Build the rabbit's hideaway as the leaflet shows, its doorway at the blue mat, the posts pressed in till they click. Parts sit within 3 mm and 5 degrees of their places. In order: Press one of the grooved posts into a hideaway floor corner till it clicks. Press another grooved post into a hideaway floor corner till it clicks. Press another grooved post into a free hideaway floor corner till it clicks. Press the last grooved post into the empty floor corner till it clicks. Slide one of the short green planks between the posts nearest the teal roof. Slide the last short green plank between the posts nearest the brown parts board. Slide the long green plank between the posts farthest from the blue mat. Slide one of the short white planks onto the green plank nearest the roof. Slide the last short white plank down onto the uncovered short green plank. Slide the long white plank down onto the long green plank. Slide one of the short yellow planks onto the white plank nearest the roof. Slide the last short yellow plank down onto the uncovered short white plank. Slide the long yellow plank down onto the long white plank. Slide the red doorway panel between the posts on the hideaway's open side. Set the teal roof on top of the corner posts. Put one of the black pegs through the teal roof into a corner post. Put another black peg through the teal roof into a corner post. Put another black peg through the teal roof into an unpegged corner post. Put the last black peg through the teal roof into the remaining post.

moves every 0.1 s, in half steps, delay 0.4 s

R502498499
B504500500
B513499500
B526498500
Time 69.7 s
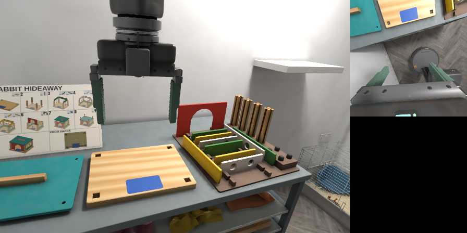C523 R489536331500600500598500518110e556449273

B539497500
R502502508 B549496500
B556496500
B560496501
B562496501
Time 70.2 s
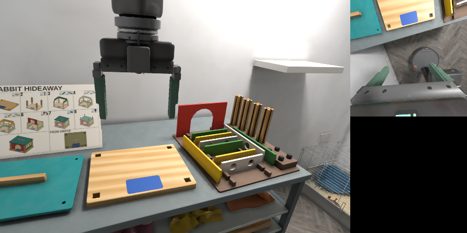C523 R488535340500600500598500518110e555449283

B561495500
B557495500
B550496500
B540497500
B529498500
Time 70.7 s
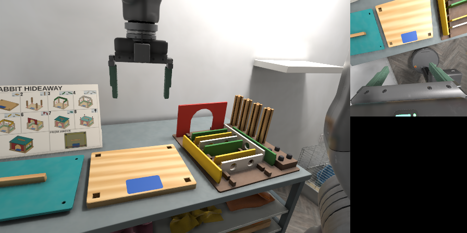C523 R484536373500600500598500518110e551449316

B517499500
hold
hold
hold
hold
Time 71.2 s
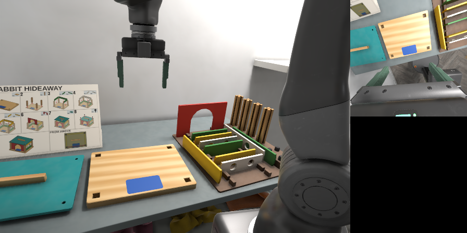C523 R482536394500600500598500518110e549449336

hold
hold
hold
R530494514500500500460
R558488531500498500460
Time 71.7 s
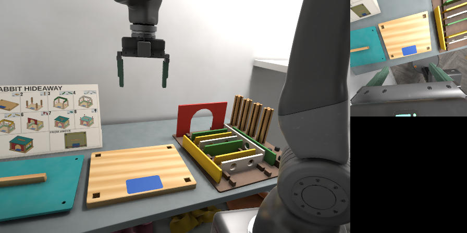C523 R482536393500600500598500518110e549449336

R581488545500498500460
R589494549500498500500
R596496553500496500500
R596498553502496499462
R596500553502496499500
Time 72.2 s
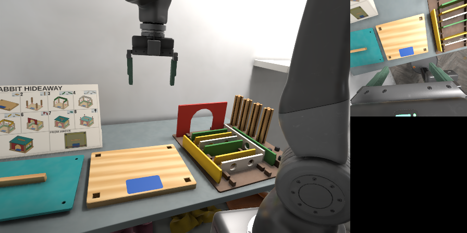C523 R492534399500600500598500519110e554448335

R596500553
R596502553499496498500
R596502553
R594504554502496499500
R594504554502494499500
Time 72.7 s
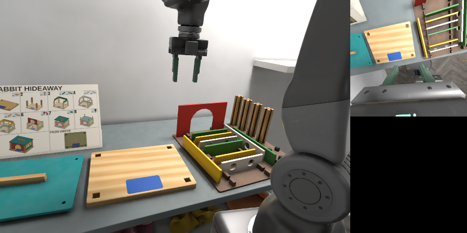C523 R518534414499600500597501522056e560447336

R594504554
R595506555501496497500
R594508554501494497500
R594508554502494499500
R594510554500496500500
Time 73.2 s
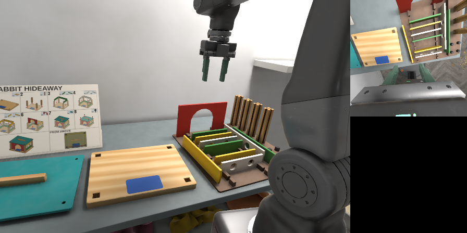C523 R544535428499600500596501526056e563448342

R593512552500496500500
R593514552502494499500
R593516552
R590520551501496497500
R590524551499496498500
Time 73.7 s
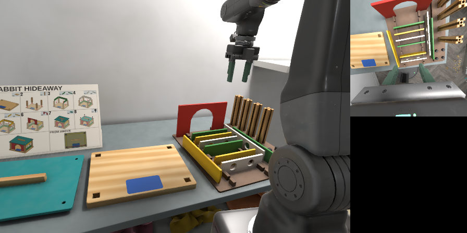C523 R570538443499600499595501531056e566451355

R589528549500496500500
R587532548502496499500
R583540546502496499500
R580550543502496499500
R571564538
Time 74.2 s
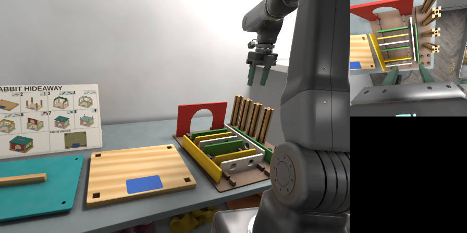C523 R595544458499600499594501535056e573457372

R558572531502498499500
R536568518
R515552508
R503528501
hold
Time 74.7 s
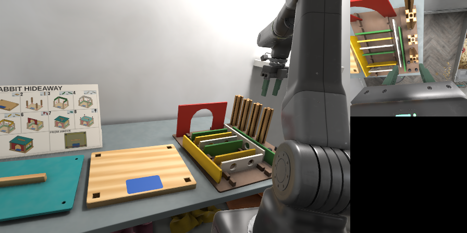C523 R616560469499600500592501538056e583469388

hold
hold
hold
hold
R496496496
hold
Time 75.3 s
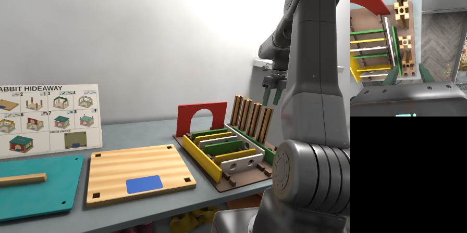C523 R618567471500600500592500538056e585471392

R498496496500498500500
hold
hold
hold
R498534496
R497570495499500498500
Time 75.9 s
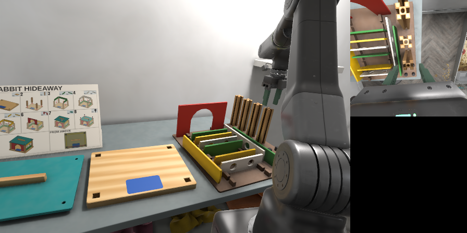C523 R618567470499600500592500539056e585471392

R497592495
R496594497
R498574496
R498548496
R498522496
hold
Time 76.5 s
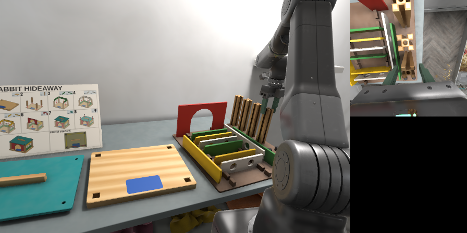C523 R618583470500600499592500539056e586477398

hold
R499498498500502500460
R499498498500502500460
R499498498502500499460
R499498498502498499460
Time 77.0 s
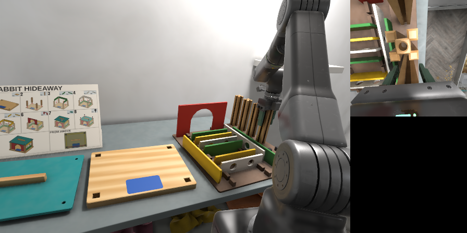C523 R618592470500600500592500539056e586480400

R498498496500500500468
hold
hold
hold
hold
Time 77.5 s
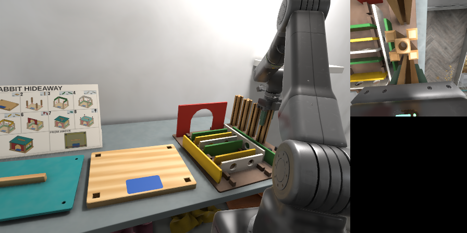C523 R618592470500600500592500539032e586480400

hold
R499462498
R494428496
R468422489
R438436484
R413452479
R398466475
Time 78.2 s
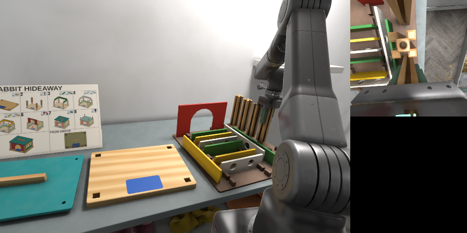C523 R617585470500600500592500538032e585476397

R393478473
R393482473500502500500
R393486473
R392488471
R392490471
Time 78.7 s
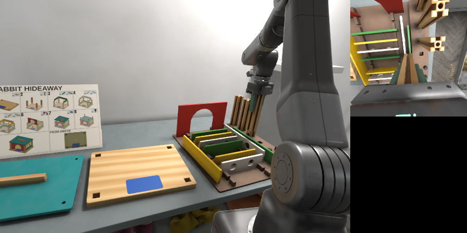C523 R594573464501600500592499538032e573467387

R393492473501502502500
R393494473
R393494473
R392496471498502501500
R393496473
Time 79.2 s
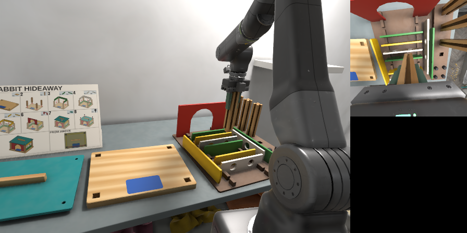C523 R564570457501600500593499537032e561462379

R393496473
R394498472
R394498472501502502500
R393498473
R393498473
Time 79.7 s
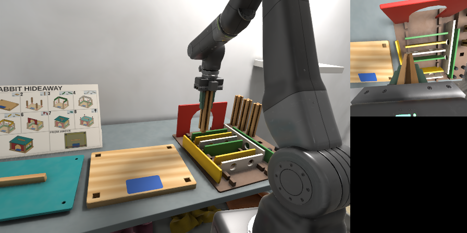C523 R534570451501600500593499536032e549461374

R393500473500502500500
R394502472
R394502472
R395502474
R395504474499502503500
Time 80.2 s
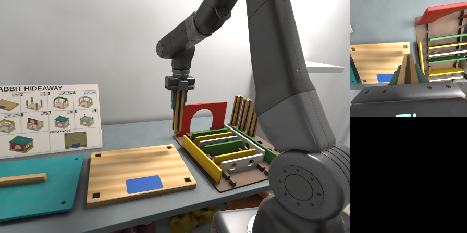C523 R505570444501600500594499534032e536463371

R394506472
R394508472501502502500
R397510473
R397512473
R397518473
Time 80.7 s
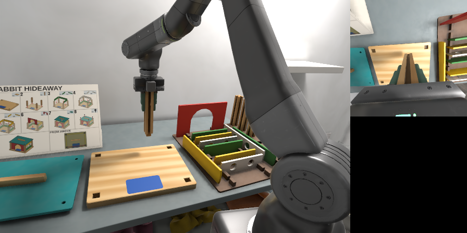C523 R475571437500600500594500533032e522469370

R398524475
R402534475501502502500
R411542478
R438546484
R468544489
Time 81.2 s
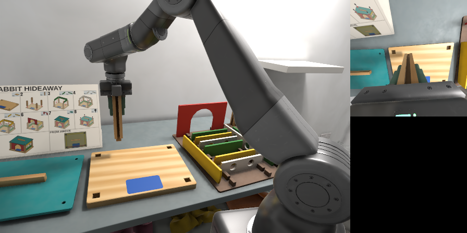C523 R445576430501600500595499532032e505481369

R489526496
R499506498
hold
hold
hold
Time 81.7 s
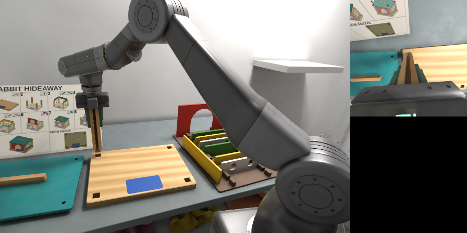C523 R430588426500600500595500532032e494492369

hold
R504498498
R506498499
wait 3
R502502499
R502508499
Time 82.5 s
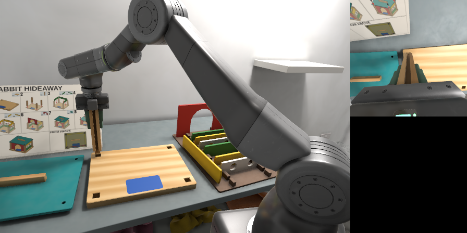C523 R431588426500600500595500532032e494492369

R502516499
R502522499
R501526497
R503528496
R504528498
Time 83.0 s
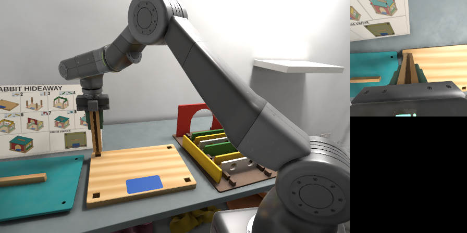C523 R431590427500600500595500532032e494493370

R504526498
R504534498
R504544498
R504544498
R504542498
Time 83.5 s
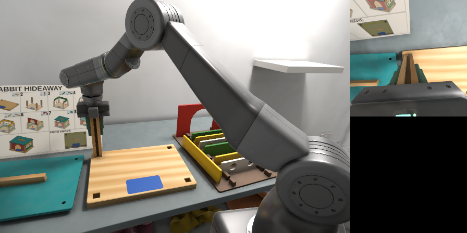C523 R431596426500600500595500532032e492496371

R504528498
R504512498
R504500498
R504492498
R504490498
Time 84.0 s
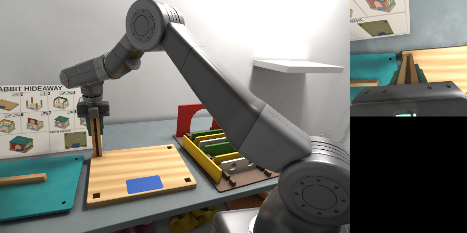C523 R431596426500600501595500532032e492496371

R504488498
hold
hold
hold
R504496498499500498524
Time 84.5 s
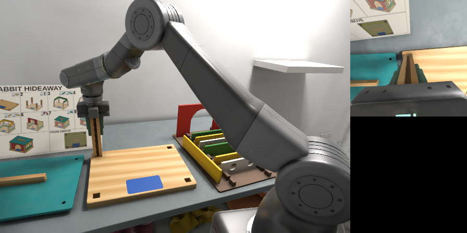C523 R431596427500600501595500532032e493495370

R502498499
hold
R503496496
hold
hold
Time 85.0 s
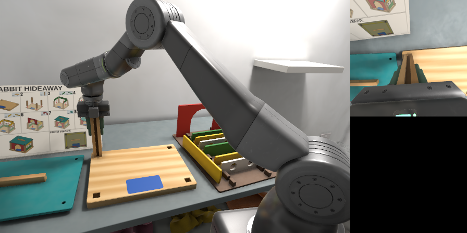C523 R431596427500600501595500532032e493495370

hold
hold
hold
hold
R502476499
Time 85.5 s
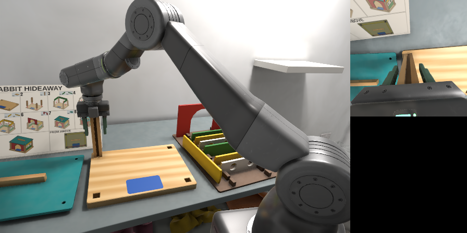C523 R431595426500600500595500532056e492495370

R502450499
R504428498
R504418498
R502420499
R507430501
R536448509
R568468520
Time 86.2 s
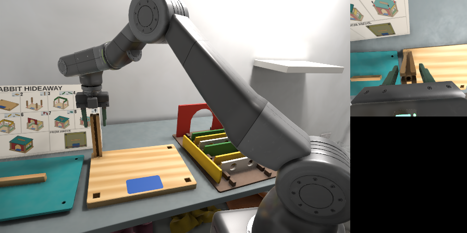C523 R431582426500600500595500532056e496490368

R590480529
R598486531
R603490531
R603492531500498500500
R601494532
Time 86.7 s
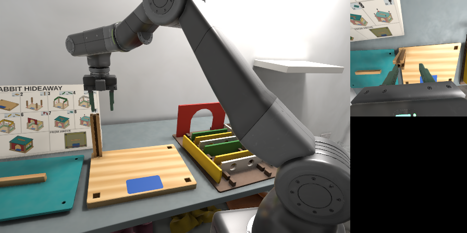C523 R443570431500600500595500532056e505480368

R603494531
R603496531
R602494534
R602496534500498500500
R603496531
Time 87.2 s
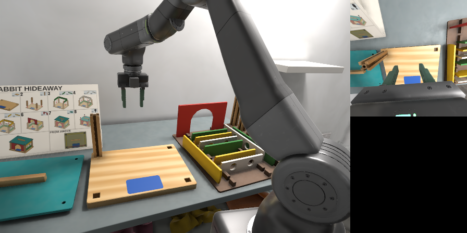C523 R471568440500600500594500533056e520471371

R603496531
R603496531501498497500
R601496532
R601496532500498500500
R603498531
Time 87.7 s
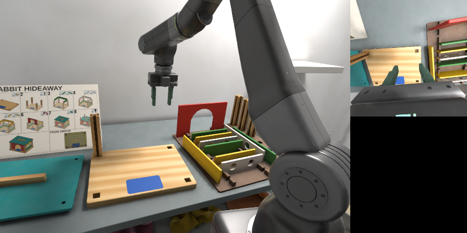C523 R499567449499600500594501534056e534466374

R603498531
R601498532
R601498532502498499500
R600498530
R600498530
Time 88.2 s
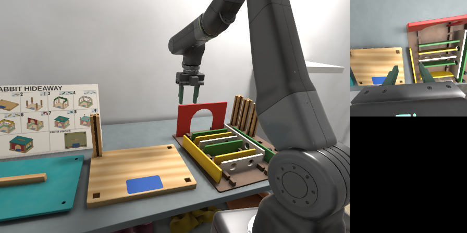C523 R526567458499600500594501535056e545464378

R601498532499498498500
R601498532
R599498533
R600500530502498499500
R600498530
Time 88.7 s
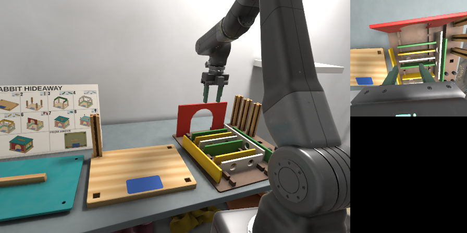C523 R554567467500600500593500537056e556466385

R599498533
R599498533500500500500
R600500530
R600498530
R596498530502498499500
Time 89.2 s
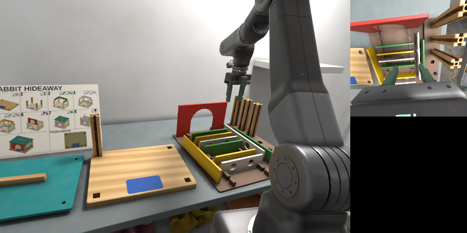C523 R582567476500600500593500538056e568471392

R577498524
R553498516
R526498507
R507500501
hold
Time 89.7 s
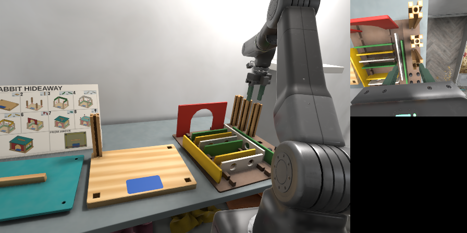C523 R608567485499600500592501539056e580479401

hold
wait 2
R496498496
R494498496
hold
hold
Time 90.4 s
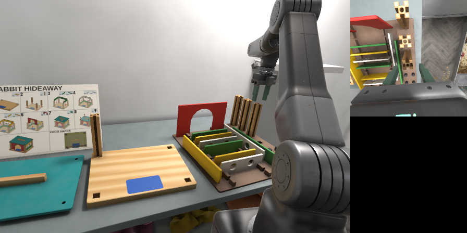C523 R612567486500600500592500539056e582481402

hold
R498534496
R498570496499500498500
R499592498
R499592498
R500572496
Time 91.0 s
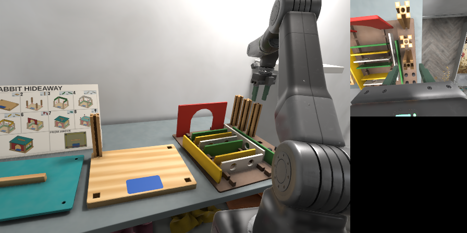C523 R611568486500600500592500539056e582481403

R500546496
R498522496
hold
hold
R499496498500500500460
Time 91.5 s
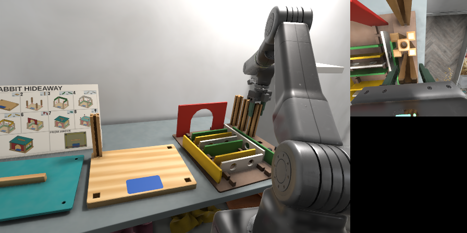C523 R611590486501600500592500539056e583488409

R499498498500500500460
R499498498500500500460
hold
R499498498500500500460
R499498498500500500468
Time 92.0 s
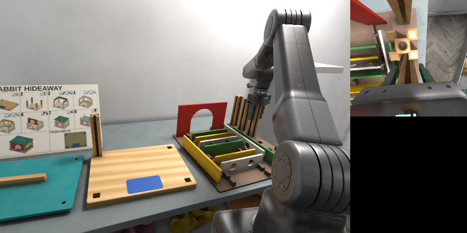C523 R611592486500600500592500539056e583489409

hold
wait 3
R499464498
R494430496
R471416488
R447426479
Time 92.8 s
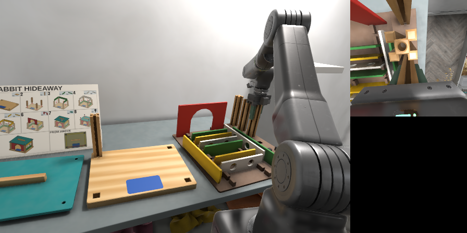C523 R611592486500600499592500539032e583489409

R421444472500502500500
R408464468
R400476465
R397482464500502500500
R396488463
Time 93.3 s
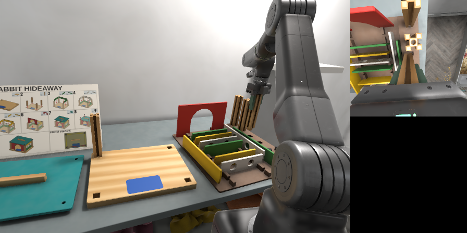C523 R603575483500600500592500538032e577478400

R396490463500502500500
R397492464
R397496464499502503500
R399498463
R399500463500502500500
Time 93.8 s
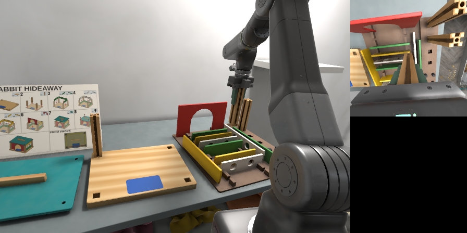C523 R575570474501600500593499537032e564469391

R399500463500504500500
R399504463
R400508465501502502500
R400512465
R400518465500502500500
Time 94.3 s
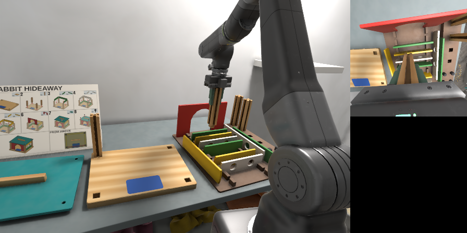C523 R547570465501600500594499535032e552466383

R404528465
R411542466
R423554471501502502500
R450556480
R477548489
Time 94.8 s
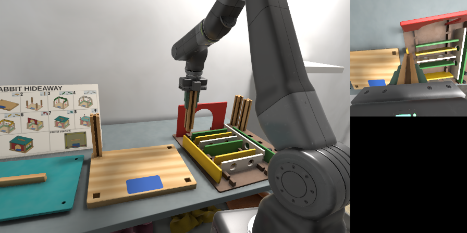C523 R519574456501600500595499532032e539467380

R494526496
hold
hold
hold
hold
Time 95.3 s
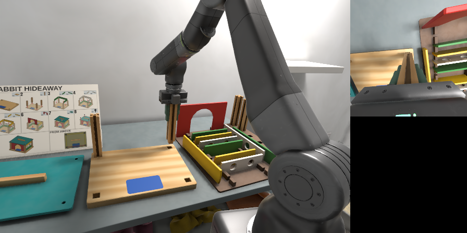C523 R504588450501600500595499532032e531472382

R504498498
R506498499
hold
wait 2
R499504498
R499510498
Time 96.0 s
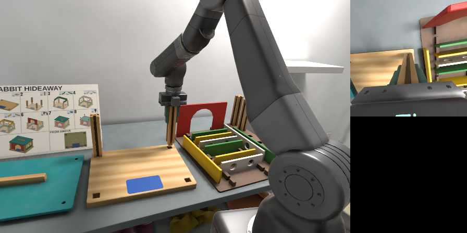C523 R505588451500600500595500532032e531472382

R499518498
R501522497
R502524499
R502524499
R502524499
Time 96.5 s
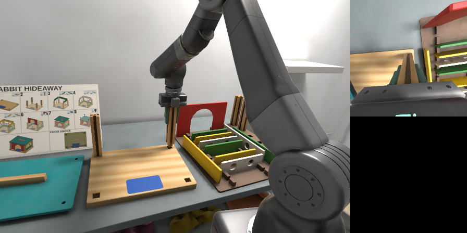C523 R504590451500600500595500532032e530473383

R501524497
R504530498
R504538498
R503538496
R503536496
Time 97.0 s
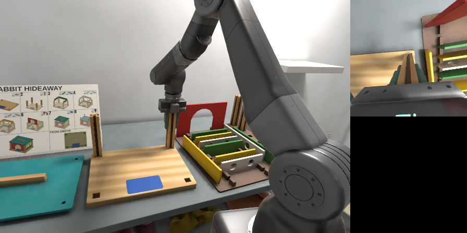C523 R504595451500600500595500532032e529476386

R503524496
R503510496
R503500496
R503492496
R503490496
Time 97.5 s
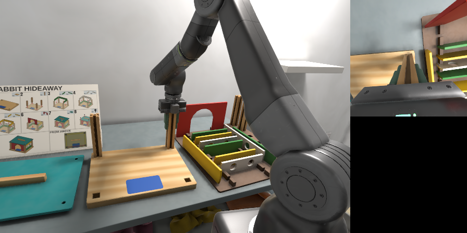C523 R504596451500600501595500532032e528476386

hold
hold
hold
R502496499498500501524
R502500499
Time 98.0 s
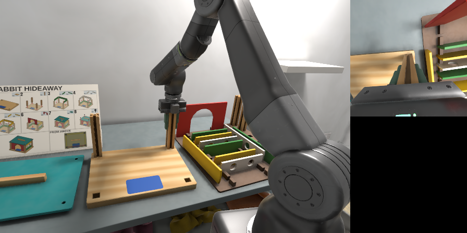C523 R504596451500600500595500531032e529475385

hold
hold
hold
hold
hold
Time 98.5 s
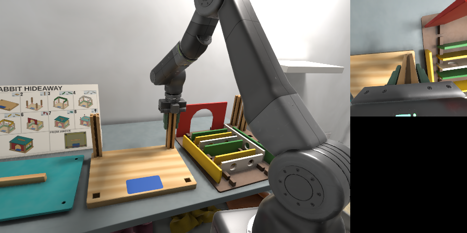C523 R504595451500600500595500531056e529475385

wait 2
R502476499
R502452499
R503432496
R501420497
R502418499
R508428503
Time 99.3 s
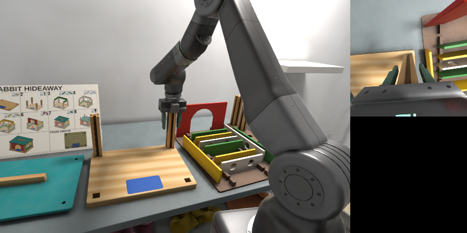C523 R504592451500600500595500531056e530473383

R535446516
R563464531
R586478542500498500500
R596486548
R600490548500498500500
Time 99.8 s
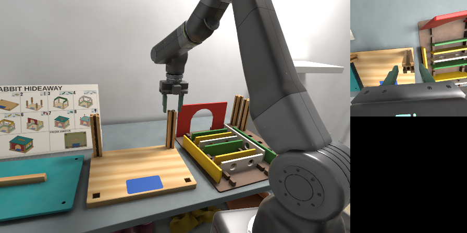C523 R506572451500600500595500531056e536466377

R600494548
R598494549502498499500
R598496549502496499500
R598496547
R598496549500498500500
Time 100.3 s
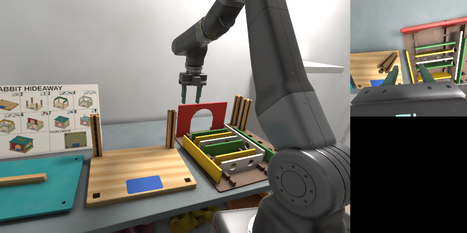C523 R530568464500600499594501533056e547467384

R597496550
R598498549501498497500
R598498547501496497500
R596498548
R596500548500498500500
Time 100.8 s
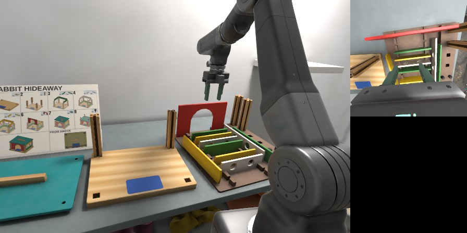C523 R557567478499600499594501535056e558473394

R597500550
R597498550500498500500
R592498546502498499500
R576498536
R555498526
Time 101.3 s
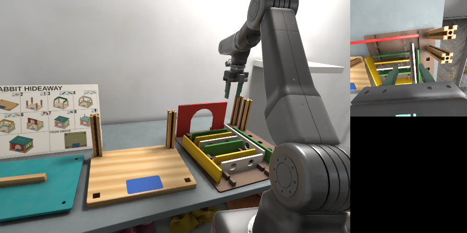C523 R584567492500600499593500537056e570483405

R529498512
hold
hold
hold
hold
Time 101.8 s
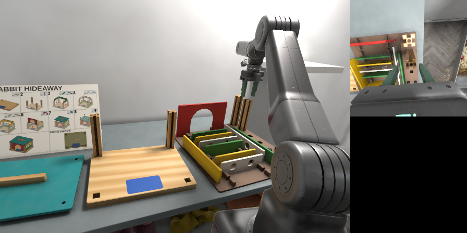C523 R605567502500600500592500538056e579495414

hold
R496498497
R495498498
R495498498
hold
hold
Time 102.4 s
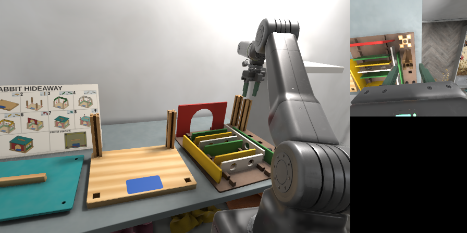C523 R605567502500600500592500538056e579495414

R500534496
R499572494
R498594496500498500500
R498592496
R498572496
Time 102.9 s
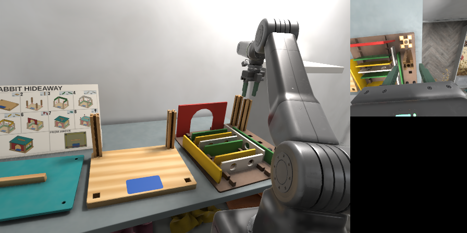C523 R604570502500600500592500538056e579495414

R498546496
R499520498
hold
hold
R498498496500500500460
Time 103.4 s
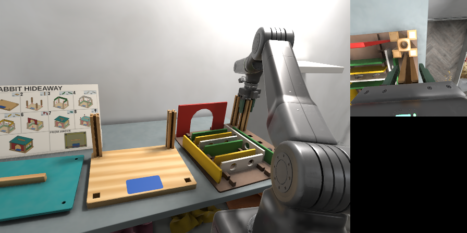C523 R604591502500600500592500539056e579501418

R498498496500500500460
R499498498500500500460
hold
hold
R499498498500500500467
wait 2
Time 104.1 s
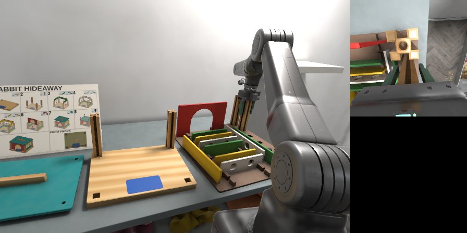C523 R604592502500600500592500539033e579502418

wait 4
R498464496
R495428494
R479412479
R457420463
R437438446500502500500
R424460433
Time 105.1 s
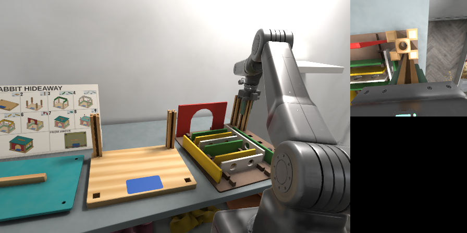C523 R604587502500600500592500539032e579499416

R417476428
R415484429
R417490428500502500500
R416494426
R416496426
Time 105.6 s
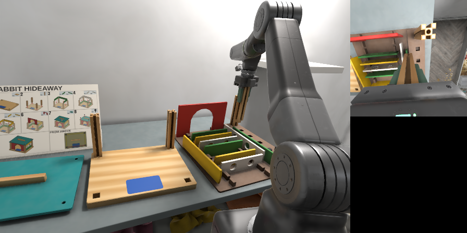C523 R589571489500600500592500538032e570479402

R416498426
R416498426498502501500
R415498429
R415500429
R417500428
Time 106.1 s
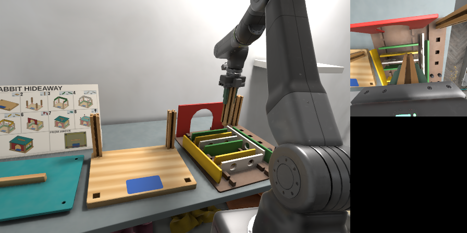C523 R566570470500600500593499537032e560466386

R419500427500502500500
R419500427
R417500428
R417500428499502503500
R417500428
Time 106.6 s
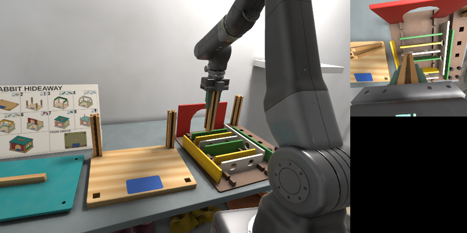C523 R543570450501600500593500536032e552459372

R419502427
R417502428500502500500
R417504428
R419504427
R419504427
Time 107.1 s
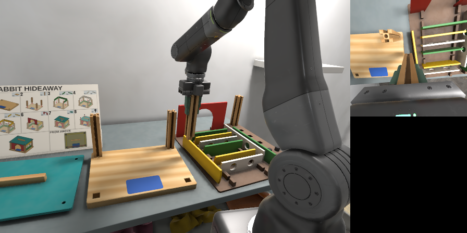C523 R519571431500600500594500535032e545456360

R418504429
R418506429498502501500
R418508429
R419510429
R419510429501502502500
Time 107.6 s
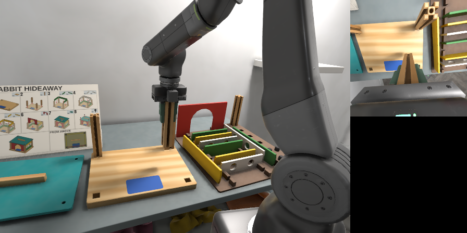C523 R496572411501600500594499534032e537455351

R419512429
R419516429
R419520431
R422528434
R428536437
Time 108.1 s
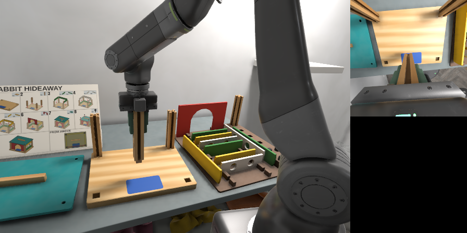C523 R473575391501600500595499532032e526458345

R448540454
R470538472498502501500
R487524488
hold
hold
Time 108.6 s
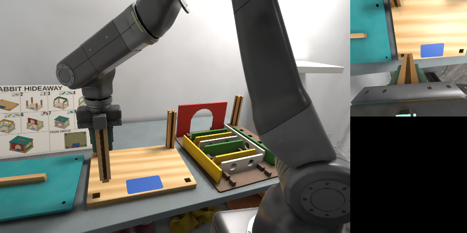C523 R452583373501600500595499532032e512464339

hold
hold
R503498501
R505498502
hold
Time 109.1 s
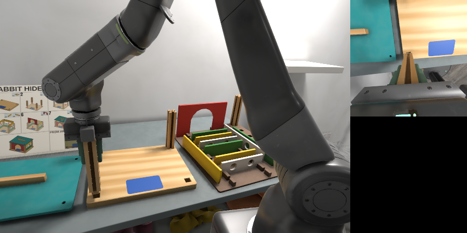C523 R449588371500600500595500531032e509466339

R504498500
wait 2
R499504503
R497512504
R496522502
R500528500
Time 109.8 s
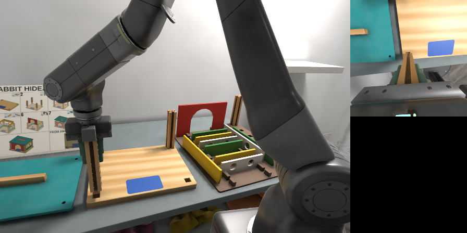C523 R449588371500600500595500531032e509466339

R502532499
R503532501
R502530499
R503534501
R503536501
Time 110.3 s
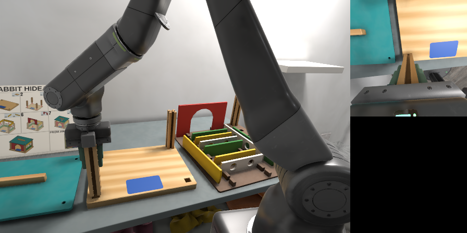C523 R448594372500600500595500531032e505469341

R503532501
R502522499
R502510499
R503500501
R503492501
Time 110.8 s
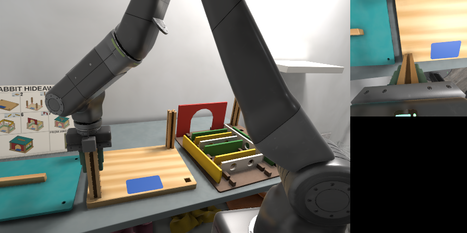C523 R448596372500600500595500531032e504470341

R503490501
hold
hold
R502492499
R502494499500498500524
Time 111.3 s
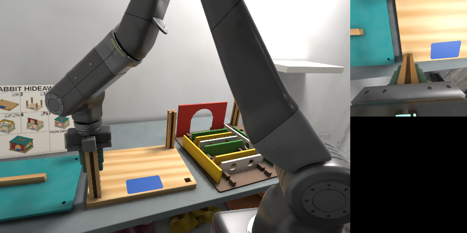C523 R448596372500600500595500531032e505470341

R502496499
R502500499
hold
R502502499500500500500
hold
hold
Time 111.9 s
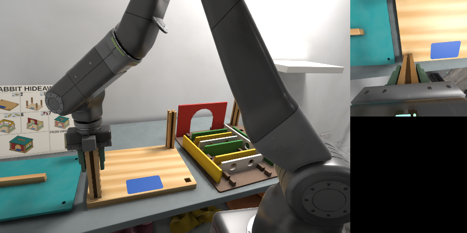C523 R448595372500600500595500532056e505470341

R504476498
R504452498
R503430501
R503422501
R502422499
R506428504
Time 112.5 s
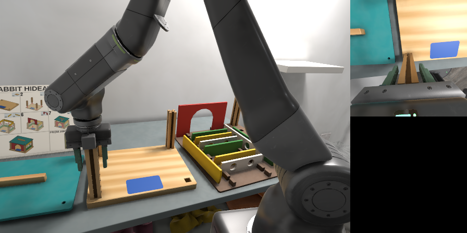C523 R449590372500600500595500532056e508467340

R529448526
R552468550503500501500
R570482568
R578486575
R579490577503498501500
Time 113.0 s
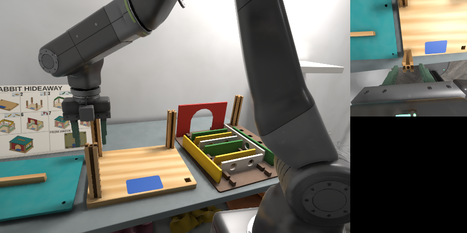C523 R451572374500600500595500532056e519460338

R579492577
R579494577
R579496577504500500500
R579496577504498500500
R579494577504498500500
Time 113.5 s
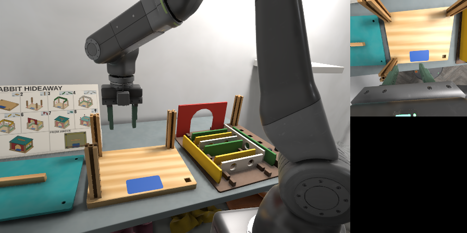C523 R471568394499600502595501532056e530456345

R580496579
R581496576504500500500
R581496576504498500500
R579496577504498500500
R579498577504498500500
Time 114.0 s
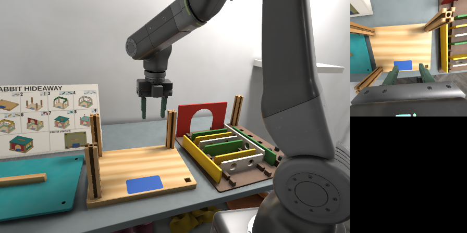C523 R492567416498600504594500533056e538455352

R579498577505498502500
R579498577
R579496577504500500500
R578496575504500500500
R578498575504498500500
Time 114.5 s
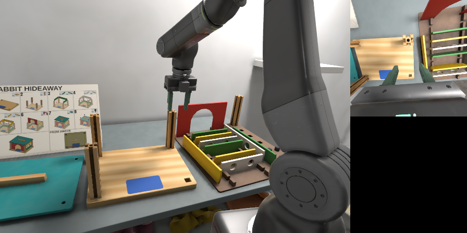C523 R514567437497600507594500535056e545456361

R578498575504498500500
R578498575504500503500
R578498575504500503500
R579498577504498500500
R577498578504498500500
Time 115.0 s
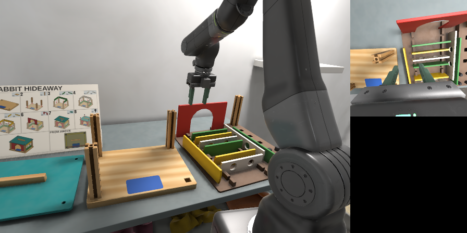C523 R535566459496599510593500536056e551460374

R576498576504500500500
R578498575504500500500
R578498575504498500500
R578498575
R578498575503500501500
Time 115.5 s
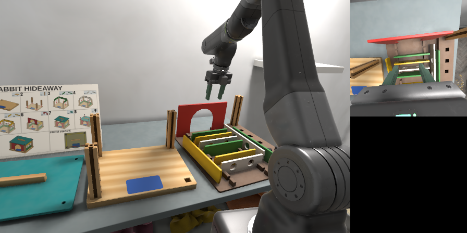C523 R557566480494599513593500537056e559468388

R576500576504500503500
R576500576
R576498576504498500500
R574498572
R561498559
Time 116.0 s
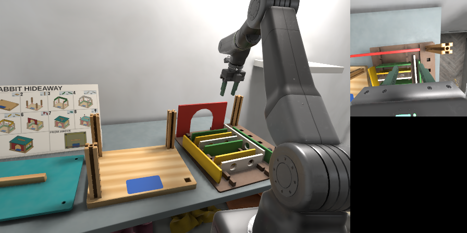C523 R578566502493599515593501538056e568482404

R543498541
R521496521
hold
hold
hold
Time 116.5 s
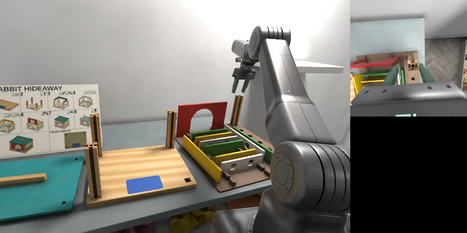C523 R596566519493598517592500539056e577504419

hold
hold
R496498497
R496498496
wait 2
R498498496
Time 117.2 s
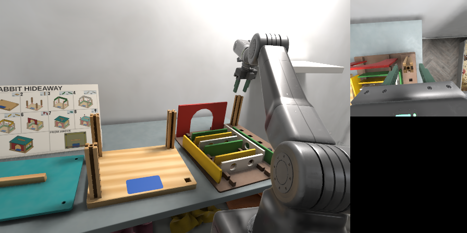C523 R597566520493598517592500539056e578505420

hold
R498510496
R498544496
R500576496
R501594497503500501500
R499588498
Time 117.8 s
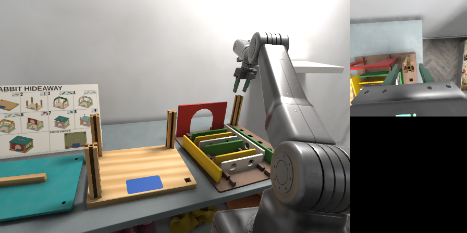C523 R597566520493598517592500539056e578504419

R498566496
R498540496
R498516496
hold
hold
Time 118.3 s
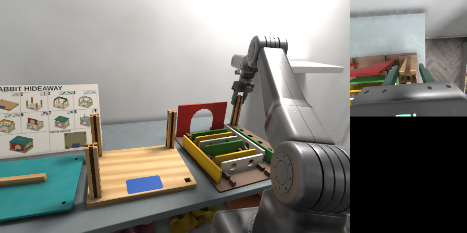C523 R597588520492598518592500539056e578508421

R499496498500500500460
R499496498500500500460
R499498498500500500460
hold
R498498496499500498460
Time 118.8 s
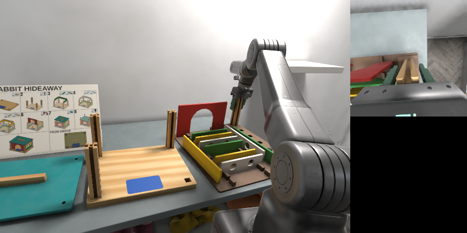C523 R597591519492598518592500539056e578509422

R498498496499500498490
R498498496500500500490
R499498498500500500490
hold
hold
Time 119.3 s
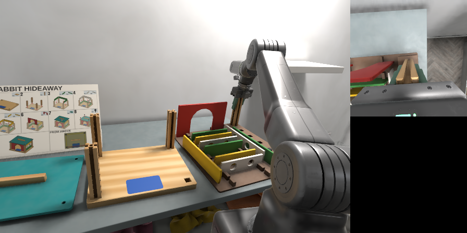C523 R597591520493598518592500539032e578509422

hold
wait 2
R498462496
R496430493
R485418470
R469430446
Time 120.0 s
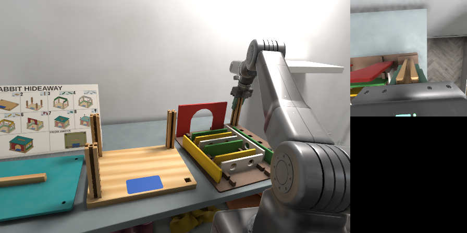C523 R597591520493598518592500539032e578510422

R453444425500502500500
R445464409
R443476403
R442482402
R442488402500502500500
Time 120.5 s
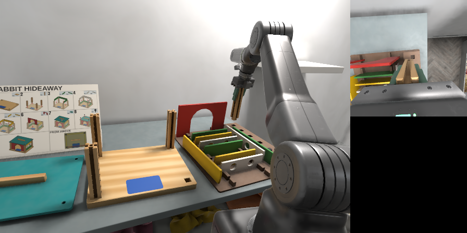C523 R591574510493598518592500538032e574491411

R442490402
R440492403498502501500
R440494403498502501500
R442494402498502501500
R444496401
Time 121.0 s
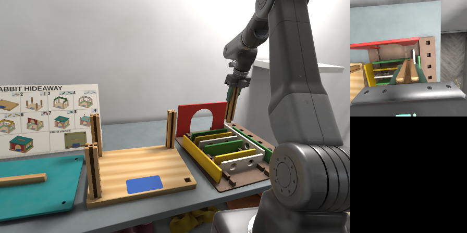C523 R575570483493598519593499537032e567469390

R443498403500502500500
R443498403500502500500
R442500402498502501500
R443502403498502501500
R443504403
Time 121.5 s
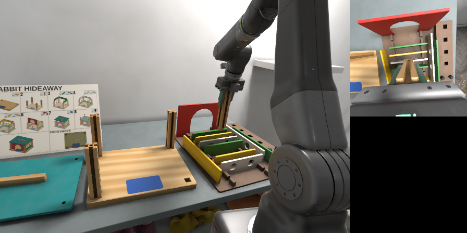C523 R558569457494598519594500535032e561457371

R442506402500502500500
R443510403
R443514403498502501500
R444518405
R446526406
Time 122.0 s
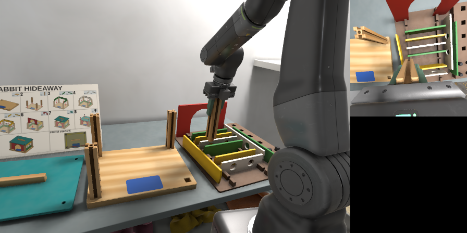C523 R542570430494598519594499533032e558450352

R449538412
R452550421499502503500
R466554445
R483550471
R495530489500500500500
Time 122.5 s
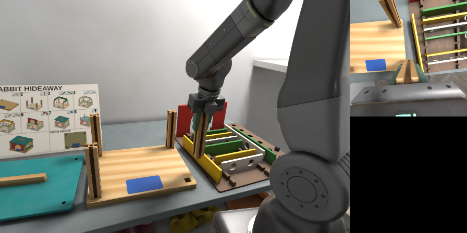C523 R527577405494598518595499532032e555448341

R499510498
hold
hold
hold
hold
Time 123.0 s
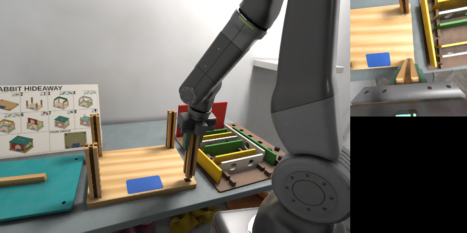C523 R522587397494598518595500532032e548450344

R503500501
R504500503
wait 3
R500504500
R500510500
R500518500
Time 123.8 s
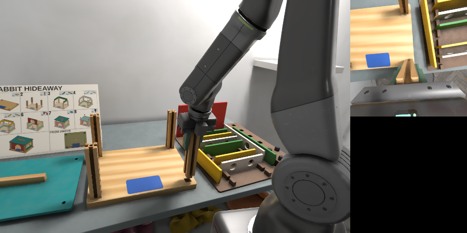C523 R522587397494598518595500532032e547451345

R500524500
R502528499
R502528499
R502528499
R502526499
R502524499
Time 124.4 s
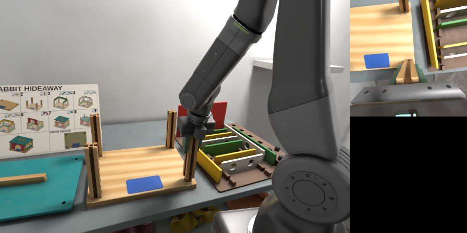C523 R522592398494598518595500532032e542453350

hold
R502514499
R502504499
R502498499
R502492499
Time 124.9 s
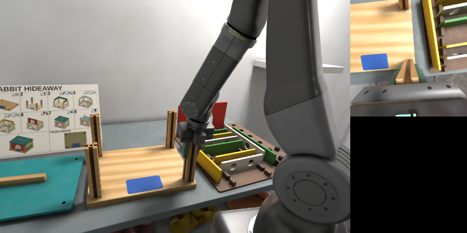C523 R522595398494598519595500531032e540454352

R502490499
hold
hold
hold
R503496496500500500524
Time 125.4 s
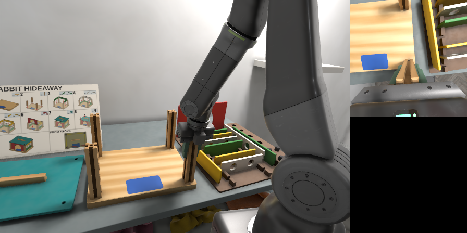C523 R522595398494598519595500531032e541454351

R503500496
hold
R502498499
hold
hold
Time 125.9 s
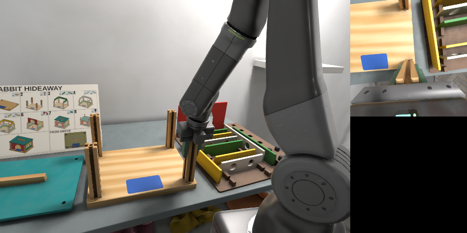C523 R522595398494598519595500531044e541454351

hold
R502478499
R502452499
R501432497
R502422499
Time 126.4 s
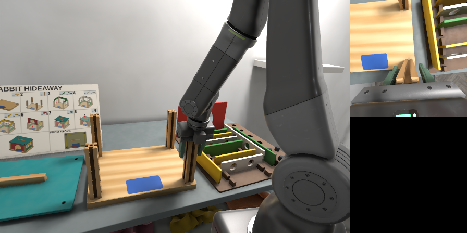C523 R522595397494598518595500531056e541454351

R502420499
R506430504498502501474
R527452527497512499500
R548474552497524499500
R556490563497532499500
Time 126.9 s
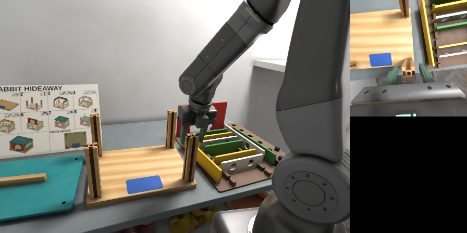C523 R522577397494598519595500531056e556448337

R558498563495538498500
R556502557495540498500
R551502553497538499500
R547504548497538499500
R544504547496538500500
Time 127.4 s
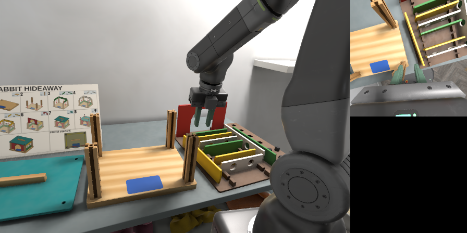C523 R534570410498599516600501509030e559448339

R543506546496538500500
R543506546496538500500
R544506543496538500500
R541508542496538502500
R541510542496538502500
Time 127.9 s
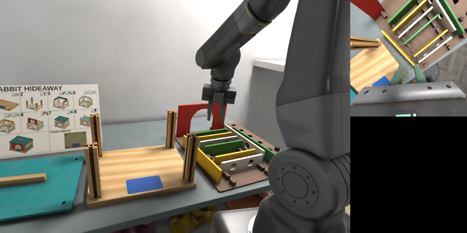C523 R546571424503599511596501473030e558450350

R541512542496538502500
R541516542496538502500
R542520544497538504500
R543526546497538504500
R541534546497538504500
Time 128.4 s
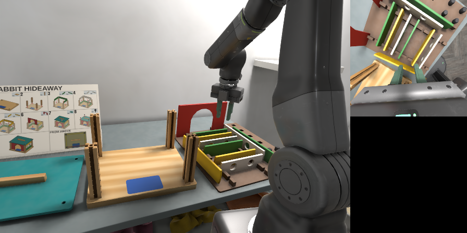C523 R558573436504600505580500440030e559454363

R539548543497536504500
R535560538499536503500
R523562524499530503500
R512554510499520503500
R504530503
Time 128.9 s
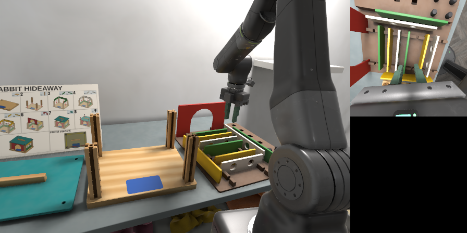C523 R569583448501600500553500415030e562462380

R501508497502502499500
hold
R499498498
hold
hold
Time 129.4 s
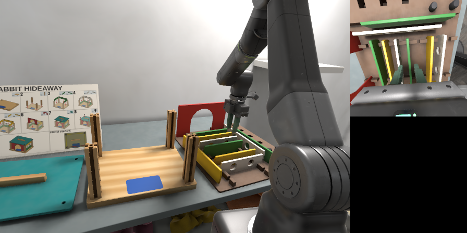C523 R573594452500600500539500408030e563468389

hold
R498498496
hold
hold
hold
R498530496
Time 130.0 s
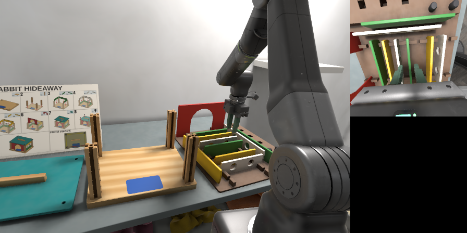C523 R573594452500600500539500408030e563468389

R497564495
R497582495
R497580495
R498564496
R499542498
R501518497
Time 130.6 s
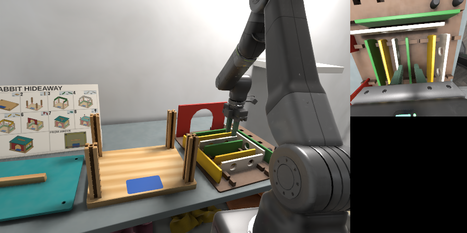C523 R572603452500600500539500408030e562474395

R501504497
hold
R499498498500500500470
hold
hold
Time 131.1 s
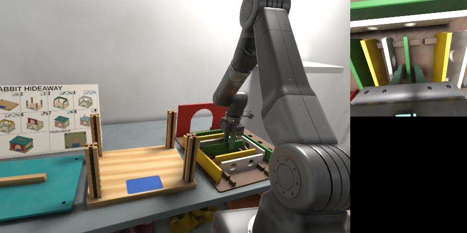C523 R572616451500600500539500408030e561480401

hold
hold
hold
hold
hold
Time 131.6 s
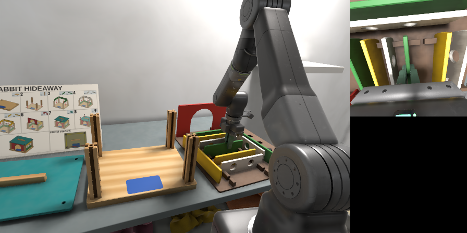C523 R572616451500600500539500408008e561480401

R499460498
R499420498
R493398495500492500500
R482396491500484500500
R464400487500482500500
R450406480498478501500
R434418475498474501500
R423430471500474500500
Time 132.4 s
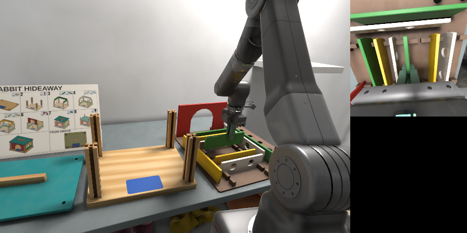C523 R571599451500600500543500410008e562468389

R414442467500472500500
R409448465500470500500
R406456464500468500500
R403464463499468503500
R402470464499466503500
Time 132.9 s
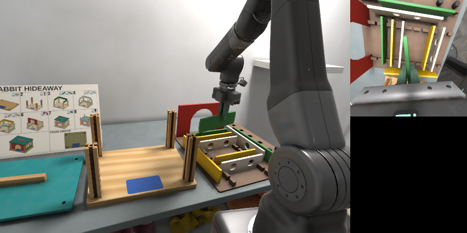C523 R554576445500600500562500422008e556458372

R402474464500464500500
R401478463500464500500
R400480461499466503500
R401484463499466503500
R401486463500464500500
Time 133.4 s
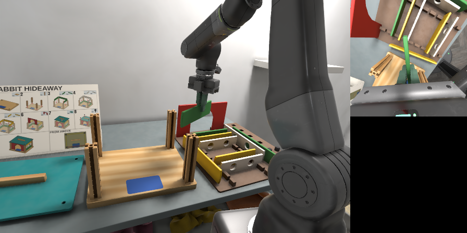C523 R527566436500600500583500445008e548455361

R399488463500464500500
R400490461498466501500
R400494461499468503500
R401494463501468502500
R399494463500468500500
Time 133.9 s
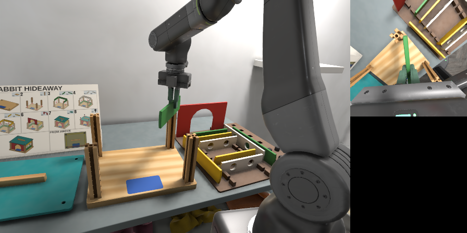C523 R499562426501600500597499476008e539456357

R399496463498470501500
R401500463499472503500
R401500463501474502500
R401500463501478502500
R403504463500480500500
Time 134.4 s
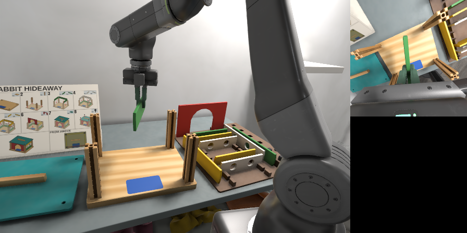C523 R471560416501600500600499507008e525461355

R424508469500484500500
R447510479499490503500
R475506490499496503500
hold
hold
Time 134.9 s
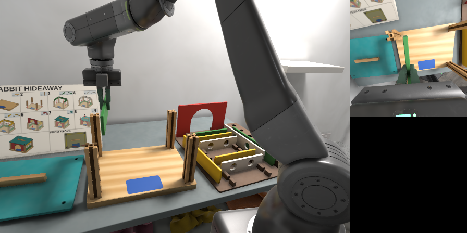C523 R443562406501600500596499529008e510469353

R504498498
hold
hold
hold
R506496499
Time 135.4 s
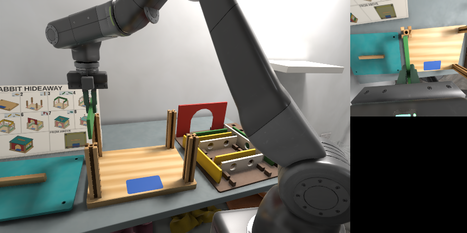C523 R438563404500600500595500531008e508471353

hold
R504498498
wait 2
R503504501
R501512502
R501522502
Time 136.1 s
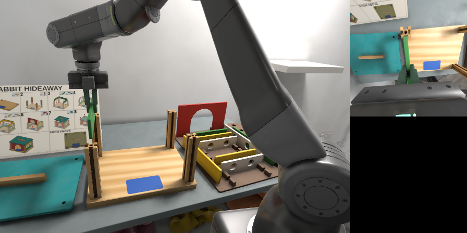C523 R438563404500600500595500531008e508470353

R502526499
R502528499
R502532499
R504548498
R504566498
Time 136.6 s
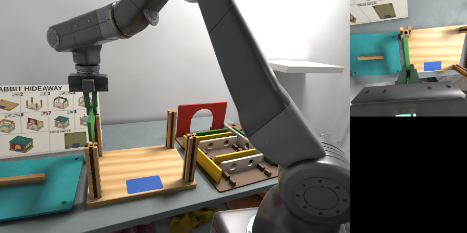C523 R438567404500600500595500531008e507472354

R502580499
R502588499
R502590499
R502588499
R504584498
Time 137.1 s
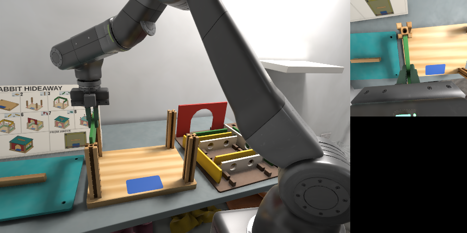C523 R438581404500600500595500531008e502477356

R502574499
R502554499
R502534499
R504514498
hold
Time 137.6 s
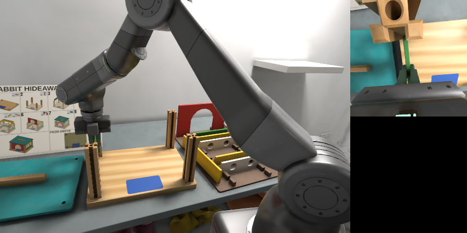C523 R438606405500600500595500531008e493488360

hold
R503502496502500499522
hold
R503502496500500500500
hold
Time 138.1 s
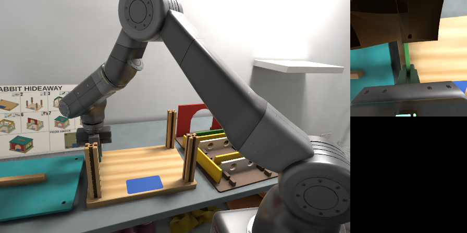C523 R438612405500600500595500531008e491490361

hold
hold
hold
R502498499
hold
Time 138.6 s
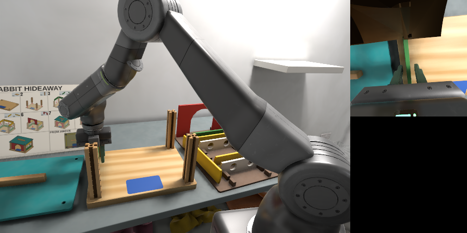C523 R438613404500600500595500531030e491491361

hold
R502470499
R502442499
R502422499
R509420500
R534434505500506500500
R564456511500512500500
R587472517500518500500
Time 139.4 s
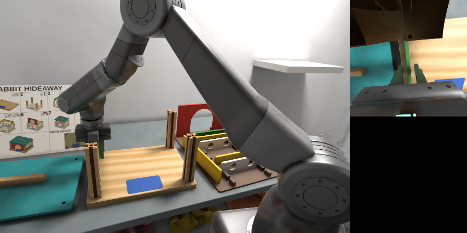C523 R438605404500600500595500531030e495485359

R599482520500522500500
R603488522500524500500
R604490524500526500500
R603492527499530498500
R601494528499530498500
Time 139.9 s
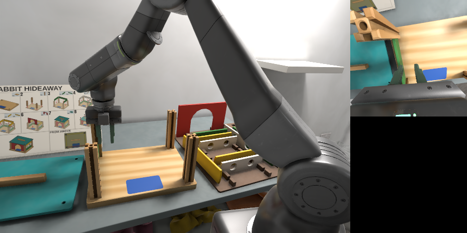C523 R453591408500600500598500521030e508473359

R600496530500532500500
R600494535502534499500
R598496540502534499500
R595498542500534500500
R595498546500536500500
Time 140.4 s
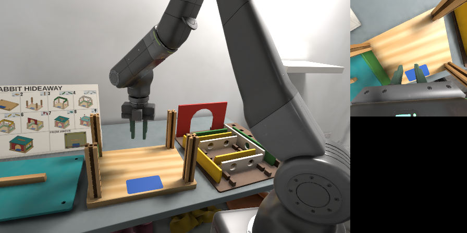C523 R480589415500600500600500495030e523465363

R592496550499536498500
R590498554499536498500
R585500558502536499500
R583500563502534499500
R582498566502534499500
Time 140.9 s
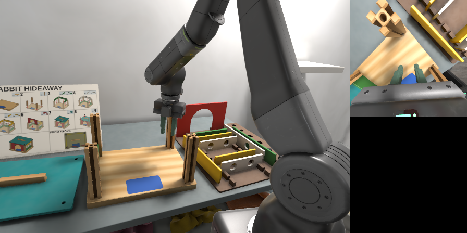C523 R507589427499600500592501462030e535463370

R579500568500534500500
R575502570500534500500
R573502573502532499500
R572502576502530499500
R568502578500528500500
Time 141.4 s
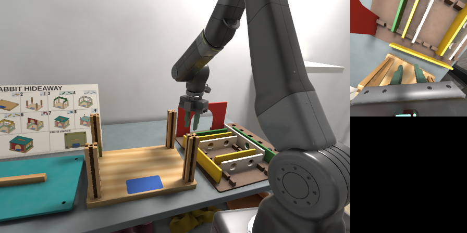C523 R530589444500600500575500433030e544466381

R566504579500526500500
R566508579501522497500
R563510576501520497500
R547514559502514499500
R531516540503510501500
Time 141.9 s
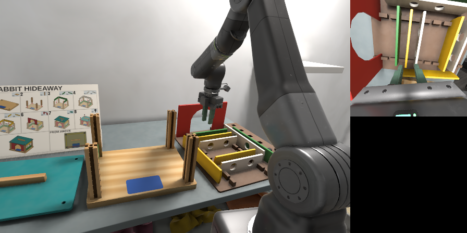C523 R549590465499600499552500415030e553474394

R516508519
R504502504
R499498498
hold
hold
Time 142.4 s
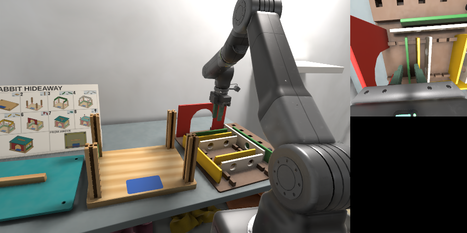C523 R562594482500600500539500408030e558483405

hold
R497498499
R496498497
hold
R499498498
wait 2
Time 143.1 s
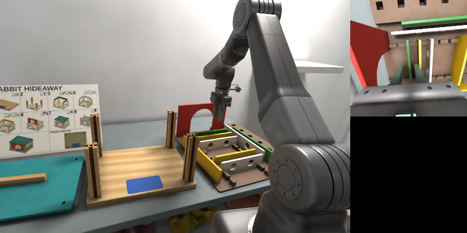C523 R562594482500600500539500408030e558483404

R498530496
R497562495497500499500
R497582495
R497582495
R500564496
R501542497
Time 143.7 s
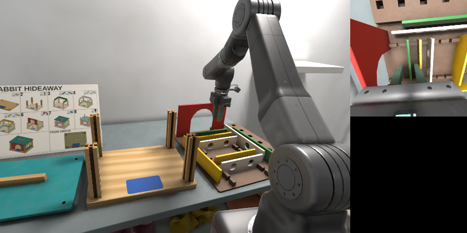C523 R562598482500600500539500408030e557487407

R501520497
hold
hold
R499498498500500500470
hold
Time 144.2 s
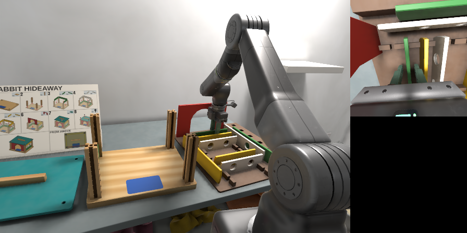C523 R562616481500600499539499408030e556495413

hold
hold
hold
hold
hold
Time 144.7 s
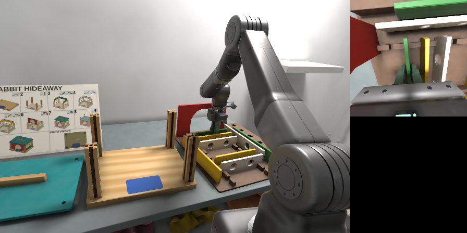C523 R561616481500600499539499408009e556495413

hold
R502458499
R499418498500498500500
R497396495503488501500
R493394490500474500500
R487398484500466500500
R480406479500464500500
R475418472500462500500
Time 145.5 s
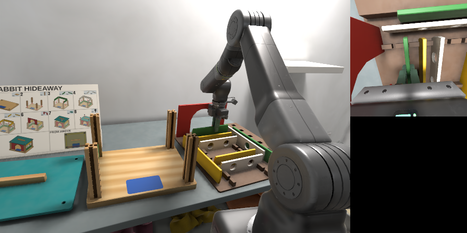C523 R561605481500600499541499409008e557487407

R470428468500462500500
R466440463498462501500
R461446459498462501500
R460454455500462500500
R459460454500462500500
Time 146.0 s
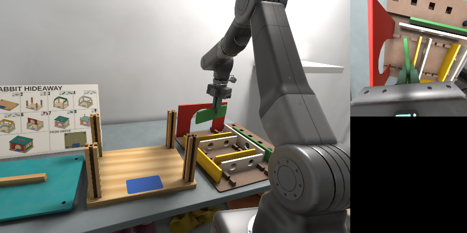C523 R556579476500600500568500427008e556473394

R458468452500462500500
R457472450500462500500
R454476449500462500500
R453480447498462501500
R451484446498462501500
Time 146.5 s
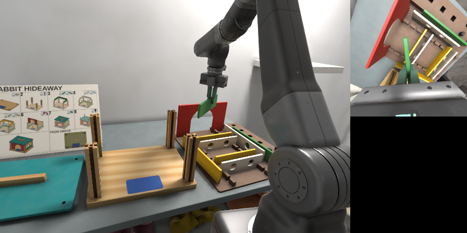C523 R546567464500600500590500457008e552464381

R449486443500462500500
R445490440500464500500
R444492437498464501500
R438496430498462501500
R435502428500464500500
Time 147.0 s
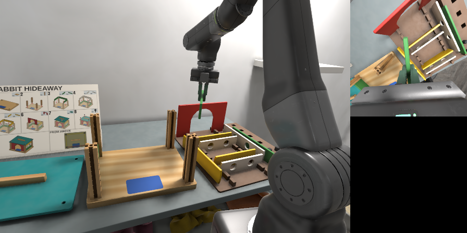C523 R532561451500600500600500492008e549458369

R444508438500472500500
R462512456499482503500
R482510478499492503500
hold
hold
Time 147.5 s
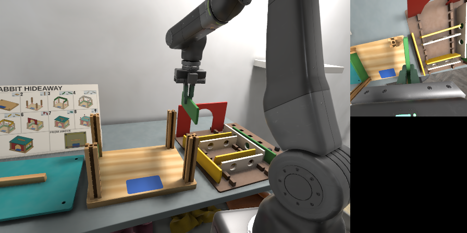C523 R515561433501600500597499526008e545455358

hold
R501498497
hold
R503502496
R504508498
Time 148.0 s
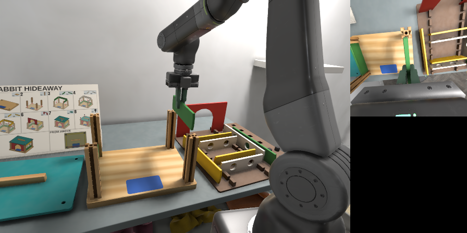C523 R512563429500600500595500531008e545455357

R504516498
R502524499
R502528499
R502530499
R503542496
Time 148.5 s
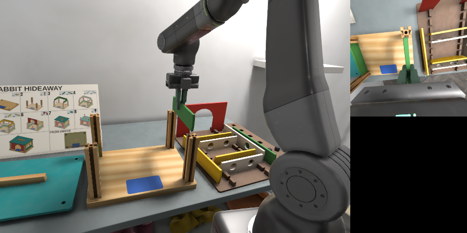C523 R512565428500600500595500531008e544455358

R504560494
R502574495
R503586496
R503592496
R503594496
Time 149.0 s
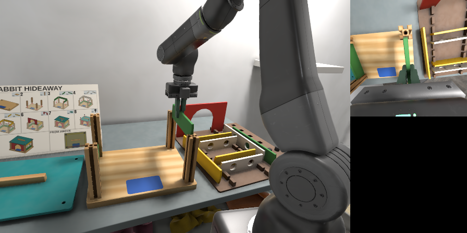C523 R512576429500600500595500531008e540458363

R503590496
R503584496
R503568496
R503546496
R503524496
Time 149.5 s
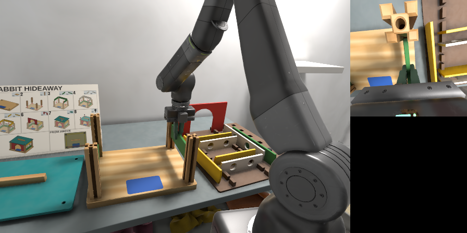C523 R512601429500600500595500531008e531468376

R503508496
hold
hold
R503500496500500500522
hold
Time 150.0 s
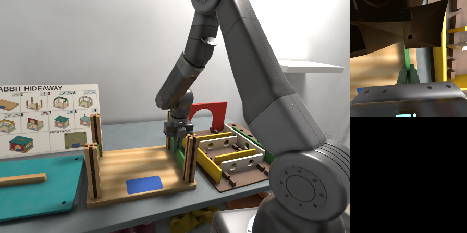C523 R512612429500600500595500531008e527474382

hold
hold
hold
hold
hold
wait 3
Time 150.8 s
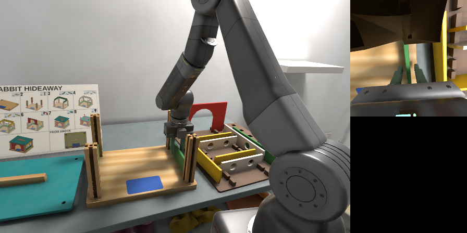C523 R512612428500600500595500531030e526474382

R502498499
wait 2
R502464499
R504428500500500500486
R513412504502498499500
R527418513
R553444529
R575474543498498501500
R586492551
R589498552500498500500
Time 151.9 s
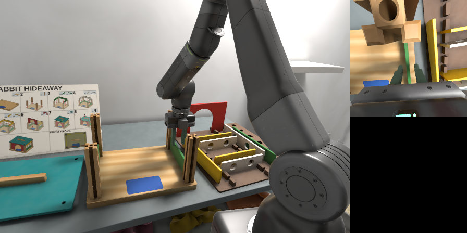C523 R514598429500600501595500532017e534465374

R590500551
R590500551502498499500
R590498551501496497500
R588498550
R588500550500498500500
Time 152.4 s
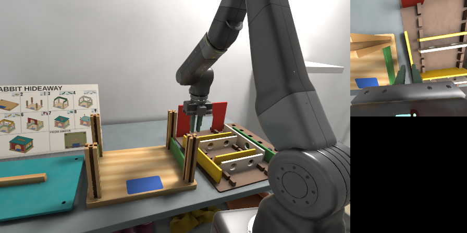C523 R535592442500600500594500534016e546466381

R589500552500498500500
R589498552500498500500
R588498550502496499500
R589498552
R589498552
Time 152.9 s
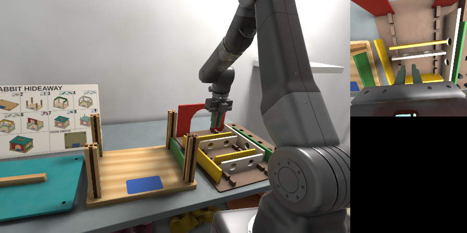C523 R559592456500600500593500536016e558470391

R588498550500498500500
R584500547
R569500539
R547498528
R524496512
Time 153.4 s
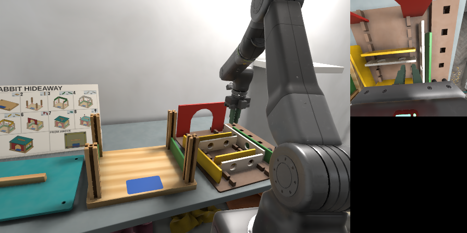C523 R584592471500600500593500538016e570478400

hold
hold
hold
hold
hold
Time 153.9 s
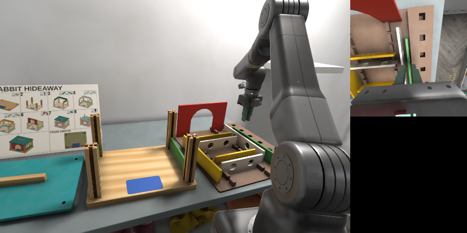C523 R598592479500600500592500539016e576483404

R495500498
hold
hold
hold
R512510470
R522524442500498500500
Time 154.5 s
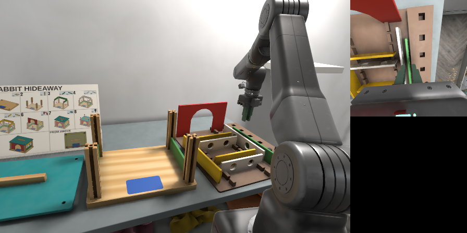C523 R597592479500600500592500539016e576483405

R528540430
R526552436
R516550456
R507540479
R503532492
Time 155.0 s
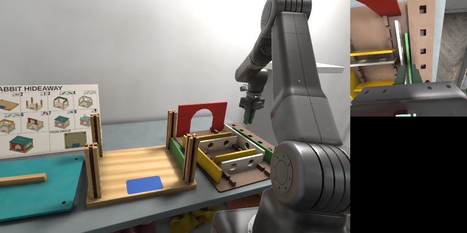C523 R600596471500600500592500539016e578480402

R500526496
R499522498
R499522498
R499520498
R499518498
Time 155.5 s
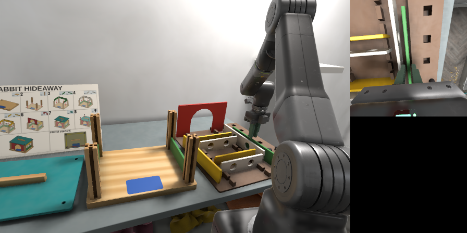C523 R604608464500600500592500539016e580483404

R499510498
R499502498
hold
R499498498500500500484
hold
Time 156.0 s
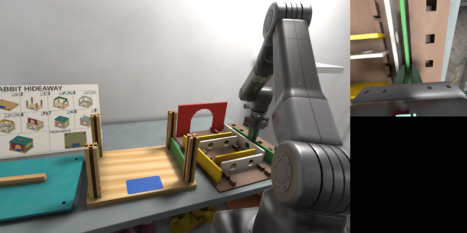C523 R604614464500600500592500539016e580486407

hold
hold
hold
hold
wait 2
R499460498
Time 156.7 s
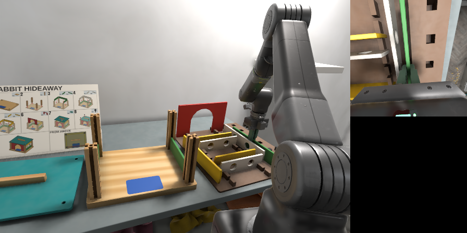C523 R604614464500600500592500539008e580486407

R496420497
R491398496502492499500
R481396494500486500500
R465400493500482500500
R448408490500478500500
R432418485500474500500
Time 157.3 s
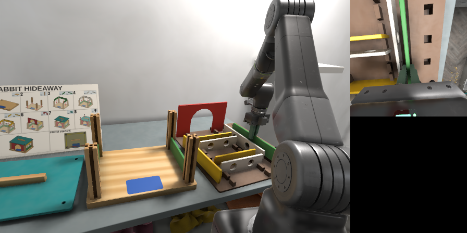C523 R603603464500600500592500540008e579478400

R422428483500472500500
R412440481500472500500
R407448480498470501500
R404456479498468501500
R402462480500466500500
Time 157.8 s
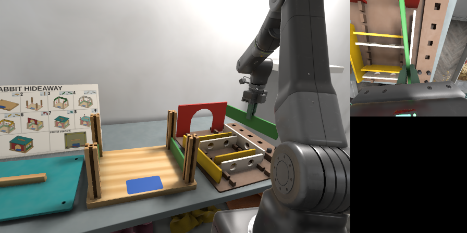C523 R590578461500600500581500558008e571465386

R400468479500466500500
R398474480500466500500
R398478480501466502500
R397480478501464502500
R397482478498464501500
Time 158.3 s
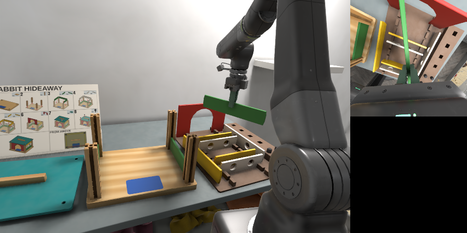C523 R564566456501600500560500580008e560460375

R395486479498466501500
R396490480501466502500
R397490478501466502500
R397492478500466500500
R397494478500468500500
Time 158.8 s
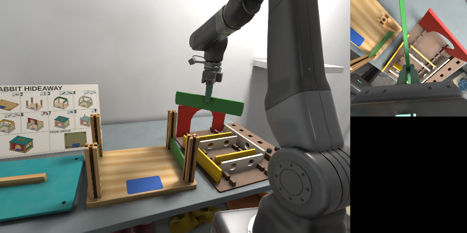C523 R536561451501600500530500595008e550459370

R397496478499470503500
R399496477499470503500
R398498480500472500500
R395498479500474500500
R397502478501478502500
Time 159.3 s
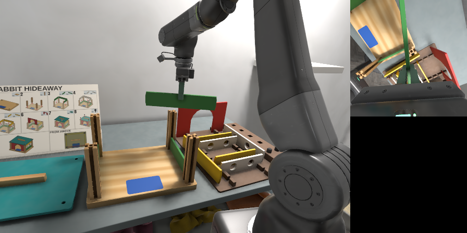C523 R507559445501600500499500600008e538461368

R402504480501480502500
R422508483501484502500
R447510488501490502500
R477506494
hold
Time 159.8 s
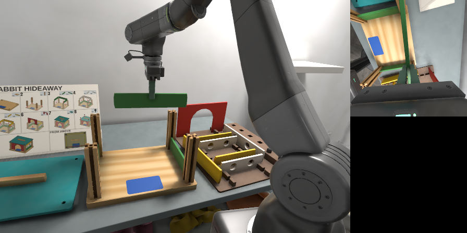C523 R478560440501600500475500597008e524467368

hold
hold
hold
hold
R506496499
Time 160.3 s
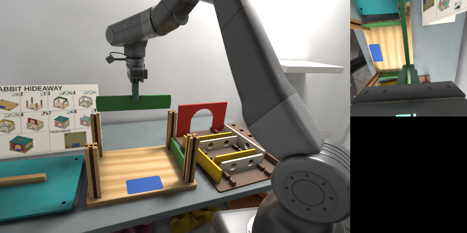C523 R468562438500600500469500595008e520469369

hold
hold
hold
R500504500498500501500
R500512500
R502522499
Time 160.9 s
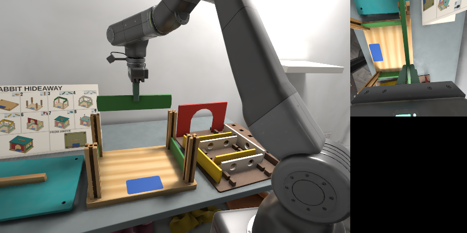C523 R468561438500600500469500595008e521469369

R501528497
R501530497
R502532499
R504546498
R504566498
R502580499
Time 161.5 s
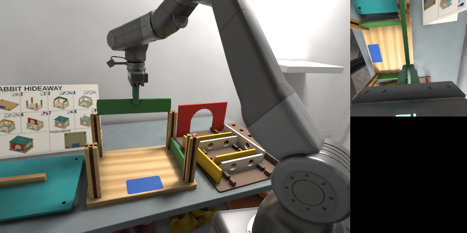C523 R468567438500600499469500595008e519471370

R502586499
R502590499
R504590498
R504584498
R502574499
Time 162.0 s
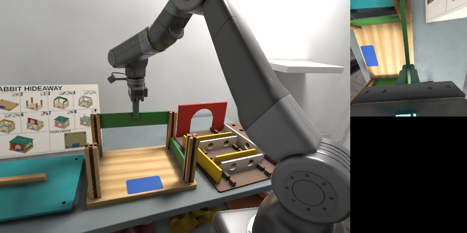C523 R468584438500600499469501595008e513478375

R502554499
R502534499
R502514499
hold
hold
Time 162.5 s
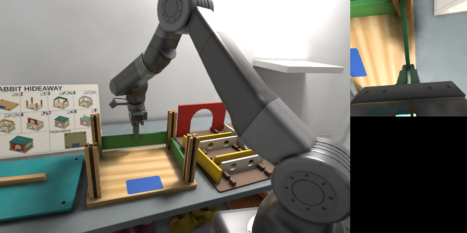C523 R468608438500600499469501595008e507488381

R502502499500500500522
hold
hold
hold
hold
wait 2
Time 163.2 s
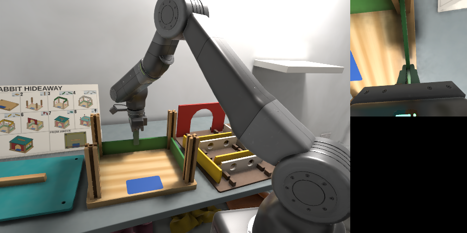C523 R468611438500600500469500595013e506489382

hold
R501462497
R507428496
R532422493
R561438487500498500500
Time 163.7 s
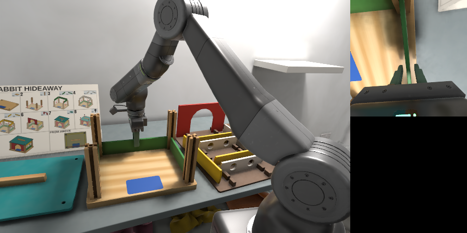C523 R468611438500600500469500595030e506489382

R586454484
R599468479
R606478478500498500500
R607482478
R608486479499498498500
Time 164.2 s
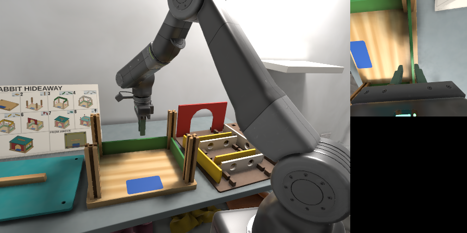C523 R479594436500600500468500595030e517476376

R608490479499496498500
R608492479
R607492478500498500500
R607494478500498500500
R607494478502496499500
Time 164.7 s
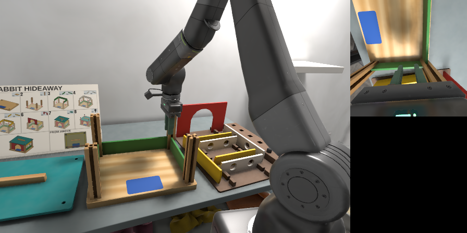C523 R508590431500600499466500594030e533464372

R607496478
R607496478499498498500
R608498479499498498500
R607500478
R606504478502498499500
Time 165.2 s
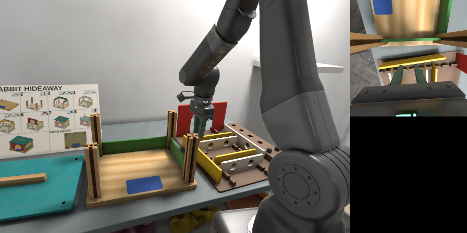C523 R538589425499600500463500593030e548458368

R600510481
R577520484499498498500
R550526488
R524518495
hold
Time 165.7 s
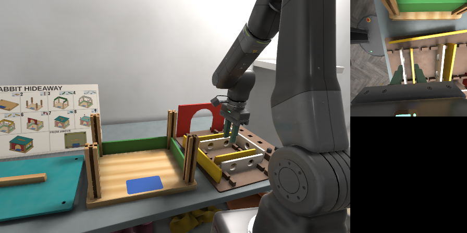C523 R566590419499600500462499592030e561455366

hold
hold
hold
hold
R497500499
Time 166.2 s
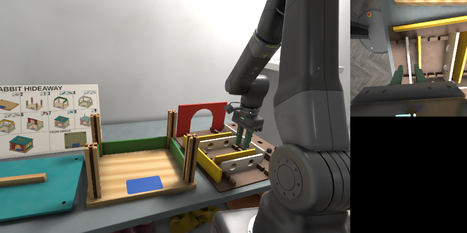C523 R573594418500600500461500592030e564456370

hold
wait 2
R502530499
R502564499
R502582499501500502500
R502582499
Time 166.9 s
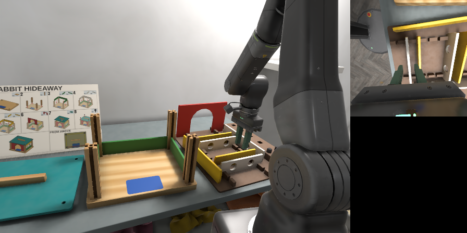C523 R573594418500600500461500592030e563457370

R502566499
R501542497
R501520497
hold
hold
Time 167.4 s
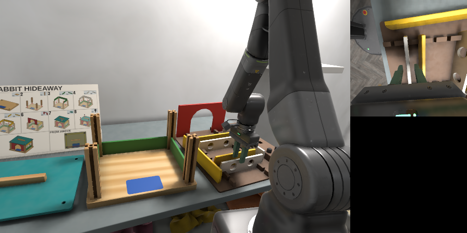C523 R573613418499600500461500592030e561468388

R500498500500500500470
hold
R499498498
hold
hold
hold
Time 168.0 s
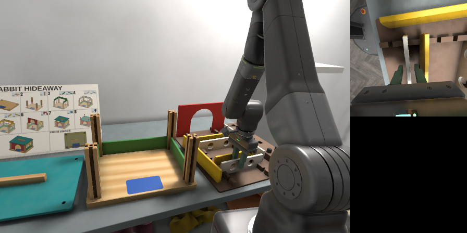C523 R573616418499600500461500592030e561470391

hold
hold
R501460497
R499420498
R495398498502508499500
R487394497500516500500
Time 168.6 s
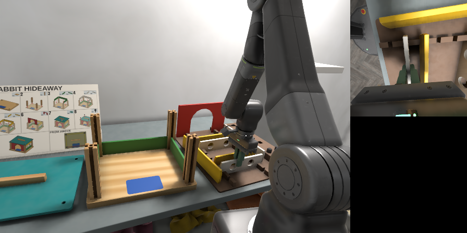C523 R573616418499600500461500592009e561470391

R475394495500522500500
R461398493500526500500
R445406492500528500500
R431416492498530501500
R419430491498532501500
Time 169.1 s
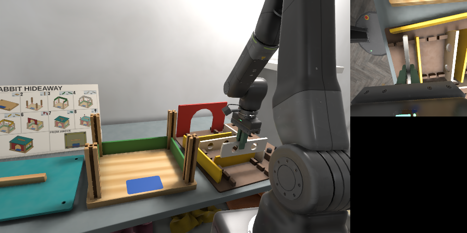C523 R570590418500600501471499596009e563455366

R411442491498534501500
R402454488500536500500
R398462488500538500500
R398472488499538503500
R398480488499538503500
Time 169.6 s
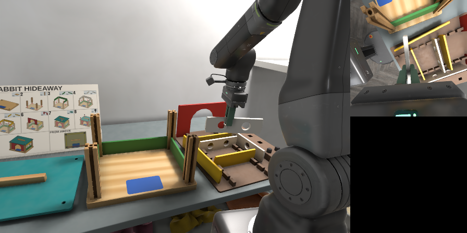C523 R551568416500600500500500600009e561449346

R398486488500538500500
R398490488500538500500
R397496491499538503500
R399498490499538503500
R396500489501538502500
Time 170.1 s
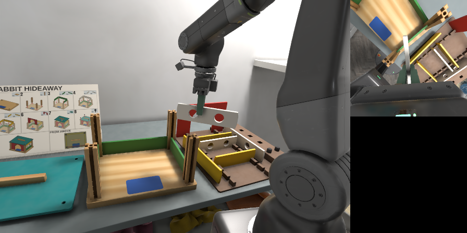C523 R523561412501600500536499593009e555449344

R395500488500536500500
R394502488498536501500
R392502489499538503500
R393500487501536502500
R393500487501534502500
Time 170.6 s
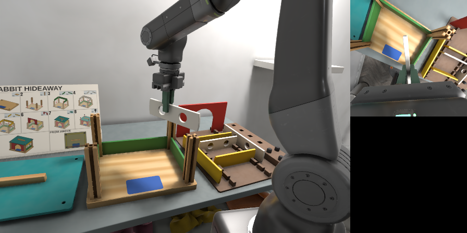C523 R494560410501600500566499575009e542452347

R393502487500532500500
R394502488500528500500
R395502488499526503500
R400504488499522503500
R419506489501516502500
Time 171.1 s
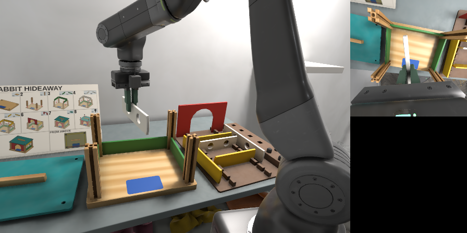C523 R464561406501600500587499549009e525460351

R440508492501512502500
R471504496
hold
R504498498
hold
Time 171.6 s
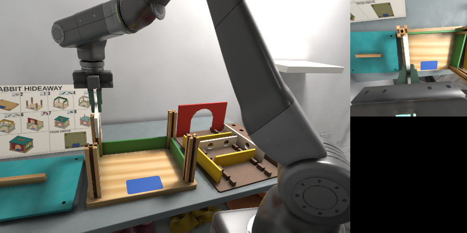C523 R439563404500600500595500532009e509470353

hold
hold
hold
R504498500
hold
hold
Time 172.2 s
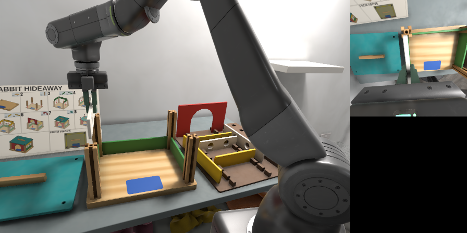C523 R438563404500600500595500531009e508470353

hold
R502504499
R503510501
R503520501
R503526501
R502528499
R502532499
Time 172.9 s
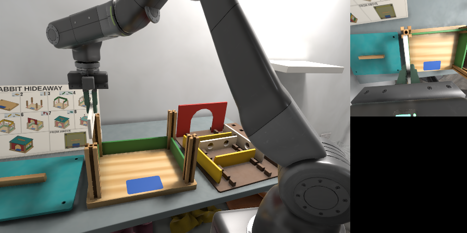C523 R438564404500600500595500531009e508471353

R504556498
R504580498
R502594499
R504594498
R504572498
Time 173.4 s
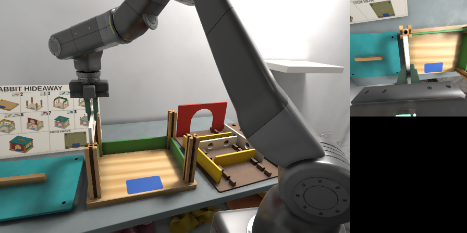C523 R438573404500600500595500531009e505474355

R502546499
R502520499
hold
hold
R503500496499500498522
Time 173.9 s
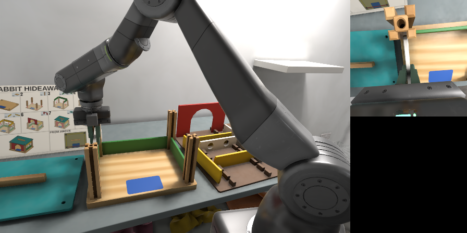C523 R438595404500600500595500531009e497482358

hold
hold
hold
hold
hold
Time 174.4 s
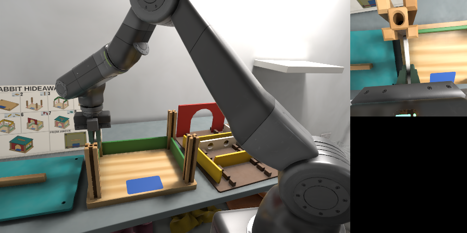C523 R438597404500600501595500531009e497483358

R502468499
R502438499
R504422498
R510424502500502500500
R537446515500508500500
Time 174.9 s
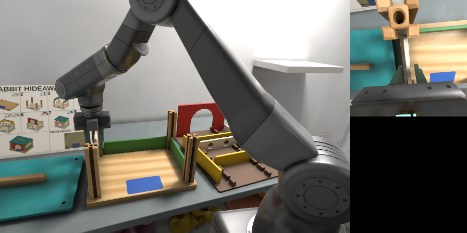C523 R438595404501600500595499531031e498482358

R568474529500514500500
R590490537500520500500
R599494542500524500500
R602496543500526500500
R602496543500528500500
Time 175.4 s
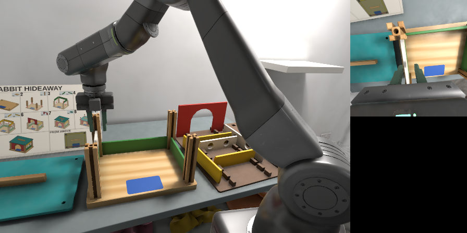C523 R446580408500600500597500526031e507473357

R602496543500532500500
R602496543500534500500
R602498543502536499500
R602498543502538499500
R599498542500538500500
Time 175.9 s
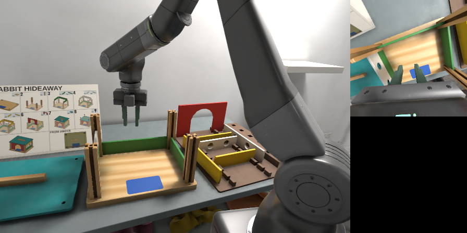C523 R473579420500600500600500500031e521466362

R598498540499538498500
R598498540501536497500
R598500540502536499500
R597500541500538500500
R597500541500538500500
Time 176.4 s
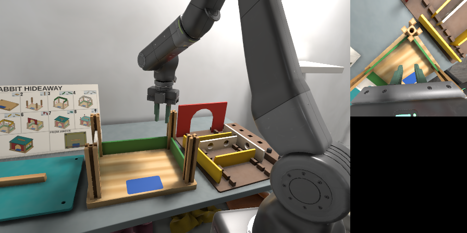C523 R500579432500600500594500465031e534462367

R599502542502536499500
R601504541502536499500
R599508542500536500500
R600510544500534500500
R599514542499530498500
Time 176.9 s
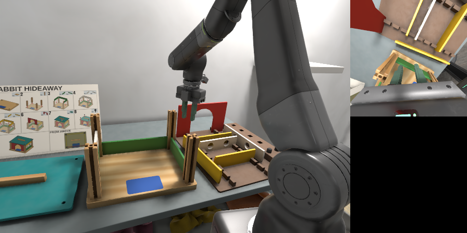C523 R527579443500600500576500435031e545462374

R598520540501528497500
R594530540502526499500
R588538537502524499500
R562544525500518500500
R533544512500510500500
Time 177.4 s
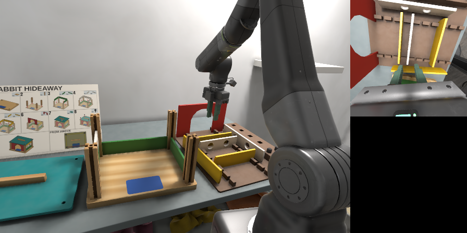C523 R554583455500600499552500414031e555465384

R513526504502504499500
hold
hold
hold
hold
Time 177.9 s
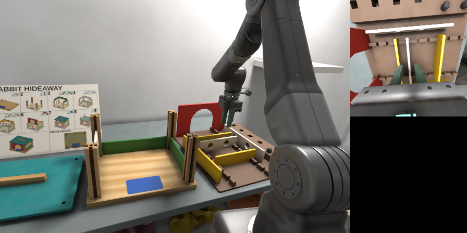C523 R569594462500600500539500408031e561472394

R499500498
R497500499
R496500497
hold
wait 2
R498530496
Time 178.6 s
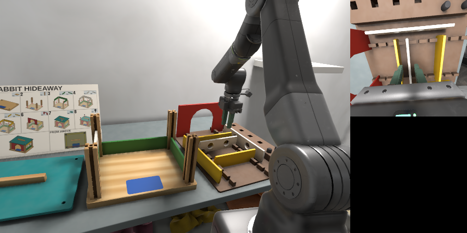C523 R569594462500600500539500408031e561472394

R496562496
R496582497
R498582496
R500566496500502500500
R500542496
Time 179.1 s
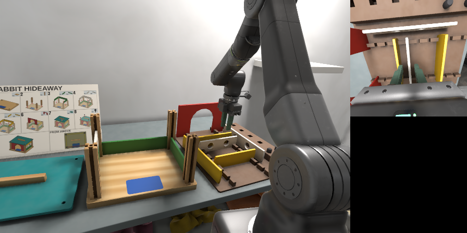C523 R568601461500600500539500408031e560475397

R501518497
R499504498
hold
R499498498500500500469
hold
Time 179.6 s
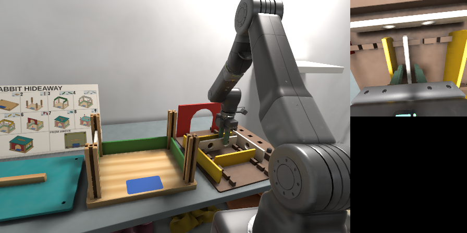C523 R568616461500600500538500408031e559484405

hold
hold
hold
hold
hold
hold
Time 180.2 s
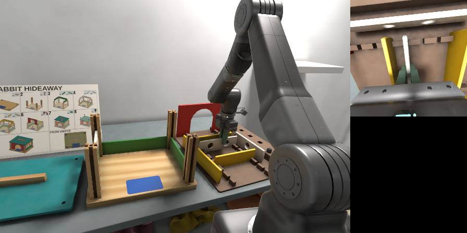C523 R568616461500600500538500408009e559484405

hold
hold
R502498499
R502496499
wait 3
R499460498
R499420498500496500500
R497398495500484500500
R492396493500474500500
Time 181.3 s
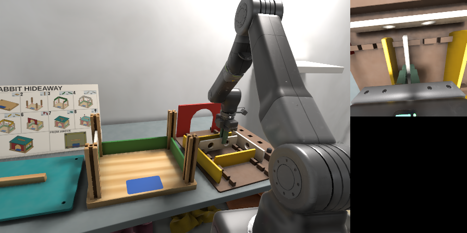C523 R568616461500600500538500408009e559483405

R487402491500466500500
R480412487500462500500
R474424484500462500500
R470432481500464500500
R466440477500464500500
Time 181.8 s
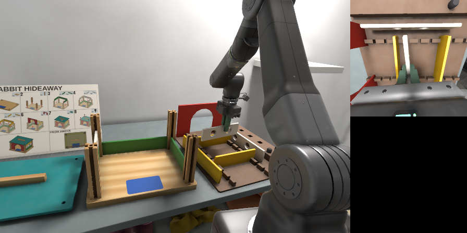C523 R567593460500600500551500414009e560470391

R461446475500462500500
R458454474500462500500
R457460472498462501500
R453466470498462501500
R451468469500464500500
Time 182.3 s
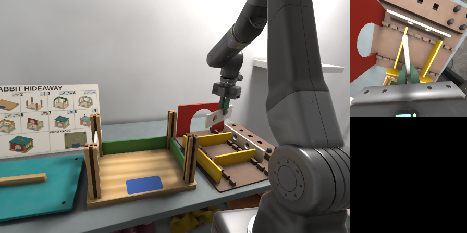C523 R559574455500600500578500438009e558461378

R447474466500464500500
R445478465500462500500
R444482463500462500500
R441484462500462500500
R438490462498462501500
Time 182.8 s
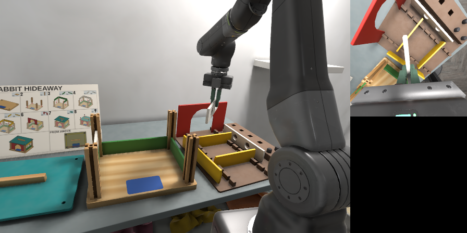C523 R546564448500600500595500469009e555457368

R435492459499464503500
R428496454501464502500
R424500451500464500500
R435508459500472500500
R453514470498482501500
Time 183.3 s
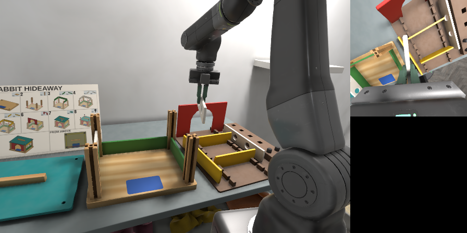C523 R529561438501600500600499505009e550454361

R476510483498490501500
hold
hold
hold
hold
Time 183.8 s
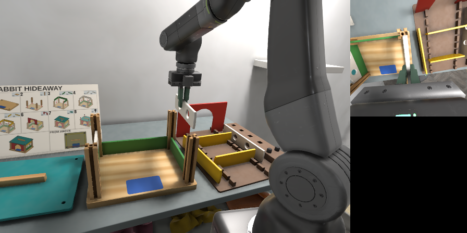C523 R512562428501600500595500531009e545454357

hold
hold
R504500498
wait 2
R502498499
hold
R502502499
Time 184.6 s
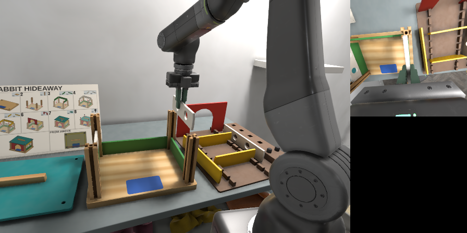C523 R512563428500600500595500531009e545454357

R502508499503500501500
R502516499
R501522497
R501528497
R501530497
R502544499
R502568499
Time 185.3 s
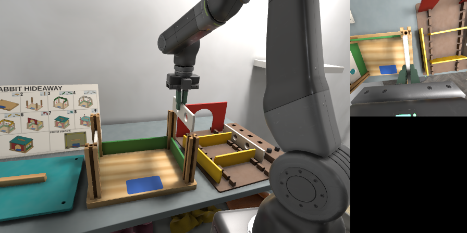C523 R512566428500600501595500531009e544455358

R502588499
R502598499
R501586497
R502558499
R504530498
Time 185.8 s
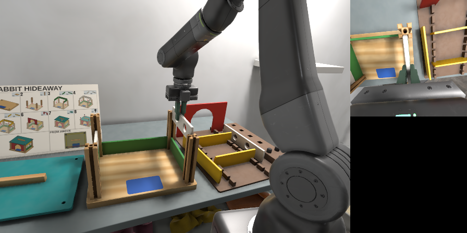C523 R512580428500600501595500531009e538460366

R502510499
R501500497
hold
hold
R502500499500502500522
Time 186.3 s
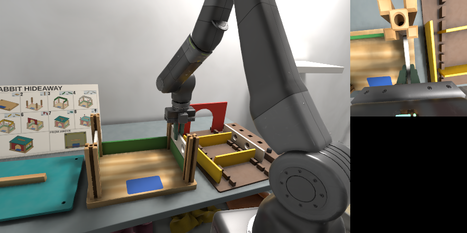C523 R512597428500600501595500531009e533466373

hold
hold
hold
hold
hold
hold
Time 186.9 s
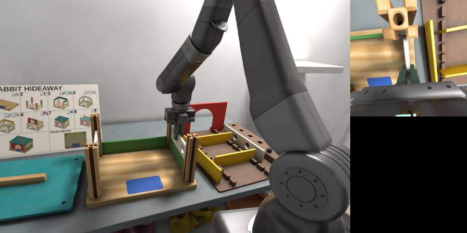C523 R512597428500600501595500530009e533466374

hold
R501470497
R501440497
R503422496
R508424503
R531446522500498500500
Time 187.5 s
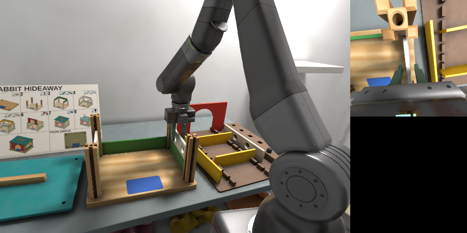C523 R512597428500600500595500530031e533465372

R557470543
R578488557498498501500
R585496563
R588500563500498500500
R588500563502496499500
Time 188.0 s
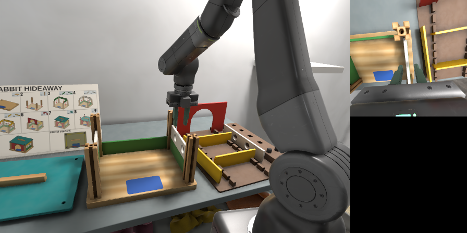C523 R516579431500600501595500531031e542459367

R588502563502496499500
R588502563
R588504563500498500500
R586504564502496499500
R586508564501496497500
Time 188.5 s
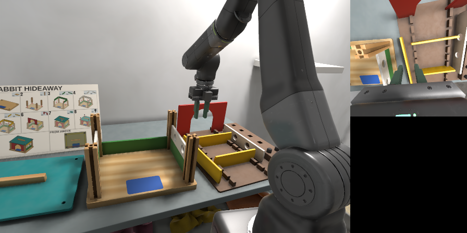C523 R540579449499600500594501533031e551463378

R587510562499496498500
R585516563
R585520563502498499500
R581530560502498499500
R574538554502498499500
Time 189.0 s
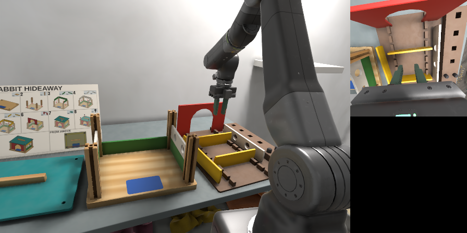C523 R563581467500600500593500536031e561471392

R553544538
R528542520502498499500
R510524506
hold
hold
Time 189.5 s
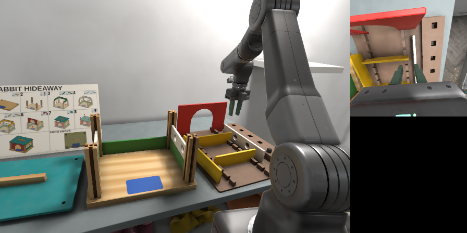C523 R585589483500600500592500538031e570484406

R499498498500500500500
hold
R500502496
R506512477
R514526457
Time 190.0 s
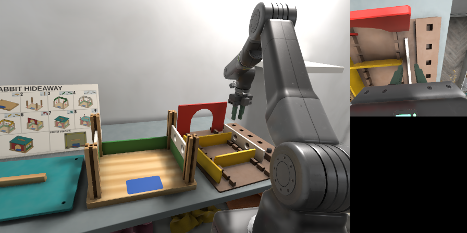C523 R588594485500600500592500539031e571486408

R521546443
R523562439
R519568453
R512564470
R504550482
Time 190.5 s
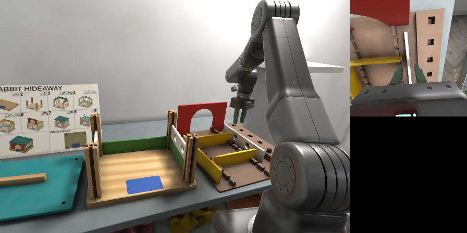C523 R591600477500600500592500539031e572484406

R503534492
R500516496
hold
hold
R499498498500500500469
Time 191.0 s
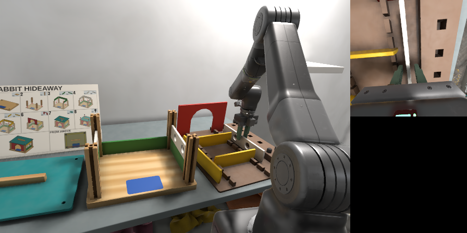C523 R594615470500600500592500539031e575489410

hold
hold
hold
hold
hold
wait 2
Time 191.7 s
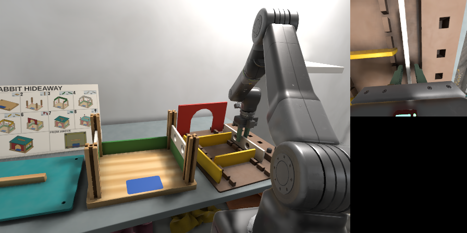C523 R594616470500600500592500539023e574489410

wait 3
R496498497
hold
R499498498
hold
R499492498
R499460498
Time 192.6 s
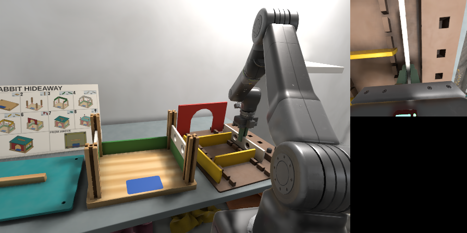C523 R594616470500600500592500539009e574489410

R499422498
R491400496500492500500
R481394494500484500500
R466396490500478500500
R450404485500476500500
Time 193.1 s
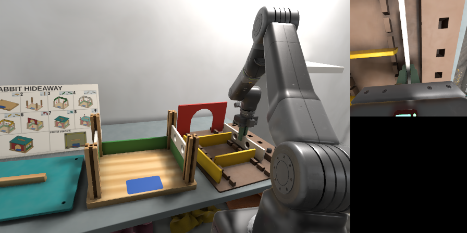C523 R594610470500600500592500539009e574484406

R432416480500474500500
R419426478500470500500
R411438475498468501500
R407448475498466501500
R402456473500464500500
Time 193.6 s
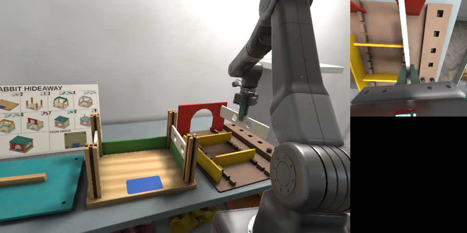C523 R585583468500600500584500554009e568470391

R401462471500464500500
R399468472501464502500
R399474472501462502500
R399478472498462501500
R399482472498462501500
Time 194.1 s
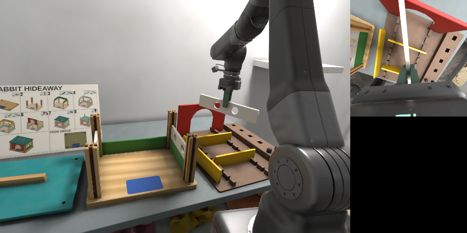C523 R559568461501600500562500578009e558463380

R396486471501462502500
R396486471501464502500
R396488471500464500500
R396492471500464500500
R394494472501466502500
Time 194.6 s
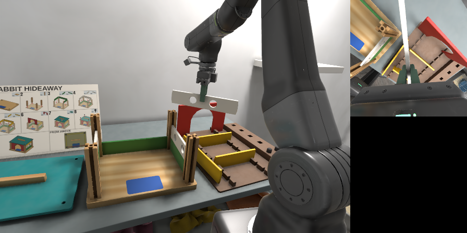C523 R531562454500600500530500595009e547461373

R395496470501468502500
R395498470500470500500
R396498471498472501500
R397500473499474503500
R402504473501478502500
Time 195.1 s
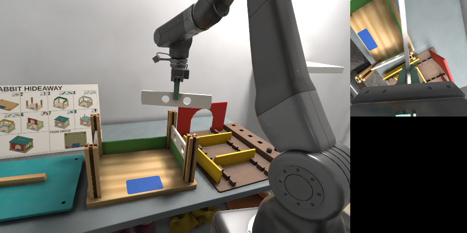C523 R502560447500600500497500600009e536463370

R419508476500484500500
R445512483500488500500
R473508491
hold
hold
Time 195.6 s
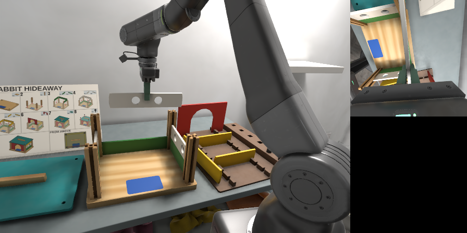C523 R473561439500600500473500596009e522469369

hold
hold
hold
R504498500
R506496499
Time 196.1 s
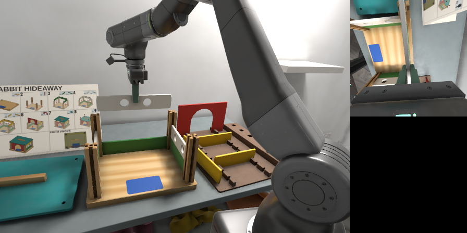C523 R468563438500600500469500595009e520470369

hold
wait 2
R500506500
R500514500501500502500
R500520500
R504526498
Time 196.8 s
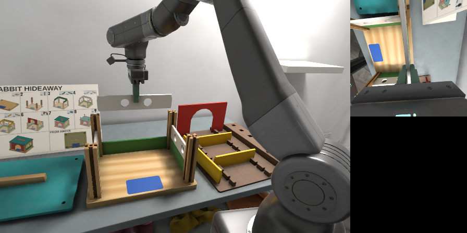C523 R468563438500600500469500595009e520470369

R504530498
R502536499
R502556499
R503578501
R503592501
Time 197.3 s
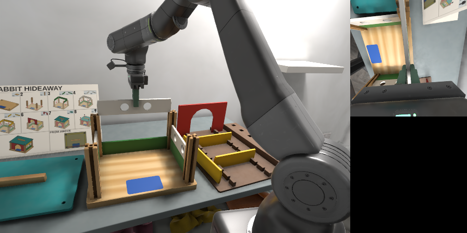C523 R468569438500600500469500595009e519472371

R503594501
R503574501
R503546501
R504520500
hold
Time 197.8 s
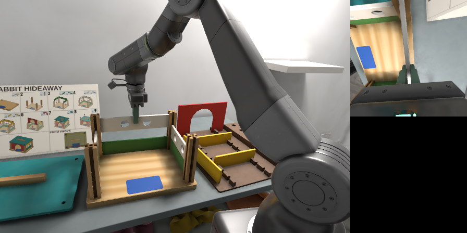C523 R468591438500600500469500595009e512479376

hold
R502500499500500500522
hold
hold
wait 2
R504496498
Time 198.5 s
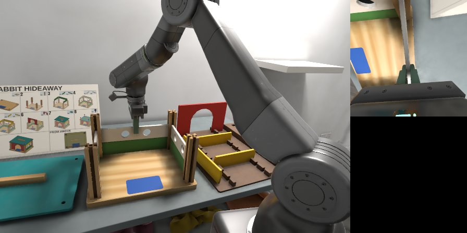C523 R468597438499600500469500595009e511482378

hold
hold
hold
R502464499
R506430499
R530416494
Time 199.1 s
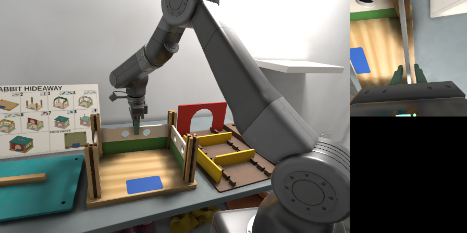C523 R468597439499600500469500595031e511482378

R558426491500498500500
R583444492
R600462490500498500500
R608476488
R609484486500498500500
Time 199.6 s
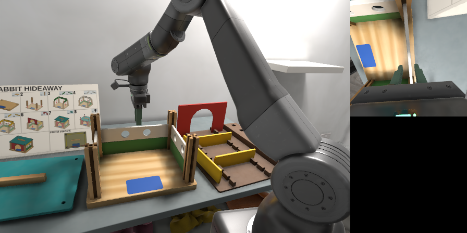C523 R474582438499600500469500595031e519473373

R609490486499496498500
R612494486
R612496486500498500500
R610498487500496500500
R610500487
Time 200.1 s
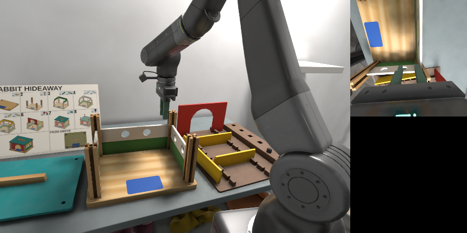C523 R502575435499600500467500594031e535462367

R610502487501498497500
R610506487501498497500
R609512486499496498500
R607520486
R604530488500498500500
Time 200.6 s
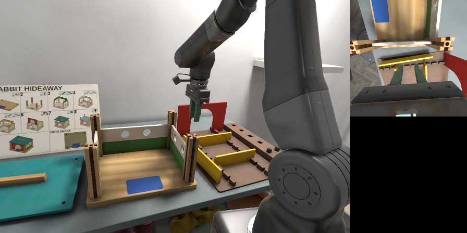C523 R533576432499600500464500593031e550456364

R595546488
R584558489501498497500
R555558493
R525552496
R508530498
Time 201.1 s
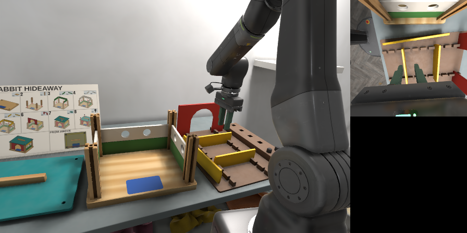C523 R561583428499600500462500593031e560455367

R501508497500500500500
hold
hold
hold
hold
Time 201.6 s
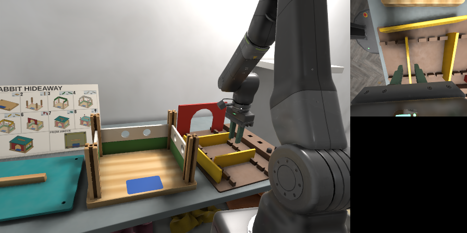C523 R569594428500600500461500592031e562459375

R499500498
hold
R499500498
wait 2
R501530497
R504564498
R503582501
R502580499
R501562497
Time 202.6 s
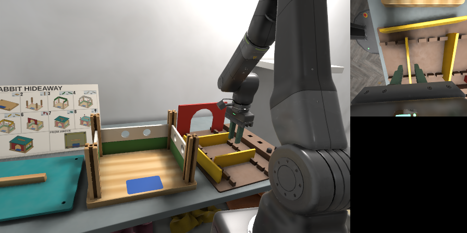C523 R569595428500600500461500592031e561461377

R501540497
R501520497
hold
hold
R500498500500500500469
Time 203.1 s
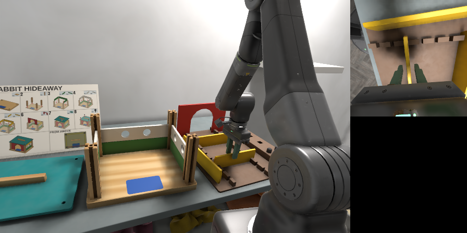C523 R569614428500600500461500592031e559471392

hold
hold
hold
hold
hold
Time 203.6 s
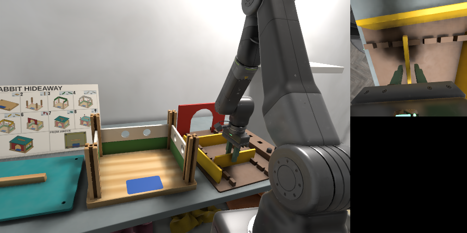C523 R569616428500600500461500592031e559472393

hold
hold
R501460497
R499420498502502499500
R493398495502508499500
R481396494500516500500
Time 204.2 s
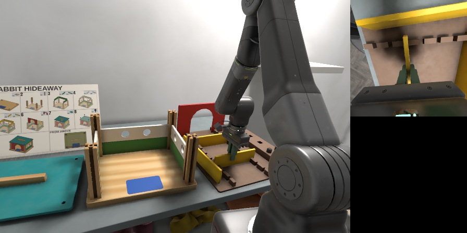C523 R569616428500600500461500592008e559472393

R465400493498522501500
R451408491498526501500
R435418486500528500500
R422428483500532500500
R413440483500534500500
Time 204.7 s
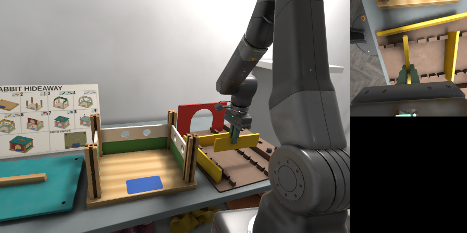C523 R565591427500600500472500596008e560458372

R409450483500534500500
R406458482499536503500
R406464482499536503500
R406472482500536500500
R406476482500538500500
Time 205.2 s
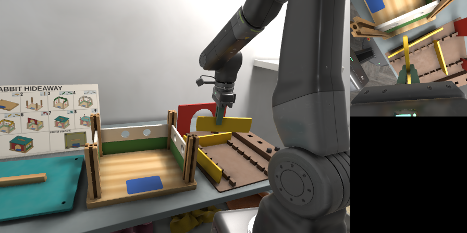C523 R544572423501600500502500600008e556452355

R409480483499538503500
R409482483499536503500
R408484481500536500500
R406486482500538500500
R406490482501538502500
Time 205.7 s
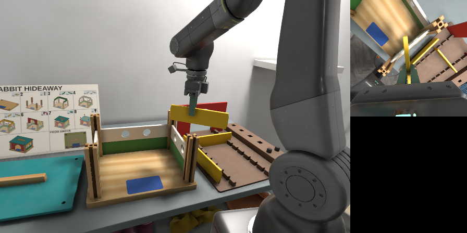C523 R518564418500600500536500593008e550451350

R406492482499536503500
R403492481499536503500
R399492481500538500500
R398494480500536500500
R398498480501534502500
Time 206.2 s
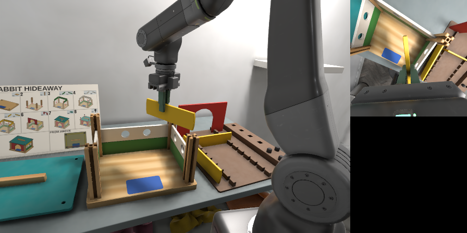C523 R491561414500600500566500575008e539454351

R396498480501532502500
R398498480498530501500
R398500480499526503500
R403504481501524502500
R422508483501518502500
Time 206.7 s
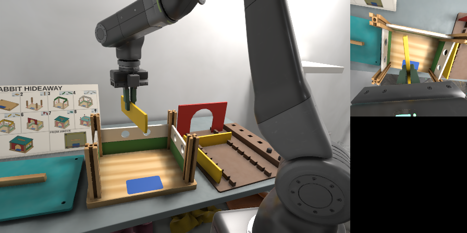C523 R463560409501600500587499549008e524461352

R445512489500510500500
R475506495
R494500496501502502500
hold
hold
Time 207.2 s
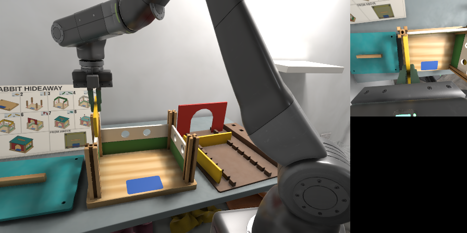C523 R439562404501600500595499532008e509470353

hold
hold
R504498500
hold
R504498500
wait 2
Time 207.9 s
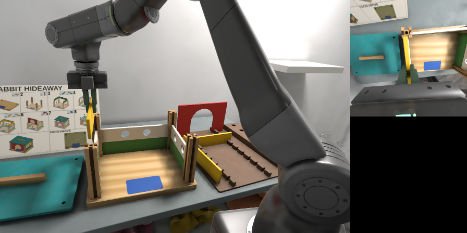C523 R438563404500600500595500531008e508470353

hold
R502504499498500501500
R502512499
R503520501
R504526498
R504530498
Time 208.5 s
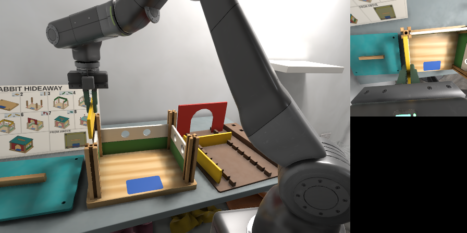C523 R438563404500600500595500531008e508471353

R501532497500500500500
R502544499
R502554499
R504548498
R504532498
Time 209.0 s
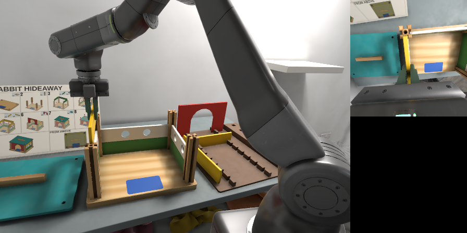C523 R438571404500600500595500531008e506473354

R504514498
R502502499
hold
hold
R502500499500500500522
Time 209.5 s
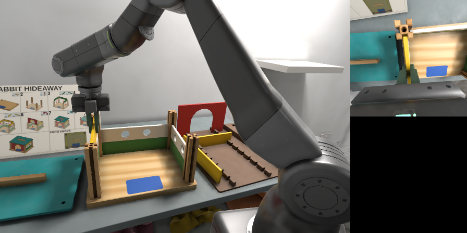C523 R438582405500600500595500531008e503476356

hold
hold
hold
hold
hold
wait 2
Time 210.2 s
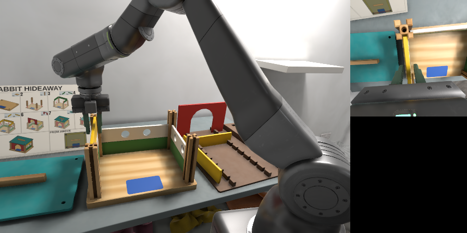C523 R438582405500600500595500531030e502477356

R503470496
R503440496
R504422498
R508424503
R533444517500506500500
R563472531500512500500
R584488543500518500500
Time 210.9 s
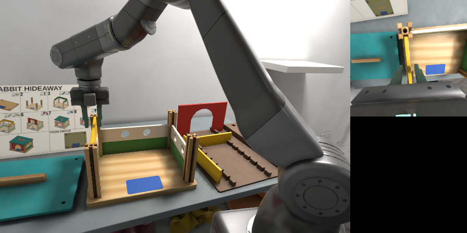C523 R438572404500600500595500531030e506473354

R593494547500522500500
R596496548499524498500
R593498547499526498500
R593500547500528500500
R595500546500530500500
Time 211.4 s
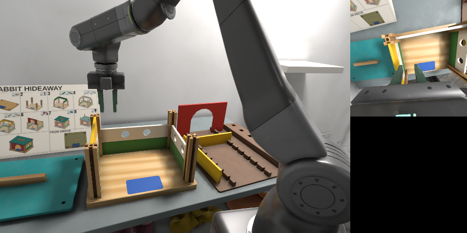C523 R455564413500600500598501518030e517466356

R596498548502532499500
R596500548502534499500
R593502547500534500500
R593504547500534500500
R596506548502536499500
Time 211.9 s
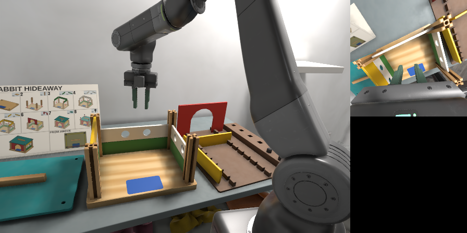C523 R480564427500600500600500491030e529461361

R596506548502536499500
R593508547500536500500
R593508547499536498500
R593510547499536498500
R593514547502534499500
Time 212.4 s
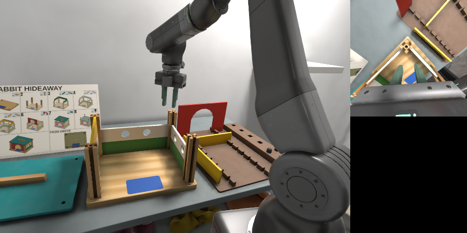C523 R506566440499600500591501458030e539460367

R592518546502534499500
R592520546500532500500
R590524546500532500500
R588528546502530499500
R586536542502528499500
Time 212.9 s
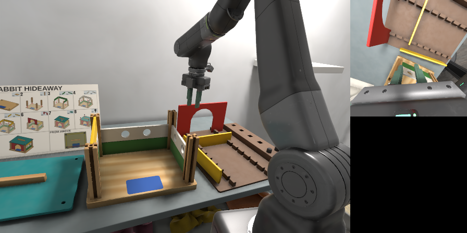C523 R531569454500600500572500430030e548462376

R581544542502526499500
R572560537499522498500
R560570530500520500500
R538564519502516499500
R517550507502510499500
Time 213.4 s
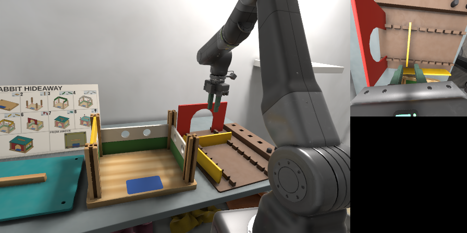C523 R555579466499600500550500413030e556469389

R504528500
hold
hold
hold
hold
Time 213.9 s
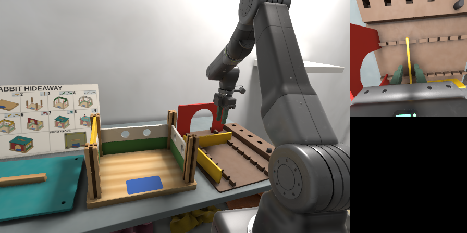C523 R565594472500600500539500408030e559477399

hold
R498498496
hold
R498498496
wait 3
R499530498
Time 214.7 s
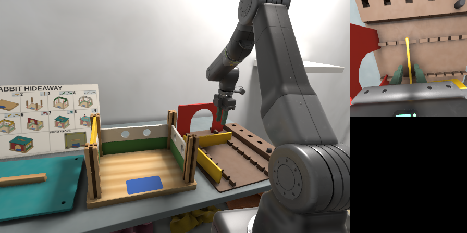C523 R564594471500600500539500408030e559477399

R498564496
R496582497
R498580496
R500564496
R501542497
R499518498
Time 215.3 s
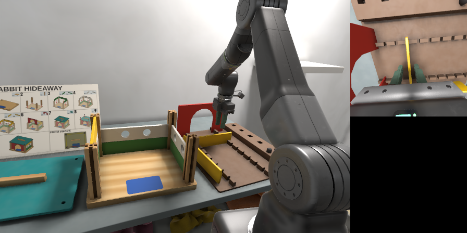C523 R564603471500600500539500408030e558483404

R499504498
hold
R499498498500500500470
hold
hold
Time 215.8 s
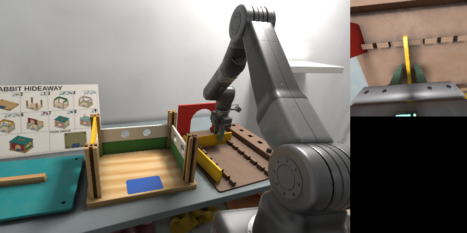C523 R564616471500600500539500408030e557488409

R502498499
hold
hold
hold
hold
R499460498
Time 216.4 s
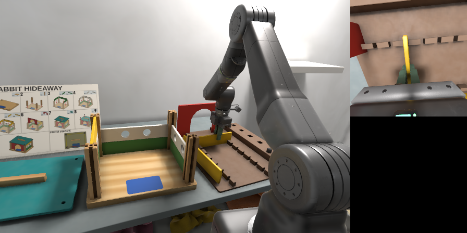C523 R564616471500600500539500408008e557489409

R499420498502498499500
R497396495500486500500
R493394490500474500500
R487400488500466500500
R480410483500462500500
R476422479500462500500
R471432474500464500500
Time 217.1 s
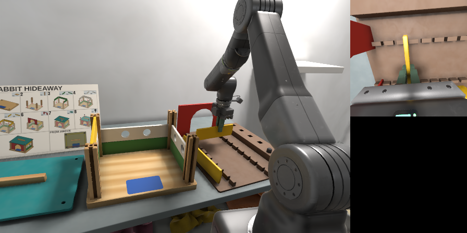C523 R563599470500600500546500411008e558477399

R468440471500464500500
R464446469497462499500
R461454466497462499500
R459460462500462500500
R455464460501462502500
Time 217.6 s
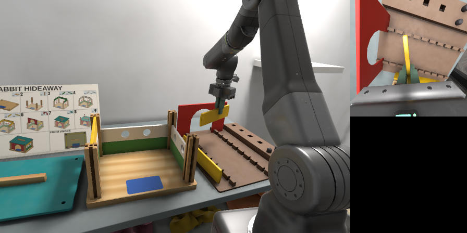C523 R557577465500600501573501432008e557467386

R454470458500462500500
R453476459500464500500
R450480458498464501500
R448482454498462501500
R446486451500462500500
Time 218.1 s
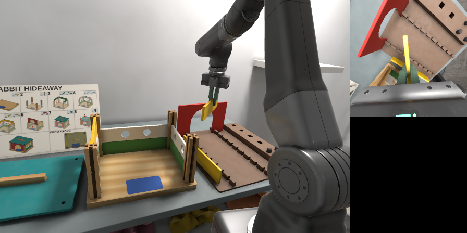C523 R545566456500600500593500463008e553460374

R444488450501462502500
R438492448500462500500
R433496442500464500500
R429500439498466501500
R440508447498472501500
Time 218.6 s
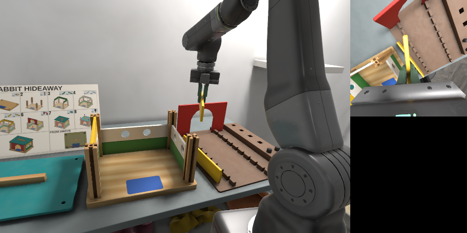C523 R531561444500600500600500498008e550456364

R459514462500482500500
R481510480501492502500
R496502493
R501498497498500501500
R502498499
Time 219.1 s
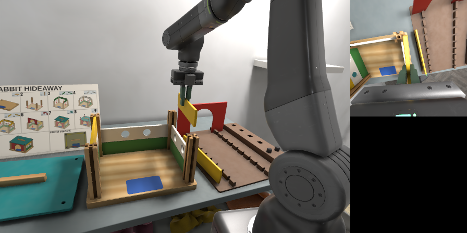C523 R513562429501600500596499528008e545454357

hold
hold
hold
hold
R504498498
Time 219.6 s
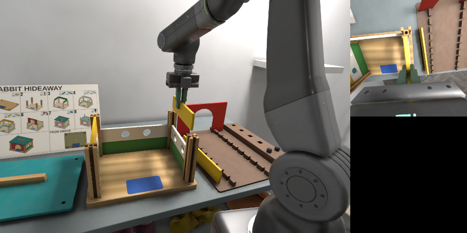C523 R512563428500600500595500530008e545454357

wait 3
R502504499
R502512499502498499500
R502522499
R501526497
R501530497
R502532499
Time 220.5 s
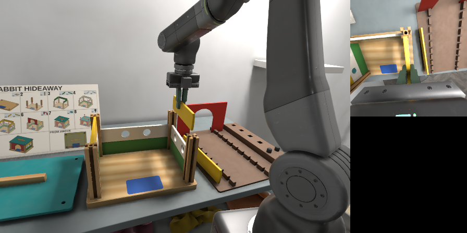C523 R512564428500600500595500531008e545455358

R502544499
R502556499
R501550497
R502532499
R502514499
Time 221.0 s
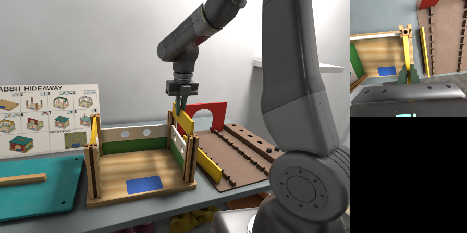C523 R512572428500600500595500531008e541457362

R501504497
hold
hold
R502500499501500502522
hold
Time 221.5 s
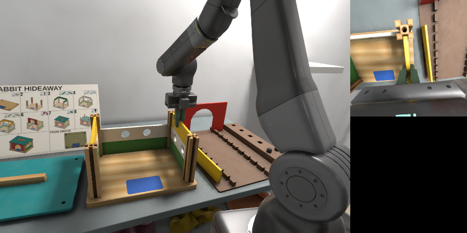C523 R512582428500600500595500531008e538460366

hold
hold
hold
hold
hold
hold
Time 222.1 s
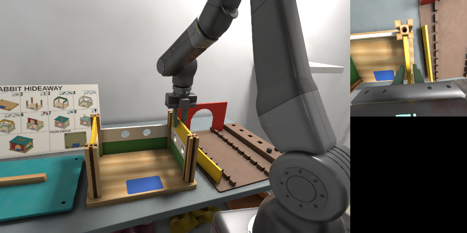C523 R512582428500600500595500531030e538460366

R501472497
R501442497
R503424496
R505422502
R523444520500498500500
R542474539500496500500
R556506553499494498500
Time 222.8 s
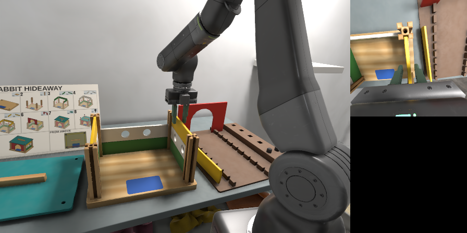C523 R512574428500600501595500531030e542456361

R560532557499492498500
R552560550500490500500
R539578537501490502500
R526590521500492500500
R517590512500492500500
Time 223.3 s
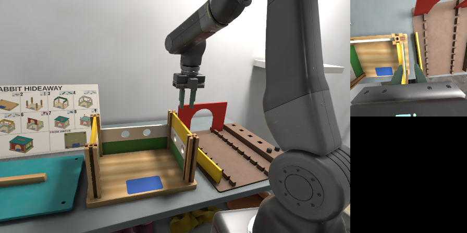C523 R521566437500600500594500535030e546457365

R507574505502494499500
R504552500
R501526497
hold
hold
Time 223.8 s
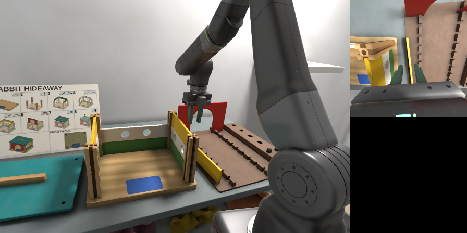C523 R529589445500600499591501542030e543466381

hold
R512512479
R522530455500498500500
R528548444
R528560444
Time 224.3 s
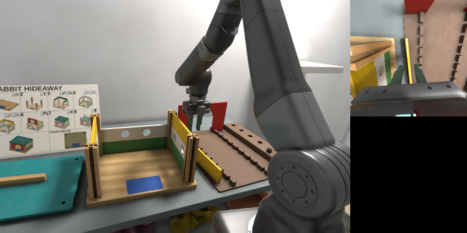C523 R529594445500600500590500543030e542468382

R521566453
R513562469
R508548485
R505534493
R503516496
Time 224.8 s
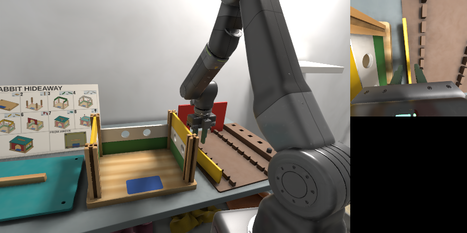C523 R536608432500600500590500544030e541470384

hold
hold
R501498497500500500470
hold
hold
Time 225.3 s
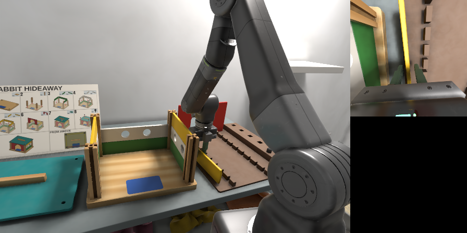C523 R537616430500600500590500544030e538474389

hold
hold
hold
hold
hold
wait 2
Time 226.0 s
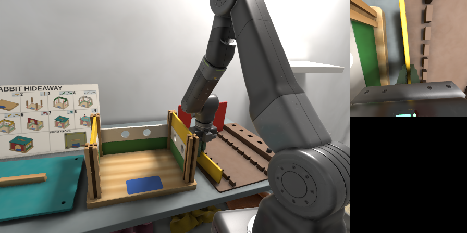C523 R537616430500600500590500544009e538474389

R502472499
R502444499
R501422497
R499410498
R500404500
R502404499498498501500
R502400499498490501500
R499396498500480500500
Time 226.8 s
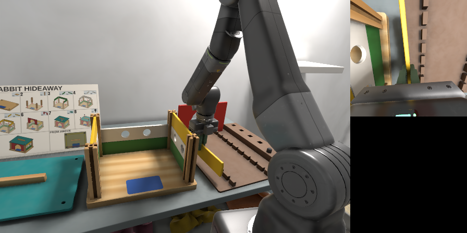C523 R537603430500600500590500544009e544465378

R497394499500472500500
R496394500500468500500
R493398499500466500500
R488406499500464500500
R478426500500466500500
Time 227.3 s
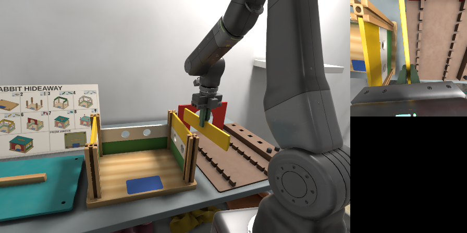C523 R536575430500600500585500553009e552454361

R465448502500470500500
R445472505500470500500
R428490507500466500500
R421500508500464500500
R420500509501464502500
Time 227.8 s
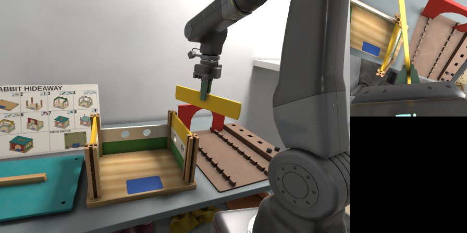C523 R532551431500600500564500577009e555451351

R421500508501464502500
R420498506501464502500
R419498507500464500500
R417498508500464500500
R415500509501464502500
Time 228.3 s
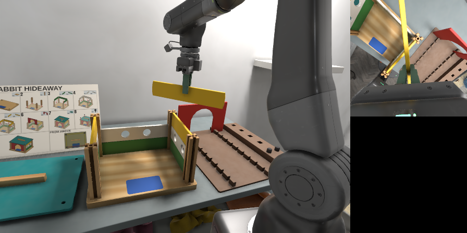C523 R512549433500600500535500594009e546454356

R412498508501464502500
R408498508500464500500
R408504508500466500500
R427528505501470502500
R453552504501476502500
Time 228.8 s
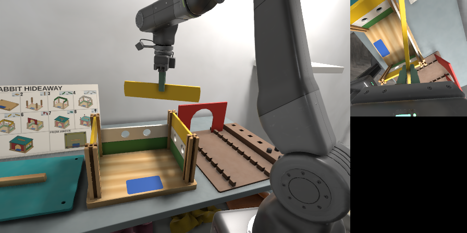C523 R488549436500600500501500600009e533460362

R479560502501482502500
R494552501501488502500
R501528497
R503506496500498500500
hold
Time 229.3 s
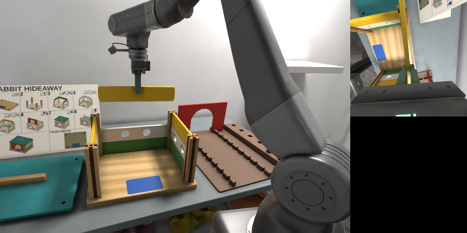C523 R469557438501600500473500596009e521469368

hold
R501504502
R501510502
R502518499499500503500
R504526498
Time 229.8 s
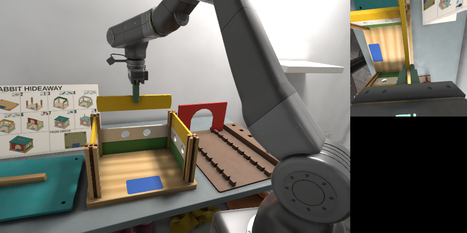C523 R468563438500600500469500595009e520470369

R504530498
R502532499
R502544499
R502554499
R502548499
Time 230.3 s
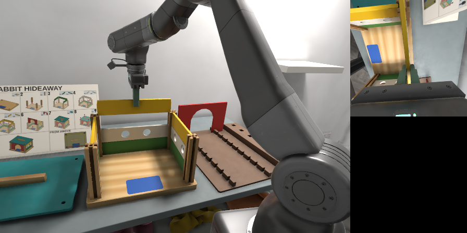C523 R468569438499600500469500595009e519472371

R502532499
R504516498
hold
hold
R502500499500500500522
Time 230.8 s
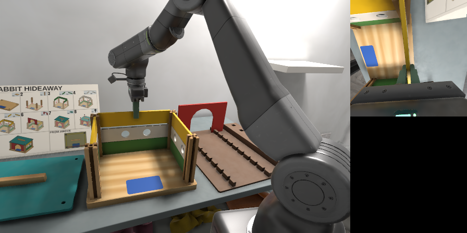C523 R468581438499600500469500595009e515475374

hold
hold
hold
hold
hold
hold
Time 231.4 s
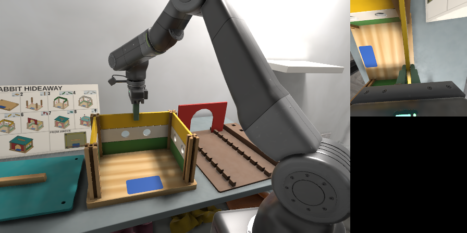C523 R468582439499600500469500595030e515476374

hold
R504464498
R507428501500500500504
R523414515
R544422534500498500500
R564442553
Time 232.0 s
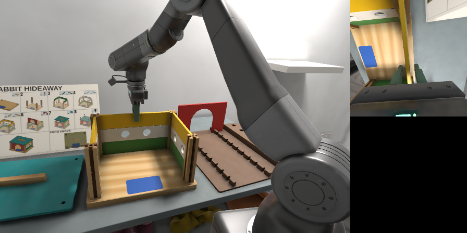C523 R468581438500600500469500595031e516475373

R579462563500498500500
R583478568500496500500
R586486569500496500500
R587492571500496500500
R587496571502496499500
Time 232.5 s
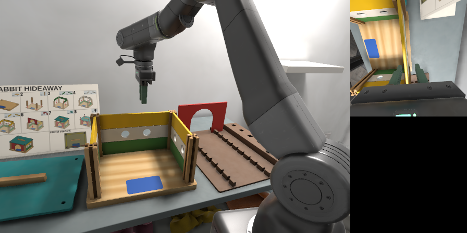C523 R479562447499600500468500595035e525470375

R587500571
R587502571502498499500
R586506569500496500500
R586510569500496500500
R583522568
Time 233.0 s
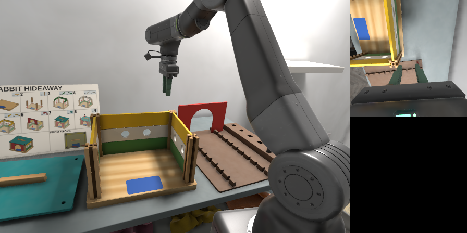C523 R502560467499600500465500594035e534473386

R578534562502498499500
R556542544
R530540523500498500500
R511524508
R504508500
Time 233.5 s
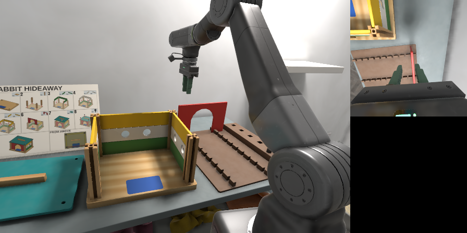C523 R525564486499600500462500593035e542482400

R501498497502500499500
hold
R502504499
R507530501
R514560502
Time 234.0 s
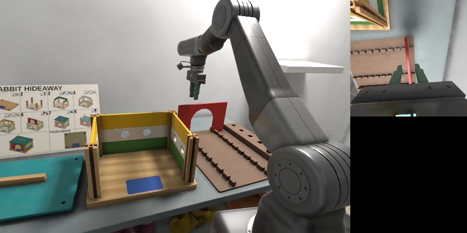C523 R531571491500600500461500592035e544486403

R514578502
R510580502502500499500
R504564500
R502542499
R501520497
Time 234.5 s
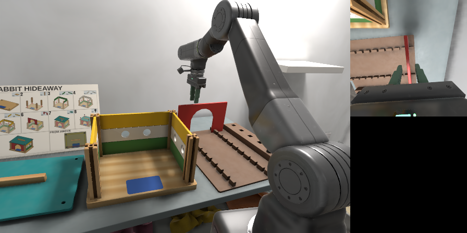C523 R533580492500600500461500592035e544490406

hold
hold
R501496497500500500465
hold
hold
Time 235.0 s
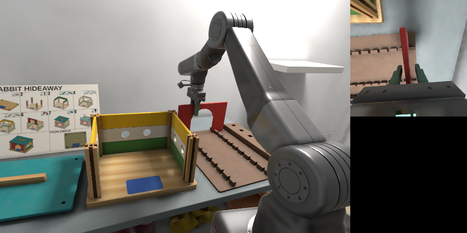C523 R534593492500600500461500592035e543494409

hold
hold
hold
hold
hold
R502460499
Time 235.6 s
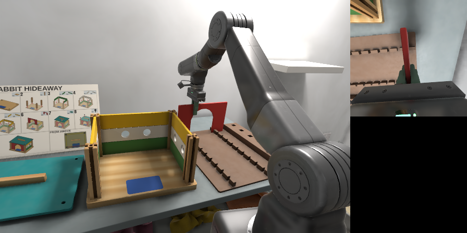C523 R534593492500600500461500592009e543494409

R501420497
R499394494
R495388489
R490388480500502500500
R486392467
R477400454501502502500
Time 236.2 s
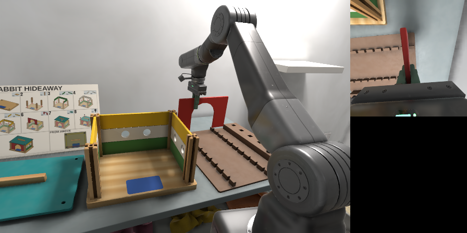C523 R534579492500600500461500592009e544488405

R470408441
R463420427498502501500
R459434418
R456446412498502501500
R453456407
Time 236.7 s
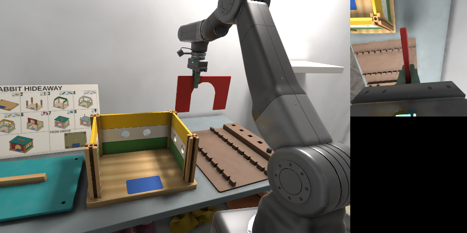C523 R528551482499600501463499593009e545474392

R452466403498502501500
R451474402
R451482402499502503500
R450488400
R450494400
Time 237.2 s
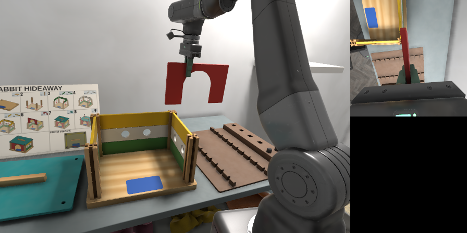C523 R515538458498600499465500594009e545461371

R449496398498502501500
R450498400
R450498400499502503500
R450498400
R452498399500502500500
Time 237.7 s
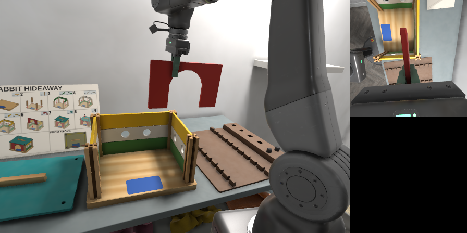C523 R501535431497600499466500594009e546453353

R450500400500502500500
R450500400498502501500
R450502400
R452504403
R461506421499500503500
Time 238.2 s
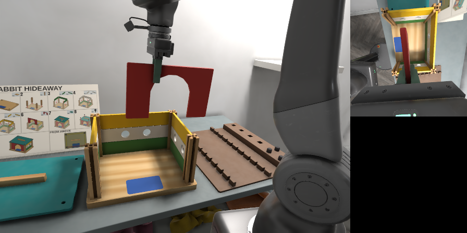C523 R486535403496600499468499595009e549449339

R472508445
R487504473
R496500493
hold
hold
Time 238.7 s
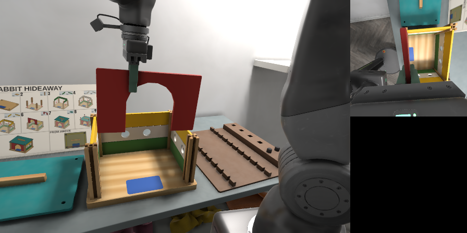C523 R474537381495600499469500595009e550448332

hold
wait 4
R504506503
R502512504
R503518501
R502520499
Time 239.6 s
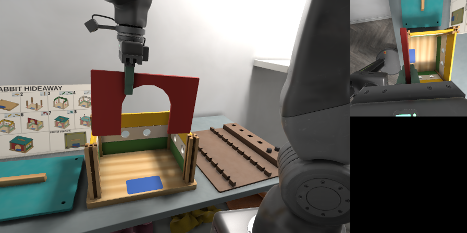C523 R474537380494600498469500595009e550448332

R502520499
R503518501
R508512503
R511504504502500499500
R505506502503500496500
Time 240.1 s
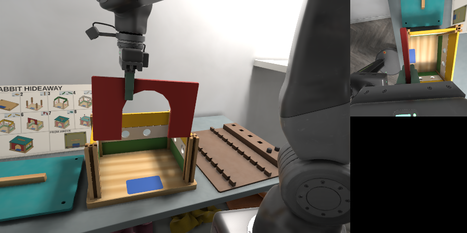C523 R474543380495600498469500595009e548449333

R500512500504500494500
R497522499503498492500
R497524499504500491500
R500516500
R503504501
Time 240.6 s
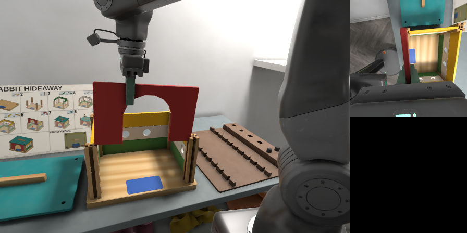C523 R474546380496600499469500595009e547449334

hold
hold
R500520500
R500542500
R500566500
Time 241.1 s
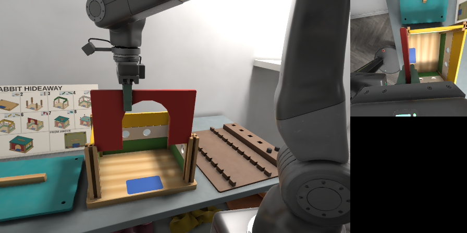C523 R473549380500600500469500595009e543450334

R500580500
R501592502
R501596502
R503596501
R503588501
R503564501
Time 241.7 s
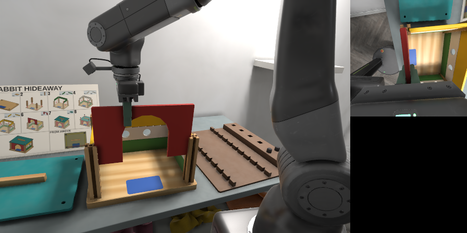C523 R473566379500600500469500595009e534453338

R504540503
R503518501
hold
R501504502
hold
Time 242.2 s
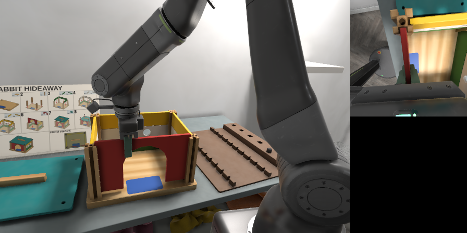C523 R473588380500600500469500595009e521460343

R501504502500500500525
hold
hold
hold
hold
hold
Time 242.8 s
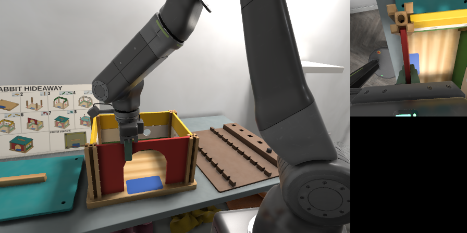C523 R473589380500600500469500595012e520460343

hold
hold
R502474499
R502446499
R504424498
R499418498500500500512
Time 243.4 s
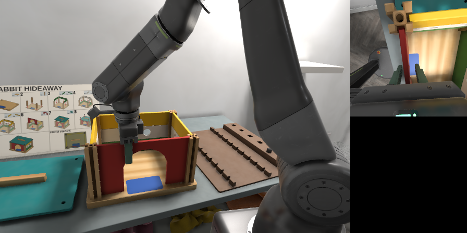C523 R473590380500600500469500595034e520460343

R475424499
R446440500
R419466503
R403486502
R395496501
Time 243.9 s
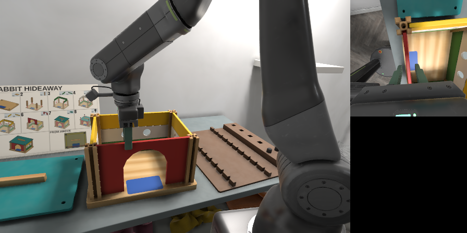C523 R472573380500600500469500595034e530455339

R395500501
R397504500499500503500
R397506500498500505500
R395510501499502507500
R395514501499502507500
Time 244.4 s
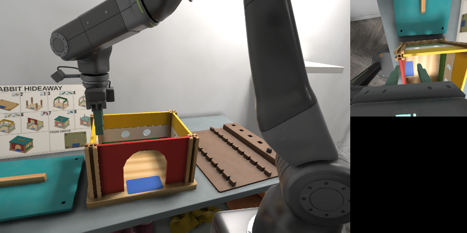C523 R447567380501600500469500595046e515463341

R397520500499502507500
R398526502497502508500
R400534501497500508500
R404542501497500508500
R412552499497502508500
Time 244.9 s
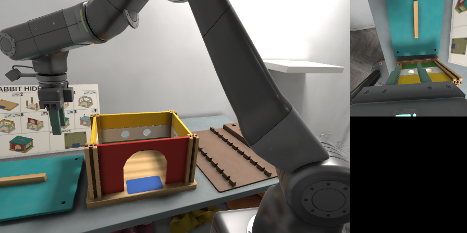C523 R417570381497600499470500595046e495479344

R420564502499502507500
R436578501499502507500
R454588498499502507500
R475576499
R491556500500500504500
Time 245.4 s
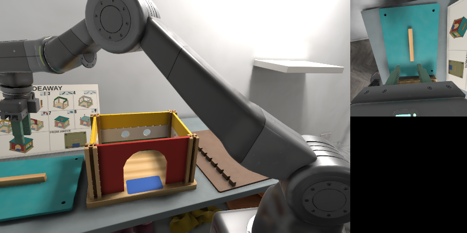C523 R391582381491600497472501596046e477503346

R499528498
hold
hold
hold
hold
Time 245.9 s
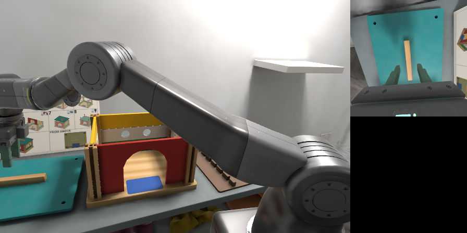C523 R382601381487599496472500596046e471517347

hold
hold
R502496499
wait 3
R504526498
R504554498
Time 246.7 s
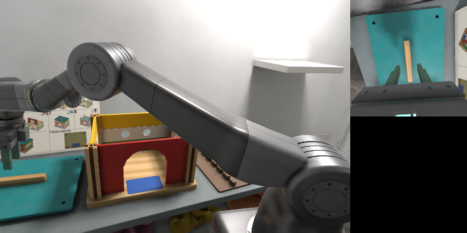C523 R382601381487599496472500596046e471517347

R501570497
R499566498
R502554499
R504534498
R504514498
R502504499
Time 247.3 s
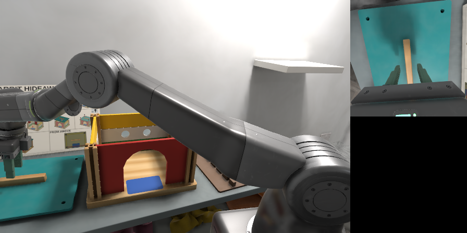C523 R381613381487599496472500596046e469524347

hold
R502498499500500500460
R504498498500500500460
R504498498500500500460
R502496499500500500466
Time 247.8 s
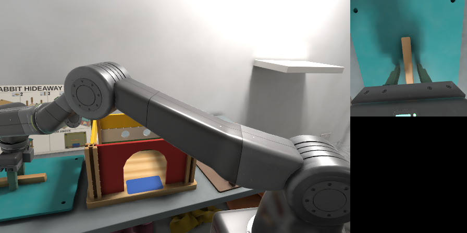C523 R381620381487599496472500596046e468527348

hold
hold
hold
hold
hold
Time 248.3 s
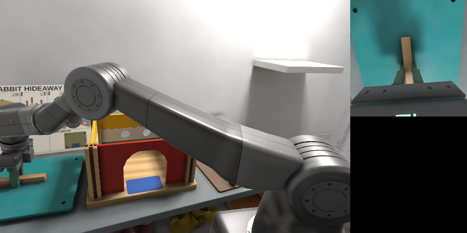C523 R381620381487599496472500596020e468527348

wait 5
R502472499
R502446499
R502420499
R504408498
R504404498
R504406498
R502406499
R503404501
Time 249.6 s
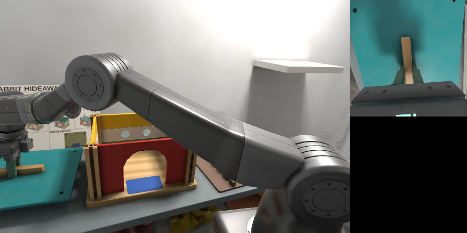C523 R381606381487599496472500596020e471519347

R510400502
R518392504
R538396510
R560410517
R584438525500498500500
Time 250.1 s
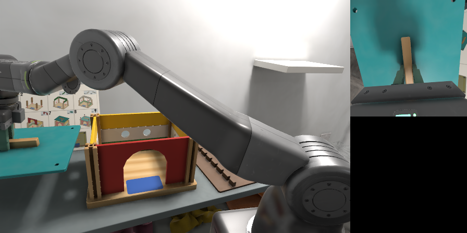C523 R382581381487599496472500596020e475509346

R598464529
R605482530
R607490531500500500500
R607496531
R607496531
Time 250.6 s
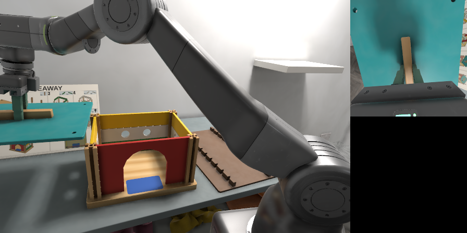C523 R399562387487599496471500596020e490486348

R606496532
R606494532499498498500
R607496531
R608496533
R606496532502500499500
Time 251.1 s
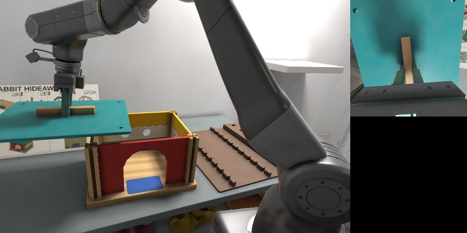C523 R428561396486599496471500596020e509469350

R606498532
R606500532
R603500531500500500500
R583502523
R560504517
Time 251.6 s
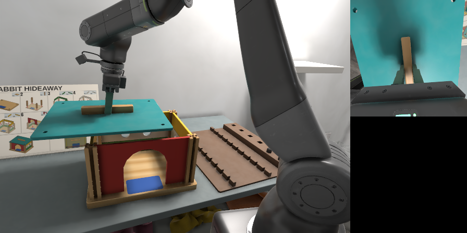C523 R457562405487599496470500595020e525460351

R532502506
hold
hold
hold
hold
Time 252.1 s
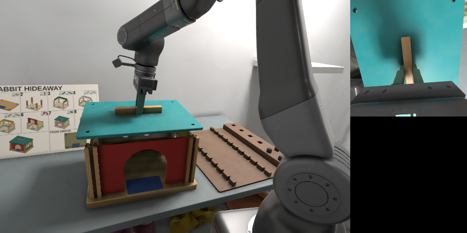C523 R476564411487599496470500595020e534456352

hold
R502496499
hold
R504496498
hold
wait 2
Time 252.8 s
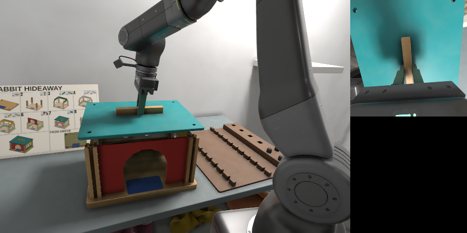C523 R476564411487599496470500595020e534456352

R504502498
R504510498
R502518499
R502522499
R504522498
R504520498
R504510498
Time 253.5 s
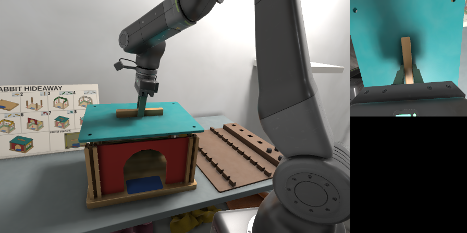C523 R476567411487599496470500595020e533457353

hold
hold
R504500498500498500526
hold
hold
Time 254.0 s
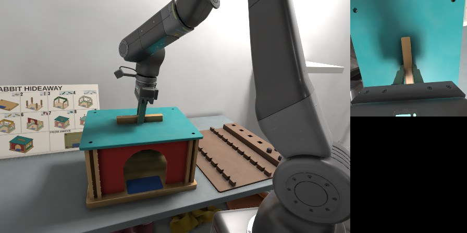C523 R476572411487599496469500595020e531458355

hold
R502500499500500500500
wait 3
R502470499
R506442499500500500496
R534436501
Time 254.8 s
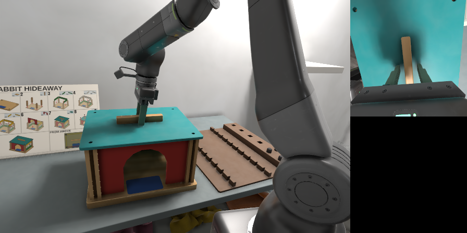C523 R476572411487599496469500595046e531458355

R564448506
R589466512500498500500
R604480515501498497500
R608490515
R610496514501498497500
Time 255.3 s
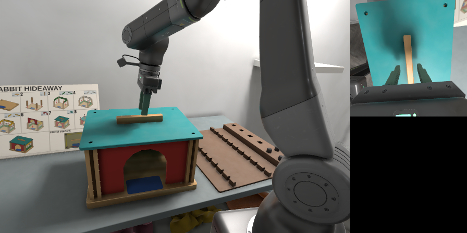C523 R483560412487599496469500595042e539454351

R610500514501498497500
R611500516500498496500
R611502516
R610504514503498496500
R608504515503498496500
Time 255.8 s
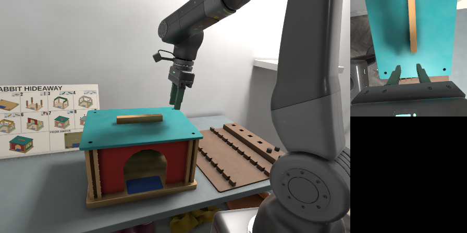C523 R512557416488599496468500595042e553450347

R608506515502498495500
R609508517
R608510515502498495500
R608512515
R608514515502498495500
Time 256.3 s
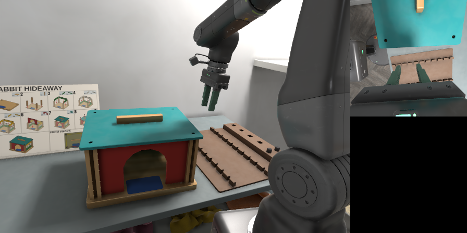C523 R542559420491600497466500594042e561449346

R609518517
R607522518503498496500
R605526517502498495500
R604528515
R602534516501498497500
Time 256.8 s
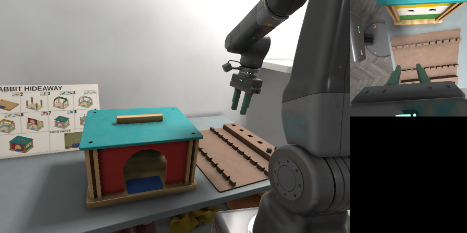C523 R571562424494600498465500594042e567449351

R602540516503498496500
R598546516502498495500
R591554512
R584566512503498496500
R575576512
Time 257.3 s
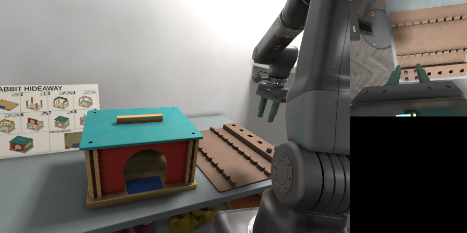C523 R600571429496600499463500593042e576453363

R558586509
R543592505500500496500
R523580502
R509558500
R502530499
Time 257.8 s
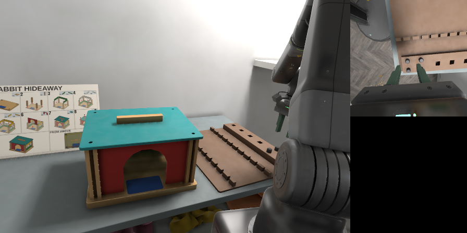C523 R622590432498600500462500592042e589463380

R499508498502500499500
hold
hold
hold
hold
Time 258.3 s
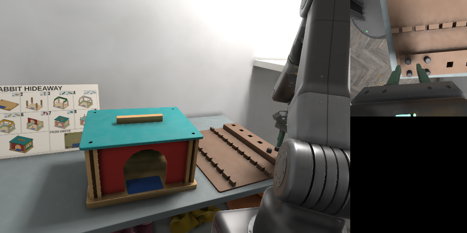C523 R626604433500600500462500592042e593471389

R496498497
R494498496
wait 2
R499498498
hold
R499514498
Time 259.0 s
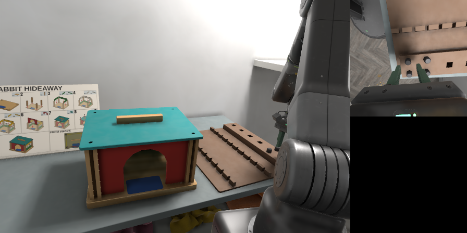C523 R625604433500600500462500592042e592470388

R500542496
R500556496500498500500
R501548497
R499530498
R498512496
hold
R499498498
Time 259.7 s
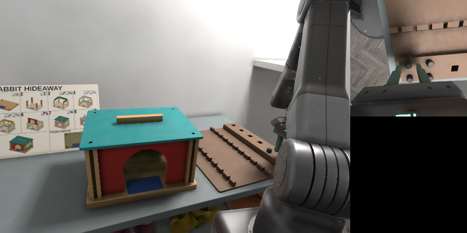C523 R625613432500600500461500592042e595476395

R499498498502500499460
R499498498502500499460
R499498498500500500460
hold
R499498498500500500461
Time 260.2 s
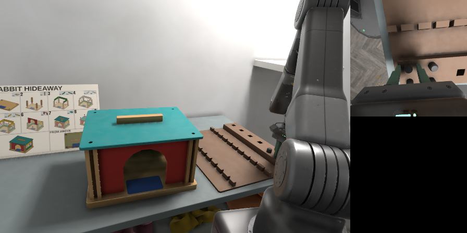C523 R625616432500600500461500592042e595477396

hold
hold
hold
hold
hold
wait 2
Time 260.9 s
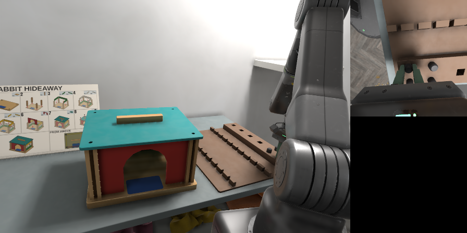C523 R625616432500600500461500592021e595477396

R498454496
R496410497
R487392496
R474396497500502500500
R452404497
R433414496
R419426494
R411436496
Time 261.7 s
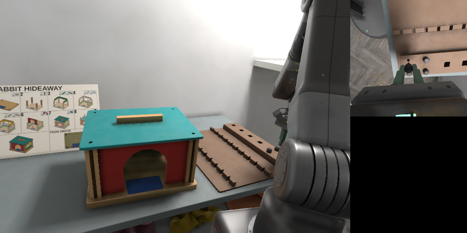C523 R623595432500600500461500592021e589465382

R403446495
R399454495498502501500
R395462497
R394468495501502502500
R394472495
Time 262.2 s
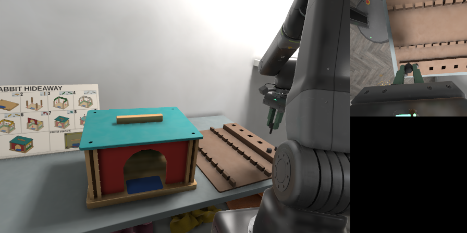C523 R601576431501600500462500592021e576455366

R393474496501502502500
R393478496
R392480494
R390482495
R391484497498502501500
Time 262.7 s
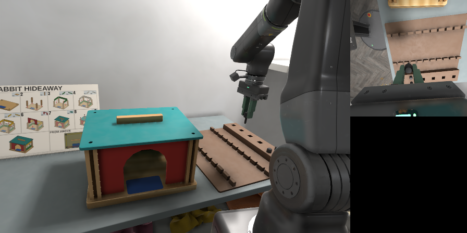C523 R571567431501600500463500593021e565451357

R391488497
R391490497501502502500
R393490496501502502500
R393490496
R391492497501502502500
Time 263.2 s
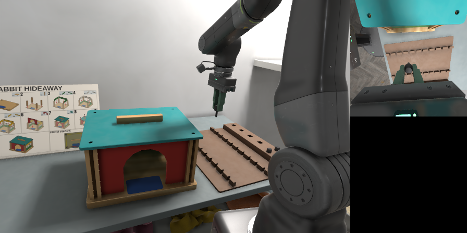C523 R541562430501600500465501594021e557451355

R390492495
R392494494498502501500
R393496496498502501500
R391496497
R393496496
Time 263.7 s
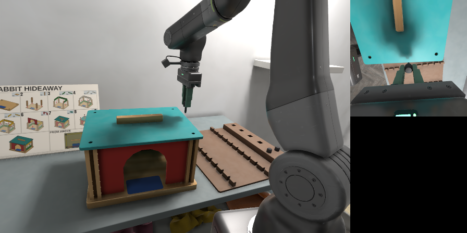C523 R511560429500600501466499594021e545454356

R394496495501502502500
R393498496
R392498494
R392498494
R393498496501502502500
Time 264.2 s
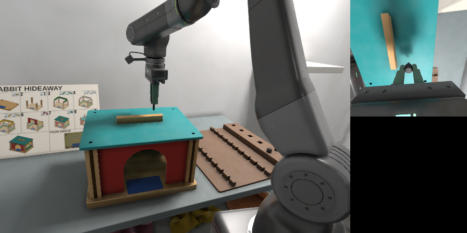C523 R481559428501600500468500595021e530460360

R394500495
R394502495
R397504496
R418510497
R442510496
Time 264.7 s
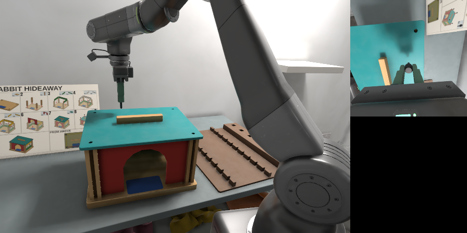C523 R450559427500600500469500595021e512472364

R472504498
R495500498500502500500
R504498498
hold
hold
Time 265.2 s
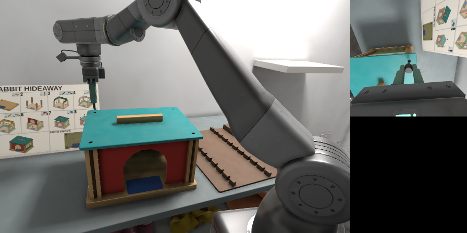C523 R430562426500600500469500595021e499484366

hold
R505498497
R506498499
hold
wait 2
R504502500
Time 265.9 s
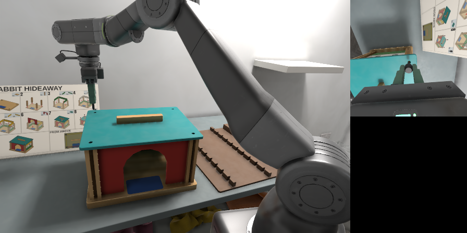C523 R431562426500600500470500595021e499484366

R504510500499500503500
R503518501
R502522499
R504526498
R503526496
R502524499
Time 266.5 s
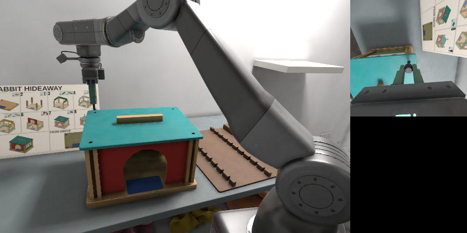C523 R431563427499600500470500595021e499485367

R502522499
R502512499
hold
hold
R502500499500500500521
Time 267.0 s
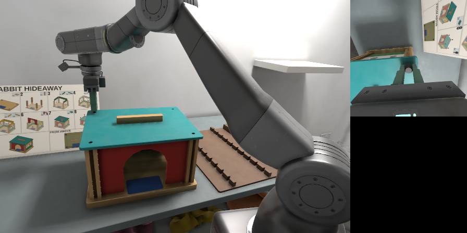C523 R431571427500600500469500595021e498486367

hold
hold
hold
hold
hold
hold
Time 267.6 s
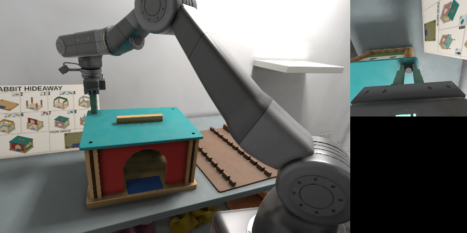C523 R431572427499600500470500595037e498487368

hold
R504472498
R508448498
R536442500
R568452502
R594466504500498500500
R607480504
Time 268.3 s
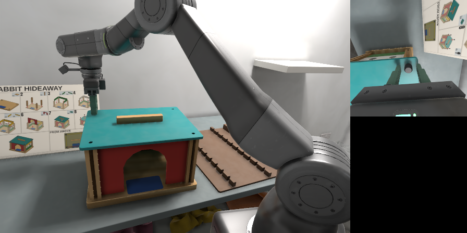C523 R431568427499600500470500595042e499485367

R612488504
R612492504
R614496503
R614496503500498500500
R614496503
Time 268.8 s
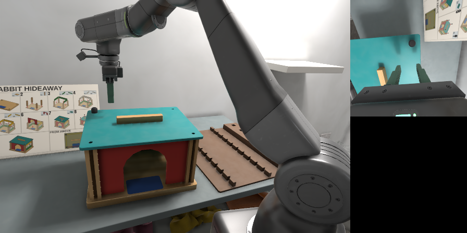C523 R453559428499600500469500595042e516469364

R613498506
R613500506501498497500
R614502503
R612502504
R612502504
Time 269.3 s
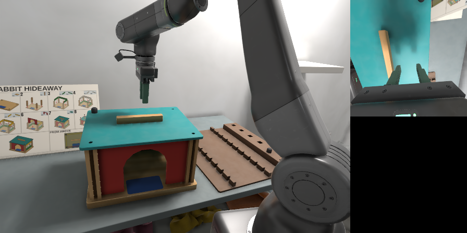C523 R483558429499600500468500595042e534459360

R612502504500498500500
R612502504
R613504506
R612508504
R612508504501498497500
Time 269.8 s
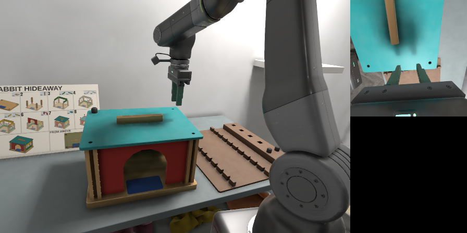C523 R514559431499600500467500594042e548454357

R612508504
R610510505500498500500
R610512505500498500500
R610514505
R609516503
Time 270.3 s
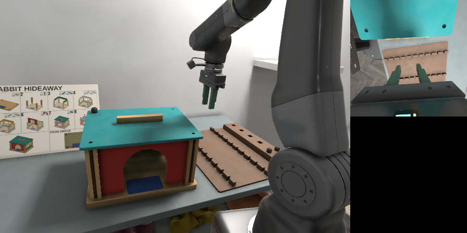C523 R545561433499600500465500594042e558452356

R609518503501498497500
R608520506
R608522506
R607526504500498500500
R606530505
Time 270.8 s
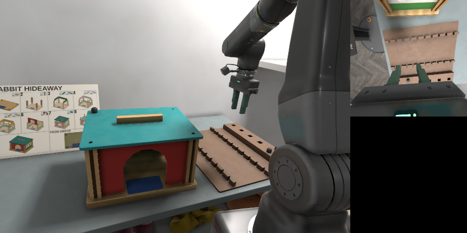C523 R575565434499600500464500593042e568452360

R604534506
R600540503
R598546504501498497500
R594556504
R587564503
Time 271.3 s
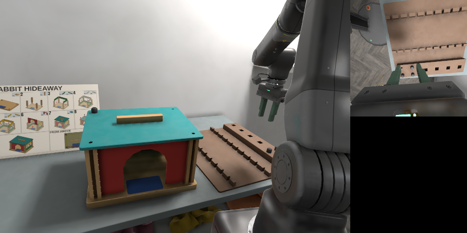C523 R605573436499600500462500593042e579457370

R571578503
R555586502
R533576499
R513556500
R501530497
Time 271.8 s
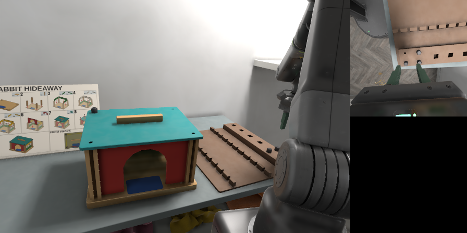C523 R631588437499600500462500592042e594467384

hold
R499498498
hold
hold
hold
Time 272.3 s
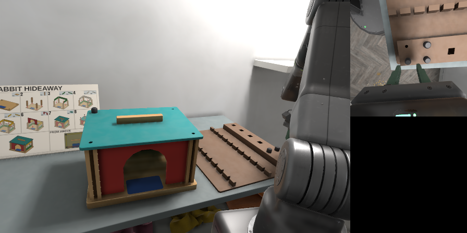C523 R637604437500600500462500592042e599474391

R496498497
R494498496
hold
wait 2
R500528496500498500500
R500554496
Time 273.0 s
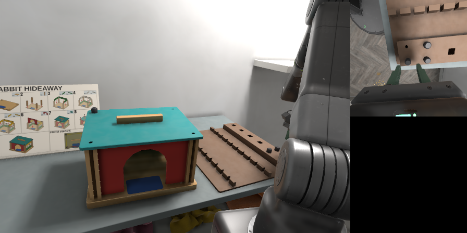C523 R636604437500600500462500592042e599474391

R501556497
R499540498
R498520496
hold
hold
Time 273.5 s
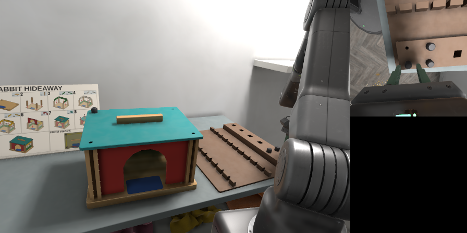C523 R637613437500600500461500592042e601479396

R499498498500500500460
R499498498500500500460
R499498498500500500460
hold
R497498499500500500463
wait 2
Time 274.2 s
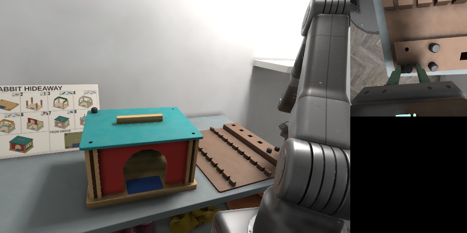C523 R637616437500600500461500592042e602481397

hold
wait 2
R499454498
R497410499
R490390498
R479392499
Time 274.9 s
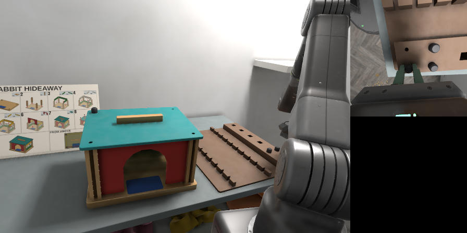C523 R637616437500600500461500592021e602481397

R462396501500502500500
R445404503
R428416505500502500500
R416426506
R407438506
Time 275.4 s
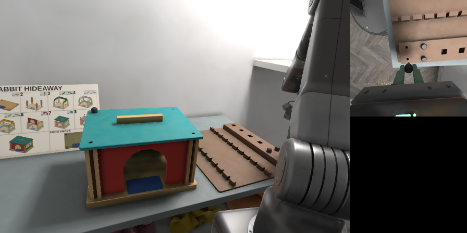C523 R632589438500600500461500592021e593466383

R400448505501502502500
R396458507
R394464508498502501500
R393470509498504501500
R390474508
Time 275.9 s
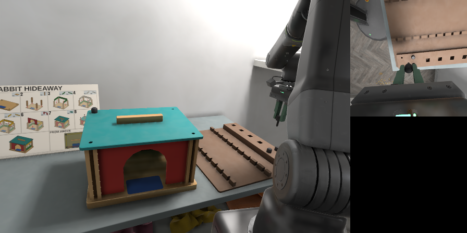C523 R609570440500600500463500593021e579457370

R390478508
R390482508501502502500
R391486510
R391488510500502500500
R390490508500502500500
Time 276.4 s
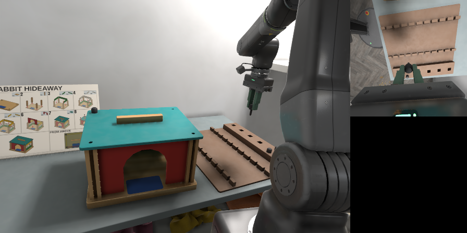C523 R580562443500600500465500594021e568454365

R390492508501502502500
R390494508501502502500
R390496508
R390498508500502500500
R391500510
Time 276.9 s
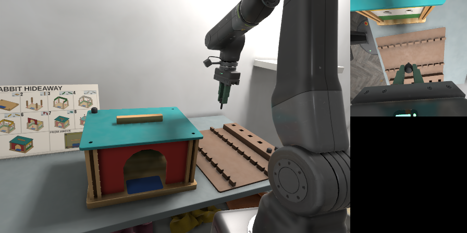C523 R549559446500600500467500594021e557455365

R390500508501502502500
R394504508
R416508506
R442512505
R471508501
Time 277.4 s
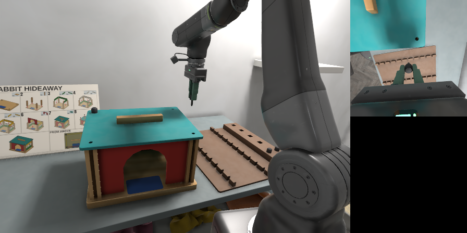C523 R518559449501600500469500595021e544460369

hold
hold
hold
R502498499
hold
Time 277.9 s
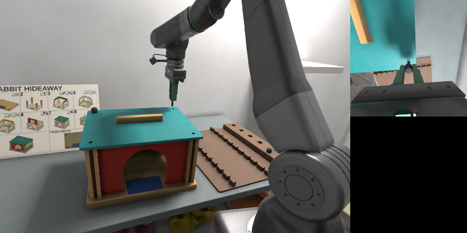C523 R504562450500600500469500595021e537463372

R504502498
R504506500498502501500
R505514502
R504522500
R503524496
R501526497
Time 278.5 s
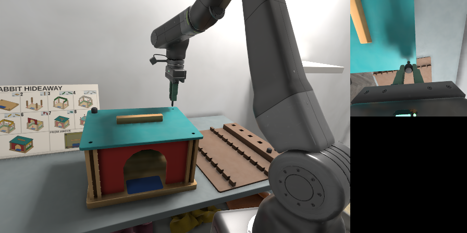C523 R505562450500600500469500595021e537464373

R502526499
R502524499
R502516499
hold
hold
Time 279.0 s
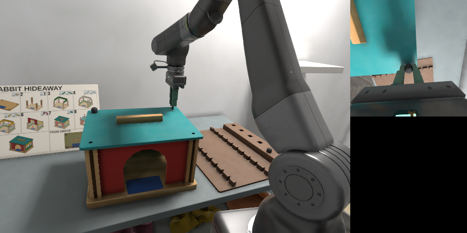C523 R505569450500600499470501595021e536466375

R502500499
hold
hold
R502500499500500500521
hold
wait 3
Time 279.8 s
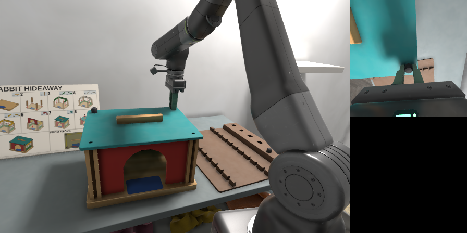C523 R505572450500600499470501595021e535466376

hold
hold
hold
R504498498
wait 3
R503474496
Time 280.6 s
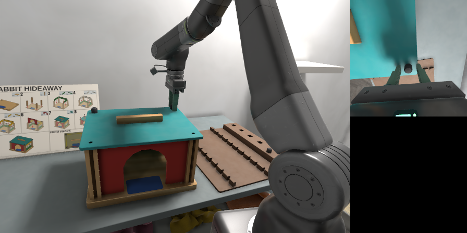C523 R505572450500600499470501595042e535466376

R507448496
R532440497
R562446498500498500500
R590464497
R606482496
R612494495500498500500
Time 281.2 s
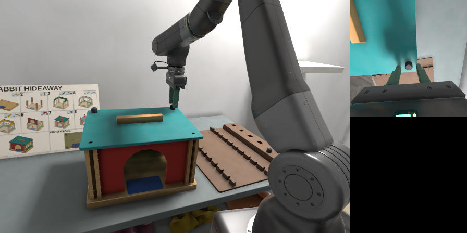C523 R506565450500600499469500595042e539463373

R612498495
R612502495502498499500
R612504495
R612506495499498498500
R610508496499496498500
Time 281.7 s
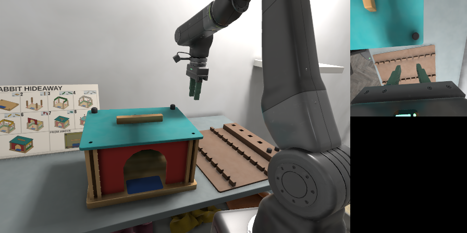C523 R532559450499600499468500595042e552458369

R609514495
R609516495502498499500
R607520495
R606526496499498498500
R604534497499496498500
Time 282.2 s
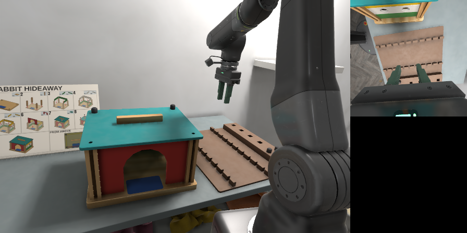C523 R563561449500600500466500594042e563456369

R601540496
R597548494502498499500
R592556496
R581568497
R570580496500498500500
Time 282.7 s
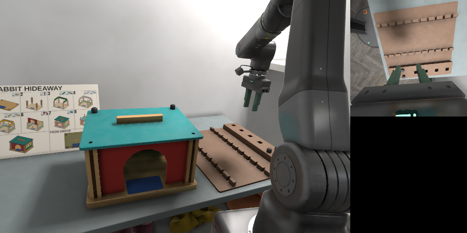C523 R592568448500600500463500593042e574459375

R554592495
R538596496501498497500
R521580496501498497500
R507558496
R501530497
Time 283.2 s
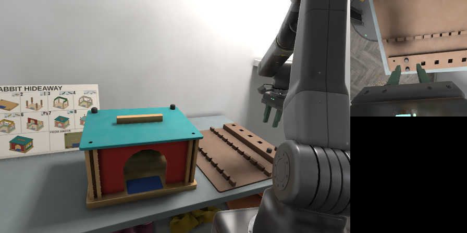C523 R615587448499600500462500592042e586468387

hold
hold
hold
hold
hold
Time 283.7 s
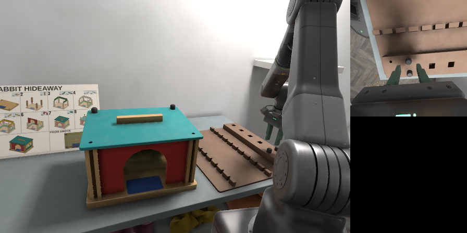C523 R619604447500600500461500592042e589475395

R496498497
R495498498
hold
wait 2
R499528498
R500556496
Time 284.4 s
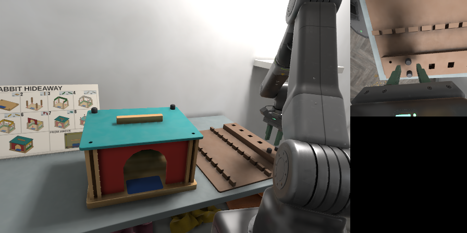C523 R619604448500600500461500592042e588475395

R500558496
R498540496
R498520496
hold
hold
R499498498500500500460
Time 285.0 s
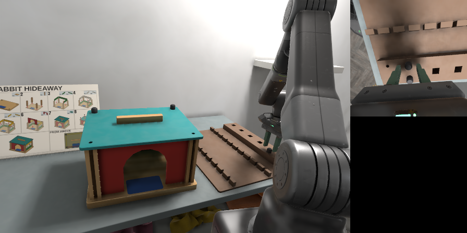C523 R619614447500600500461500592042e590481401

R499498498500500500460
R499498498500500500460
hold
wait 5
R497500499500500500475
hold
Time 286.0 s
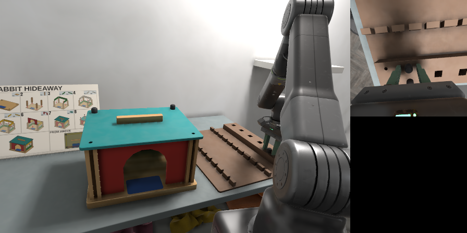C523 R619616447500600500461500592042e590482401

hold
hold
hold
hold
R499456498
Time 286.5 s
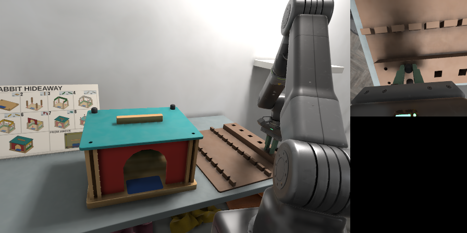C523 R619616447500600500461500592021e590482401

R498412496
R489390492
R476392488
R456400479
R439410472500502500500
R425424466
R416434462
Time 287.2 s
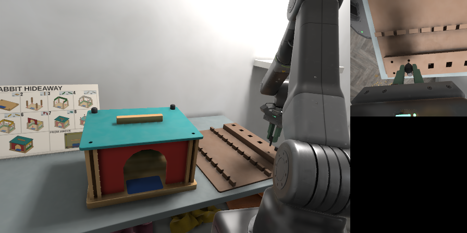C523 R617595446500600500461500592021e586469389

R410446458
R406454455500502500500
R403460454
R401466454499502503500
R401470454
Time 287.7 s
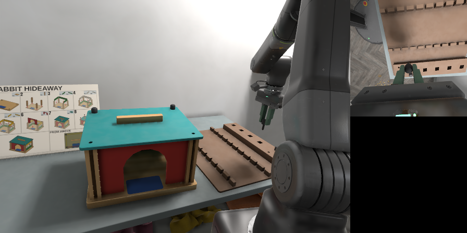C523 R596575437500600500462500592021e574456370

R401474454
R401478454500502500500
R399482454
R398484453
R398484453499502503500
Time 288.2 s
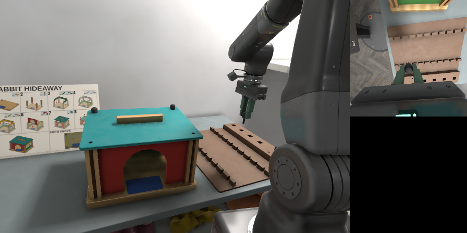C523 R569566425500600500463500593021e565450352

R399486454
R397490455498502501500
R396492454498502501500
R396492454
R397492455501502502500
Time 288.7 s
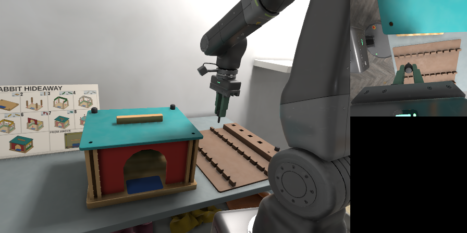C523 R541561412500600501465500594021e561448340

R397494455
R396496454
R396498454498502501500
R395498456
R395498456
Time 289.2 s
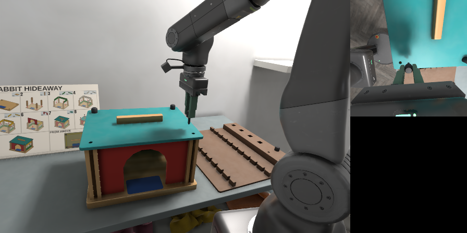C523 R513559400501600501467499594021e556448337

R397500455499502503500
R396500454
R397500455
R397502455
R397504455
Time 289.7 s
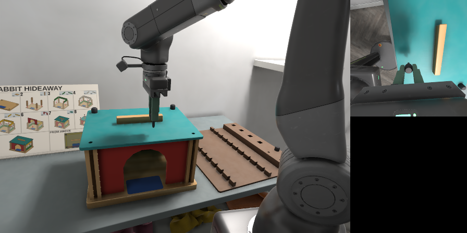C523 R485559387501600500468500595021e544450337

R402506455500502500500
R421510463
R445512474
R474506488499500503500
R494502496
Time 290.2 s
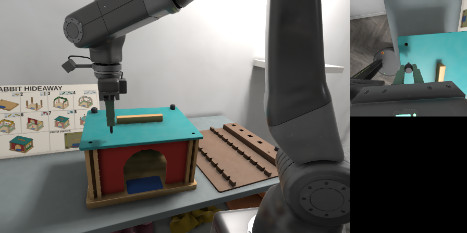C523 R456560375501600500469500595021e527456336

R503498501
hold
hold
hold
R504500500
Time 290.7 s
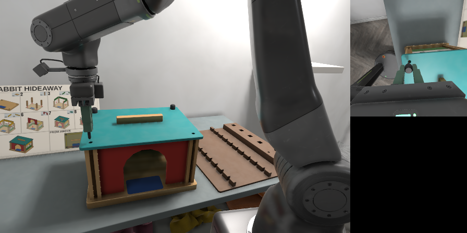C523 R449561371500600500469500595021e522458336

R505500502
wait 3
R501504502
R499510503
R499518503
R500524500
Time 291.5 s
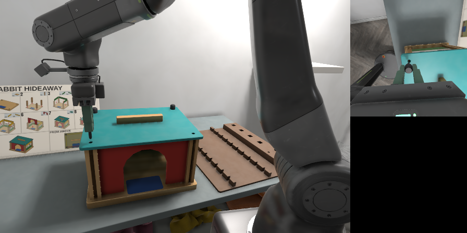C523 R449562372500600500469500595021e522458336

R502526499
R504526498
R502524499
R503522501
R503514501
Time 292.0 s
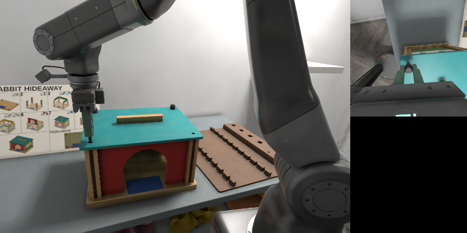C523 R448567372500600500469500595021e519460337

hold
hold
R502500499500500500521
hold
hold
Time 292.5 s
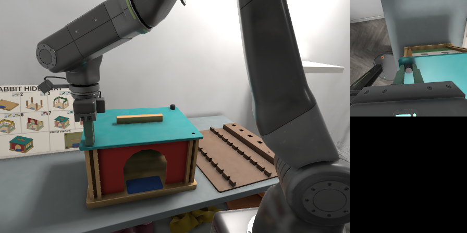C523 R449572372500600500469500595021e517461337

hold
hold
hold
R503498501
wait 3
R502474499
R507450501
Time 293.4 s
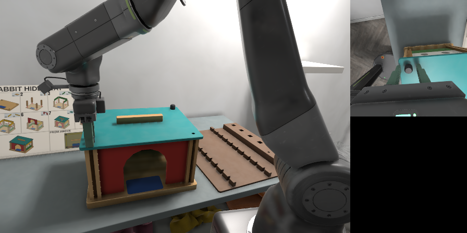C523 R449572372500600500469500595042e517461337

R531444513
R558452527
R582468535
R594480540
R600488544500498500500
R600494544
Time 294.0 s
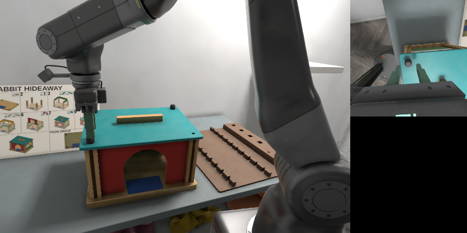C523 R453562374500600500469500595042e526456337

R600496544
R600498544
R600500544
R600500544502498499500
R600500544
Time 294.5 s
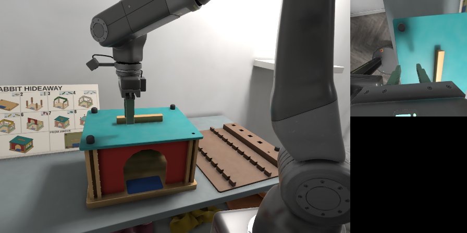C523 R479558385500600500468500595042e543450337

R600502544500498500500
R600502544
R600502544
R600504544502498499500
R598506545
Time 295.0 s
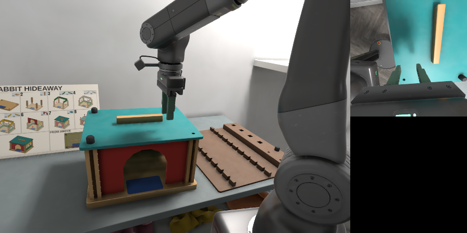C523 R506559397499600500467500594042e555448337

R598506545501498497500
R598506545
R598508545
R598510545502498499500
R598512545
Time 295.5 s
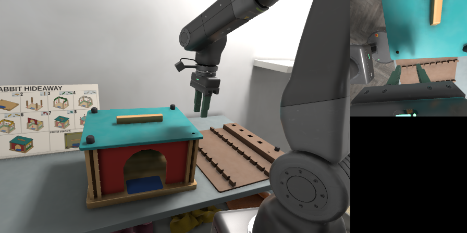C523 R533560409499600500466500594042e561448339

R598512545
R599514546501498497500
R599516546
R597520546
R596522544500498500500
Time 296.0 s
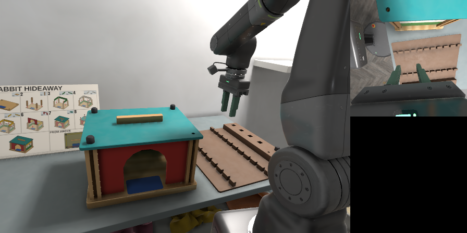C523 R560563421499600500465500594042e564449348

R596524544
R596526544
R595530542501498497500
R592536541
R589542540
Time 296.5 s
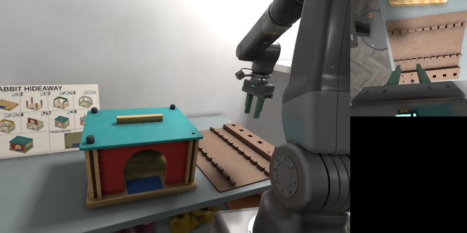C523 R587568433499600500463500593042e572453363

R587548539
R581556536
R574566532502498499500
R562578525
R547584519
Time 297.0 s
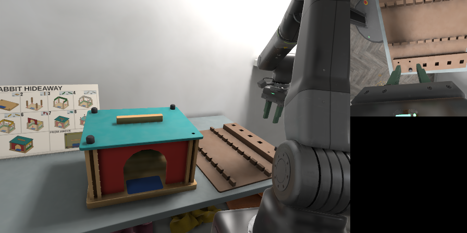C523 R613578445499600500462500593042e583463380

R526574512
R511554504
R500528500
hold
hold
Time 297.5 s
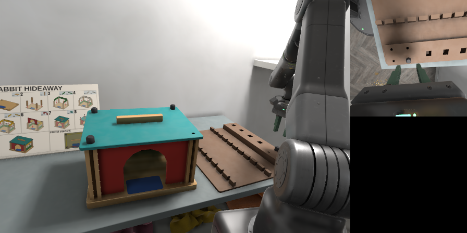C523 R630599452499600500461500592042e594477396

hold
hold
hold
R496498497
R496498496
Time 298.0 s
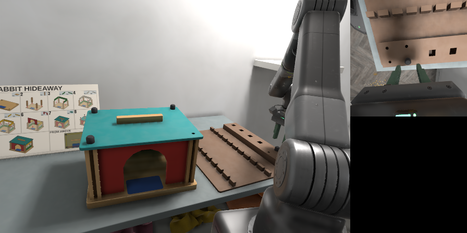C523 R631604453500600500461500592042e595479398

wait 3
R498526496
R498554496
R498556496
R499540498
R498520496
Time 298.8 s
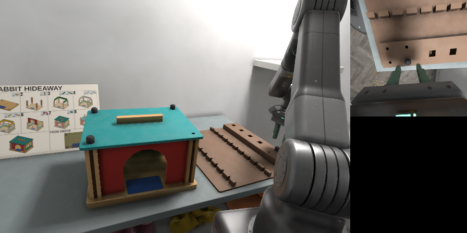C523 R630605452500600500461500592042e595480399

hold
hold
R499496498500498500460
R499498498500498500460
R499498498500500500460
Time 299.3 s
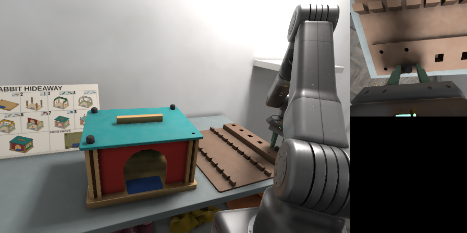C523 R630616452500600500461500592042e597486403

hold
R499498498500500500479
hold
hold
hold
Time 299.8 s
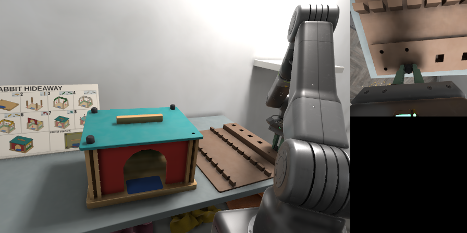C523 R630616452500600500461500592021e597486403

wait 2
R499454498
R498410496
R492392493
R484396490500502500500
R472402485
R460408478
R445416470500502500500
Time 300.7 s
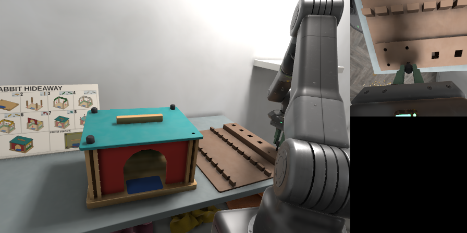C523 R630604452500600500461500592021e594477396

R435426463
R426436459498502501500
R420446457498502501500
R416454453500502500500
R413462452500502500500
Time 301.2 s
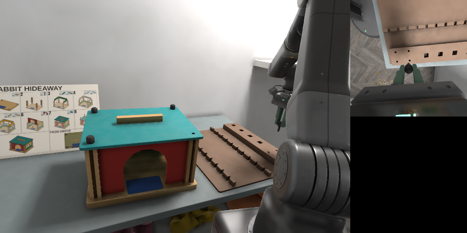C523 R620579446500600501462500593021e584462379

R411468451
R411474451498502501500
R411478451500504500500
R409480452
R408484450501502502500
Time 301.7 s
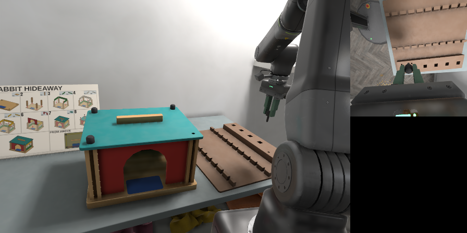C523 R597566434500600500464500593021e573453361

R408488450499502503500
R409490452
R409492452498502501500
R408494450
R406496451501502502500
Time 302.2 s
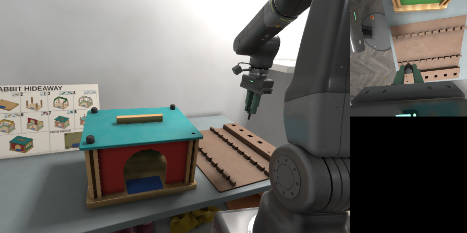C523 R572561421501600501466500594021e566448344

R406498451501502502500
R408500450
R407504453499502503500
R411506455
R430510463
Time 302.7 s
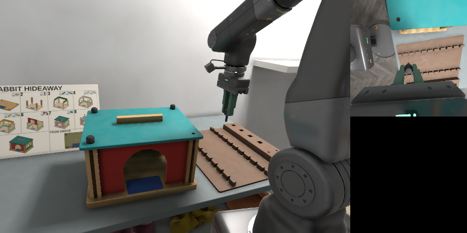C523 R547559408501600500468500595021e565447334

R451512473
R474510488
R492504497
hold
hold
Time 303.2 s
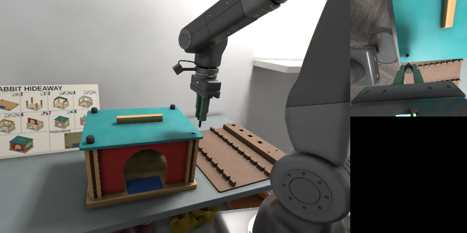C523 R525561396500600500469500595021e562447332

hold
hold
R504500503
hold
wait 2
R499504498
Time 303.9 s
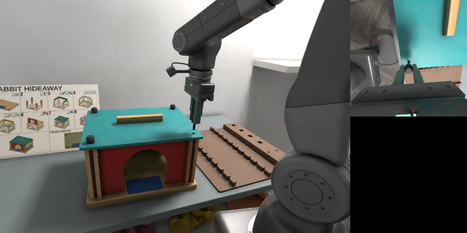C523 R522561395500600500469500595021e561447333

R497510499499502498500
R500518500
R500524500500500500500
R502526499
R502526499
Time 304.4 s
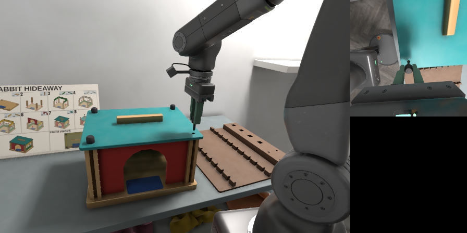C523 R522563395500600500469500595021e560447334

R500526500
R500524500
R502514499
hold
hold
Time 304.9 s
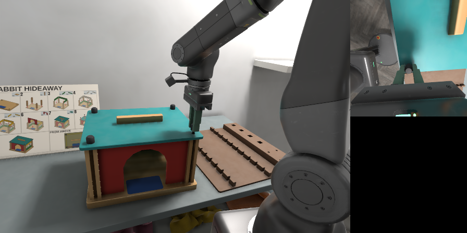C523 R522570395500600500469500595021e557448338

hold
R500500500500500500521
hold
hold
hold
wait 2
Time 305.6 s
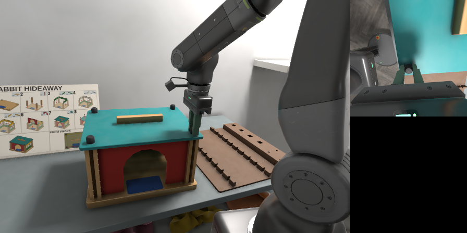C523 R522572395500600500469500595021e555448339

R502474499
R502446499500500500540
R505428493500500500540
R511424486500500500540
R521428474500500500540
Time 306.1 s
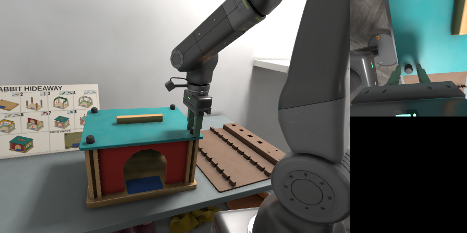C523 R522570396500600500469500595042e557448337

R526440462500500500540
R526460462500500500540
R521478471500500500528
R511492486
R503498496
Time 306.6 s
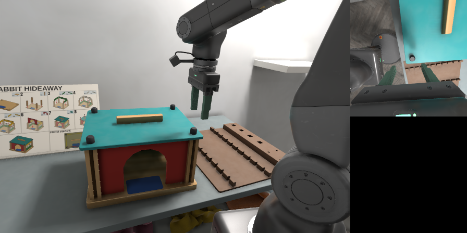C523 R526551390500600500469500595082e571446323

hold
hold
hold
hold
hold
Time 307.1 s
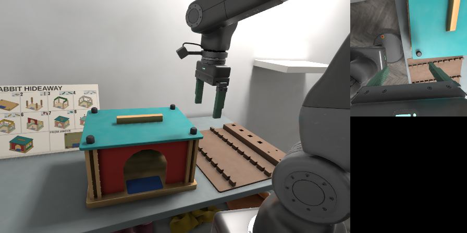C523 R529548386500600500469500595110e575446319

hold
hold
hold
hold
hold
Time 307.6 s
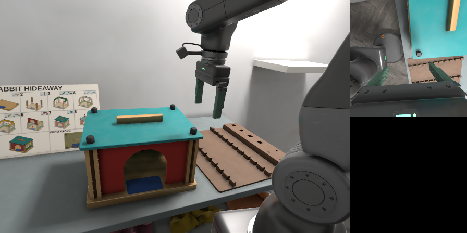C523 R529548386500600500469500595110e575446319

hold
hold
hold
hold
hold
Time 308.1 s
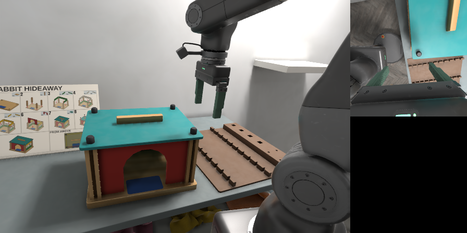C523 R529548386500600500469500595110e575446319

done
